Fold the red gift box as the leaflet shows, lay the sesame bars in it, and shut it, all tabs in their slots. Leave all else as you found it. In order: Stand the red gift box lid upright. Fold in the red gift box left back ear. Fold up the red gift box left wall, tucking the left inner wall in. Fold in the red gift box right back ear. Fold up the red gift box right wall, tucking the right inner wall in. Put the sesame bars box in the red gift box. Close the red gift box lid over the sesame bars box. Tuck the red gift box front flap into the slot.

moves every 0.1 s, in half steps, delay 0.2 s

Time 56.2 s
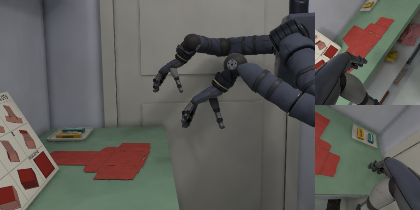C508 R510534622500600500408500540096t515488623i521606624m504606625r487607622l472604602e577489680 L536555535500600500592500460096t515512623i521394624m504394625r487393622l472396602e618544488

hold
B500500502
B500500508
B500500517
B500500527
R500500497 L500500497 B500500535
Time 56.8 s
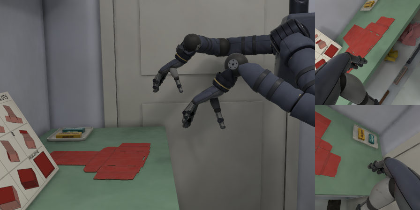C508 R509534620500600500408500539096t515488623i521606624m504606625r487607622l472604602e576490679 L537555534500600500592500461096t515512623i521394624m504394625r487393622l472396602e619544488

B500500542
R500500497 L502500499 B500500549
B500500556
L502500499 B500500563
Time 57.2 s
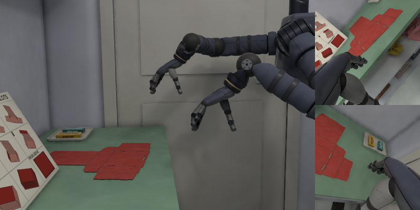C508 R507534604500600500404500528096t515488623i521606624m504606625r487607622l472604602e568490672 L544555522500600500596500471096t515512623i521394624m504394625r487393622l472396602e629544486

B500500568
B500500573
R502498499 B500500576
B500500579
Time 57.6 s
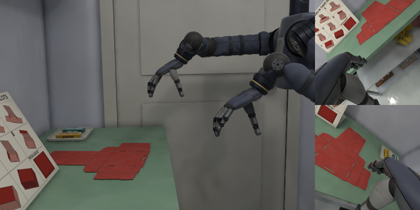C508 R507534577500600500400500509096t515488623i521606624m504606625r487607622l472604602e554490656 L559555503500600500600500490096t515512623i521394624m504394625r487393622l472396602e649544484

B500500582
R500500500 B500500583
B500500584
B500500583
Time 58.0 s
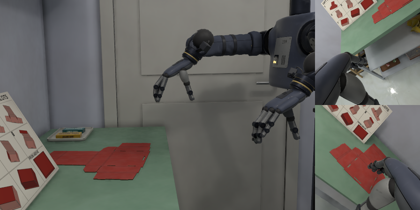C508 R514534544500600500401500485096t515488623i521606624m504606625r487607622l472604602e542489632 L583555485500600500599500514096t515512623i521394624m504394625r487393622l472396602e674544488

B500500582
B500500579
B500500577
B500500573
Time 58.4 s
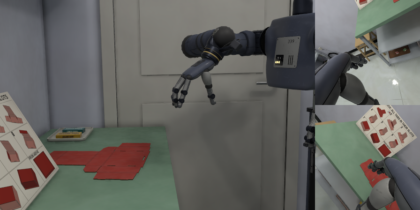C508 R530534512500600500408500462096t515488623i521606624m504606625r487607622l472604602e535489605 L611555472500600500592500538096t515512623i521394624m504394625r487393622l472396602e698544498

B500500567
B500500561
B500500555
B500500549
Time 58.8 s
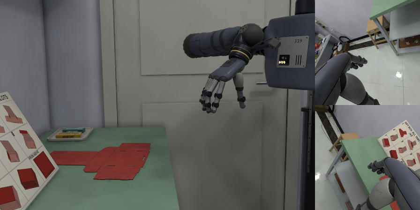C508 R549534489500600500418500443096t515488623i521606624m504606625r487607622l472604602e534489580 L637555467500600500582500557096t515512623i521394624m504394625r487393622l472396602e717544511

R498500501 B500500541
R497500503 B500500534
B500500525
B500500517
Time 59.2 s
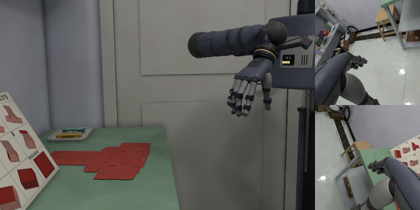C508 R564534477500600500427500432096t515488623i521606624m504606625r487607622l472604602e537489563 L654555467500600500574500568096t515512623i521394624m504394625r487393622l472396602e728544522

R498500501 L496500501 B500500508
B504500502
R498500501 B515500499
B528500499
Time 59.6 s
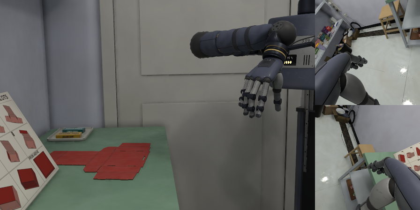C508 R569534473500600500430500429096t515488623i521606624m504606625r487607622l472604602e539490557 L659555467500600500571500571096t515512623i521394624m504394625r487393622l472396602e732544527

B541500499
B551500499
B558500499
B562500499
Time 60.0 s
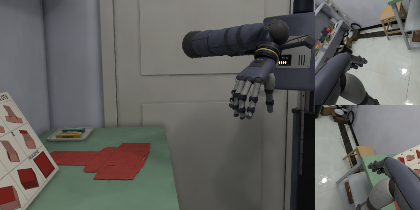C508 R559534464500600500429500429096t515488623i521606624m504606625r487607622l472604602e531490550 L649555458500600500571500571096t515512623i521394624m504394625r487393622l472396602e724544519

B563500499
B561500499
B556500499
L501498502 B549500499
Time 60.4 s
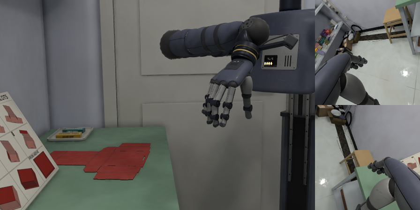C508 R540534445500600500429500429096t515488623i521606624m504606625r487607622l472604602e513490532 L630555439500600500571500571096t515512623i521394624m504394625r487393622l472396602e706544500

B538500500
B525500500
B512500500
B503500496
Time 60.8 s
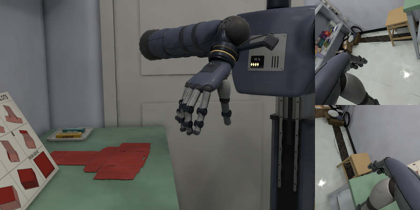C508 R526534431500600500429500429096t515488623i521606624m504606625r487607622l472604602e497490517 L616555425500600500571500570096t515512623i521394624m504394625r487393622l472396602e691544485

B499500487
B499500475
R496500501 B500500464
R493502501 L494500500 B500500455
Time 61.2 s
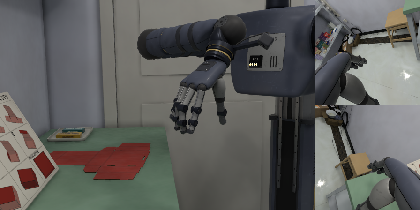C508 R523534433500600500427500431096t515488623i521606624m504606625r487607622l472604602e495490516 L613555424500600500573500569096t515512623i521394624m504394625r487393622l472396602e688544482

B500500446
B500500438
B500500431
R498500501 L497500500 B500500426
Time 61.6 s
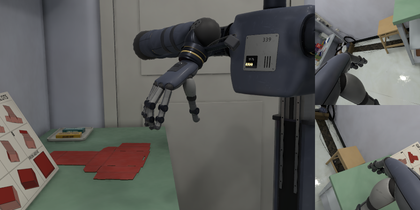C508 R506534446500600500418500442096t515488623i521606624m504606625r487607622l472604602e492490531 L594555424500600500582500558096t515512623i521394624m504394625r487393622l472396602e678544471

B500500422
B500500420
B500500420
R501498502 B500500421
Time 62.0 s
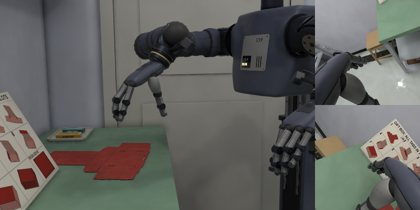C508 R486534470500600500408500462096t515488623i521606624m504606625r487607622l472604602e491490556 L566555429500600500593500538096t515512623i521394624m504394625r487393622l472396602e660544457

B500500424
B500500428
B500500433
B500500440
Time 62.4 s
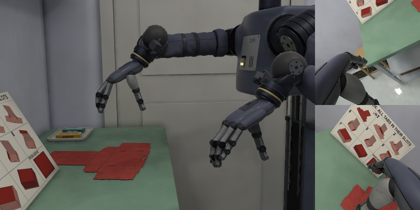C508 R471534500500600500401500484096t515488623i521606624m504606625r487607622l472604602e496490582 L540555441500600500599500515096t515512623i521394624m504394625r487393622l472396602e637544446

B500500448
R502500499 L503500500 B500500458
B500500468
L502500499 B500500479
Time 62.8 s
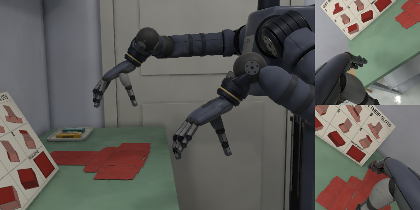C508 R465534524500600500400500502096t515488623i521606624m504606625r487607622l472604602e504490602 L523555454500600500600500498096t515512623i521394624m504394625r487393622l472396602e618544442

R500500497 B500500489
R502500496 L503500497
hold
hold
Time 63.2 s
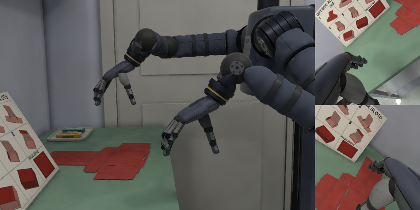C508 R464534531500600500400500507096t515488623i521606624m504606625r487607622l472604602e508490608 L518555458500600500600500493096t515512623i521394624m504394625r487393622l472396602e610544441

hold
hold
Lm500503500
Li498500500m500520498r500513502l500503502
Li496500500m500547483r501546492l502524507
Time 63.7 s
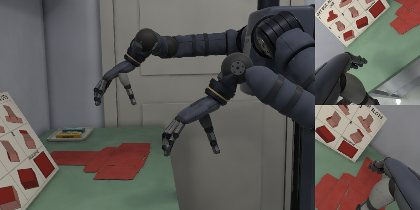C508 R464534531500600500400500507096t515488623i521606624m504606625r487607622l472604602e508490608 L518555458500600500600500493096t515512623i521394624m504394625r487393622l472396602e611544441

Li495500500m502555459r502560468l506556494
Lm502537455r502547450l507560465
Li498500500m502513469r502519457l504535454
Ll501507468
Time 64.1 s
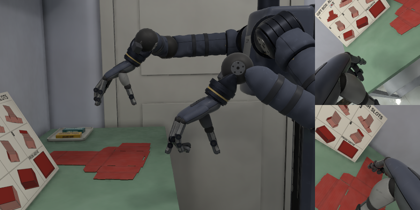C508 R464534530500600500400500507096t515488623i521606624m504606625r487607622l472604602e508490608 L518555458500600500600500493074t515512623i517395624m505451595r488451600l476442604e611544441

hold
Lr500500497l501501497
Rm500497500 Ll501500498
Ri498500500m500480498r500487501l500497502
Ri496500500m500453483r500460494l502476507
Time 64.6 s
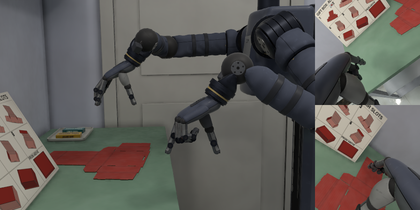C508 R464534530500600500400500507096t515488623i521606624m504606625r487607622l472604602e508490608 L518555458500600500600500493072t515512623i515394624m506456575r490460568l478461562e611544441

Ri495500500m502445459r502440468l506444494 Ll500500499
Rm503463455r503451451l507440465 Ll500500499
Ri498500500m502487469r502478455l504465454
Rr501496477l501493468
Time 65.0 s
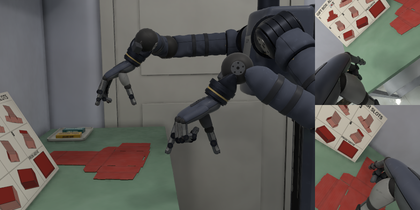C508 R464534530500600500400500507078t515488623i517606624m504557606r487562612l474573609e508490608 L518555458500600500600500493072t515512623i515394624m506456575r490460566l479461561e611544441

hold
Rr500500498l501499497
Rr500500498l501500498
R499500498499498498500e501510504
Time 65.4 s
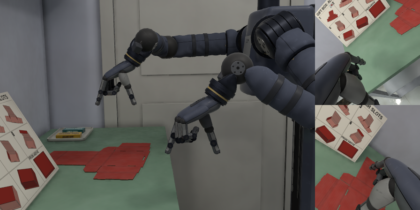C508 R464534530500600500400500507072t515488623i515605624m506544575r490540568l478539562e508490608 L518555458500600500600500493072t515512623i515394624m506456575r490460566l479461560e611544441

R496498498496496498500l500501498e502528506
R490498501493494498500e504540507
R482500507492492497500e508554512
R477504517490492495500e512568514
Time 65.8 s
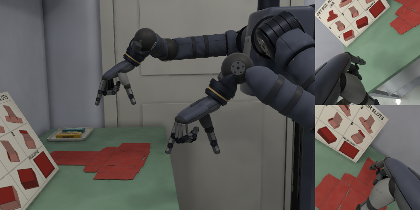C508 R464534530501600498400501505072t515488623i515606624m506544575r490540566l479539560e508492608 L518555458500600500600500493072t515512623i515394624m506456575r490460566l479461560e611545441

R471508530489492496500e516574518
R464516547490496498500e523582520
R460528566492500497500e531592518
R459544588495502494500e538592520
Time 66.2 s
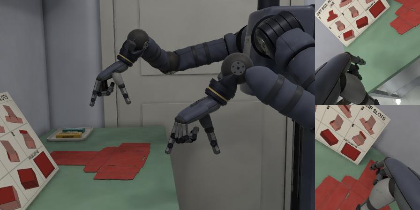C508 R458535534504599491400504499072t515488623i515606624m506544575r490540566l479539560e510506611 L518555458500600500600500493072t515512623i515394624m506456575r490460566l479461560e611544441

R462558604498504491500e544588520
R472570614501508492500e547582518
R481578619505510490500e550576518
R493580617506508489500e550566515
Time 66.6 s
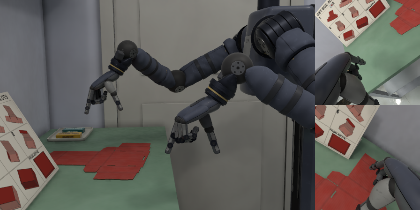C508 R450545554510599487400510501072t515488623i515606624m506544575r490540566l479539560e518525615 L518555458500600500600500493072t515512623i515394624m506456575r490460566l479461560e611544441

R502576609506508489500e546556513
R509566593508508491500e540544510
R510552570506506492500e531532508
R509534545503504495500e520520504
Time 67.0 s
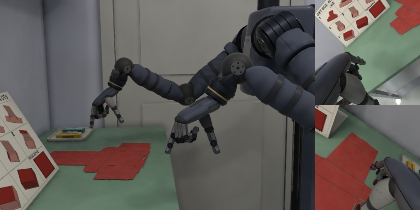C508 R449561579517598490402518508072t515488623i515606624m506544575r490540566l479539560e529539619 L518555458500600500600500493072t515512623i515394624m506456575r490460566l479461560e611544441

R505518522503502497500e510510502
hold
R500500500
hold
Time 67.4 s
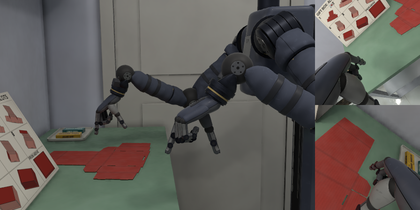C508 R451568587520598492403521510072t515488623i515606624m506544575r490540566l479539560e534544620 L518555458500600500600500493072t515512623i515394624m506456575r490460566l479461560e611544441

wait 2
L479508540500512500500
L459514581500526500500
R498500501 L449516600500530500500
L450518601500530500500
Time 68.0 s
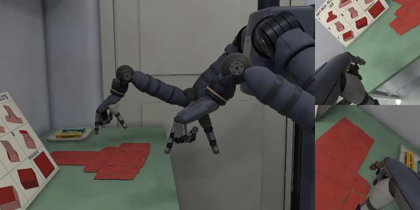C508 R451568587520598493403521510072t515488623i515606624m506544575r490540566l479539560e533544620 L517556461500600500599500489072t515512623i515394624m506456575r490460566l479461560e609545440

R500500500 L451518600500530500500e406516499
L453516599501532502500e404522514
L451516600501532502500e404526527
L449516600501530502500e406526538
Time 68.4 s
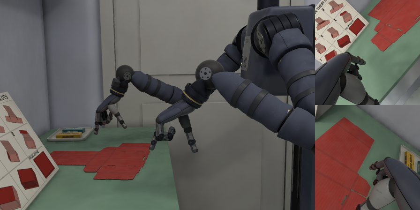C508 R451568587520598493403521511072t515488623i515606624m506544575r490540566l479539560e533544620 L506560482501600499595499467072t515512623i515394624m506456575r490460566l479461560e589546437

L449516600501530502500e410524549
R501500502 L450518601501530502500e415522557
R501500502 L451516603503532500500e419520562
L451516600503532500500
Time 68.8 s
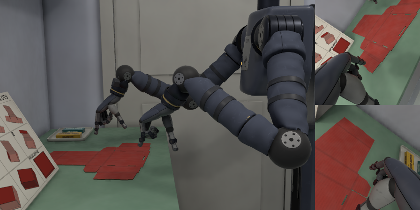C508 R451568587520598493403521511072t515488623i515606624m506544575r490540566l479539560e533544620 L496563503500600499585499447072t515512623i515394624m506456575r490460566l479461560e569552444

L451516600501530502500
R498502501t500504501i500496501 L451516600501530502500
R493516501500500497500t500505501e494492505 L451516600501530502500
R484534500500500494500t500508501i500493501e488486510 L452520597501530502500
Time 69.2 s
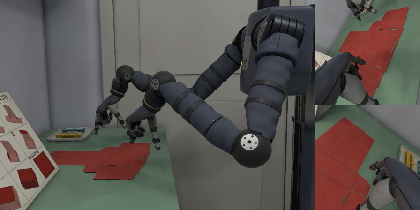C508 R451568587520598493403521511072t515488623i515606624m506544575r490540566l479539560e534544620 L485567525501600500570499429072t515512623i515394624m506456575r490460566l479461560e552554458

R477546501499500493500t500512500i500487499e486486502 L457528585501526502500
R476554502499500493500t500512497i500486495 L465538567501520502500
R480564499499500493500t500512491i500487488 L480552541501512502500
R486566499499500493500t500513483i500489484 L491566521501506502500
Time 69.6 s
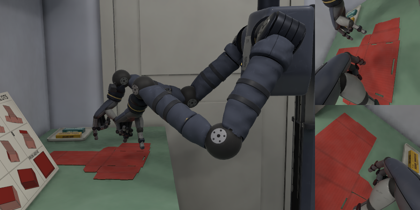C508 R448574588524597493404524511056t515498624i515595625m506544575r490540566l479539560e531542621 L475572545500600499554499416072t515512623i515394624m506456575r490460566l479461560e539553472

R493544498i500497492 L498568507
Rt500504492i501498495 L500562503
Rt499501500i500499500m500500499 L501552502
Rt500505500i501493497m500500497r500501498l500500498 L503548497
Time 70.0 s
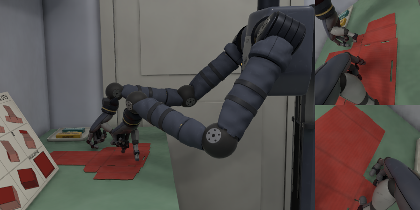C508 R445586587529595492405530510031t516515609i515579610m506544575r490540566l479539560e530541617 L472585550500600500549500413072t515512623i515394624m506456575r490460566l479461560e539555477

R497504503t500502500i500499500m500499500r500501500l500500499 L502552496497502497500t501496501
Rt501504498i500497499m500500499r500500499l500500499 Lt502495502
Rt500498499i499503500m500500501r500500501l500500501 L502552493498500494500t502494502i502497499
Ri500502499m500500501 Lt501492503
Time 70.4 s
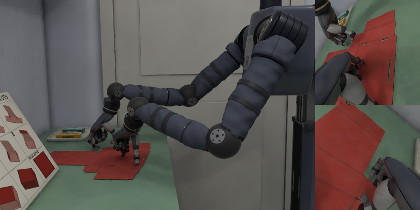C508 R446586587528596492405528510026t516518608i516575608m506544573r490540565l478539559e530541617 L472587551498600501548502412075t514517621i514396624m506456575r490460566l479461560e540555477

Rt500497500r500500501 Lt502491503i503496499
Lt502490503
R491506502 Li503496499
R489508502 Lt502489504
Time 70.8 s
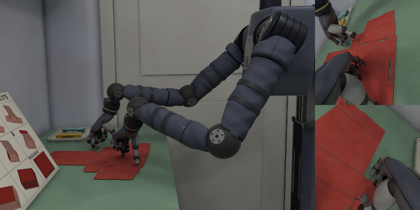C508 R446586587528596492405528510028t516517607i516577607m506543574r490540566l478539559e530541617 L472587551498600501548502413075t514517621i514396624m506456575r490460566l479461560e540555477

R486508502 Lt502488504
hold
Lt502487504
Lt502487504
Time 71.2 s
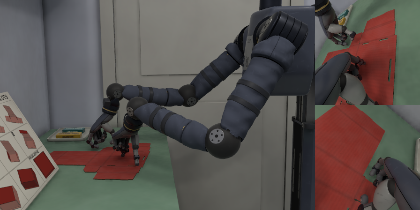C508 R445586588528596492405529510029t516516607i516578607m506543574r490540566l478539560e529540617 L472587551498600501549501413075t515516622i515395624m506456575r490460566l479461560e540555477

Lt502486504
R493512498 L503548497i503497499
R495524494499500498500 L503542497t503485504
R498530491 L503536497
R503520495500500497500 Lt503484505
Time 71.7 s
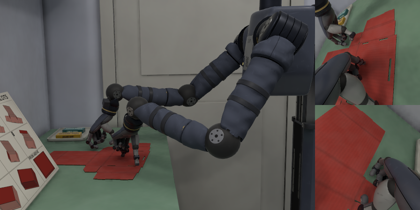C508 R445587587528596492405528510029t516516607i516578607m506543574r490540566l478539560e529540617 L472587551499600500549501413075t515515622i515394624m506456575r490460566l479461560e539555477

R513512497 Li502497499
R517512496 L503536497
R517512498i500501502 Lt503484504
R518512500
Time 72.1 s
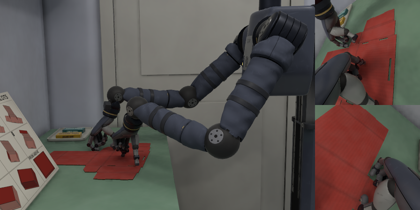C508 R447589586528596492405528510029t516516607i516577606m506543574r490540566l478539560e530542616 L472587551499600500549500413074t515514622i516394623m506456575r490460566l479461560e539555477

R518514500 Li502499500
R514516501i500496501 Lt502484504
R510516502i500493501 L503536500
R510514502i500492501 Li501500500
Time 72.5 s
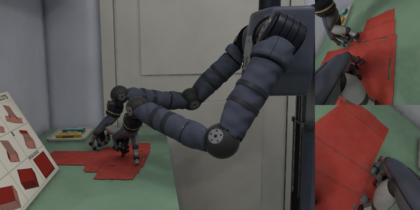C508 R449588585527596492404527510032t516516607i516584607m506543574r490540566l478539560e533544617 L472587550499600500549500413074t515513623i516393623m506456575r490460566l479461560e539555477

R508512501i501490501 Lt502483504
R507510502498500494500i501489500 Li500501500
R506508500i502487499
R506504500i502486498 Lt502484504i500502501
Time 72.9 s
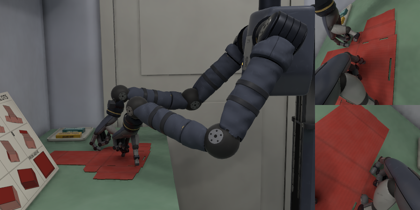C508 R450588585527596492404528510032t516516607i515585609m506543574r490540566l478539560e533545618 L472587551499600500548500412074t515513623i516392623m506456575r490460566l479461560e539555477

R504502499497500497500i502485498
R503498497i502485497 Li499502501
R503496495496500498500i502485497 Lt502484504
R505494493495500497500i502485496 Li498502500
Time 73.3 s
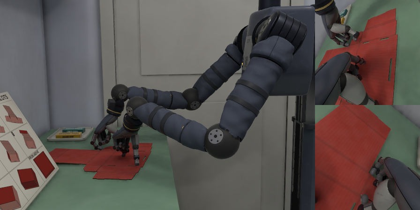C508 R450587586527596490405528510031t516516607i515582609m506543574r490540566l478539560e533545618 L472587551499600500548500412074t515514622i517393623m506456575r490460566l479461560e539555477

R508494493i503485495
R509492495496500498500i503484495 Lt503484504i498503500
R510492494496500498500i503484495 Lt503484504
R503490500494500500500i499505501e503498516 Lt503485504
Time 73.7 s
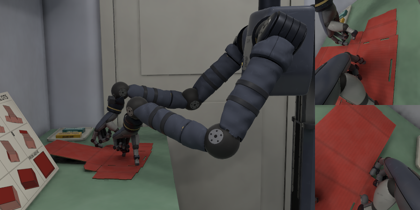C508 R451585585528595488405529510026t516516607i517573607m506543574r490540566l478539560e534544619 L473587551499600500548501412075t514514622i517393623m506456575r490460566l479461560e540555477

R503490500494500500500i498511503e501494520 L499536496i498506502
R503490503496502498500e501496520 Lt504486504i498508503
R495490504494502500500t500499501i499506502e500496516 Lt504486504i498510503
R475486508488504505500e496494511 Lt504487504i498511503
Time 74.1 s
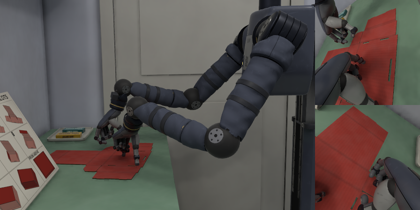C508 R453582585528595484405529509027t516516607i517575607m506543574r490540566l478539560e535545622 L473587551499600500548501412075t514514622i516393623m506456575r490460566l479461560e539555477

R461486515482506510500t499495505i499507508 Li498512503
R460486518478508511500t499491511i499508512 Li498513503
R467490520474512512500t499494508i499505508 Lt504485504i498514503
R473498521471514512500t500493509i500508509 Li498514503
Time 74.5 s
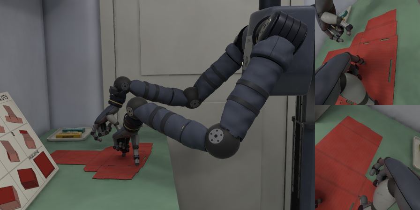C508 R448578587522594474404525510035t515513611i515583614m506543574r490540566l478539560e534544624 L472587551499600501547501412075t514515622i516394624m506456575r490460566l479461560e540555477

R477510517469512513500t500496506i500504506 Lt505484505i498514503
R478522511468512515500t500489506i501511504 Lt505483505
R482534507469512516500t502496503i501502501
R486542502469512519500t503490501i500508500
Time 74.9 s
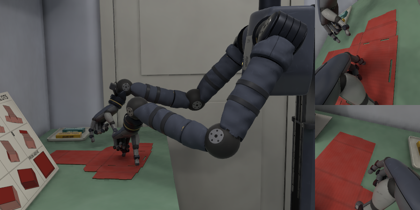C508 R443577590510588453403518514049t515504622i515592625m506543574r490540566l478539560e538546626 L472587552499600501547502412075t514516622i515395624m506456575r490460566l479461560e540555477

R487540500475510517500t500490499i500509499 Lt505483505
R492526499487506509500t498490498 Lt505482505
R493510498
Ri500502499 Lt505481505
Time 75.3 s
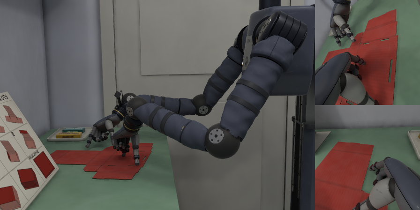C508 R441584590496577436402510518067t516491624i515604624m506543574r490540566l478539560e545552625 L472587551499600501547502412075t514515622i515395624m506456575r490460566l479461560e540555477

hold
Lt505480505
Lt506480505
R498504501 Lt506479505
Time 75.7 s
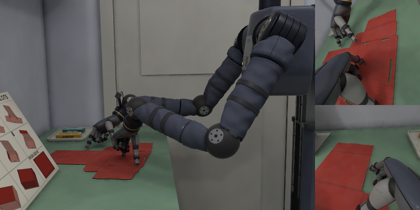C508 R440584589495576436402509519069t515488623i515602625m506543574r490540566l478539560e546553625 L472587551499600501547501412074t514515622i515395624m506456575r490460566l479461560e539555477

hold
R497506503
hold
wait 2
Lt506480505
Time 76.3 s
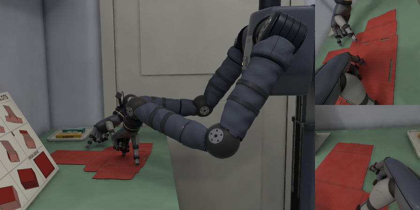C508 R441584590495576436402509519069t515488623i515601625m506543574r490540566l478539560e546553625 L472587551499600501547501412074t515515622i515395624m506456575r490460566l479461560e539555477

hold
hold
hold
hold
hold
R496504498
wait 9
Lt506481505
hold
hold
hold
Lt506480505
hold
hold
hold
Lt506480505
hold
hold
Lt506479505
hold
hold
hold
hold
hold
hold
hold
hold
R496496501511496491500t500505501i500497500 L500544494
R496486501524494482500t500509501i500493500 L500550494
R493484501531492478500t500510501i500492500 L501552492
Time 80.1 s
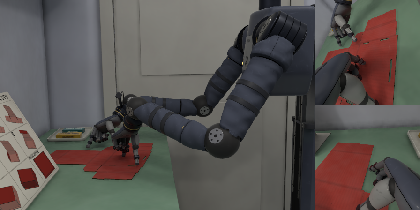C508 R441584589495576436402509519069t515488623i515601625m506543574r490540566l478539560e546553625 L472587551499600501547501412074t515514622i515395624m506456575r490460566l479461560e539555477

R493494501530492477500t500509500i500493498 L500552494
R494502500530492480500t500510497i500492492
R498510494531492481500t500508496i500495494
R502516490532490483500t500506493i500496492
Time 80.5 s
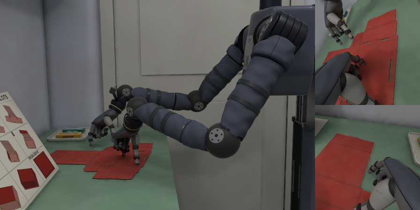C508 R442580590509587452403519517053t515499624i515591625m506543574r490540566l478539560e538547625 L472587551498600501547502412074t515515622i515395624m506456575r490460566l479461560e539555477

R505522488532488485500t500505491i500496492
R505528488532486488500t500505491i500496492
R504532489531486490500t500505491i500496492
R501534492520492493500t500504494i500498497
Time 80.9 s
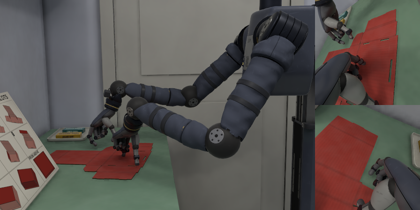C508 R444583589523594474405527515038t515509617i515582615m506543574r490540566l478539560e532542622 L472587552498600501547502412074t515515622i515396624m506456575r490460566l479461560e539555477

R502538493t500506499i501495499m500500499r500500499l501500499
R505528496t500501499i500499500m500501500r500500501l501500500
R509516498t501505499i501496499m500500499r500500499l500500499 L501552492
R513514497t501499498i500502499m500500501r500500501l500500501
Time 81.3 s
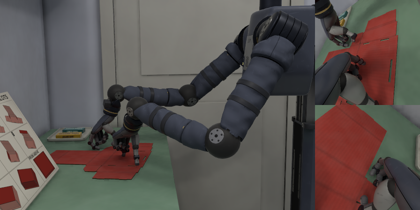C508 R447589588528596490405529514030t515516608i516578608m506543574r490540566l478539559e530541618 L472587552498600501547502412074t515515622i515396624m506456575r490460566l479461560e539555477

R516512497t500499499
R516512497500498497500
R516514497i500499501 Li499513503
R511514498i500496501 Lt506478505
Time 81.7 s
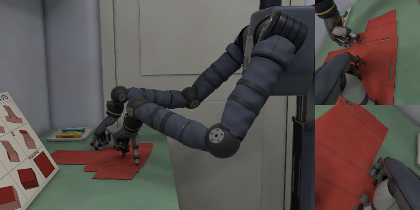C508 R450589587527596490405528514029t516517607i516580607m506543574r490540566l479539560e533543620 L472587552498600501547502412074t515515622i515396624m506456575r490460566l479461560e539555477

Ri501493501
R506518500i501490501
Ri501489500
R506518500i501487500
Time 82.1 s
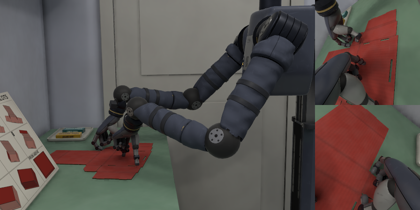C508 R451588587526596491405527513033t516516607i515586608m506543575r490540566l479539560e534545621 L472587551498600501547502412074t515515622i515396624m506456575r490460566l479461560e539555477

Ri502486500
Ri502484499 Lt505479505
Ri502483499 L502552493
Ri502482498 Lt505480505
Ri502482498
Ri503481497 Lt505481505
hold
R510516499i503481496 Lt505481505
R510514497i503480496
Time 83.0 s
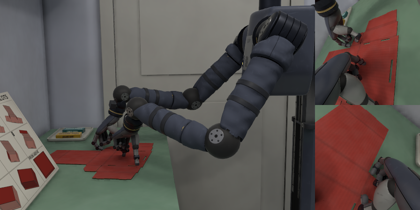C508 R451588587526596491405527513031t516516607i515582608m506543575r490540566l479539560e534545621 L472587552498600502547502412075t515516622i516397624m506456575r490460566l479461560e540555477

R510512497498500494500i503480495 Lt505481505
R509510495 Li497512502
R508508493i503480494 Lt505481505
R508506493 Lt505481505i496512502
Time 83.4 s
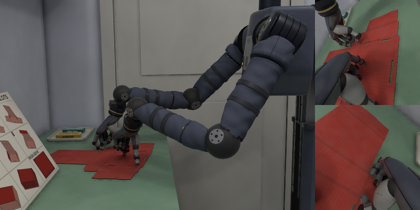C508 R451588587526596490405528514030t516516607i515581609m506543575r490540566l479539560e534545621 L472587552498600502547503412075t514517621i517397625m506456575r490460566l479461560e540555477

R508504493i503480493 Lt505481505
R508504493497500497500 Lt505482505
R506504492i504479493
R508504491i503480493 Li496512502
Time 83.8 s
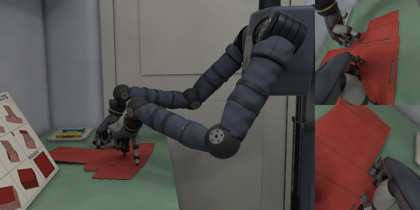C508 R451587588527596490405528514030t516516607i516580608m506543575r490540566l479539560e534544621 L473587552498600503546503411076t514517621i516398625m506456575r490460566l479461560e540555477

R508504491497498497500 Lt505483505i495511502
R509504492495498497500i503480492 Lt506483505
R509502492
R511502491 Li495511502
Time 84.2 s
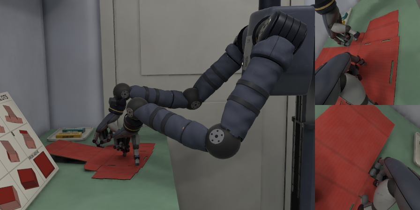C508 R451586588526596489405528514029t516516607i516579608m506543575r490540566l479539560e534544621 L473587552498600503546503411076t514518621i516398625m506456575r490460566l479461560e540555477

R511502491496500495500i503481493
R512502490495500497500 L500552487
R512502490
R512504490497498497500i503484496 Lt507483505
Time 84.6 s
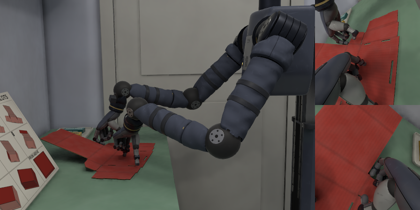C508 R451584588526596487405528515028t516516607i516576606m506544575r490540566l479539560e534544622 L473587552498600503546503411076t514518621i516398625m506456575r490460566l479461560e540555477

R512506490496498495500i502486498
R512508490496498495500i501490500
R513510491496498495500i500493502
R513510491i500497503
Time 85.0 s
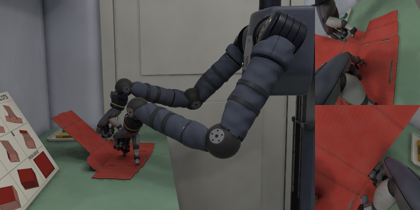C508 R452581587525595485405528514024t516516607i518568602m506543575r490540566l479539560e535545623 L473587552498600502546503411075t514517621i515398625m506456575r490460566l479461560e540555477

R500496500497500500500i498511504 Lt508484505
R497498500497502500500i498514503 Li496512502
Ri498512502
R493504501499500498500 L498552489
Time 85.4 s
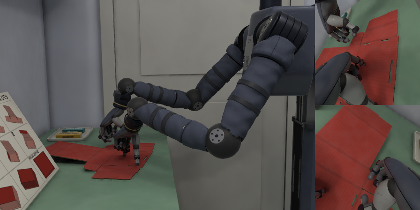C508 R456581586526595483405529513025t516516607i517569607m506543575r490540566l479539560e537546624 L473587552498600502546503411075t513517621i515397625m506456575r490460566l479461560e540555477

Lt509484504
hold
R493506501
hold
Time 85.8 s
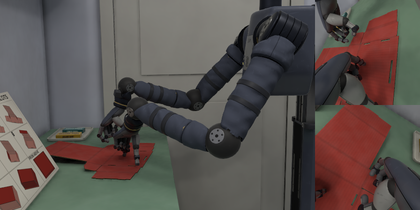C508 R456580586526595482405529513029t516516607i516578608m506544575r490540566l479539560e537546624 L473587552498600502546503411075t513517621i515397624m506456575r490460566l479461560e540555477

Lt509485504i497513502
hold
Lt508485504
L498552491
hold
Lt507485504
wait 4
Lt506485504
hold
hold
hold
R492506499 L497552490
hold
Lt505484504
hold
hold
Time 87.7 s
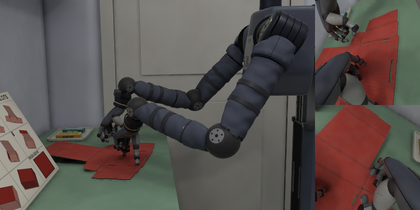C508 R456580586526595482405529513029t516516607i516578608m506543575r490540566l479539560e537546624 L473587552498600502546502411075t514516621i515396624m506456575r490460566l479461560e539555477

hold
hold
Li497513503
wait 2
R490506501t500499500i500501500
R478500511493506504500t500498501i500502501
R464492520484510509500t499497504i499504505
R463488527478512511500t499493510i499506512 L498552491
R466490524474514512500t500494509i500503505e515504521
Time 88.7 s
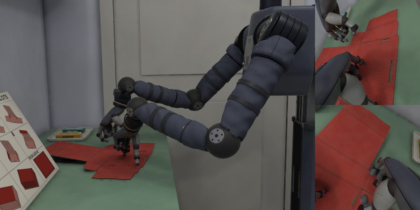C508 R455579586525595480405528514030t516515607i516579608m506543575r490540566l479539560e537546624 L473587552498600502546502411075t514516621i515396624m506456575r490460566l479461560e539555477

R471498522472514514500t500494509i500508510
R476510518471512515500t500495506i500504505
R479522513471512515500t499490506i500508506
R479534510472512516500t500496504i500503503
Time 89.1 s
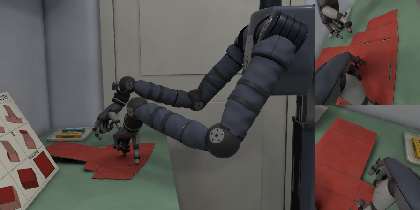C508 R448576591513591461404521519042t515508618i515586619m506543575r490540566l479539560e540547628 L473587552498600501546502411075t514516621i515396624m506456575r490460566l479461560e540555477

R481542506472510519500t502492502i500509502
R483546502473510521500t503488499i501511499
R485538497484508512500t500488498i501510498
R487524490
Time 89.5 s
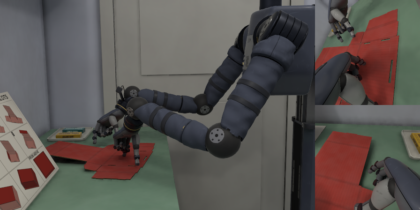C508 R445580592497581442403513523055t515500625i515596626m506544575r490540566l479539560e547553628 L473587552498600501546502411075t514516621i515396624m506456575r490460566l479461560e540555477

R485516489
R485516489500500500500
R486512481
R488508471e493498495
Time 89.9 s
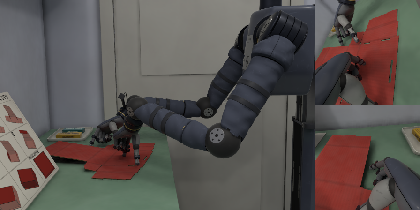C508 R443585590491576436404509525071t516488623i516605624m506544575r490540566l479539560e550555625 L473587552498600501546502411075t514516621i515396624m506456575r490460566l479461560e540555477

R492494472e495496510
R497482481e499496511
R504474483
R511474482
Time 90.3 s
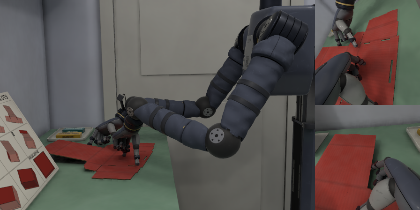C508 R442585586490576436404509525072t516488623i515606623m506544575r490540566l479539560e549554625 L473587552498600501546502411075t514516621i515396624m506456575r490460566l479461560e539555477

R521472482
R532470483i503495502
R541470483i503493503 Li499513503
R548474482i504491504
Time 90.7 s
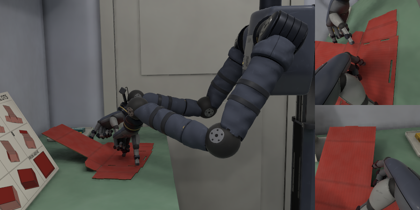C508 R446577583489576436404509526074t516488623i513611621m506544575r490540566l479539560e551555626 L473587552498600501547502412075t514516621i514396624m506456575r490460566l479461560e540555477

R554484483i504490504
R555498481i504488505
R550518481504498499500i504487505
R541536480510502502500i504487505
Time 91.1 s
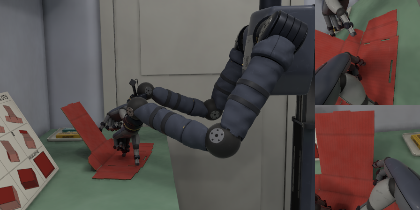C508 R456570581489576436404508527075t516488623i514612621m506544575r490540566l479539560e558558628 L473587552498600501547502412075t514516621i515396624m506456575r490460566l479461560e540555477

R527552482518508506500i503486504 Li499512503
R513560481525512508500i503487504
R501546483528514508500i502488503 Lt505485504
R497530487528512505500e504508480 L499552490
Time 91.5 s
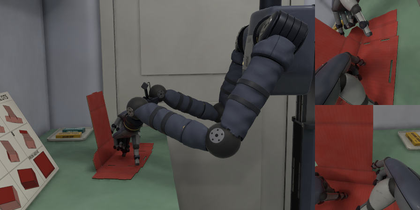C508 R465574580482580443405502532072t515488623i516607623m506544575r490540566l479539560e568562627 L473587552498600501547502412075t514516621i515396624m506456575r490460566l479461560e540555477

R495526491527512501500i501488503e492500497 Li499512502
R493526495527514501500i500486504e489500491 Li499511502
R493526495527514501500e488500486
R493526498526516499500e483496493 L501552492
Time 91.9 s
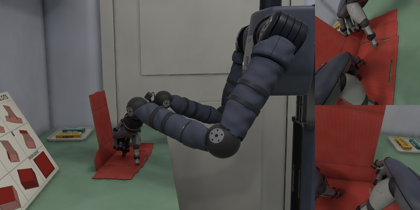C508 R465579580471588463410488542071t515488623i518605624m506544575r490540566l479539560e570564623 L473587552498600501547502412075t514516622i515396624m506456575r490460566l479461560e540555477

R494528500526516499500e479494500 Li500513503
R493532501526514499500e477492501
R494540502516510497500i498489502e487496500
R495550504 Li499513503
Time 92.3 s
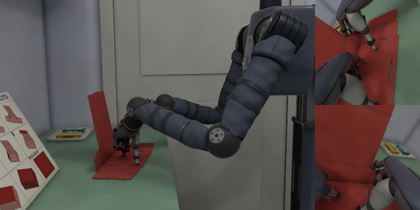C508 R464580580464592484416475549070t515488623i519603625m506544575r490540566l479539560e566563621 L473587552498600501547502412075t514516622i515396624m506456575r490460566l479461560e540555477

R497554503i497488502
R498564501i497490502 L499552493
R498566501t499502501i496491502
Ri496491502
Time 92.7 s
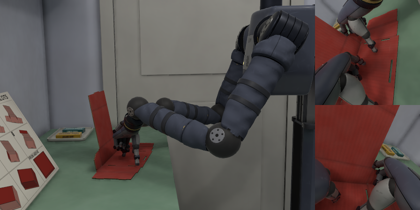C508 R463582581462592491418471550070t516486622i518600625m506544575r490540566l479539560e563562621 L473587552498600501547502412075t514515622i515396624m506456575r490460566l479461560e540555477

R500564500i496491502 L498552491
hold
Ri499493501
Rt497502500i500494501 Li500513503
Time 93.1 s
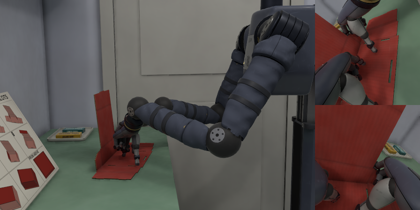C508 R463583581465593488417475550068t517487623i514598626m506544575r490540566l479539560e563562621 L473587552498600501547502412075t514516622i515396624m506456575r490460566l479461560e539555477

R500560497i501496500
Rt496502500
Ri501498500
Ri501498501 L498548489
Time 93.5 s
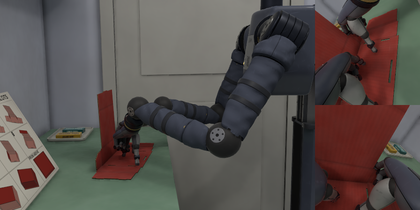C508 R463583581466593488417476550066t517488623i514595626m506544575r490540566l479539560e562562621 L473587552498600501547502412075t514516622i515396624m506456575r490460566l479461560e539555477

Rt496501500 L495522475500492497500
L489492459504488499500
Rt496502500i501495501 L484468445507484502500
Rt496504500 L482452439508482503500t501497500i501500500e517498464
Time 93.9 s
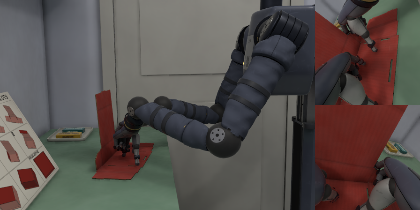C508 R463583581467593487417478550068t516487623i515597626m506544575r490540566l479539560e562562621 L473587550498600500549501413069t515511623i515398625m506456575r490460566l479461560e540555476

L481454429507478502500t497507499i500490498e520498462
Rt497506501 L479464418504474502500t496510498i500488497
Rt497506501i502495501 L477472412503472500500t497508498i500491498
Rt497507502 L469478415503470500500t499504499
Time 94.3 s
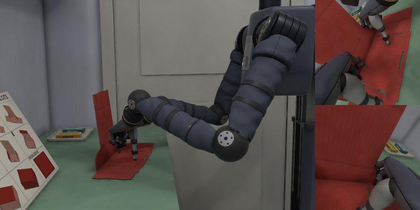C508 R462583580468594487416478550068t515486622i515596626m506544575r490540566l479539560e562562621 L470578537496600505560506420059t518504625i515404626m506456575r490460566l479461560e544555468

R504558502 L450488445501470502500
Rt498506501i501496501 L434500475500472500500
L441520498500478500500
Ri500496501 L464540507500486500500
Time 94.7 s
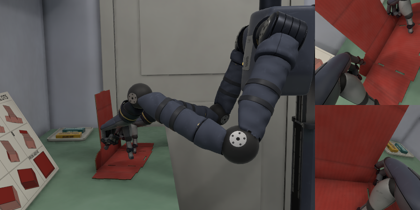C508 R463583580468594487416478550067t515487622i516595626m506544575r490540566l479539560e562562621 L464572521493600506576509435072t515512623i515395624m506456575r490460566l479461560e546553461

L498542504
R500558500 L523536496501502502500
L537524494501506504500
Ri500496501 L543516500503508503500
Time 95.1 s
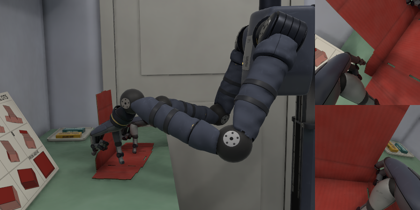C508 R463583580468594487416478550066t515488622i516596626m506544575r490540566l479539560e562562621 L458577521493600505583509444072t515512623i515395624m506456575r490460566l479461560e545554465

Rt497504501i500496501 L539512511504510505500
L534512524504512505500
L523510536505512503500
Ri500496501 L511510543505512503500
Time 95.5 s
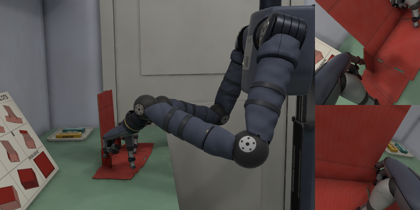C508 R463583580468594487416478550066t515488622i516596626m506544575r490540566l479539560e562562621 L467579521489599508579514440072t515512623i515393623m506456575r490460566l479461560e554557461

L496510548505512506500
Ri500496501 L484510546505510506500
L472508538505510503500i502500500
Ri500496501 L465508530505510503500
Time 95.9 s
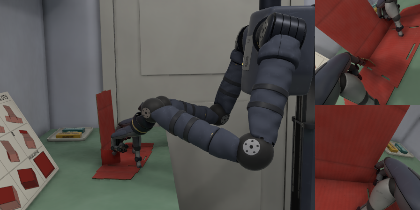C508 R463583580467594487416478550067t515487622i515596626m506543575r490540566l479539560e562562621 L471581530485598512573519434071t515512623i515395624m506456575r490460566l479461560e556558463

Rm500500499 L463508521504508502500i501498499
Ri500496501 L466504513503506503500i500497499
Rt498505501i500496501 L489480499
Ri500497501 L510458484500502500500t500496501i499503501
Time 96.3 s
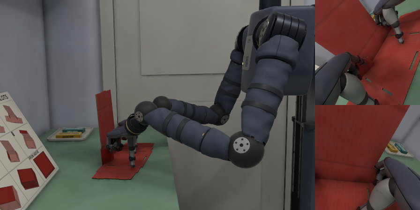C508 R462583580467594487417478550068t515487622i515597626m506543574r490540566l479539560e562562621 L466581537484597517568524430071t515512623i516397624m506456575r490460566l479461560e551558467

Rm500500501 L510458462497508497500e499486469
Ri500496501 L500472448495514494500t499492501i499508501
Ri500496501 L486486435493522492500t500493501i500507501
Ri500497500 L477500430492526491500t500491500i500509500
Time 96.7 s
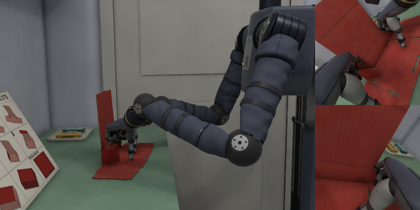C508 R463583580467594487417478550069t515487622i515599626m506543574r490540566l479539560e562562621 L467574534483597517565524427067t515509624i515398625m506456575r490460566l479461560e550556463

Rt498505501 L473516431491528492500t500491497i500512491
Ri501499500 L473532438491530492500t500490491i500511488
L474546443491532492500t500487484i501511484
Rt499504501i501498501 L477554449492530494500t500490486i500505492
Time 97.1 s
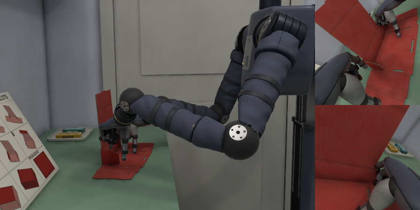C508 R463583580468594487416478550068t514488622i515598625m506543575r490540566l479539560e562562621 L464572520491599513551516416049t515498624i515412624m506456575r490460566l479461560e545548454

L483562465495520497500t500495492i500504495
Ri500496501 L490560482496510498500t500500499i500499500
L493540495t500495500i501505499m500500498r500499498l500500499
Rt499505501 Lt500498498i500502499m500500499r500499500
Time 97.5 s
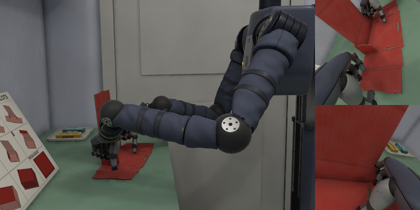C508 R463583580468594487416479550069t515487622i516600625m506543575r490540566l479539560e562562621 L461583509497600509534510406030t516484608i516422609m506456575r490460566l479461560e540545453

Lt500496499i500504499r500500499
Lt501487495i502511495m500500497r500500498l501499498
Ri500497501 Lt500500499i500499500m500500501r500500501l501500500
Ri500496501 Ll500500501
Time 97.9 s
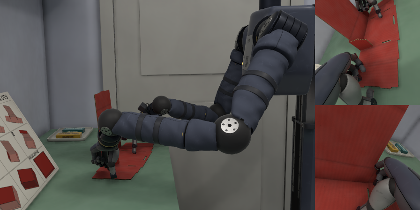C508 R463583580468594487416478550068t515487622i516598626m506543575r490540566l479539560e562562621 L461587508497600508532509406026t516481607i516425608m506456573r490459566l478461559e540545454

L492508499
Rt499505501 L489510499t500503501
hold
L490506501
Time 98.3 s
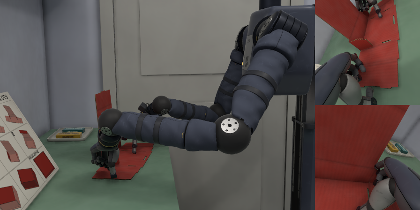C508 R463583580468594487416478550068t515488622i515598626m506543575r490540566l479539560e562562621 L461587508497600508533509406025t516481606i516425608m506456574r490460566l478461559e540545454

L493506501
hold
hold
Rt500505501
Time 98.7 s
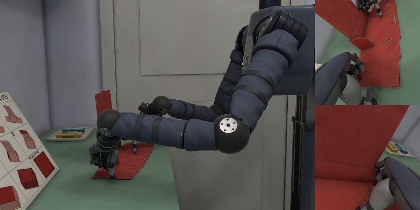C508 R463583580468594487416478550068t515488622i515598626m506543575r490540566l479539560e562562621 L460588509497600508532509406026t516482607i516425608m506456574r490460566l478461560e540545455

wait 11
Ri500496501
hold
hold
hold
hold
hold
hold
hold
hold
hold
hold
Rt499505501
Ri500497501
L494510500
L494524502
L494532505
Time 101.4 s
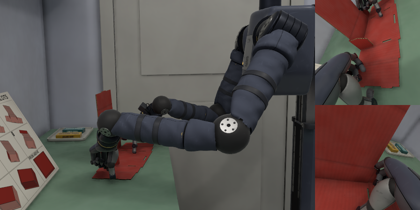C508 R463583580468594487416478550068t515488623i515599626m506543575r490540566l479539560e562562621 L460588509497600508532509406026t516482607i516425608m506456574r490460566l478461560e540545455

L496522511
Ri500497500 L497512515
L497512521
R501558502 L496512520t501500500
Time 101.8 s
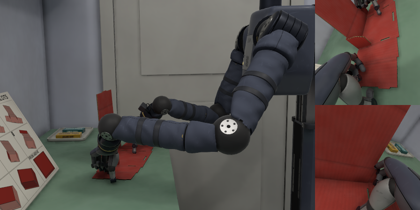C508 R463583580467594487416478550068t515488623i515599626m506543575r490540566l479539560e562562621 L461591510496600508533509406026t515482606i516425608m506456574r490460566l478461560e540546456

L496508517504500499500t502499500
Ri500498501 L496506514507500499500
R501558504i501497501 L495502512507500499500t503497499
Ri501496501 L496498511507500499500
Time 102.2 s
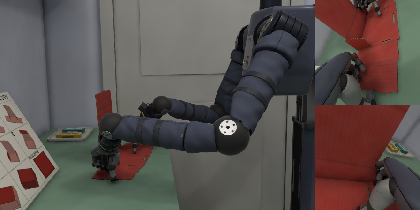C508 R463583580468594487416479550067t515489623i515598625m506543575r490540566l479539560e562562621 L461590511496600509533509406029t514484607i516425608m506456574r490460566l478461560e540547457

L496490511511500501500t504495498
Ri500496501 L496482511513500502500
Ri500496501 L498480513510500502500t504494497
L497480515t504494497
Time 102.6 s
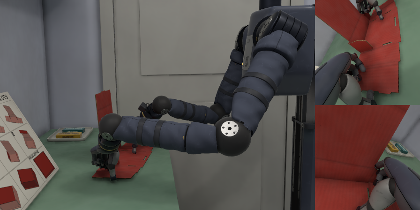C508 R463583580468594487416478550067t515488623i516597626m506543575r490540566l479539560e562562622 L460588511495599514532515407029t515484608i516425608m506456574r490460566l478461560e541547456

L497482521t504494497
R501558502i500496501 L498482525
L499484530504498499500t504496498
L499486533
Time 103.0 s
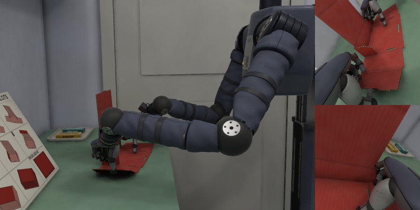C508 R463583580468594487416478550067t515488623i516597626m506543575r490540566l479539560e562562622 L461583512494598517532518407026t516481606i516425608m506456574r490460566l478461560e541546455

Ri500495501 L500490537
L500492540502500499500
L501496538t501501501
L500500537503500500500t500502501
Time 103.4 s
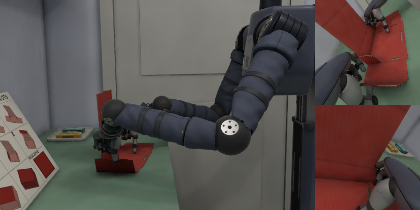C508 R463583580468594487416478550066t515488623i515596626m506543575r490540566l479539560e562562621 L461578518494598518532519407022t519478604i516425608m506456574r490460566l478461560e540546456

L499506538t500503502
Ri500497501 L501506526500496497500t498507504i499496502
L501498483498486491500t497511508i499493505
L501490443494478484500t498509506i499496503
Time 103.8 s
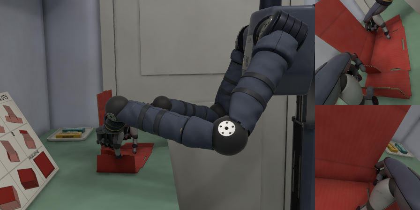C508 R463583580468594487416478550066t515488623i515596626m506543575r490540566l479539560e562562621 L463576526493598519532521408024t518479605i516424608m506456574r490460566l478461560e539547458

L503482426493474482500t497513511i499491512
L501478425493472482500t499506507i500495508
Ri500497501 L501488425493472482500t500506509i500489510
Ri500497500 L500502426494472481500i500497505
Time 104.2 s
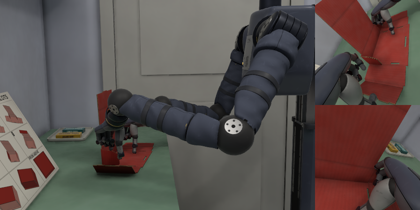C508 R463583580467594487416478550067t515488623i515597626m506543575r490540566l479539560e562562621 L465572514500599514549513414043t514493617i514414619m506456574r490460566l478461560e542546453

L499516432496474480500t500509504i500491503
Ri500497500 L500528442499474480500t502502502i501499501
L501542465497474481500t503509501i501492500
R501558502t498504500 L500544484497476484500t500510499i500491498
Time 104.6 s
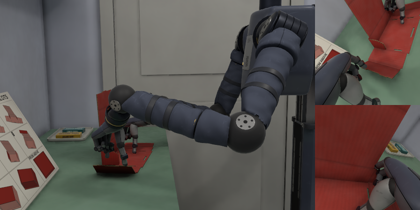C508 R463583580468594487416478550066t515488623i516596626m506543575r490540566l479539560e562562621 L467572499511599512566502425056t515501624i514404626m506456574r490460566l478461560e546542445

Ri500498501 L497530497498486491500t499510498
Li500496499
Rt499505501i500496501
hold
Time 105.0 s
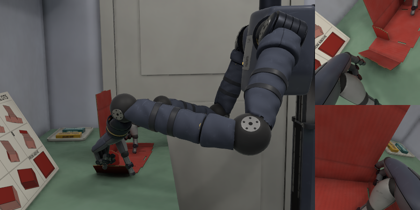C508 R463583580468594487416479550067t515488622i515598625m506543575r490540566l479539560e562562621 L468578495517598513576495435070t516511623i515395624m506456574r490460566l478461560e548543444

L493506501
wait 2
Rt498504501
Ri500496501
L493506501500500497500
hold
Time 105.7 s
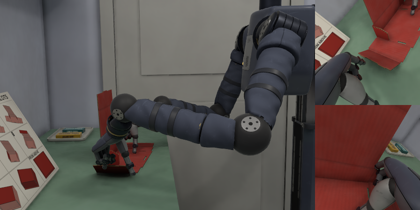C508 R463583580468594487416478550067t515488623i515597626m506543575r490540566l479539560e562562621 L468578495517598513576495435072t515512623i515394624m506456574r490460566l478461560e548543444

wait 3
Ri500497501
hold
hold
Ri500496501
Ri500497500
hold
hold
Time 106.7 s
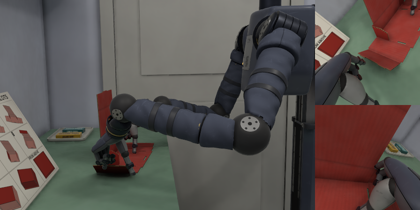C508 R463583580467594487416478550068t515488622i515598626m506543575r490540566l479539560e562562621 L468578496518598513576495435072t515512623i515394624m506456574r490460566l478461560e548543444

hold
hold
L494504500
Ri501497501
hold
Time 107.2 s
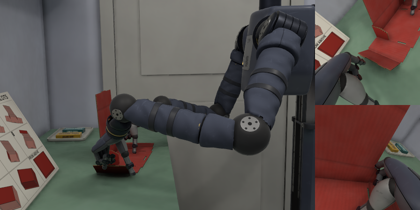C508 R463583580468594487416479550067t515488623i515597625m506543575r490540566l479539560e562562621 L468578496518598513576495435072t515512623i515394624m506456574r490460566l478461560e548543444

hold
Ri500496501
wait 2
Ri500496501
hold
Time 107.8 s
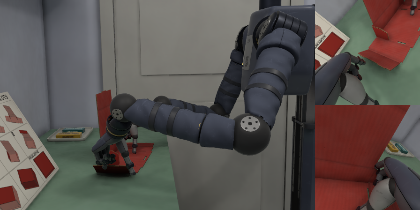C508 R463583580468594487416478550067t515488623i516597626m506543575r490540566l479539560e562562621 L468578496518598513576495435072t515512623i515394624m506456574r490460566l478461560e548543444

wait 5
Ri499497501
hold
L491508502t500492502i500504502
L488512508502498496500
Ri500496501 L485514513505498493500t500487501i500509501
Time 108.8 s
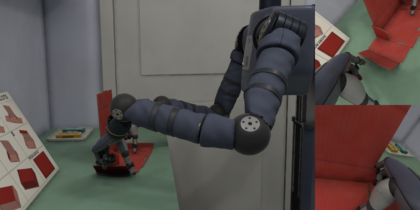C508 R463583580468594487416478550068t515488623i515599626m506543575r490540566l479539560e562562621 L468578496518598513576495435072t515512623i515394624m506456574r490460566l478461560e548543444

L482516516506498492500t500490500i500512501
Ri501497500 L482518516506498492500t500492501i500511502m500500499r500500499l501500499
Ri501498500 L485518516505498490500t500499500i500503500m500501500l501500500
L483518517505498490500t500492499i500508499
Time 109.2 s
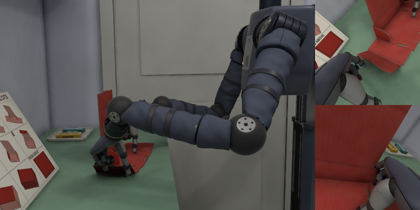C508 R463583580467594487416478550068t515488623i515599626m506543575r490540566l479539560e562562621 L467580498521597516576494436053t516499625i515406626m506456574r490460566l478461560e546544447

L482518518506498492500i500506499
L486518523505498493500t499490499i500509499
L492518533t499489500i500512500m500499500
Ri500498501 L497520539t500489500i500511500
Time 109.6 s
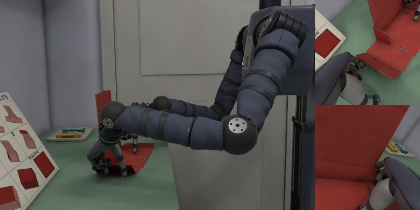C508 R463583580468594487416479550067t515488623i516598625m506543575r490540566l479539560e562562621 L465583502527594520577492436039t516491624i515416625m506457574r490460566l479461559e543545451

Rt499504500i500497501 L500516540i501508499m500500499l500500499
Ri500496501 L499512533t502480496i503520495m500500497r500500497l500500498
L499508527t503469490i504531489l500500497
Rt499505502 L497506521502500499500t500504501i499494502m500500499r500500499l501500500
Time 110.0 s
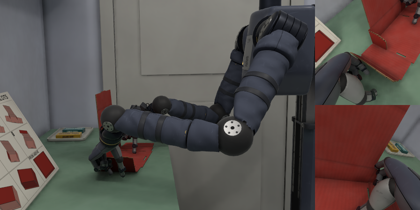C508 R463583580468594487416479550068t515488622i516599625m506543575r490540566l479539560e562562621 L465585509528594521577491437021t515479624i515429625m506456574r490460566l479461559e542547455

L496502511505500503500m500500502r500500502l500500502
L495500504507502508500i498480505l500500502
Rt499505501i500497501 L496500501507502508500t499506501i499489501m500500502r500500502
Rt499505500 L495498504508504509500l500500501
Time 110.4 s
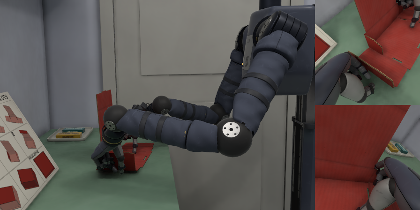C508 R463583580468594487416478550068t515487622i516598626m506543575r490540566l479539560e562562621 L466585514527594523577493437011t516472623i516435625m506457572r490460564l479461558e542548456

L495492507512508516500i500493500
L497490508514514522500
Rt499506502 L496486511514518525500
L497484515514520525500
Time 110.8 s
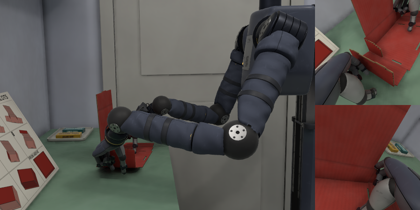C508 R463583580468594487416478550068t515488622i515599626m506543575r490540566l479539560e562562621 L466584514519594528575504434020t515478624i515428625m506457574r490460566l479461560e546549455

Ri500497500 L497482518514520525500i500498501
Rt498505501 L497482521512522524500
L498480523511524522500i501500501
L497480524511524519500i501501500
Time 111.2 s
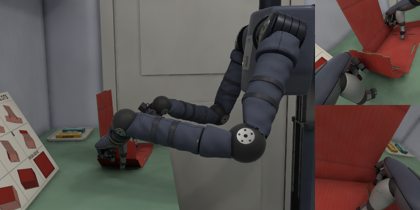C508 R463583580468594487416478550068t515487622i515597626m506543575r490540566l479539560e562562621 L466579517505593536563525427022t515478624i514425625m506457574r490460566l478461560e549551454

Ri500498501 L497484527510526518500i501502500
Rt499504500 L496488532509526516500
Ri501496501 L497494537506526513500
L497498537505526512500
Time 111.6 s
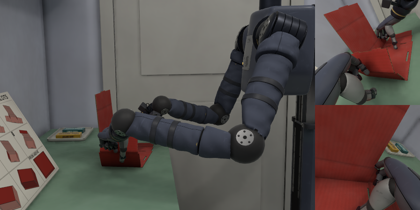C508 R463583580468594487416479550067t515488623i515598625m506543575r490540566l479539560e562562621 L466574522497590543544540419021t515478624i515427626m506457574r490460566l478461560e548552456

L497500537503526510500i500499500
Ri500496501 L497502539502524509500
L498508541499524508500
L496514535497524508500t500495500i499504500
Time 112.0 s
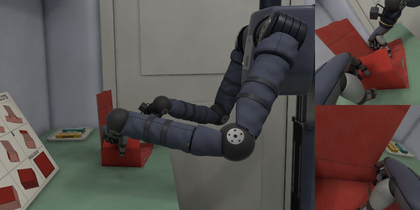C508 R463583580468594487416479550067t515488622i516597626m506543575r490540566l479539560e562562621 L467572530497588547524547415019t515478624i516430625m506457574r490460566l478461560e544552461

Ri500495501 L492524518494520505500
Rt498504501 L487530503490518503500t500495500i500506500
L487534498484518503500t500496500
L489534496477518501500t500496500i500501500
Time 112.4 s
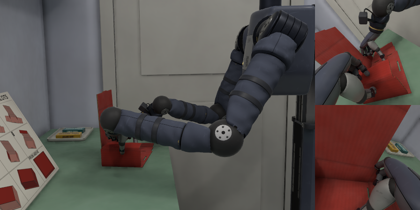C508 R463583580468594487416478550067t516488622i516597626m506543575r490540566l479539560e562562621 L468573537499589546506546411015t515474624i515432626m506457574r490460566l478461560e538550466

Ri500496501 L490532498474516501500t500496500
L492528499477512501500t500499500i501505499
L492520499486508499500t500495498i501512497m500500499r500500499l500500499
L493518498493502498500t500495498m500500499r500500498l500500498
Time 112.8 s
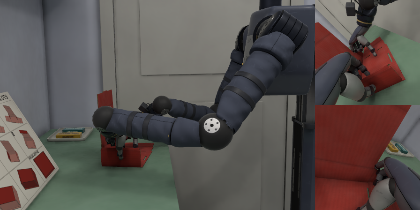C508 R463583580468594487416478550066t516488622i516596626m506543575r490540566l479539560e562562621 L467578536502594533493533406011t515470624i515431626m507457574r490460566l478461560e532546468

Ri499495501 Lm500500499
L493518495496498498500r500500498l501500498
Rt497504501i499496501 Lt500495499i501509498m500501500
L493518495497500497500t501494499i502510498m500501500r500499498
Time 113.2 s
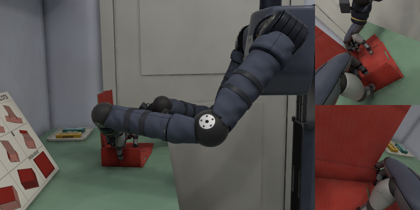C508 R463583580468594487416478550066t516488622i516596626m506543575r490540566l479539560e562562621 L467579537502596527489527404008t515468623i515435625m507456571r490460564l478461558e530545469

L493518492497500497500t501493498i502510498m500501499
Lt501492498i502511497l500499499
Ri500496500 L495516494t501491497i502513496r500500499
Ri500497500 Li502514496
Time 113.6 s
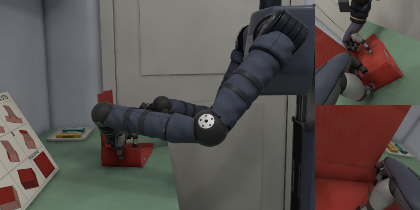C508 R463583580467594487416478550067t516488623i515597626m506543575r490540566l479539560e562562621 L467580537502597525489525404005t516466623i515436625m507456570r490459562l479461557e530545469

Lt501490497i502515495m500500499r500500499l500500499
Rt497504500 Lt501489497i502516495
Lt501488496i503517494r500500499
hold
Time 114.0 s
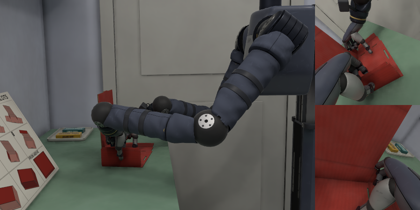C508 R463583580468594487416478550065t515488623i515595626m506543575r490540566l479539560e562562621 L467580536502597525489525404004t516465623i515436625m507456569r490459561l479460556e530545469

Lt501487496i503519494m500500499l500500499
Ri501498501 Lt502486495i503520493r500499499
Lt502485495i504521493
Ri501496501 Lt502484494i504522492m500500499
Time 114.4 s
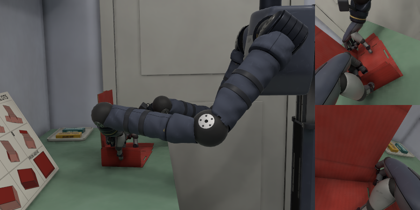C508 R463583580468594486416479550066t515489622i515596626m506543575r490540566l479539560e562562621 L467580536502597525489525404003t515464623i515436625m507456568r490459561l478460555e530545469

L495514497i503524491r500500499l501499499
Lt502483493i503525490
hold
Ri500497501 Lt503481492i505526489m500500499r499500499l500500499
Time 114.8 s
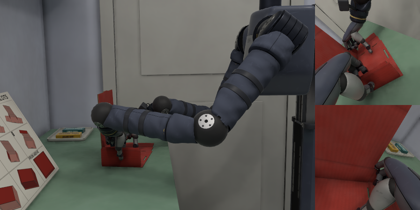C508 R463583580468594486416478550066t515488622i516596626m506543575r490540566l479539560e563562621 L467580536502597525489525404003t516464623i515437625m507456567r490458560l479460554e530545469

Li502528488
Lt502479492i505528488
hold
Lt504477490i506530486m500500499r500499499
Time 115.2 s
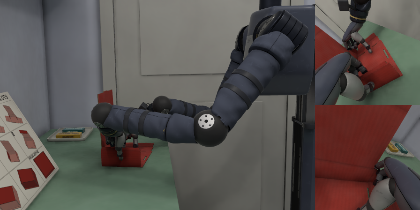C508 R463583580468594487416478550067t515488622i516597626m506543575r490540566l479539560e563562621 L467580536502597525489525404002t515463622i515437625m507456566r490458559l479459553e530545469

hold
Ri500496501 Lt503476489i506531485m500500499r500499499l500499499
Lt504475488i507532484m500500499
Lt504474488i507533484r500500499
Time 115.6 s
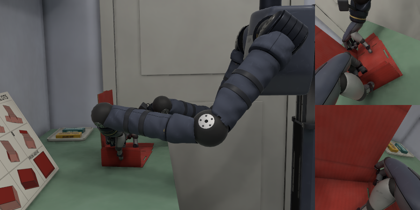C508 R463583580468594487416478550067t515488622i516597626m506543575r490540566l479539560e563562621 L467580536502597525489525404002t516463622i515437625m507456565r490458558l478459553e530545469

Ri500496501 Li507534483m500499499
Lt504473487i507535482r500500499l500500499
Ri500497501
hold
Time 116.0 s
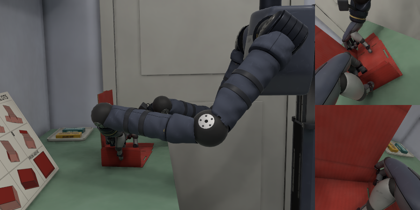C508 R463583580468594487416478550067t515488622i515598626m506543575r490540566l479539560e563562621 L467580536502597525489525404001t516463622i515437625m507455564r490458557l478458552e530545469

hold
Ri500496501
L494512500499500498500
Ri500497500 L494514500
Rt497505501 L494514500496498498500
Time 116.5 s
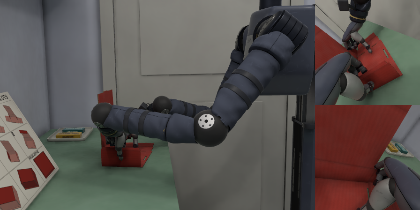C508 R463583580467594487416478550069t515488622i515600625m506543575r490540566l479539560e563562621 L467580536502597525489525404001t516462622i516438625m507455563r490458556l478458551e530545469

hold
hold
L494516500497500497500
R498558504 L494516500496500498500
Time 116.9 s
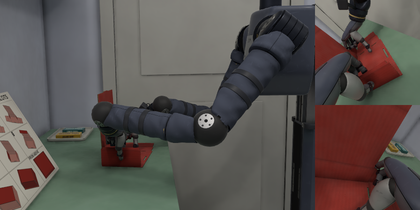C508 R463583580468594486416478550066t515489622i515598625m506543575r490540566l479539560e563562621 L467580536502597523489523403001t516462622i516438625m507455563r490458556l478458551e529545469

Rt497503500i500498501
Rt497504501i500497501 L494516500496500498500
L494518500493500498500
Ri501496501 L494518502492500499500
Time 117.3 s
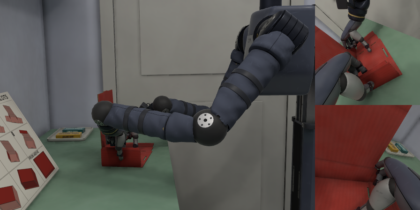C508 R463583580468594486416479550066t515489623i515598625m506543575r490540566l479539560e563562621 L467580536502598521489522403001t516462622i516438625m507455563r490458556l478458551e529544469

Rt497505501 L494518502492498499500
Rt497504500 L494520502490498498500
L496522501490500498500
L496522501489500499500
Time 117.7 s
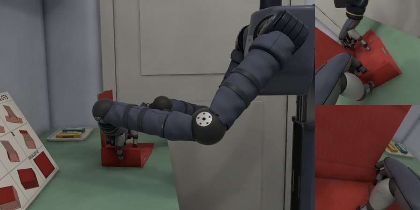C508 R463583580468594487416478550066t515489623i516597626m506543575r490540566l479539560e562562621 L467580536501599517489517402000t516462622i516439625m507455563r490458556l478458551e528544470

L494524502486500499500
L494526502486500499500
Ri500496501 L494526502486498499500
L496528501486498499500
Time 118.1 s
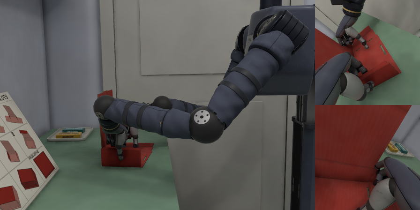C508 R463583580468594487416478550066t515489622i516598626m506543575r490540566l479539560e563562621 L467581536500600509489509401000t516462622i516441624m507455563r490458556l478458551e527543470

L496532501487500498500t503473486i506530484r500499499
L496534501487500498500
Ri499495501 L496536501487500498500
L497540503487500498500
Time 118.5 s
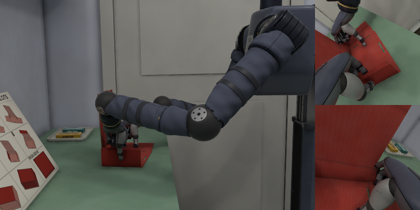C508 R463583580468594487416478550067t516489622i516598626m506543575r490540566l479539560e563562621 L466581536499600500489500401000t516461622i516442624m507455563r490457556l478458551e525541471

L497544503490498498500
Rt496504501 L496548501490498498500
L496546498493500495500i505525486m499500501
hold
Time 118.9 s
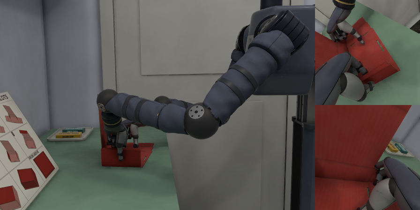C508 R463583580468594487416478550067t516489622i515598626m506543575r490540566l479539560e562562621 L466582536497600493489493401000t516462621i517445623m507455561r490457556l478458551e524541472

Rt496504500i500495501 L496544495
hold
Rt496504500
L498544494t502475489i503519491
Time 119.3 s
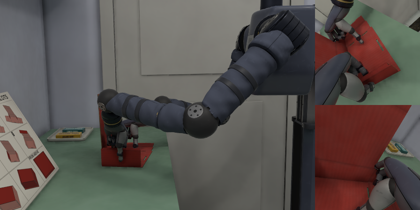C508 R463583580468594487416478550066t516489622i515598626m506543575r490540566l479539560e562562621 L466582537497600491489491401000t516464622i517447621m506454560r490457556l478458551e524540473

R497558503i500495501 L498552494t501480493i502514495
L498558494t501484495i501510497
Ri500495501 Lt501486496i501506498
L497552490t501487496i501503499
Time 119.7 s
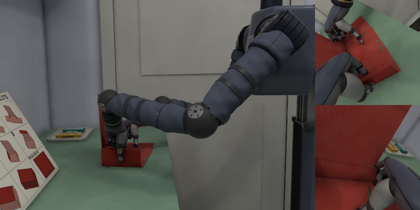C508 R463583580468594487416478550066t516489622i516597626m506543575r490540566l479539560e562562621 L466583537497600491489491401000t516466623i517448621m506455559r490457556l478458551e524540473

Rt495503500i499495501 Lt501488496i500502499
Lt501488497i500501500
Lt501489497i499500500
Ri500495501
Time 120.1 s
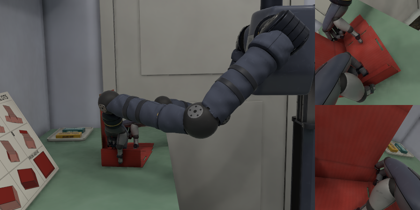C508 R463583580467594487416478550065t516489622i515597626m506543575r490540566l479539560e563562621 L466584538496599490489489401001t515468623i517448621m506455557r490457556l478458551e524541474

Rt496503501 Lt501491498m500500503
L497534487502498493500t500496499m500500502
L497520487506498492500t500501500i500499500m500500501
L497508490508498493500t500502500i500498500
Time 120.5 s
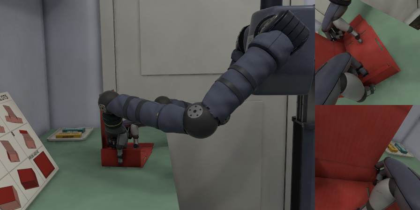C508 R463583580467593487416478550065t516489622i515596626m506543575r490540566l479539560e563562621 L466584538496599489489489401002t515469624i517448622m506455557r490457556l478458551e524541474

Rt496504500 L496498493507498496500t501500500i500499500
Ri500498500 L496496495t501501500i500499500
Rt496505501 L495498504502498499500t500502500i499496501m500501502r500501501l500501501
Rt497505501 L494502511497498497500t500511500i499483502m500501505r500502504l501502504
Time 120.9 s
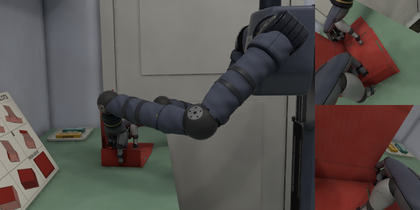C508 R463583580467594487416478550065t515488622i515595626m506543575r490540566l479539560e563562621 L467583537498600492489492401005t515471624i517445622m506455558r490457556l478458551e524541473

L493504514496500498500t499504501i498486503m500501509l501501503
Ri501499501 L493506514494500500500t499508501i499486502m500501507r500501506l501501505
R498558504 L495506512494500500500t500501500i500496501m500500509
L495506512494500500500t500509500i500490500r500500504l500501504
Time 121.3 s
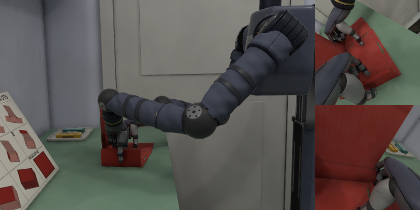C508 R463583580468594486416478550065t515489622i515594626m506543575r490540566l479539560e563562621 L467582539499600490489490401019t515477625i515430625m506457565r490459560l478460554e524541474

Rt497504500 L494506511t500516500i500484500m500499506r500500502
L494514508497500500500t501527499i500477500r500500502
Rt497504500 L494526502t500525498i500479499m500500502l501500501
R500558503i501497500 L494540500i500484498r500501501
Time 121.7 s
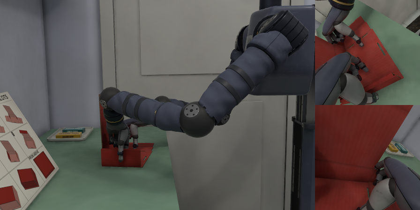C508 R463583580468594487416478550066t515488622i515597626m506543575r490540566l479539560e563562621 L468582541498599487489487401041t515491625i515415626m506456573r490459564l478461559e523540476

R500556503 L493548501r500501501
R497530505508502501500i500498501 L494550500i499492498
R494498508508498493500i500498501 Li499491497
R493482517508488491500 Li499490496
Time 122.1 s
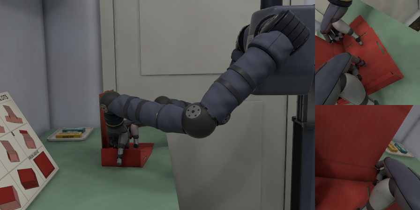C508 R464583580468594487416479550064t516491622i516597626m506543575r490540566l479539560e563562621 L467585541497599490489489401068t515512623i516401626m506456574r490460566l479461559e523541477

R500482524508478488500t500498501 L501544504i498491496
R505490530511470491500t502496501i500499500e493480556 Li496491496
R506500532510466494500i500501500
R503506534510464494500t502498500 Li498493497
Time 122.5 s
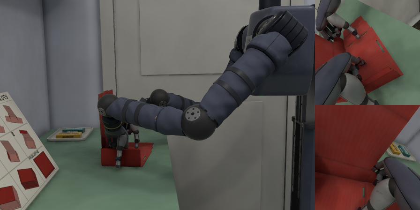C508 R465580583478597488410485540063t513491623i516595627m506543575r490540566l479539560e560560625 L467586541498600493489493401071t515512623i516396624m506456574r490460566l479461559e524542476

R502506536509464495500i500501500
R500506534509466495500
R502506533509466495500i499500499 Li500497499
R501504531509464495500i499501499
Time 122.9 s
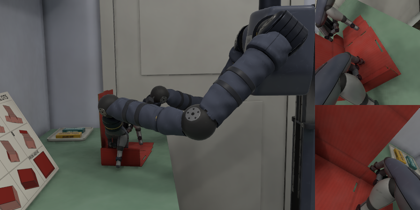C508 R467580590484598491402486513068t515488623i516598626m506543575r490540566l479539560e560555638 L467586542498600493489492401073t515512623i514392623m506456574r490460566l479461559e524542476

R499504533509464495500 Li500498499
R496504532509466495500i500503500 L502538499i500499500
R495504531509466495500i500505499 Li501500500
R510506521505474496500i500505499
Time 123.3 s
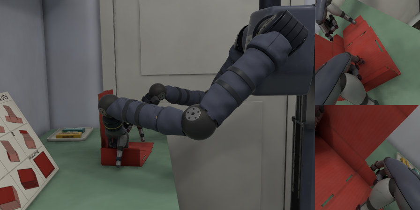C508 R468580597489599495402489486068t515488623i515599625m506543575r490540566l479539560e560549649 L467586542498600493489492401073t515512623i514391622m506456574r490460566l479461559e524542476

R532510507500486500500i500503499 Li501501500
R544512493498492504500 L503536497
R541510486497492505500i501501499 Li501501501
R532508475497490505500
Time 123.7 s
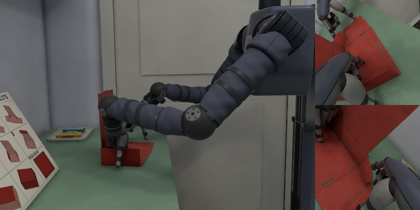C508 R473580600490599497405490470072t515488623i515607623m506543575r490540566l479539560e562544657 L466586542498600493489493401073t515512623i515392623m506456574r490460566l479461559e524542476

R524508466497490505500 Li501502501
R510510460497490505500
R499510456497490505500 Li501504502
R483508459497488505500i501505498 Li502504502
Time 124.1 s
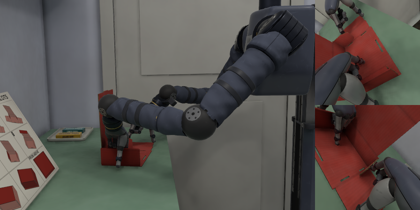C508 R480581594486599494408484464070t515488623i515603625m506543575r490540566l479539560e569545658 L467586542498600493489493401073t515512623i515392623m506456574r490460566l479461559e524542476

R470506462497488505500i501506498 Li502505502
R462508472497490505500i501507498
R460508481497492505500 Li502505502
R461506491498494504500i501504498 Li502505502
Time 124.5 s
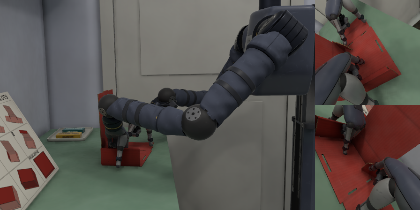C508 R477582585482598491412480457071t515488623i516604624m506543575r490540566l479539560e566548654 L467586542498600493489492401073t515512623i515392623m506456574r490460566l479461559e524542476

R465504496498494504500i500503499 Li502506502
R487486503i500502499
R509462511498498501500t500502501i499499501 Li502506502
R518454527500494497500t500505501i499496501
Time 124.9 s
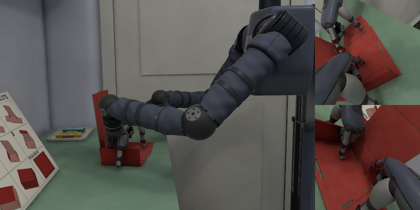C508 R470582582479597488415476453071t515488623i517604624m506543575r490540566l479539560e561548651 L467586542498600493489493401072t515512623i515394623m506456574r490460566l479461559e524542476

R519466544502486493500t500507501i499491502
R511482562505480490500t500507501i499491501
R503494571506476489500t499508500i499491500 Li502506502
R499512572506472489500t500510498i500487492
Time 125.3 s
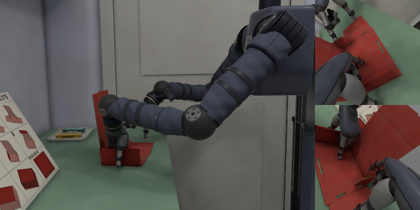C508 R475573589482598488418478447062t515494624i516599625m506543575r490540566l479539560e562542659 L467586542498600493489493401072t515512623i515394623m506456574r490460566l479461559e524542476

R495528568506470489500t500511492i500487488
R494542563508468491500t500513484i501488484
R494550558506470492500t500510485i501492490
R497558539503478495500t500505492i501497495
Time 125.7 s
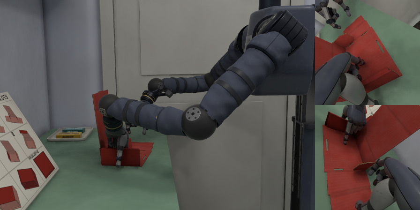C508 R476576604491599491430487430039t516508619i515581615m506543575r490540566l479539560e562531668 L467586542498600493489493401071t515512623i515395624m506456574r490460566l479461559e524542476

R497560521503488497500t500504496i500498499
R497544508t500504499i500498499m500500499r500500499l500500499 Li502504501
R496520501t500501499i500499500
Rt501501500 Li502503501
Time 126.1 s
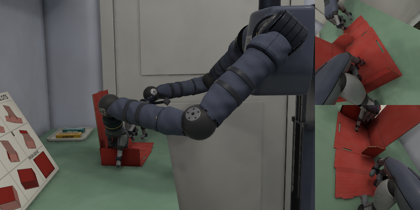C508 R476587612495600493440491421027t516517607i516576608m506543575r490540566l479539560e562531668 L466586543498600493489493401071t515512623i515395624m506456574r490460566l479461559e524542476

hold
Rm500500501 Li502502500
Rr500500501
L503538495
Li502502500
R497510505 Li502501500
R496522514
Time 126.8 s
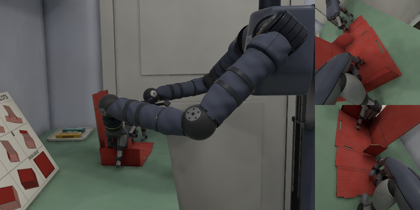C508 R476588611495600493440491421025t517519607i516575608m506543575r490540566l478539559e562531667 L466586542498600493489493401072t515512623i515394623m506456574r490460566l479461559e524542476

R496526511
R495516497 Li502500500
R494512487
R491510481
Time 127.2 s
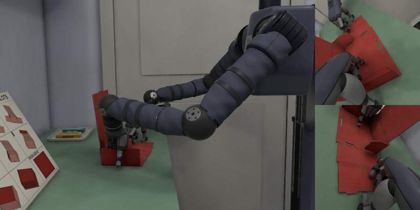C508 R476591613495600493440491421025t517519606i516575608m506543575r490540566l478539559e562532667 L466586542498600493490493401072t515512623i515394623m506456574r490460566l479461559e524542476

R493510482
R493506485496500501500 L503538495i502499499
R494502487493500501500
R494500490494500502500
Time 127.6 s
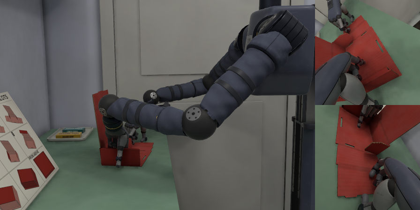C508 R476590611495600494439492421027t515517607i516575608m506543575r490540566l478539559e561533666 L467586542498600493490493401072t515512623i515394623m506456574r490460566l479461559e524542476

R494496490493500504500t502503499 Li502498499
R494486490490500506500t502504498
R494480490490500506500t503505497
R494478490493500504500
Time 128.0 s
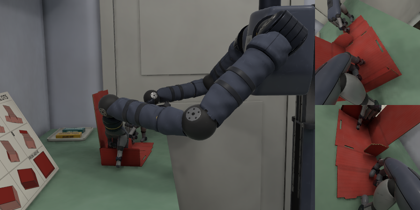C508 R476590611493599491440488421028t515516608i516575608m506543575r490540566l478539559e562533667 L467586542498600493489493401072t515512623i515393623m506456574r490460566l479461559e524542476

R494478487
R491478481496500501500t503505497
R490480477e491492502 Li502498499
R489482472 Li503498499
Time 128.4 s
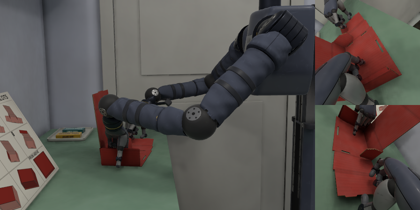C508 R475585611490599486441483421026t516518607i516575608m506543575r490540566l478539559e564532668 L467586542498600493490493401072t515512623i515393623m506456574r490460566l479461559e524542476

R490484467497502500500t503503498
R490486464t502503499
R489492462497500500500 Li503498499
R489496462t500499500 Li503498499
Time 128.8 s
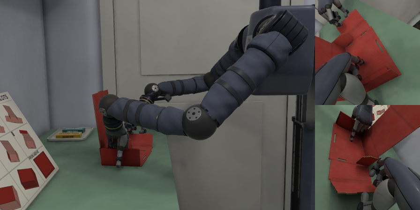C508 R475579607489598485441481422024t518520605i516575608m506543575r490540566l478539559e562530669 L467586542498600493490492401073t515512623i515392623m506456574r490460566l479461559e524542476

R489500462498500501500t499499501 L503536497
R491506462t499498501
R497504481499506496500t497492505i499506504
R510494523501516489500t497489507i499507505 L502536499
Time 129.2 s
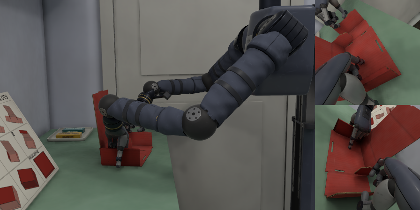C508 R473576599488598484441480422022t518522605i516575608m506543575r490540566l478539559e559531667 L467586542498600493490492401073t515512623i515392623m506456574r490460566l479461559e524542476

R521484558503524485500t498489507i499506504
R526478570501528483500t498488511i500506511 Li503498499
R526480570500528482500t500495507i500506509
R525488568500526482500t501492509i500511509
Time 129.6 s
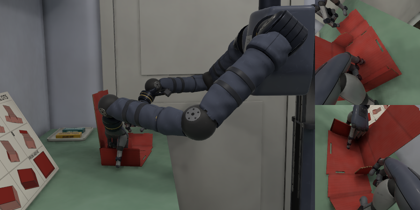C508 R476574603493599486432485428036t515512611i515582613m506544575r490540566l478539559e562529669 L466586542498600493489492401073t515512623i516392623m506456574r490460566l479461559e524542476

R523502567499526480500t501498505i500505504
R522516565499526480500t499490504i500510502 Li502498499
R519530552499526480500t501497502i500502501
R514544528497528481500t502491500i500508499
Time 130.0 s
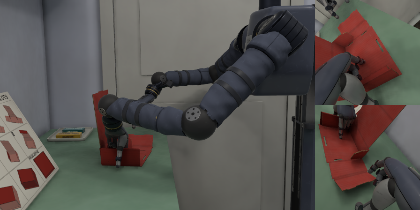C508 R483571617503599486417494444051t515502623i515594625m506544575r490540566l478539559e570521677 L466586542498600493490492401073t515512623i516392623m506456574r490460566l479461559e524542476

R505542509497522484500t501490498i501508498
R498526501
R496510501500502497500
R496504501i500501500 Li501498499
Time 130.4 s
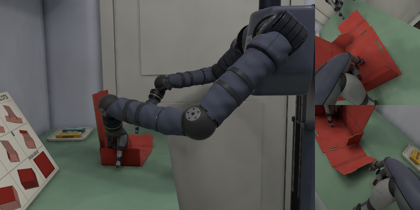C508 R487577624513598483408505460065t516492624i515602624m506544575r490540566l478539559e573520678 L466586542498600493490492401073t515512623i516392623m506456574r490460566l479461559e524542476

hold
R496502501500500500500
hold
hold
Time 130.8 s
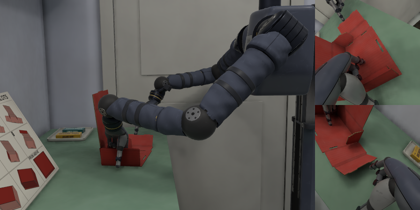C508 R488578624513598483408506461072t515487623i516606623m506544575r490540566l478539559e573521678 L466586542498600493489492401073t515512623i516392623m506456574r490460566l479461559e524542476

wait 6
Li501498499
hold
hold
Lr500499500
hold
hold
Lr500501500
hold
hold
hold
L503536497i500498499
hold
hold
L503536497
Li501498499
hold
hold
hold
Lr500499500
hold
hold
Lr500501500
hold
Li502498499
Li502498499
hold
hold
hold
hold
hold
Li502499499
hold
hold
R489510496497502497500t500509502i500495502 Lr499500500
R482514492493502495500t500513502i500491502
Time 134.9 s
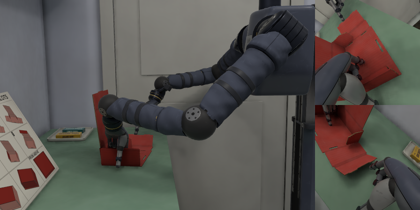C508 R488578624513598483408506461072t515487623i516606624m506544575r490540566l478539559e573521678 L466586542498600493489492401073t515512623i515392623m506456574r490460566l479461559e524542476

R480516489492502494500t500515501i500486501
R480516489492502494500i500487500
R481516490492504494500t500512500i500489500 Lr501500500
R481516490492504494500t500510500i500488500
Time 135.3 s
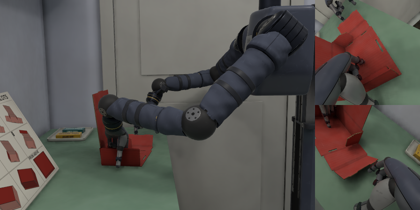C508 R485580621516596478408507462051t515502624i516593626m506544575r490540566l478539559e571523676 L466586542498600493489492401073t515512623i515392623m506456574r489460566l479461559e524542476

R481516487493504495500t500515500i500488500
R480518483493502495500t500512500i500489500
R482518473t500502500i500497500m500500499r500500499
R486520462t501513497i501486497m500500497r500500498l501500499
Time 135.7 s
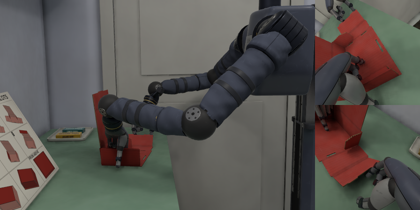C508 R482583618519594472407508465028t515517624i516576625m506544575r490540566l478539559e568527673 L466586542498600493489492401073t515512623i515392623m506456574r490460566l479461559e524542476

R489516462499500498500t502527493i503473492r500500497l501500497
R490510469t503536488i505466487m500500497r500500497 L505536496
R491506474t499491502i498512503m500500502r500500502l500500502
R493504477t498481505i497525507r500500502l500500502 Lr499500500
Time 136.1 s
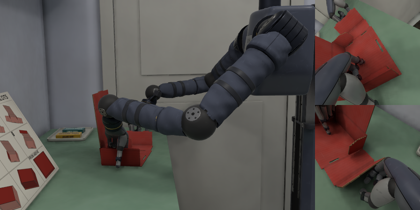C508 R480585611520593471407509464000t517538620i517553620m506544572r490540564l479539557e564530669 L466586542498600493489493401073t515512623i515392623m506456574r490460566l479461559e524542476

R494502484498500504500
R495498494497498508500r500500501l500500501
R496496498496498511500 L503536497
R495496497495496512500
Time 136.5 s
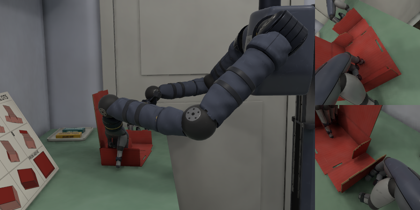C508 R480585607518594470407507464019t515523624i515571626m507544574r490540566l479539559e563532668 L466586542498600493489492401073t515512623i515392623m506456574r490460566l479461559e524542476

R496494495494492518500i500504500
R495490494494488524500
R495486491494484526500i501503499
R495482488494482529500i501502500e516494510 Li502499499
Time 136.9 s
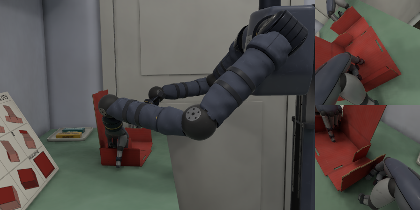C508 R479584607508594467408494461021t515522624i514573626m507544574r490540566l479539560e566532669 L466586542498600493489492401073t515512623i515392623m506456574r490460566l479461559e524542476

R494480484496480530500 Li502500499
R494480481497478527500i501501500
R494480481495476525500i501500500 L503536497
R492480478495476525500i500499500
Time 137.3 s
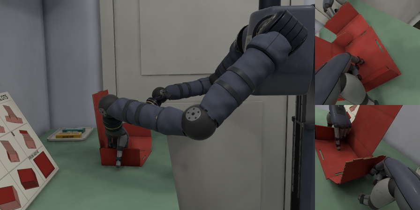C508 R478579604493593464418474449022t515522624i515574626m507544574r490540566l479539560e570531671 L466586542498600493489492401073t515512623i515392623m506456574r490460566l479461559e524542476

R489482475497474521500
R490486469496474517500
R487490466497474515500
R487494466499474514500i500501500 Li502500500
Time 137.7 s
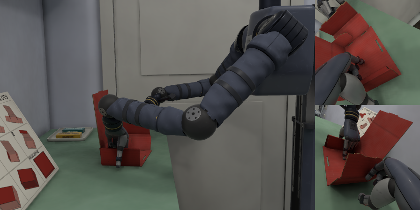C508 R477574598484590460434460436020t515522624i515571625m507544574r490540566l479539560e570533669 L466586542498600493489492401073t515512623i515392623m506456574r490460566l479461559e524542476

R488496465499474511500
R487502464501476510500
R486506462502476509500
R487510464505476506500t500504500i500499501 Li503500500
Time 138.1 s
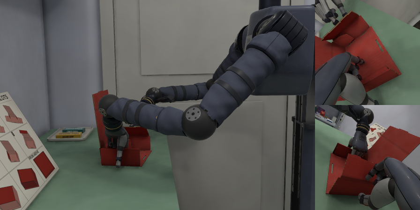C508 R475572591482588456452453426020t515522624i515570625m507543574r490540566l479539560e565538664 L466586542498600493489493401073t515512623i515392623m506456574r490460566l479461559e524542476

R487520479510478505500t500505500i500492501
R489528496511480504500t500505500i500496500
R491532505514482498500t500505500i500493500
R492532507520482493500t500504500i500499499
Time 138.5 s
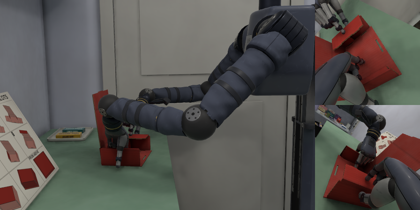C508 R474573584485589457468455417015t515526624i515568626m507543574r490540566l479539560e558540658 L466586542498600493490493401073t515512623i515392623m506456574r490460566l479461559e524542476

R495532507525484492500t500504500
R495530504523488493500t501500500i500496499
R494520502515492495500t501506498i502488498m500500499r500500499l500500499 Li502500500
R495516504507498496500m500500499r500501498l500500498
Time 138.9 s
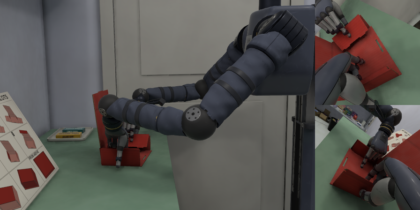C508 R474579585493595469478468408010t515530624i515569625m507544574r490540566l479539560e551538656 L466586542498600493490493401073t515512623i515392623m506456574r490460566l479461559e524542476

R497518505506500498500r500500498
Rt500504499i501490498m500500499r500500498 Lr501500500
Rt500505499r500500498l500501499
R498516507503502497500t500506498i501488497m500499499l500501498
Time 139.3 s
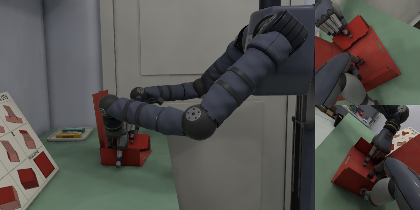C508 R473579585494596474480473406006t516533623i515565625m507544571r490540564l479539558e548537655 L466586542498600493490493401073t515512623i515392623m506456574r490460566l479461559e524542476

Rt500507498i502487496r500501498
Rt500508498i502486496m500500499
R498516507500500497500t501508498i503485496 Lr499501500
Rt501509497i503484495r499500499l501500499
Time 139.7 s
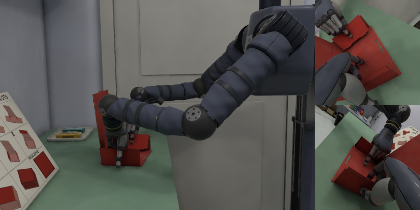C508 R473579585494597475480474405004t515534623i515564625m507544570r490541562l478540556e548537655 L466586542498600493490493401073t515512623i515392623m506456574r491459566l479461559e524542476

Rt501510497i503483495m500500499
R497514505t501511497i502482494r500500499
Rt501512496i503481493
hold
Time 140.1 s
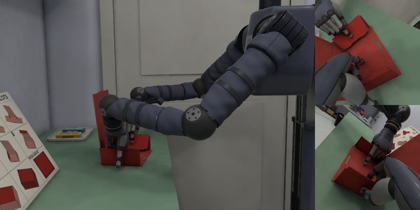C508 R473580585494597475480474406004t516535623i516564625m507544568r490541561l479540555e548537655 L466586542498600493490492401073t515512623i515392623m506456574r490460566l479461559e524542476

Rt502514495i504479492m500500499r500501499l500500499
hold
R498514504503500497500t501516494i503478491m500500499r500501499l500501499 Lr501500500
R498514504t501516494i503476491m500500499r500500499
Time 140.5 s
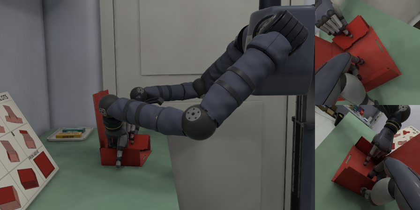C508 R473580585494597475480474405003t516536623i516563625m507544568r490542560l479540554e548537655 L466586542498600493490492401073t515512623i515392623m506456574r490460566l479461559e524542476

R498514504503500497500t502517493i504476490
R498516504503502497500 Li502501500
R498516504503502497500t503519492i505474489m500500499r499500499l500500499
R498516504503500497500
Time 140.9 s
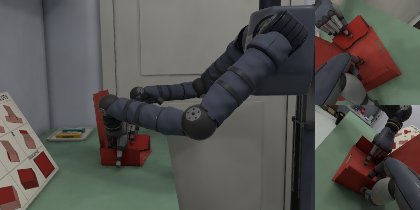C508 R473580585495597477480476405002t516536622i515563625m507544567r490542559l478541554e548536654 L466586542498600493490492401073t515512623i515392623m506456574r491460566l479461559e524542476

R498516504505500496500t502520492i505473488m500500499 Lr499500500
R498516504505500496500t503521491i506472487m500500499r500501499
R497518503506500498500t503522491i506471487 Li503501500
R497518503509500498500t503523490i506470486m500500499l500500499
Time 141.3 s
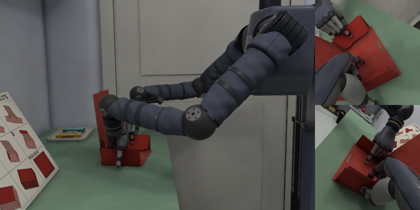C508 R473580585495598479480478405001t516537622i516562625m507545565r490542558l478541553e547536654 L466586542498600493490492401073t515512623i515392623m506456574r490460566l479461559e524542476

R497520503510500497500
R497520503509502495500t503524489i506469485m500500499r500500499
R498520501509502495500t503525488i506469484l501501499
R498522501512500495500
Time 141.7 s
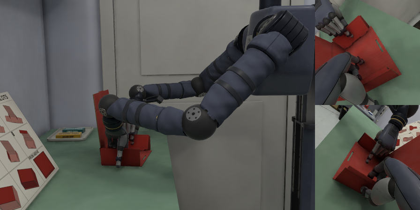C508 R473580585496599484480484403000t516537622i516560624m507545564r490543558l478541552e546535654 L466586542498600493490492401073t515512623i515392623m506456574r490460566l479461559e524542476

R498524501512500495500t503526488i506469484m500500499r500501499
R498524501513500494500e487492498
R497526500515500493500
R497528500513500494500
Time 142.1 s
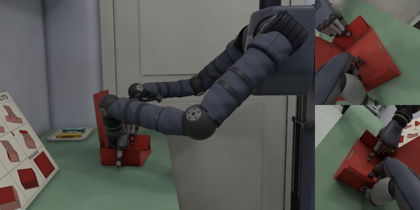C508 R473581585497600492479492403000t516538622i516559624m507545563r490543557l479542551e544534654 L467586542498600493490492401073t515512623i515392623m506456574r490460566l479461559e524542476

R498530501512500495500
R500532500512500495500
R500536500512502495500
R498538501510502494500
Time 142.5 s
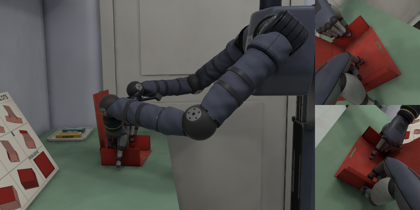C508 R473581586499600501479501402000t516539621i516556623m507545562r490543556l479542551e540531653 L467586542497600493490492401073t515512623i515392623m506456574r490460566l479461559e524542476

R498542501510500494500
R500546503510500494500t503527487i505474486r500500499
R501546504
Li504501500
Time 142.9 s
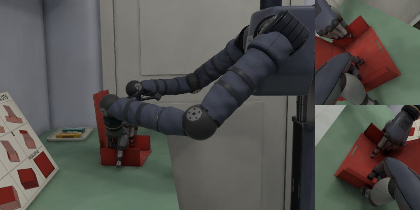C508 R473582585500600508479508403000t516537622i517554622m507545561r490543556l479542551e538530651 L467586542497600492490492401073t515512623i515392623m506456574r490460566l479461559e524542476

hold
hold
R502550506t503526488i504479489
R501558507t502520492i503485493
R502558509t501516494i502489496 Li505501500
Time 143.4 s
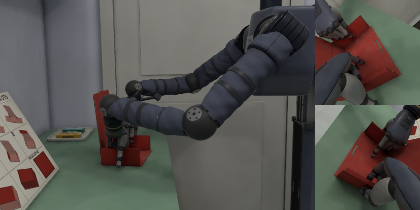C508 R473582585500600509479509403000t516536622i517553622m507545561r490543556l479542551e537530650 L467586542497600492490492401073t515512623i515392623m506456574r490460566l479461559e524542476

Rt500514496i499493498
Rt501513496i497496499
Rt501512496i499498499
R503542513t501509498i500499500m500500503 Lr501500500
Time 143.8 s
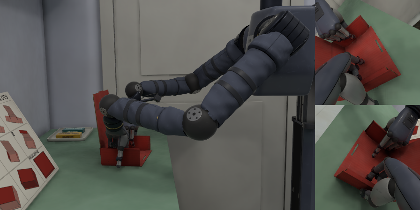C508 R473584584500599510479510403001t516532623i518551621m507545558r490543556l479542551e537531650 L467586542497600492490492401073t515512623i515392622m506456574r490460566l479461559e524542476

R503526513495502497500t500503500i500499500m500500502
R503506513490502498500t500499500i500501500m500500501
R502492511t500498500i500502500 L503536497i505502501
R501482510496500498500t500500499i500499499
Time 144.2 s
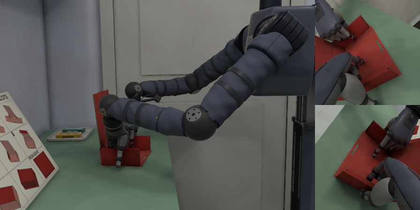C508 R473583584500600509479509403003t515531624i517552622m507545558r490543556l479542551e537531650 L466586542497600493490492401073t515512623i516392623m506456574r491460566l479461559e524542476

R498476504500500497500t500498500i500498499 Li503502500r499500500
R496474501503502497500t500495500i500502500m500499502r500499501l500499501 L505534496i503501500
R495470497502504499500t500487501i500517502m500497506r500500503 L503520497
R495466497497506500500t500496501i500513502m500499510r500498505l500498505 L503504497i502501500
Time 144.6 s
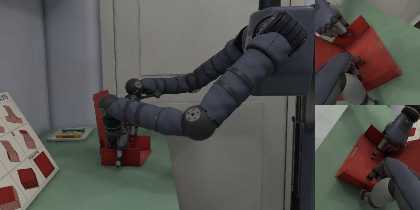C508 R474579585502600509479509403006t515530623i516557623m507545559r490543556l479542551e538530652 L466586542498600493490493401073t515512623i516392623m506456574r490460566l479461559e524542476

R496464498496506501500t500491500i499516501m500499507 L502488496
R498464504494510502500t500498500i499505500m499500506r500497504l501498504 L499474493492500499500
R504468523494518502500t500489500i499511500m499501506r500498503l501499503 L497462484499500498500i500498499
R506478547496524501500t500483500i500516500r500499503 L497460481503502500500i498497499
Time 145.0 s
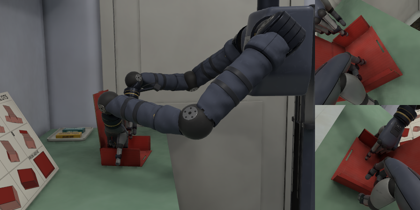C508 R473572585502600507475507403024t515520624i516575625m507543568r490541561l478539556e537528653 L466584542499599488490488401071t515512623i518396624m506456574r490460566l479461559e523541476

R507486573497530500500t500477500i500523500m500501503l500500502 L500476487i497497499
R508492586497536500500t500480500i500521499r500500502e554480556 L500494497500500500500
R505494583497538500500t500485498i500513498m500500501r500501501
R502496572498540501500r500501501 L500502500
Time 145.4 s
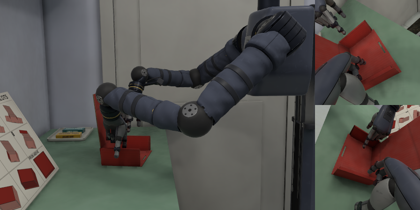C508 R474567596502600504457504410056t515499624i515597626m506544574r490539565l479538559e544525661 L466578539499599489489489401072t515512623i516394624m506456574r490460566l479461559e522539474

R493498556498540501500t500497499
R485500544497538500500t500499500
R479502531497538500500
R478504524498540501500
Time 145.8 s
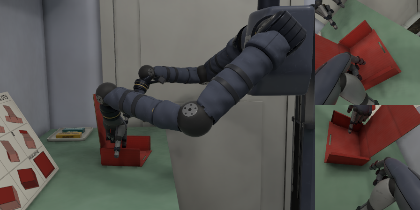C508 R473566611502600501432502427071t515488623i515605624m506544574r490540566l479539559e554522670 L466578539499599489489489401072t515512623i515394624m506456574r490460566l479461559e522539474

R476502521498540501500
R474502519498538501500
R473504518496538501500
R475504517496538501500
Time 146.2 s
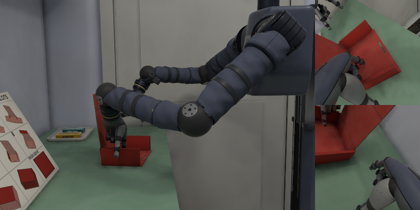C508 R468566616502600499414501449071t515488623i515605624m506544574r490540566l479539559e556522671 L466578539499599489489489401072t515512623i515394624m506456574r490460566l479461559e522539474

R476504518498538501500
R476502518498540501500
R476502518498540501500
R476502518498538501500
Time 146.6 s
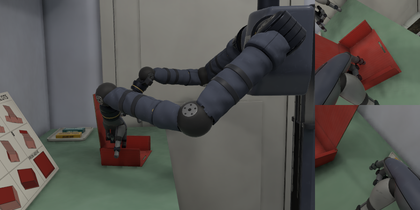C508 R463567620501600496403500476071t515488623i515605624m506544574r490540566l479539559e555524669 L466578539499599489489489401072t515512623i515394624m506456574r490460566l479461559e522539474

R473502518497538503500
R473502518496540501500
R475502517497540500500
R476502518498538501500
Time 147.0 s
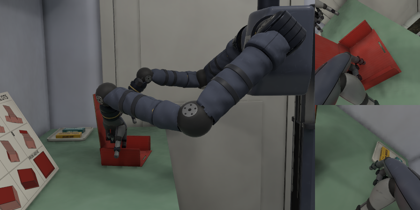C508 R457567624498600493400498505071t515488623i515605624m506544574r490540566l479539559e553527666 L466578539499599489489489401072t515512623i515394624m506456574r490460566l479461559e522539474

R476502518498538501500e480506483
R476502518498538501500
R476502518498538501500
R475502517498540501500
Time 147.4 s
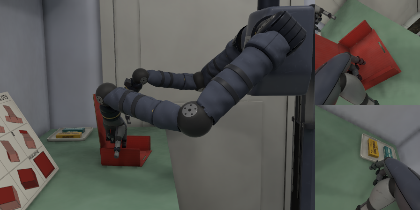C508 R452567628495600492406498534071t515488623i515605624m506544574r490540566l479539559e549529662 L466578539499599489489489401072t515512623i515394624m506456574r490460566l479461559e522539474

R473502518497540500500
R476502518497538500500
R476502518498538501500
R476502518497540503500
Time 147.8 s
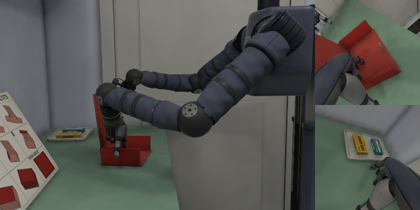C508 R446568632493599491420499560071t515488623i515605624m506544574r490540566l479539559e543531656 L466578539499599489489489401072t515512623i515394624m506456574r490460566l479461559e522539474

R476502518497540503500
R477502517498536501500
R485500510500522500500
hold
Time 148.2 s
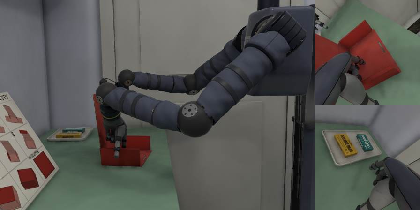C508 R441568636489599492440500580071t515488623i515605624m506544574r490540566l479539559e538531649 L466578539499599489489489401072t515512623i515394624m506456574r490460566l479461559e522539474

hold
hold
hold
hold
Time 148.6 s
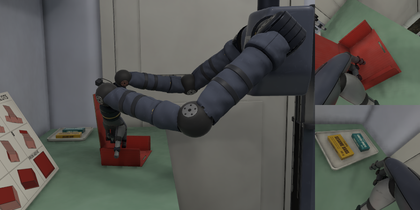C508 R440568637489599492446500584071t515488623i515605624m506544574r490540566l479539559e535531647 L466578539499599489489489401072t515512623i515394624m506456574r490460566l479461559e522539474

R502498499 L503498500
R504496499 L506496500
L506496500
hold
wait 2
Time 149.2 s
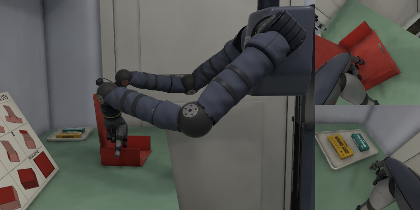C508 R440568637489599493446500584071t515488623i515605624m506544574r490540566l479539559e535531647 L467577539499599489489489401072t515512623i515394624m506456574r490460566l479461559e522539473

hold
Lm500500501
Li502500500m499499513r500500503l500501502
Li504500500m498485535r499497528l502504514
Li505500500m498453546r498469552l499488540
Lm499442534r496445548l493455545
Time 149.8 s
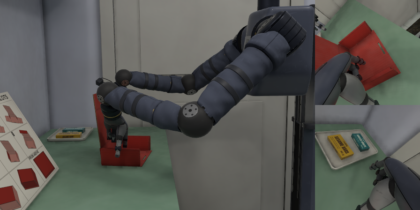C508 R440568637489599492446500584071t515488623i515605624m506544574r490540566l479539559e535531647 L467577539499599489489489401071t515512623i516394624m506457579r490460567l479461560e522539473

Lm500455513r499446525l491435524
Lr500464503l495453503
Lm500493499r501482498l499476493
hold
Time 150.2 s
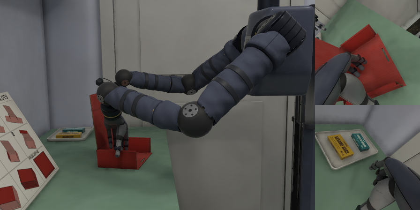C508 R440568637489599492446500584071t515488623i515605624m506544574r490540566l479539559e535531647 L467577539499599489489489401096t515512623i521394624m504401626r487411624l473420609e522539473

Ll500496498
Rm500500502
Ri502500500m500501515r500498507l500500502
Ri504500500m498519538r499505532l501498518
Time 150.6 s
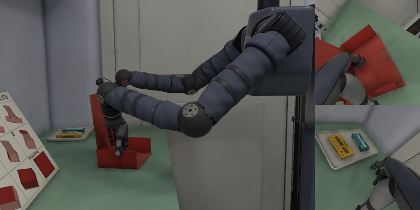C508 R440568637489599492446500584071t515488623i515605624m506544574r490540566l479539559e535531647 L467577539499599489489489401096t515512623i521394624m504394625r488393622l472398604e522539473

Ri505501501m498543546r495535553l498515542
Rm499552531r498558544l494551544
Rm500538511r499555520l491563522
Rm500522500r501528503l495542501
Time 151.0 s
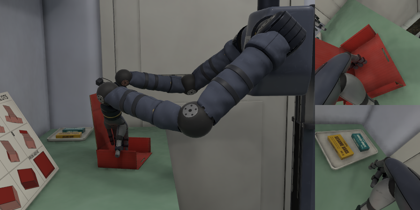C508 R440568637489599492446500584080t515488623i519605624m504562614r489547602l480538582e535531647 L467577539499599489489489401096t515512623i521394624m504394625r488393622l472396602e522539473

Rm500512499r500513499l499520493
Rm500506500r500508499l501508496
hold
hold
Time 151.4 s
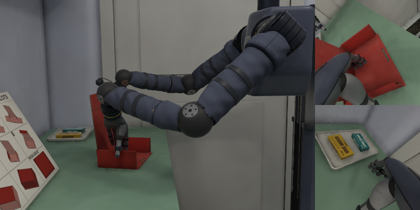C508 R440568637489599492446500584096t515488623i521606624m504604625r488601623l471599605e535531647 L467577539499599489489489401096t515512623i521394624m504394625r488393622l472396602e522539473

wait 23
R503500503
R505500506 L501500504 B500500501
R505500506500502500500 B501500504
R505500506 L502500506500502500500 B501500506
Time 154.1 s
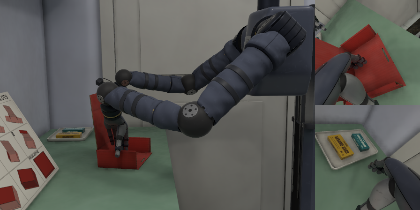C508 R440568637489599492446500584096t515488623i521606624m504606625r488607622l472604602e535531647 L467577539499599489489489401096t515512623i521394624m504394625r488393622l472396602e522539473

R507500505 L502500506 B502500508
R511500509500502500500 L504500507502502499500 B502500510
R513498515e510496515 L505500512 B502500512
R515500521500504500500e513494521 L504500517500504500500 B503500513
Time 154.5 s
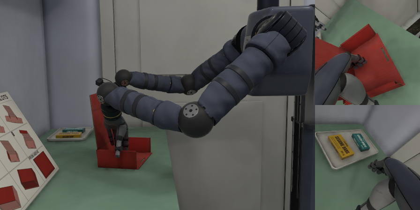C508 R440568636489599492445500584096t515488623i521606624m504606625r488607622l472604602e535531647 L467577538499599489490489401096t515512623i521394624m504394625r488393622l472396602e523539473

R519498526500504500500e515498521 L505500522500506500500 B503500515
R522502529499506498500 L504500523500506500500 B503500516
R523500530500506500500 L505500525500504500500 B503500518
R527500535500506500500 L506498529500506500500 B504500519
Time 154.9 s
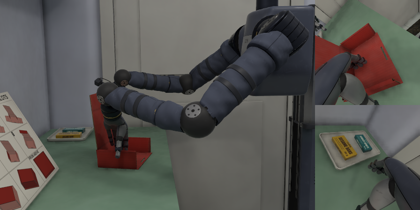C508 R438568634489599492444500583096t515488623i521606624m504606625r488607622l472604602e532531648 L467577536500599490491490401096t515512623i521394624m504394625r488393622l472396602e524539472

R530498538500506500500 L506498532500506500500 B504500520
R531500542500508500500 L504500536500508500500 B505500521
R532500544500508500500 L507500539500508500500 B505500522
R535500547500508500500 L507500539501508502500 B505500523
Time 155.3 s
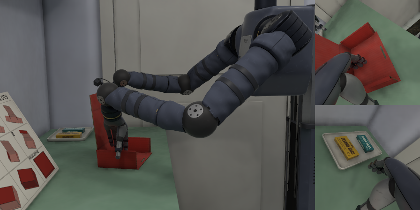C508 R438568632489599492443500582096t515488623i521606624m504606625r488607622l472604602e530531650 L467577535500599490492490401096t515512623i521394624m504394625r488393622l472396602e525539472

R536500548500508500500 L507500539501508502500 B504500523
R536500551500508500500 L507500542500508500500 B504500524
R537500552499510498500e534486539 L507498544500510500500 B505500524
R537500552500510497500e534482542 L507498544500510500500 B505500525
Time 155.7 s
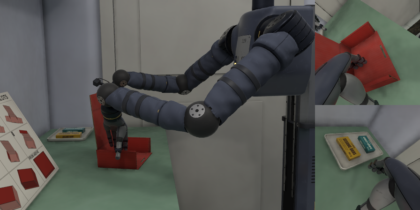C508 R437568631488599492443500582096t515488623i521606624m504606625r488607622l472604602e528531652 L467577534500599490493490401096t515512623i521394624m504394625r488393622l472396602e526539472

R537500555502510499500 L505500543500510500500 B505500525
R539500554500508500500 L507502544500510500500 B505500525
R540498555500510500500 L507498544500510500500 B505500524
R540498555500510500500 L507498544500508500500 B505500523
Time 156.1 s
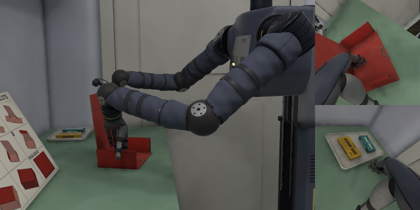C508 R437568630489599492443500582096t515488623i521606624m504606625r488607622l472604602e526528656 L467577534500599490493490401096t515512623i521394624m504394625r488393622l472396602e527538473

R539500554500510500500 L505500546500508500500 B505500523
R537500552500510500500 L505500546500510500500 B505500523
R536500551500508500500 L505500543501510502500 B504500522
R535500549499508498500 L506498540501508502500 B504500521
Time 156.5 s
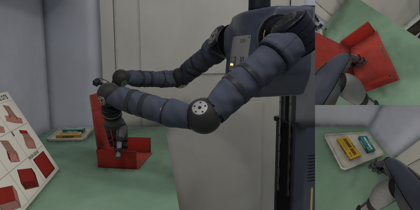C508 R437568631488599492443500582096t515488623i521606624m504606625r488607622l472604602e524523659 L467577534500599489493489401096t515512623i521394624m504394625r488393622l472396602e528537475

R535498549502508499500 L507500539500508500500 B504500520
R532498546502508499500 L504500539500508500500 B504500519
R529500543500508500500 L503500537500508500500 B504500517
R528500542500508500500e520442530 L503500534500508500500 B503500516
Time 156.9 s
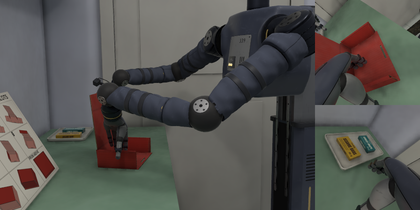C508 R437568631489599492443500582096t515488623i521606624m504606625r488607622l472604602e523516662 L467577534500599490493490401096t515512623i521394624m504394625r488393622l472396602e529536476

R527500540500508500500 L505500533500508500500 B503500514
R526498536500506500500 L505500530500506500500 B503500513
R522498531499506498500 L504498526500506500500 B502500511
R519500528 L501500523 B502500510
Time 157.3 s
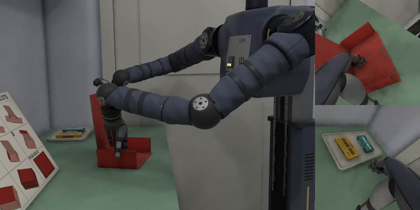C508 R437568632488599492443500583096t515488623i521606624m504606625r488607622l472604602e520504665 L467577535500599490492490401096t515512623i521394624m504394625r488393622l472396602e529535478

R518500524500504500500 L501498520501504502500 B502500508
R515498521500504500500 L502498517501504502500 B501500506
R512498516502504499500 L500500513500504500500 B500500503
R510498515 L500500513 B500500501
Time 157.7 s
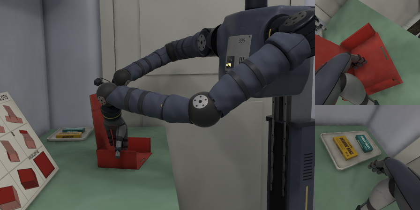C508 R438568634488599492444500583096t515488623i521606624m504606625r488607622l472604602e517492665 L466577537499599490491490401096t515512623i521394624m504394625r488393622l472396602e529534479

R508500512500502500500 L501500510
R504500507 L500500506500502500500
R504500505 L500500503
hold
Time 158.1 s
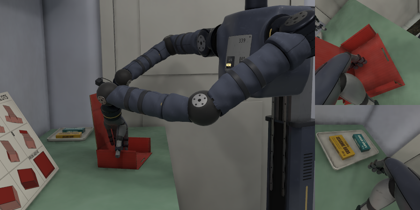C508 R440568636489599492445500584096t515488623i521606624m504606625r488607622l472604602e516485664 L467577538499599490490490401096t515512623i521394624m504394625r488393622l472396602e529533481

hold
hold
hold
hold
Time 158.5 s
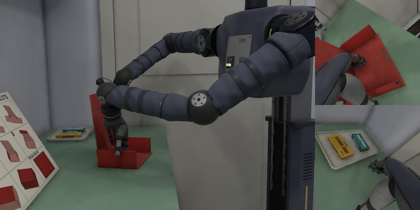C508 R440568637489599492445500584096t515488623i521606624m504606625r488607622l472604602e516483664 L467577539499599490489490401096t515512623i521394624m504394625r488393622l472396602e528533482

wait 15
R458502510501512502500
R418504521500526503500
R404512527498532501500e470666450
R402510524500532500500e445620426
R402508518501532502500e428584414
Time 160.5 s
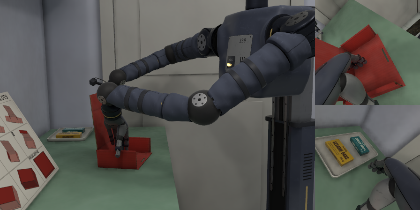C508 R432568639487599493453500588096t515488623i521606624m504606625r488607622l472604602e516501663 L467577539499599490489490401096t515512623i521394624m504394625r488393622l472396602e528533482

R404506517501532502500
R408506519501530502500
R413506519500528503500
R441504511503520503500
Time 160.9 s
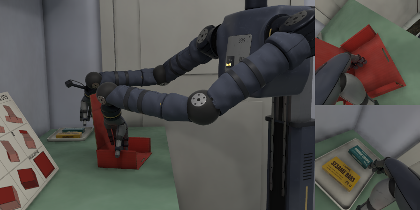C508 R411570644486599496475501597096t515488623i521606624m504606625r488607622l472604602e502521646 L467577539499599490489490401096t515512623i521394624m504394625r488393622l472396602e528533482

R476500502
hold
R501498502
hold
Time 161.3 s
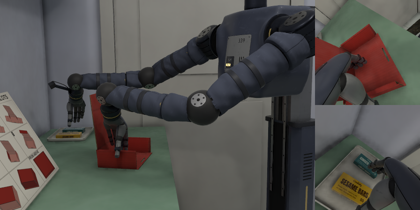C508 R398571646485599498488500599096t515488623i521606624m504606625r488607622l472604602e489521631 L466578539499599490489490401096t515512623i521394624m504394625r488393622l472396602e528533482

hold
hold
hold
R500498497
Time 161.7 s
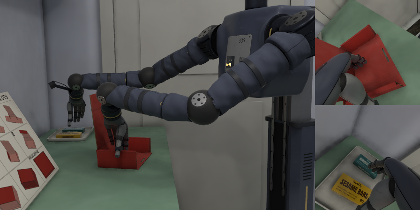C508 R398571647485599499489499599096t515488623i521606624m504606625r488607622l472604602e490521631 L466577539499599490489490401096t515512623i521394624m504394625r488393622l472396602e528533482

hold
R500500497
hold
hold
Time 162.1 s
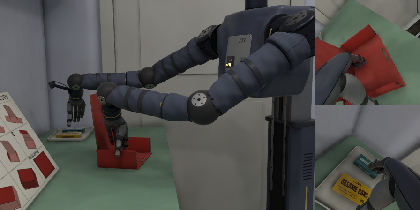C508 R398571646484599499488499599096t515488623i521606624m504606625r488607622l472604602e489521630 L467577539499599490489490401096t515512623i521394624m504394625r488393622l472396602e528533482

hold
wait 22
R500516500t500505502i500494502m500495500r500495500l500497502
R501532502t500509502i500490502m500491500r500491500l500494503
R501540502t500508501m500490500r500490500l500492504
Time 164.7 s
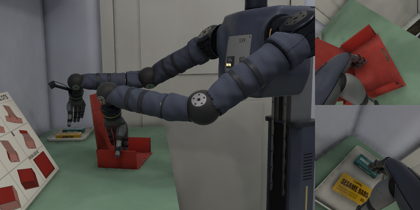C508 R398571646485599499488499599096t515488623i521606624m504606625r488607622l472604602e489521630 L467577539499599490489490401096t515512623i521394624m504394625r488393622l472396602e528533482

R498540501498500501500t500504500m500495500r500496500
R500540500i500498500m500497500r500497500l500500501
R500536500l500500501
R500524500
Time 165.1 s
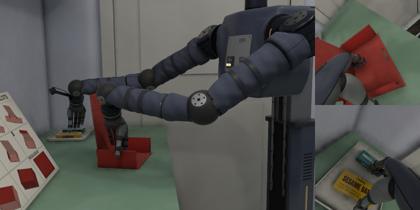C508 R398579647484599498488500599085t515496624i521596626m504596625r488597622l472596606e489524628 L466577539499599490489490401096t515512623i521394624m504394625r488393622l472396602e528533482

R500512497t500501499
Rt500502501m500499500
R500500500t500511501i500495500m500496500
Rt500503500i500501500m500499500r500495500l500497502
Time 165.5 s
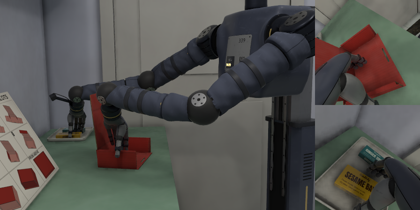C508 R398584646484599498488500599082t515497624i521594626m504595625r488595622l472596607e489525626 L466577539499599490489490401096t515512623i521394624m504394625r488393622l472396602e528533482

Rt500510500i500497500m500498500
Rt500499499i500498499m500495500r500496500l500488502
Rt500501499i500498499r500496500l501491502
Rt500501499i500497500m500495500r500496500l500493500
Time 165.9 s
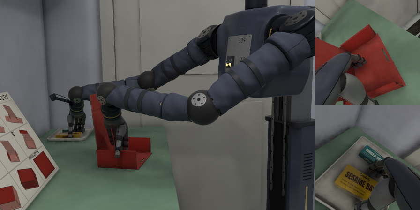C508 R398585646484599498488500599073t515504625i521593626m504592625r488591622l472593608e489525626 L467577539499599490489490401096t515512623i521394624m504394625r488393622l472396602e528533482

Rt500503500i500494500m500495500r500496500l500495500
Rt500505500m500495500r500495500
Rt500505500i500495500m500495500r500495500l500494500
Rt500504500i500495500m500495500r500495500l500495500
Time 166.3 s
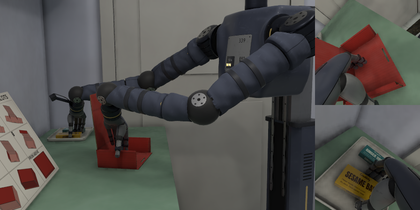C508 R398585646484599498488500599064t515507624i521587625m504586625r488587622l472582609e489525626 L467577539499599490489490401096t515512623i521394624m504394625r488393622l472396602e528533482

Rt500504500i500495500m500495500r500495500l500495500
Rt500504500i500495500m500495500r500495500l500495500
Rt500499500i500495500m500498500r500495500l500499500
Rt500501500i501500500r499495500
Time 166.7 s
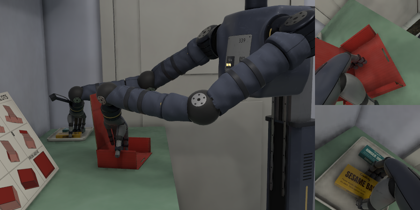C508 R398585646484599498488500599053t515511624i521581625m504579625r488580622l472576609e489525626 L467577539499599490489490401096t515512623i521394624m504394625r488393622l472396602e528533482

Rt500514499i500495500m500497499l500502500
Rt501526496i500490498m500494498r500497499l500501500
Rt501531494i499486498m500492498r501495499l500499500
hold
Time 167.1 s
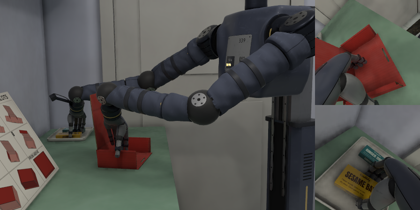C508 R398585647484599498488500599052t516511625i521579625m504578625r487576622l472575609e489525626 L467577539499599490489490401096t515512623i521394624m504394625r488393622l472396602e528533482

Rt501530493i500484497m500490498r500495499l500498500
hold
R503492500t500530493l501498500
R504464499
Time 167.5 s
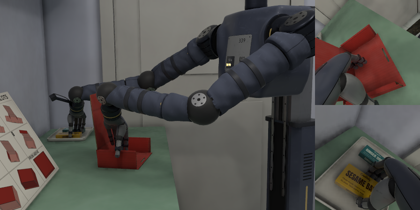C508 R398585646484599498488500599049t516514624i520578625m504577625r487576622l472574609e489525626 L466577539499599490489490401096t515512623i521394624m504394625r488393622l472396602e528533482

R511440498500498500500
R539442490500490500500
R569460482500480500500e566492591
R592476479499474498500e582478604
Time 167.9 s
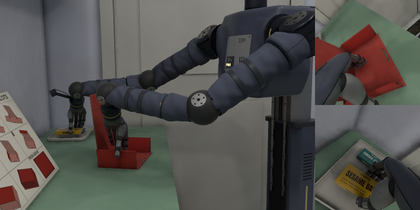C508 R399578646484599498488500599049t516513624i521578625m504577625r487576622l473573609e491524630 L466577539500599490489490401096t515512623i521394624m504394625r488393622l472396602e528533482

R603484475499470498500
R607486471499470498500
R606486472499470498500
R597486475499472498500t499530493r501496499l499499500
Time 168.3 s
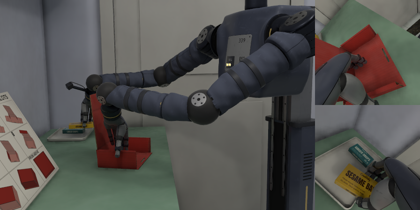C508 R417572642484599496471499596049t516513624i521578625m504577625r487576622l473573609e507520650 L467577539500599490489490401096t515512623i521394624m504394625r488393622l472396602e528533482

R586488474499474498500
R585490469499474498500e488306510
R596490467499472498500e481306484
R584488481497480497500
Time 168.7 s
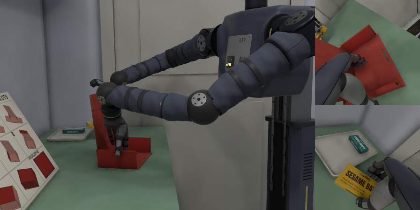C508 R437569636485599493452499588049t516513624i521578625m504577625r488576621l472573609e517496664 L467577539499599490489490401096t515512623i521394624m504394625r488393622l472396602e528533482

R544492493497490497500
R511498501
R500502503
Rt498530493
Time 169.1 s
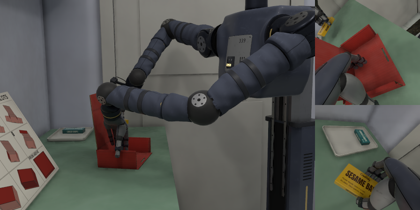C508 R453567631487599490439500579049t516513624i521578625m504577625r488576621l472573609e515468662 L467577539499599490489490401096t515512623i521394624m504394625r488393622l472396602e528533482

hold
hold
R499498498 L500500497
R496500495 L499500496 B500500499
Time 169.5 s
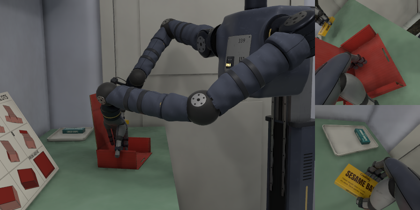C508 R453568632488599490439500579049t515513624i521578625m504577625r488576621l472574609e515467662 L466577539499599490489490401096t515512623i521394624m504394625r488393622l472396602e528533482

R496500495 B499500497
R496498495500498500500 L499498496 B499500494
R495498494 L500498494500498500500 B499500492
R494500490 L498500491 B498500491
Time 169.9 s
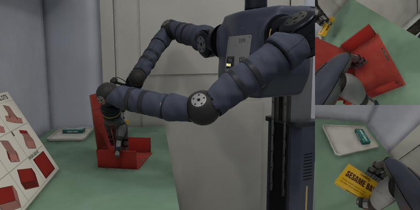C508 R453568631488599490439500580049t515513624i521578625m504577625r488576621l472574609e515469662 L466577539499599490489490401096t515512623i521394624m504394625r488393622l472396602e528533482

R490500485500498500500 L497502487500498500500 B498500490
R486498483500496500500 L497500484500496500500 B498500488
R485500479500496500500 L497498481500496500500 B498500487
R482500476501496502500 L496500477500496500500 B497500486
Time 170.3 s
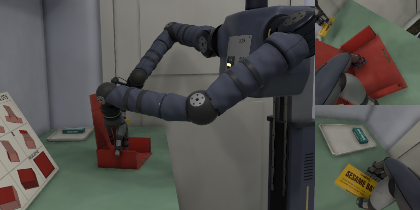C508 R454567633488599490440500580049t515513624i521578625m504577625r488576621l472574609e519472665 L466577540499599490488490401096t515512623i521394624m504394625r488393622l472396602e527533482

R481498474501494502500 L496498477500494500500 B497500484
R478498474500494500500 L496500474500494500500 B496500482
R475500471498494501500 L495500473500494500500 B496500481
R474500467498494501500e505592493 L495500470500494500500 B496500481
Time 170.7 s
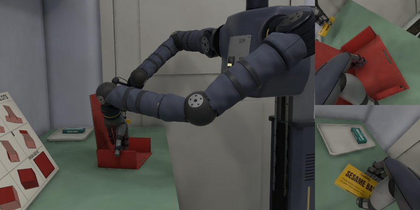C508 R455567635488599491441500581049t515513624i521578625m504577625r488576621l472574609e526483670 L466577542499599490487490401096t515512623i521394624m504394625r488393622l472396602e526534482

R472498461500494500500e495590485 L494498466500494500500 B496500480
R469498458500492500500e489586478 L493500461500492500500 B496500479
R469500458500492500500e485578473 L493500461500492500500 B496500478
R466500458501492502500 L494500463500492500500 B496500477
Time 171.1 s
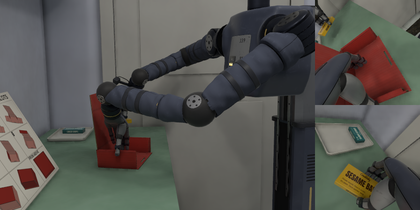C508 R456567636487599491442500581049t515513624i521578625m504577625r488576621l472574609e536502673 L466577543499599490486490402096t515512623i521394624m504394625r488393622l472396602e525534482

R466500455500492503500 L494500460500492500500 B495500477
R465500453498492501500 L493500458500492500500 B495500476
R465498453500490500500 L495500457500490500500 B495500476
R462498453500490500500 L495500457500490500500 B496500475
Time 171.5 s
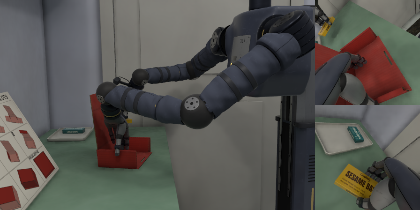C508 R456568637487599491442500582049t515513624i521578625m504577625r488576621l472574609e541517671 L466577544499599490485490402096t515512623i521394624m504394625r488393622l472396602e524536482

R461500452500490500500 L493500456500490500500 B495500475
R461500452501490502500 L491500455500492500500 B495500475
R463500450500490503500 L493500456500492500500 B495500475
R463498450498490501500 L495500454500490500500 B495500475
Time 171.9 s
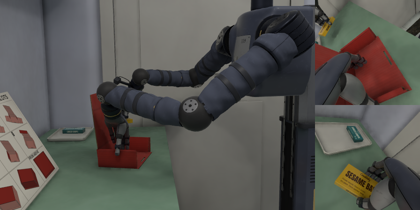C508 R456568638488599491443501582049t515513624i521578625m504577625r488576621l472574609e544526667 L466577545499599490485490402096t515512623i521394624m504394625r488393622l472396602e523537481

R463498450500492500500 L492500454499490498500 B495500476
R463498450500492500500 L492500454499490498500 B496500477
R463500450500490500500 L492500454500490500500 B496500477
R464500452500490500500 L493500456500490500500 B495500477
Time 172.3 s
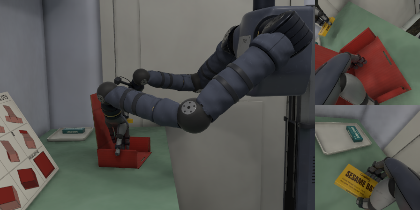C508 R457567638487599491443500582049t515513624i521578625m504577625r488576621l472574609e547531664 L467577545499599490485490402096t515512623i521394624m504394625r488393622l472396602e522538480

R465498453498490501500 L493498458500492500500 B495500478
R466498455500492503500 L496498459500492500500 B496500479
R466498458501492502500 L494500460500492500500 B496500480
R468500456500492500500 L493502461500492500500 B496500481
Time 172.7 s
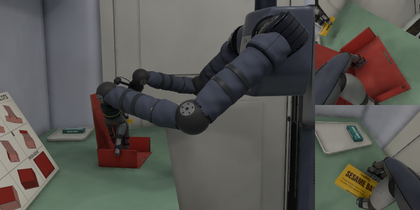C508 R457568638487599490442501582049t515513624i521578625m504577625r488576621l472574609e548534660 L466577545499599490485490402096t515512623i521394624m504394625r488393622l472396602e521539479

R469498458500492500500 L494500463500492500500 B497500482
R472498461500492500500 L497498466500492500500 B497500483
R473500465500492500500 L497500466500492500500 B497500484
R476500466498494501500 L497500469500494500500 B497500486
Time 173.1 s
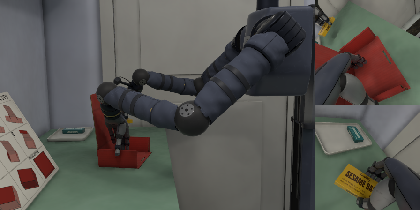C508 R456567637487599491442500582049t515513624i521578625m504577625r488576621l472574609e549536657 L466577544499599490485490402096t515512623i521394624m504394625r488393622l472396602e521539478

R477498467498494501500 L498500470500494500500 B498500487
R480498470500494500500 L498500473500494500500 B498500489
R481500474500494500500 L496500474500494500500 B498500490
R483498477501496502500 L497500479500496500500 B498500492
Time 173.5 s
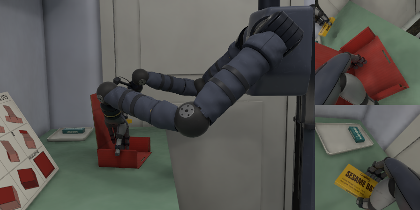C508 R456567636487599490442501581049t515513624i521578625m504577625r488576621l472574609e549536654 L467577543499600490486490401096t515512623i521394624m504394625r488393622l472396602e520540476

R487498479501496502500 L500500482500496500500 B499500493
R490498482 L500500484 B499500495
R490500485500498500500 L500500487499498498500 B499500497
R492500488500498500500 L501500489
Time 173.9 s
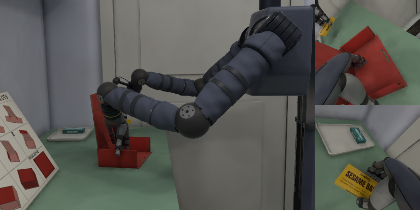C508 R455567635487599491441500581049t515513624i521578625m504577625r488576621l472574609e549536652 L467577542499600490487490401096t515512623i521394624m504394625r488393622l472396602e521540475

R495498491500498500500 L499500490500498500500
R496498493 L499500493
R498498494
L502498499
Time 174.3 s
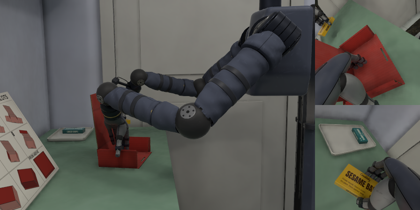C508 R454567633487599491440500580049t515513624i521578625m504577625r488576621l472574609e548536650 L467577540500599490488490401096t515512623i521394624m504394625r488393622l472396602e521540474

hold
hold
hold
hold
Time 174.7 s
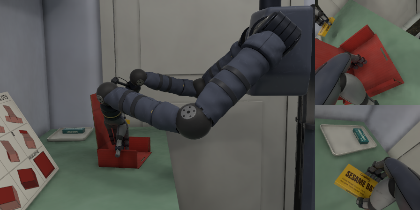C508 R454567632487599491440500580049t515513624i521578625m504577625r488576621l472574609e548536650 L467577540500599490488490401096t515512623i521394624m504394625r488393622l472396602e521540473

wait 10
Rt500531493i499484497m502491498r501496500
R511498488500494500500 L498494494504502499500t500492501i500508501m500506500r500505500l500504502
R536496459500480500500 L490482477516506500500
R559494433500468500500 L487474464526510499500t500487501i500512501m500511500r500510500l500507504
R569492424500462500500 L490478467529508496500t500493500m500512500r500511500l500505502
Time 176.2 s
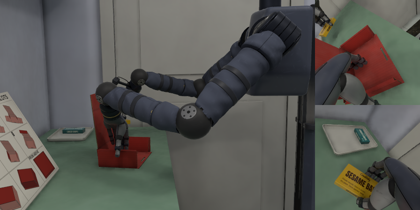C508 R455567630488599490437500578049t515513624i520578625m505577625r488576622l472574609e548536650 L466576539500600492487493401094t515508624i521400625m504397625r488396622l472399604e521540473

R567492421500462500500 L491486474527504495500t500489500i500512500m500512500r500511500l500510503
R557496419500464497500 L491490481525502495500t500488500i500512500m500512500r500511500
R544498417500466497500e503506497 L491490481525502495500t500486500i500513500m500512500r500511500l500509501
R532498412499468498500e492506488 L490492477527502495500t500489500i500505500m500511500r500511500l500506500
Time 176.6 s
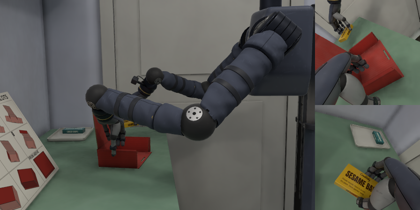C508 R469566614490599488419499558049t515513624i520578625m505577625r488576622l472574609e556540654 L464572533502599513482513402068t515495624i521413625m504412625r488410622l472410608e523540469

R518498405500472500500e481508472 L492500472529502494500t500497500i500505500m500505500r500505500l500505500
R508500398500474500500e471510457 L494508471530502495500t500498500m500504500r500505500l500506500
R496502398499474498500e464508449 L495518475527502495500i500502500m500501500r500504500
R489502396497476500500e460508442 L497528487t501488498i500506499m500503499
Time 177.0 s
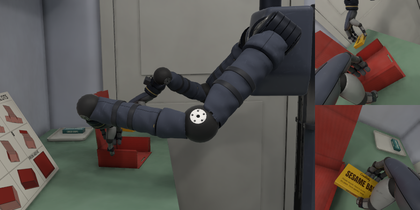C508 R475566594494599486408500538049t515513624i520578625m505577625r488576622l472574609e554542650 L462571529507594533482534408046t515484624i520423625m504423625r488421622l472418609e524541467

R485502394498478501500e458504436 L499534498t500499500i500501500m500501500
R485502394500478500500e458500433 L501536502500500500500t501491499i500505500m500503500
R487502411500480500500t501530493m500491498r500495499l501499500e466498442 L501540502t500504501i500499501m500499501
R491504453e482500470 L503540503
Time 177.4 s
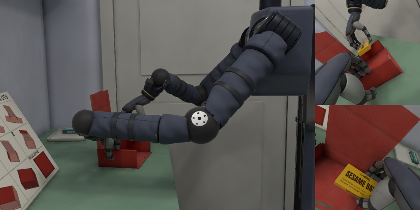C508 R473566571497599485402500522049t515513624i520578625m505577625r488576622l472574609e546543638 L461575527508590543482544412038t515478624i521425625m504426625r488424622l472423609e525542468

R492504488
R494502505 L503536510i500504501
Lm500503500
L503536510i500505501
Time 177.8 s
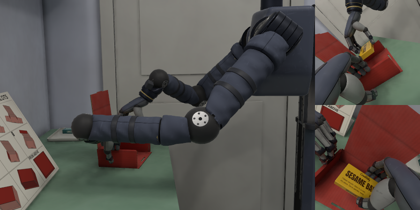C508 R472566562498599485401500515049t516513624i520578625m505577625r488576622l472574609e541543630 L461575526508589546482546413044t515481624i521422625m504423625r488424622l472423609e525542469

hold
R494504505 Li501505501m499503500
R492506507 Li500506501
hold
R496502501 L504538507i500506500
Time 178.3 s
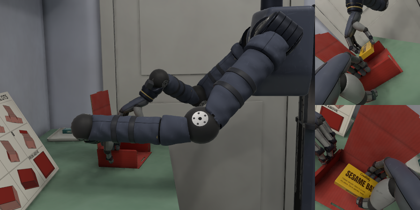C508 R472566562497599485401500515049t516513624i520578625m505577625r488576622l472574609e542543631 L461575526508588546482547414043t515481624i521423625m504424625r488424622l472423609e525542469

Li500506500
Li500507500
R493518501 L504536507m501503500
R489552499 L502532506
R486574499 L502530506i500508500
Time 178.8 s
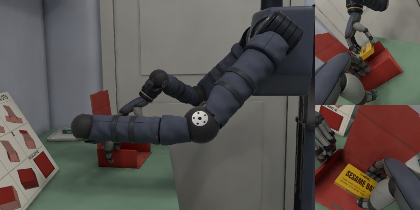C508 R472567563497599485401500515049t516513624i520578625m505577625r488576622l472574609e542543631 L461575526509588546482547414042t515481624i521423626m503425625r488424622l472423609e525542469

R489572499 L504530505
R492558499
R494542500 Lm500501500
R497528500t500517498i500491499m500495499r500497500l500499500 Li500509499m500498500
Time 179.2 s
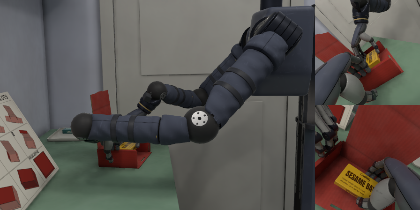C508 R470579562498599485401500515049t516513624i520578625m505577625r488576622l472573609e545546629 L461575526509589546482546413041t515481624i521424626m504426626r488424622l472423609e525542469

R498514501t500502500i500499500m500499500r500499500l500499500
Rt500499500i500501500m500501500r500502500l500502500
Rt500498500i500503500m500503500r500503500l500503500
Rt500497500i500504500m500504500r500504500l500504500 Li500510499
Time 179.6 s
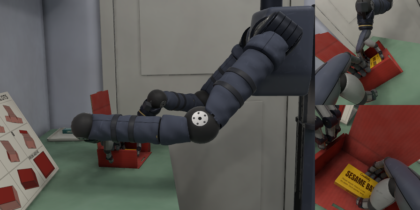C508 R470585562497599485401500515050t516512624i520578625m505577625r488576622l472573609e547548628 L461575526508589545482546413042t515481624i521423626m504425625r488424622l472423609e525542469

Rt500494500i500507500m500507500r500509500l500510500
Rt500491500i500509500m500514500r500512500l501514500 Li500511498
Rt499494500m500514500
Rt499498500i501503500m499511500
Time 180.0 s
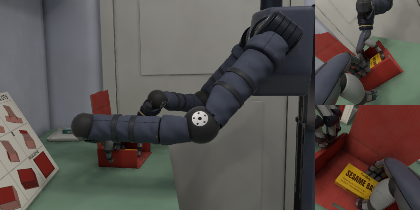C508 R470585562497599485401500515059t516508625i520583625m505581625r488582622l472580609e547548629 L461575526508589545482546413042t515481624i521423626m504425625r488424622l472423609e525542469

Rl499503499 L503530503
Rl499502499 Li499512499
Rm500501500 Lm500499500
Rm500499500
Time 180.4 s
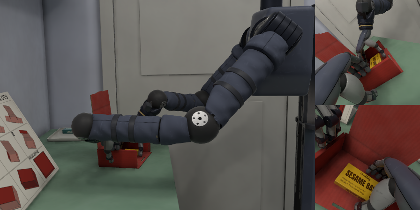C508 R470585562497599485401500515074t515503625i521590625m504595625r488591622l473591609e547548629 L461575526508589545482546413042t515481624i521423625m504426625r488424622l472423609e525542469

Rm500498500
Rm500497500 Li500513499m499499500
R497490500506502498500t500503500i500499500m500499500 L503524503
R500462500519506497500t500508500i500497500m500498500e470478484 L501514502
R503434497525506502500m500499500l501499501e462472483 L501502502i500513499
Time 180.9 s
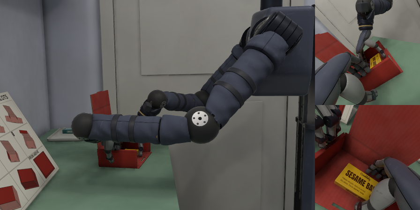C508 R470585562498599485401500515073t515503625i521590625m504594625r488591622l472592608e547548629 L461575526509589545482546413042t515481624i521424625m504425625r488424622l472423609e525542469

R510420497520500514500t500501500i500501500r500502500e473476497 L502492499
R514412498514494525500t500490500i500508500m500503500r500506500l500504499e488482513 L500488500m501500500
R514406501509490532500t500487500i500510500m500505500r500507500l499506497e493482522 L501486504497502503500i500495500
R508402501505490533500t500492500i500505500m500502500r500503499l499504498e489480520 L502494509i500489501
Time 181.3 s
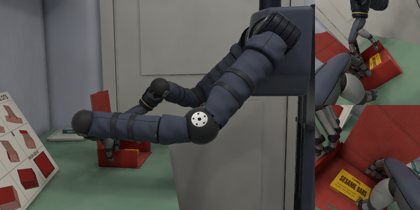C508 R471571563491600500402491517067t515508625i521589625m504593625r488592622l473592608e541544626 L461574526509590543482544412036t515481624i521436625m503425625r488424622l472423609e525542468

R500402497505492530500t500492500i500506500m500505500r500505499l499506497e483476514 L501498510500502500500
R491400492502492527500t500493499i500507500m500507500r500507500l500506497e475470505 L498500507499502498500i500495500
R484396490502494524500t500494499m500507500l500506497e469466498 L500504503
R477400491503496521500t500495499i500504499m500506500r500505500l500506497e467462492 L501512502
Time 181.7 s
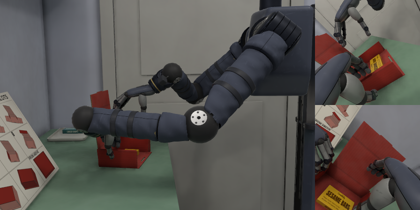C508 R472549562467595503406467509089t515494625i521600625m504599625r488599621l473595607e538539631 L462572528509590542480543412041t515481624i521426625m504425625r488424622l472423609e525542468

R468410493501498520500r500503500l499506497e468462491 L502520499
R450436501500498513500i500502499l499506497e475466495 L502526499
R424470510e482472497 L500532500
R409502517499500496500e486478496 L500536500
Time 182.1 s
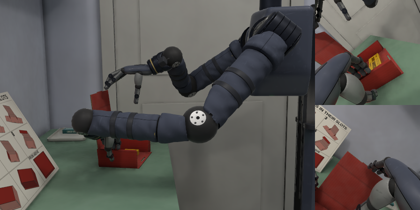C508 R465529561453588503412453506096t515489623i521605624m504606625r487606622l473601604e532532629 L462575528509590542480543412042t515481624i521425625m504424625r488424622l472423609e524542469

R411526519499500490500e489486494 Li500501501m499503502
R425546517498500486500e492494491 L500532500m499504502
R445562513498500483500e497502490 Lm499505503
R460572508499500480500e499506490 L501532502493500498500i501503500m499506502
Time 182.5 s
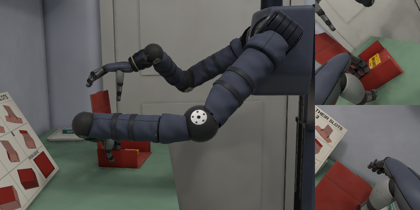C508 R448529564457590503410457506096t515488623i521606624m504606625r487607622l472604602e528526628 L462576528508589544480545413044t515481624i521423625m504422624r488424622l472423609e524542470

R467576507497500479500 Li501504500m499507502
R470568508
R474550507501500507500 Li500504500m500507502
R479534503502500524500 Li500504500m500508502
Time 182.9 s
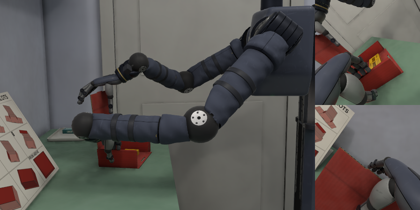C508 R441543566470595501405470506096t515488623i521606624m504606625r487607622l472604602e527527625 L462575528508589545479546413044t515481624i521423626m504422625r488424622l472423609e524542470

R479520503502500533500 Li500504500
R479520503502500533500
R479526503502500533500t501503501 Li500504499m499508501
R479532503499500530500t501506502
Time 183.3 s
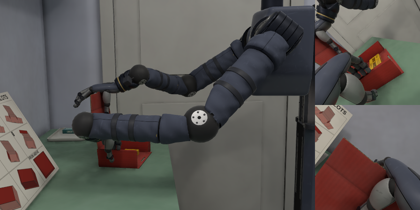C508 R437547566454589503411454505096t514484622i521606624m504606625r487607622l472604602e530531625 L462575528508589545479546413042t515481624i521425626m504424625r488424622l472423609e524542470

R481538503499500527500t501508503
R490540501500502521500t502509503
R504534499502502517500t502510503e521524503 Li500502500m500507501
R516526497500500516500t502509503e521522509
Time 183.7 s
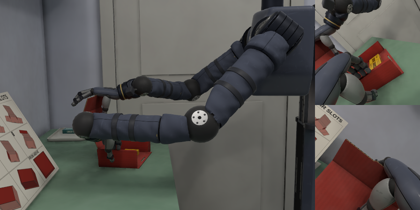C508 R434549566439579503421439505096t514483621i521606624m504606625r487607622l472604602e533536626 L462575528508589545479546413041t515481624i521426625m503424625r488424622l472423609e524542470

R520526496499500514500e523524509
R520524496500502513500 Lm500508501
R522520495500502513500t502502501
R520520496499500511500 Lm500508501
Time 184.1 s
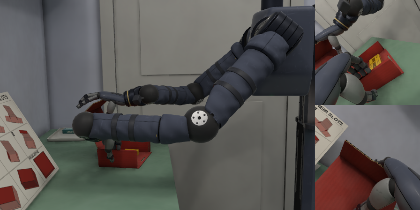C508 R439551565432574504427432505096t515492624i521606624m504606625r487607622l472604602e537540627 L462575528508589545479546414042t515481624i521425625m504424625r488424622l472423609e524542470

R513524497499500511500t500497499 Li501502500
R504528499500500513500t499496498
R502530499500500513500t498496499
R502526499499500508500
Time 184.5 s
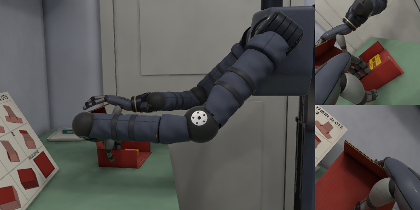C508 R443554564426568505433426504096t516491624i521606624m504606625r487607622l472604602e541544627 L462575528508589545479546414042t515481624i521425625m504424625r488424622l472423609e524542470

R499516498498500504500
Li500502500
Lm500509500
Li499501500
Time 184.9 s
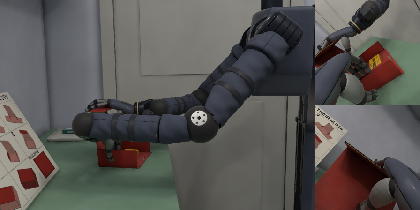C508 R444556564423563505437423504096t515488623i521606624m504606625r487607622l472604602e544546627 L462575528508589545479546414042t515481624i522425625m504424625r488424622l472423609e524542470

R497504503499500493500 L499530498
R506496500499498480500 L500518497493498495500
R513488500498496470500i499499500 L500508497496498495500
R516482500498494467500e483476517 L500496497497496497500m500509500
R514478498497496466500e476470512 L499492496499496498500
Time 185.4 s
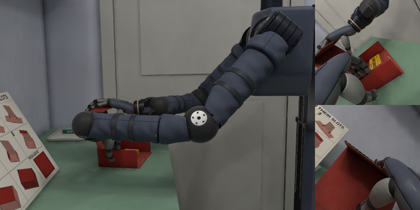C508 R446556564427568504432427504096t515488623i521606624m504606625r487607622l472604602e543546628 L462575528509589545480546413041t515481624i521425625m504424626r488424622l472423609e524542470

R517480496498496464500 L499498496502498499500i500499500
R516480491500494466500i501500501 L499504496m500502499
R513482491500494466500 L500510497502500499500m500500499
R511484491500496466500 L500516497m500499499
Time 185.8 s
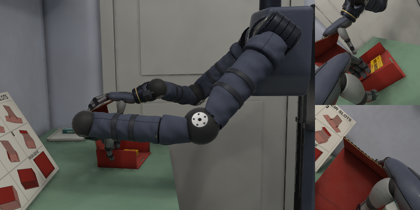C508 R450552563447585501415447502096t515488623i520605624m504606625r487607622l472604602e539540630 L462574528509588546482547413038t515481624i521426625m504431626r488424622l472423609e525543469

R511486491500496466500 L500522497m500499499
R506486489501494467500 L500528497m500499499
R504488489503494466500 L500534497m500501500
R502490490501496465500e469464476 L502534499
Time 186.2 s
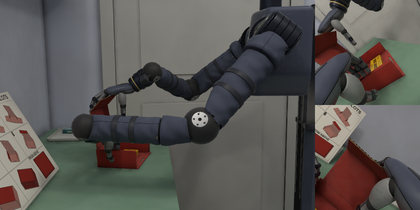C508 R454549561469595499405469499096t515488623i521605624m504606625r487607622l472604602e533535628 L462575527509588547482548414041t515481624i521425625m504426625r488424622l472423609e525543469

R501490489500496466500 L502532499
R498492491501496473500 L501532502i501504500m500505502
R496498495501498486500
Li500505500m500506502
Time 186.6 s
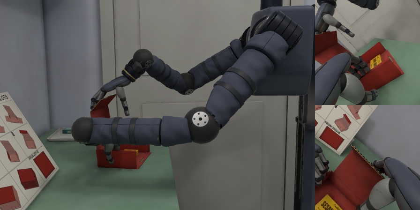C508 R456546559494600499400494495096t515488623i521606624m504606625r487607622l472604602e527528623 L461576526508587549482550415044t515481624i521422625m504422624r488424622l472423609e525543470

R496504501i499500500 Li500506500m500507502
hold
Li500507499m499507502
L501524502m499507502
Ri500499500 L501508502i500507499m499508502
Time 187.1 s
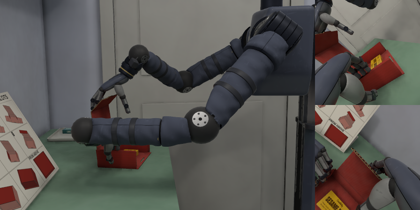C508 R457545558500600500400500494096t515488623i521606624m504606625r487607622l472604602e526526621 L461576526508586550482550415043t515481624i521422626m504423624r488424622l472423609e525543470

L501496502
L501486502
L501484502i500499500m500504500
Li500496501m500501500
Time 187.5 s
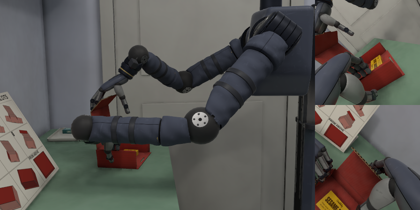C508 R456546558500600500400500494096t515488623i520605624m504606625r487607622l472604602e526526621 L462575527509587548482549415038t515481624i521429625m504427627r488424622l472423609e525543469

Lm500496499
Lm500495499
L500500500
hold
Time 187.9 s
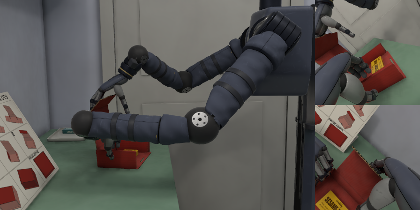C508 R456546558500600500400500494096t515488623i521606624m504606625r487607622l472604602e526526621 L462573527509588546482547414039t515481624i521426626m503429626r488424622l472423609e525542469

hold
Li500499500
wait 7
L500500500
L499500498
L498500494497500500500
L496502493496500501500
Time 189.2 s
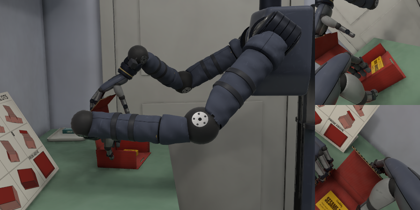C508 R456546558500600500400500494096t515488623i521606624m504606625r487607622l472604602e526526621 L462573527510588546482547414041t515481624i521425626m504426626r488424622l472423609e525542469

L498506494
L499508498
L501510502
L501510502
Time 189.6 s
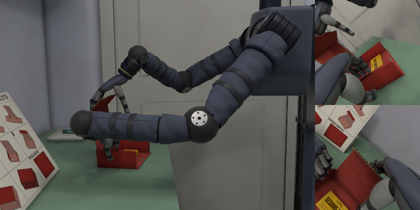C508 R456546558500600500400500494096t515488623i521606624m504606625r487607622l472604602e526526621 L461574525509589545482546413041t515481624i521425626m504426626r488424622l472423609e525542468

L500516500
L499524498m501499500
Ri501500500 L500530497
L502534499
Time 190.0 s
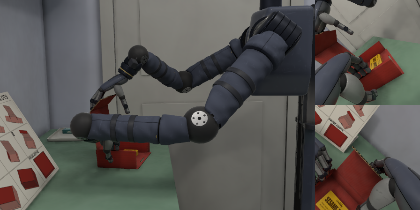C508 R456546558500600500400500494096t515488623i521606624m504606625r487607622l472604602e526526621 L461575525509589546482547413042t515481624i521424626m504423625r488424622l472423609e525542469

L501534502i499503500m500504501
Li499504499m500506501
Li499505499m500507502
Li499506499m500508502
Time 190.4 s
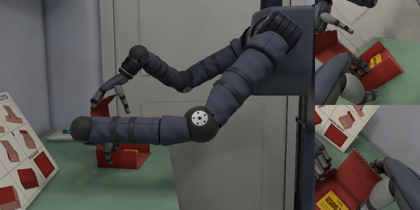C508 R457546558500600500400500494096t515488623i521606624m504606625r487607622l472604602e526526621 L461576525508587548482548414045t515481624i521422626m504420624r488424622l472423609e525542469

Lm500509502
Ri500498500 Li500506499
Ri500497501 Li500507499m500509502
Ri500495502 Lm500510502
Ri499495502 Lm499510503
Ri499494501 Li500507500
Ri499495501 Lm499510502
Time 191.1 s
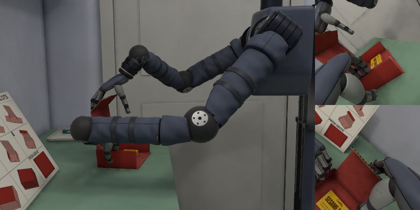C508 R457546558500600500400500494096t515488623i521603625m504606625r487607622l472604602e526526621 L461575525508587548481549415043t515481624i521423625m504423624r488424622l472423609e524542470

hold
Ri500498501
Ri500497501 Li500505499m500511500
hold
Lm500511500
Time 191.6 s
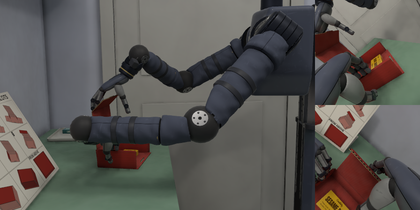C508 R457545558500600500400500494096t515488623i520598626m504606625r487607622l472604602e526526621 L461575525508587549481549415042t515481624i521426626m504423626r488424622l472423609e524542470

Li500504499
Ri500499500 Lm500512499
hold
Ri501500500
Li500503500
Li500502500m500512499
hold
hold
Lm500513499
Ri499500500 Li500501500m500513498
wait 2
Lm500514498
R499504498500500497500 Li500500501
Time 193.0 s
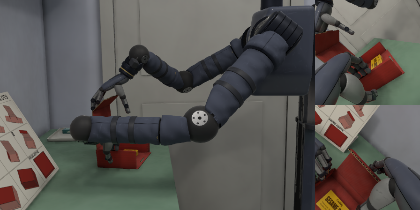C508 R457545558500600500400500494096t515488623i520598626m504606625r487607622l472604602e526526621 L461575525508587548481549415041t515481624i521426625m504423626r488424622l472423609e524542470

R523502490500500494500i500501500
R548502479501500492500
R560504475499500490500e503506500 Li500499500
R561508476501500492500e498494510 Lm500515497
R561520479i501498500e505504512
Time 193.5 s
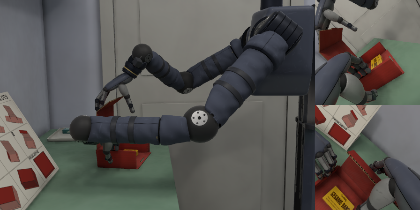C508 R463545556503600500400503494096t515488623i520600626m504606625r487607622l472604602e526527620 L461575525508587548481549415042t515481624i521426626m504423626r488424622l472423609e524542470

R558536479500498503500
R550552478499494508500 Lm500515497
R537564481499490511500i502496501
R518574484497482515500i502495502 Li500499500m500515497
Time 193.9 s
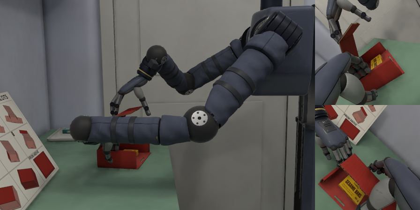C508 R477549551504600500400504494096t515488623i520601625m504606625r487607622l472604602e528529622 L461575526508587548481549415042t515481624i521425625m504424625r488424622l472423609e524542470

R505582485496476520500i502492502
R495576491496476520500 Lm500516497
R486564493494478518500 Lm500517496
R480556496496480517500i504488503
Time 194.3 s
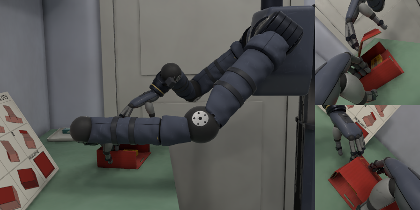C508 R481561548490599498402489483096t515488623i519605624m504606625r487607622l472604602e536538627 L461575525508587549481550415043t515481624i521425625m504423626r488424622l472423609e525542469

R479550497496484514500i504487504 Lm500517495
R473538502498490510500i504487504
R468524506498494507500t499505502i503493502 Lm501517496
R470512508498498507500t500502501i501499500
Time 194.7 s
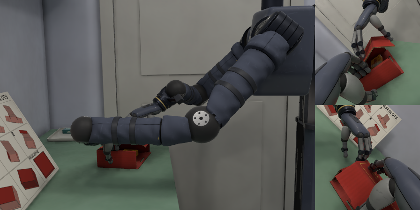C508 R479570546474596491408472472096t516484622i521598626m504606625r487607622l472604602e542542633 L461575525508587550481550415042t515481624i521424625m503424625r488424622l472423609e525542470

R470510508498500507500t499503501i500502499 Lm501514498
R468510506498500507500i500504499
R468510506498500507500t497505502i500505499 Lm501514499
Rt497506502i499508498
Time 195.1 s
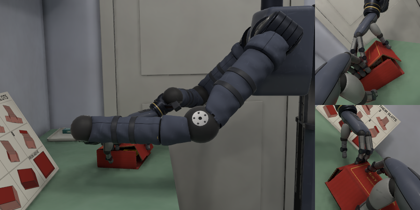C508 R474573548468594489411466470096t517485622i523592628m504606625r487607622l472604602e544543634 L461575526508587548481549415041t515481624i521424625m503426624r488424622l472423609e524542470

R487504503t496507502i498509498 Li500501500m500514500
Rt496508502i498508498
Rt496508502
Rt496508502
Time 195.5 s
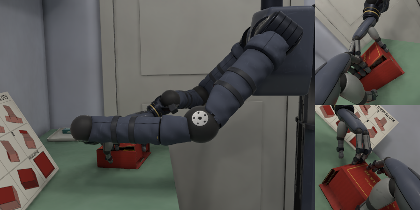C508 R471573548466593488412463471096t517485622i522601625m504606625r487607622l472604602e544544634 L461575526508587548481549415041t515481624i521424625m504425624r488424622l472423609e524542470

Lm501515499
hold
Rt497507502
hold
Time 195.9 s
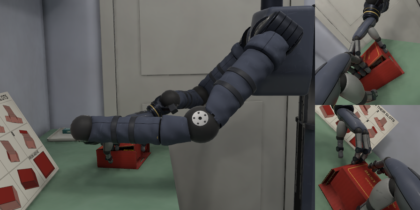C508 R471574548466593488412463471096t515487623i521606624m504606625r487607622l472604602e544544634 L461575526508587548481549415041t515481624i521425625m504424625r488424622l472423609e524542470

R490502501
R486504502
R483508502
R486516502500500503500
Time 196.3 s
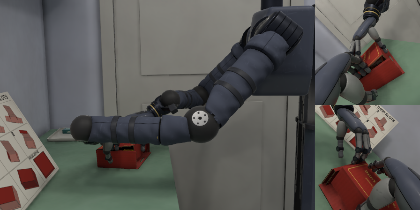C508 R471574548466593488412464471096t515488623i521606624m504606625r487607622l472604602e544544634 L461575526508587548481549415041t515481624i521425625m504424625r488424622l472423609e524542470

R490522501498500504500t498508502
R492524499498500504500
R492522499498500504500 Lm500515498
R492516499
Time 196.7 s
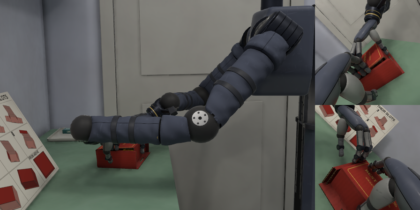C508 R470576548464593488412462471096t514487623i521606624m504606625r487607622l472604602e545545634 L461575526508587548481549415041t515481624i521425625m504424625r488424622l472423609e524542470

R493512501
R493512501502500499500
R493512501t500505501
R494512500502500496500m501498501
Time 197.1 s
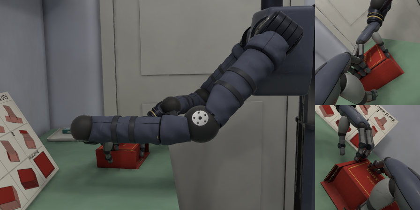C508 R470578548462592487413460471096t514489623i521606624m504608625r487607622l472604602e547546634 L461575526508587548481549415041t515481624i521425625m504425625r488424622l472423609e524542470

R497512500
R499512498t500504501i500498501m501497501
R500512497t500503500m501496501
R502510496t500502500m501494501
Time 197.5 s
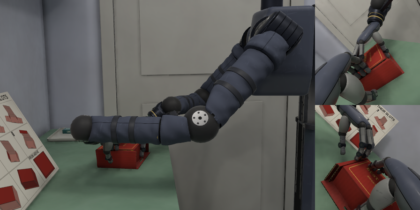C508 R471578548462592487413460471096t515491623i521608624m504609625r487607622l472604602e547546634 L461575526508587548481549415041t515481624i521425625m504425625r488424622l472423609e524542470

R503510497i500496501
R503510497500498497500m501493502
R503510497t500502500i501496502m501492502 Lm500514499
R505510496t500501500i501496502
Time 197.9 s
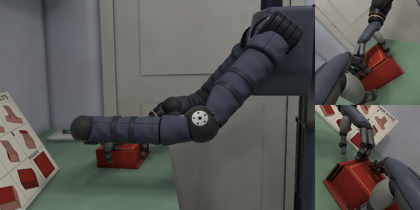C508 R472578548462592487413460471096t515491623i521608623m504610624r487607622l472604602e548547634 L461575526508587548481549415041t515481624i521425625m504425625r488424622l472423609e524542470

R505510496i501495502m501491502
R503510497t500501501m501491502
R503510497t500498500m501491501
R503510497t500496500i500497501m501491501
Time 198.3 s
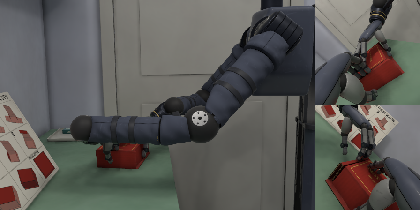C508 R473578548462591487413460471096t515492623i521605624m504608625r487607622l472604602e548547634 L461575526508587548481549415041t515481624i521425625m504425625r488424622l472423609e524542470

R503510497
R503512497i500498501m501492501
Rm501492501
Ri500499500
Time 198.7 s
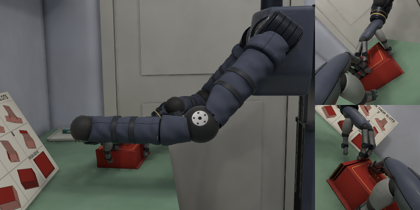C508 R474578548462591487413459471096t515488623i521604625m504607625r487607622l472604602e549548634 L461575526508587548481549415041t515481624i521425625m504424625r488424622l472423609e524542470

Lm501514499
hold
hold
R500492500 L502516499
R504472505 L502498499
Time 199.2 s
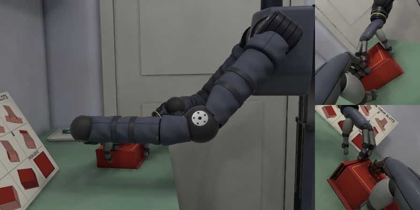C508 R474578548462591487413459471096t515488623i521605624m504607625r487607622l472604602e549548634 L461575526508587548481549415041t515481624i521425625m504424625r488424622l472423609e524542470

R512448516502500496500i500501500m500494501 L503482500
R526434530502498493500m499504500e490468540 L504466499t500503500i500497500m500507498r500497500l500497500
R540446547505496488500m499507499e494462555 L513448494493496501500t500504500i500496500m500491500r500496500l500496500
R548464559507494483500e503462561 L525444483490490501500t500501500i500499500m499488501r500499500l500499500
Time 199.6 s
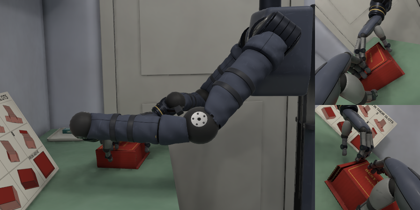C508 R475572549463592487412461471096t515488623i521604625m505599626r487607622l472604602e548546636 L461573525509588546482547413036t515481624i521425625m505436625r488424622l472423609e525542469

R549476563507492481500m500503499e511462562 L537460473486482499500t500508500i500492500m500481501r500492500l500492500
R549478563507492478500e514458562 L547474465483476499500t500502500i500498500m500492500r500498500l500497500
R549476563509492477500 L552480463482474500500t500509500i500491500m500489500r500491500l500492500e562500428
R547478560509494479500 L554478464480474501500t500503500i500498500m500497500r500498500l500499500
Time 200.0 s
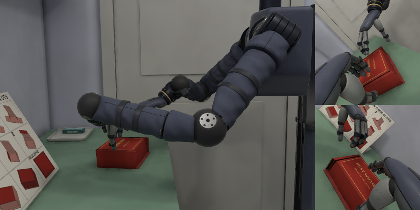C508 R485563561474596490410472466096t515488623i521605624m504606625r487607622l472604602e549538649 L465563522506592540489540409048t515485624i521421625m504423626r488420622l472418609e530543460

R528488539505496488500 L555476466479472500500t500510500i500490500m500490500r500490499l501495499
R510498515 L554478467482474500500t500516500i500484500m500484500r500486499l500489495
L534486478489486499500t500519499i500483500m500480500r500483500l499482492
L512496492497496500500t500513498
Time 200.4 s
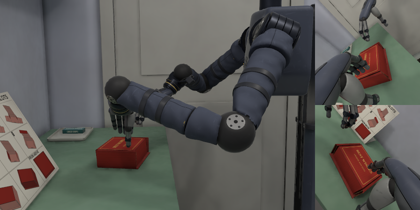C508 R495559572487599494409486461096t515488623i521605624m504606625r487607622l472604602e552530659 L477558514498597525508525404064t515493625i521413626m504414626r488413622l473413610e543542445

Li500495498r500493500l500493497
Ll500497498
hold
R502500499
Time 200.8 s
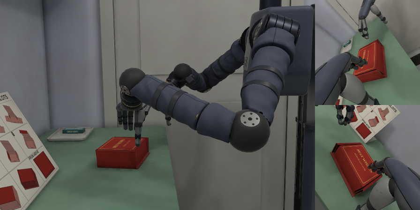C508 R495559573488599494409487461096t515488623i521605624m504606625r487607622l472604602e552530660 L481557511497598521514521403096t515512623i521398625m504394626r488395622l472397603e548540441

R503500497 Li500496499
R506498498 Ll500501501
hold
Ll500500501
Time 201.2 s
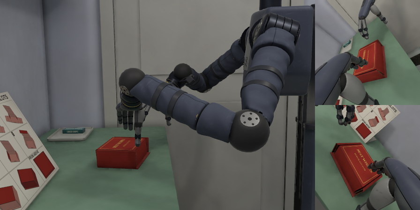C508 R495559572488599494409486461096t515488623i521605624m504606625r487607622l472604602e552530659 L481557511497598521514521403096t515512623i521397625m504394626r488394622l472396602e547540441

hold
hold
hold
hold
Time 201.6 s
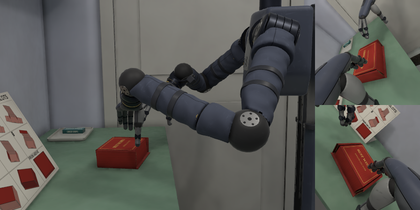C508 R496559572488599494409486461096t515488623i521605624m504606625r487607622l472604602e552530659 L481557511497598521514521403096t515512623i521394624m504394626r488394622l472397603e547540441

Ll500498499
hold
hold
hold
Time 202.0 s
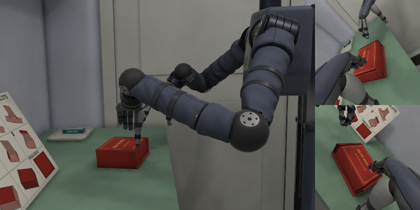C508 R496559572488599494409487461096t515488623i521605624m504606625r487607622l472604602e552530659 L481557511497598521514521403096t515512623i521394624m504394626r488394622l472397603e547540441

hold
hold
hold
hold
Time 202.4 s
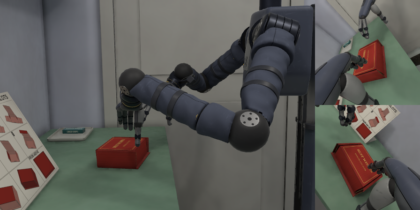C508 R496559572488599494409487461096t515488623i521605624m504606625r487607622l472604602e552530659 L481557511497598521514521403096t515512623i521394624m504394626r488394622l472396602e547540441

done
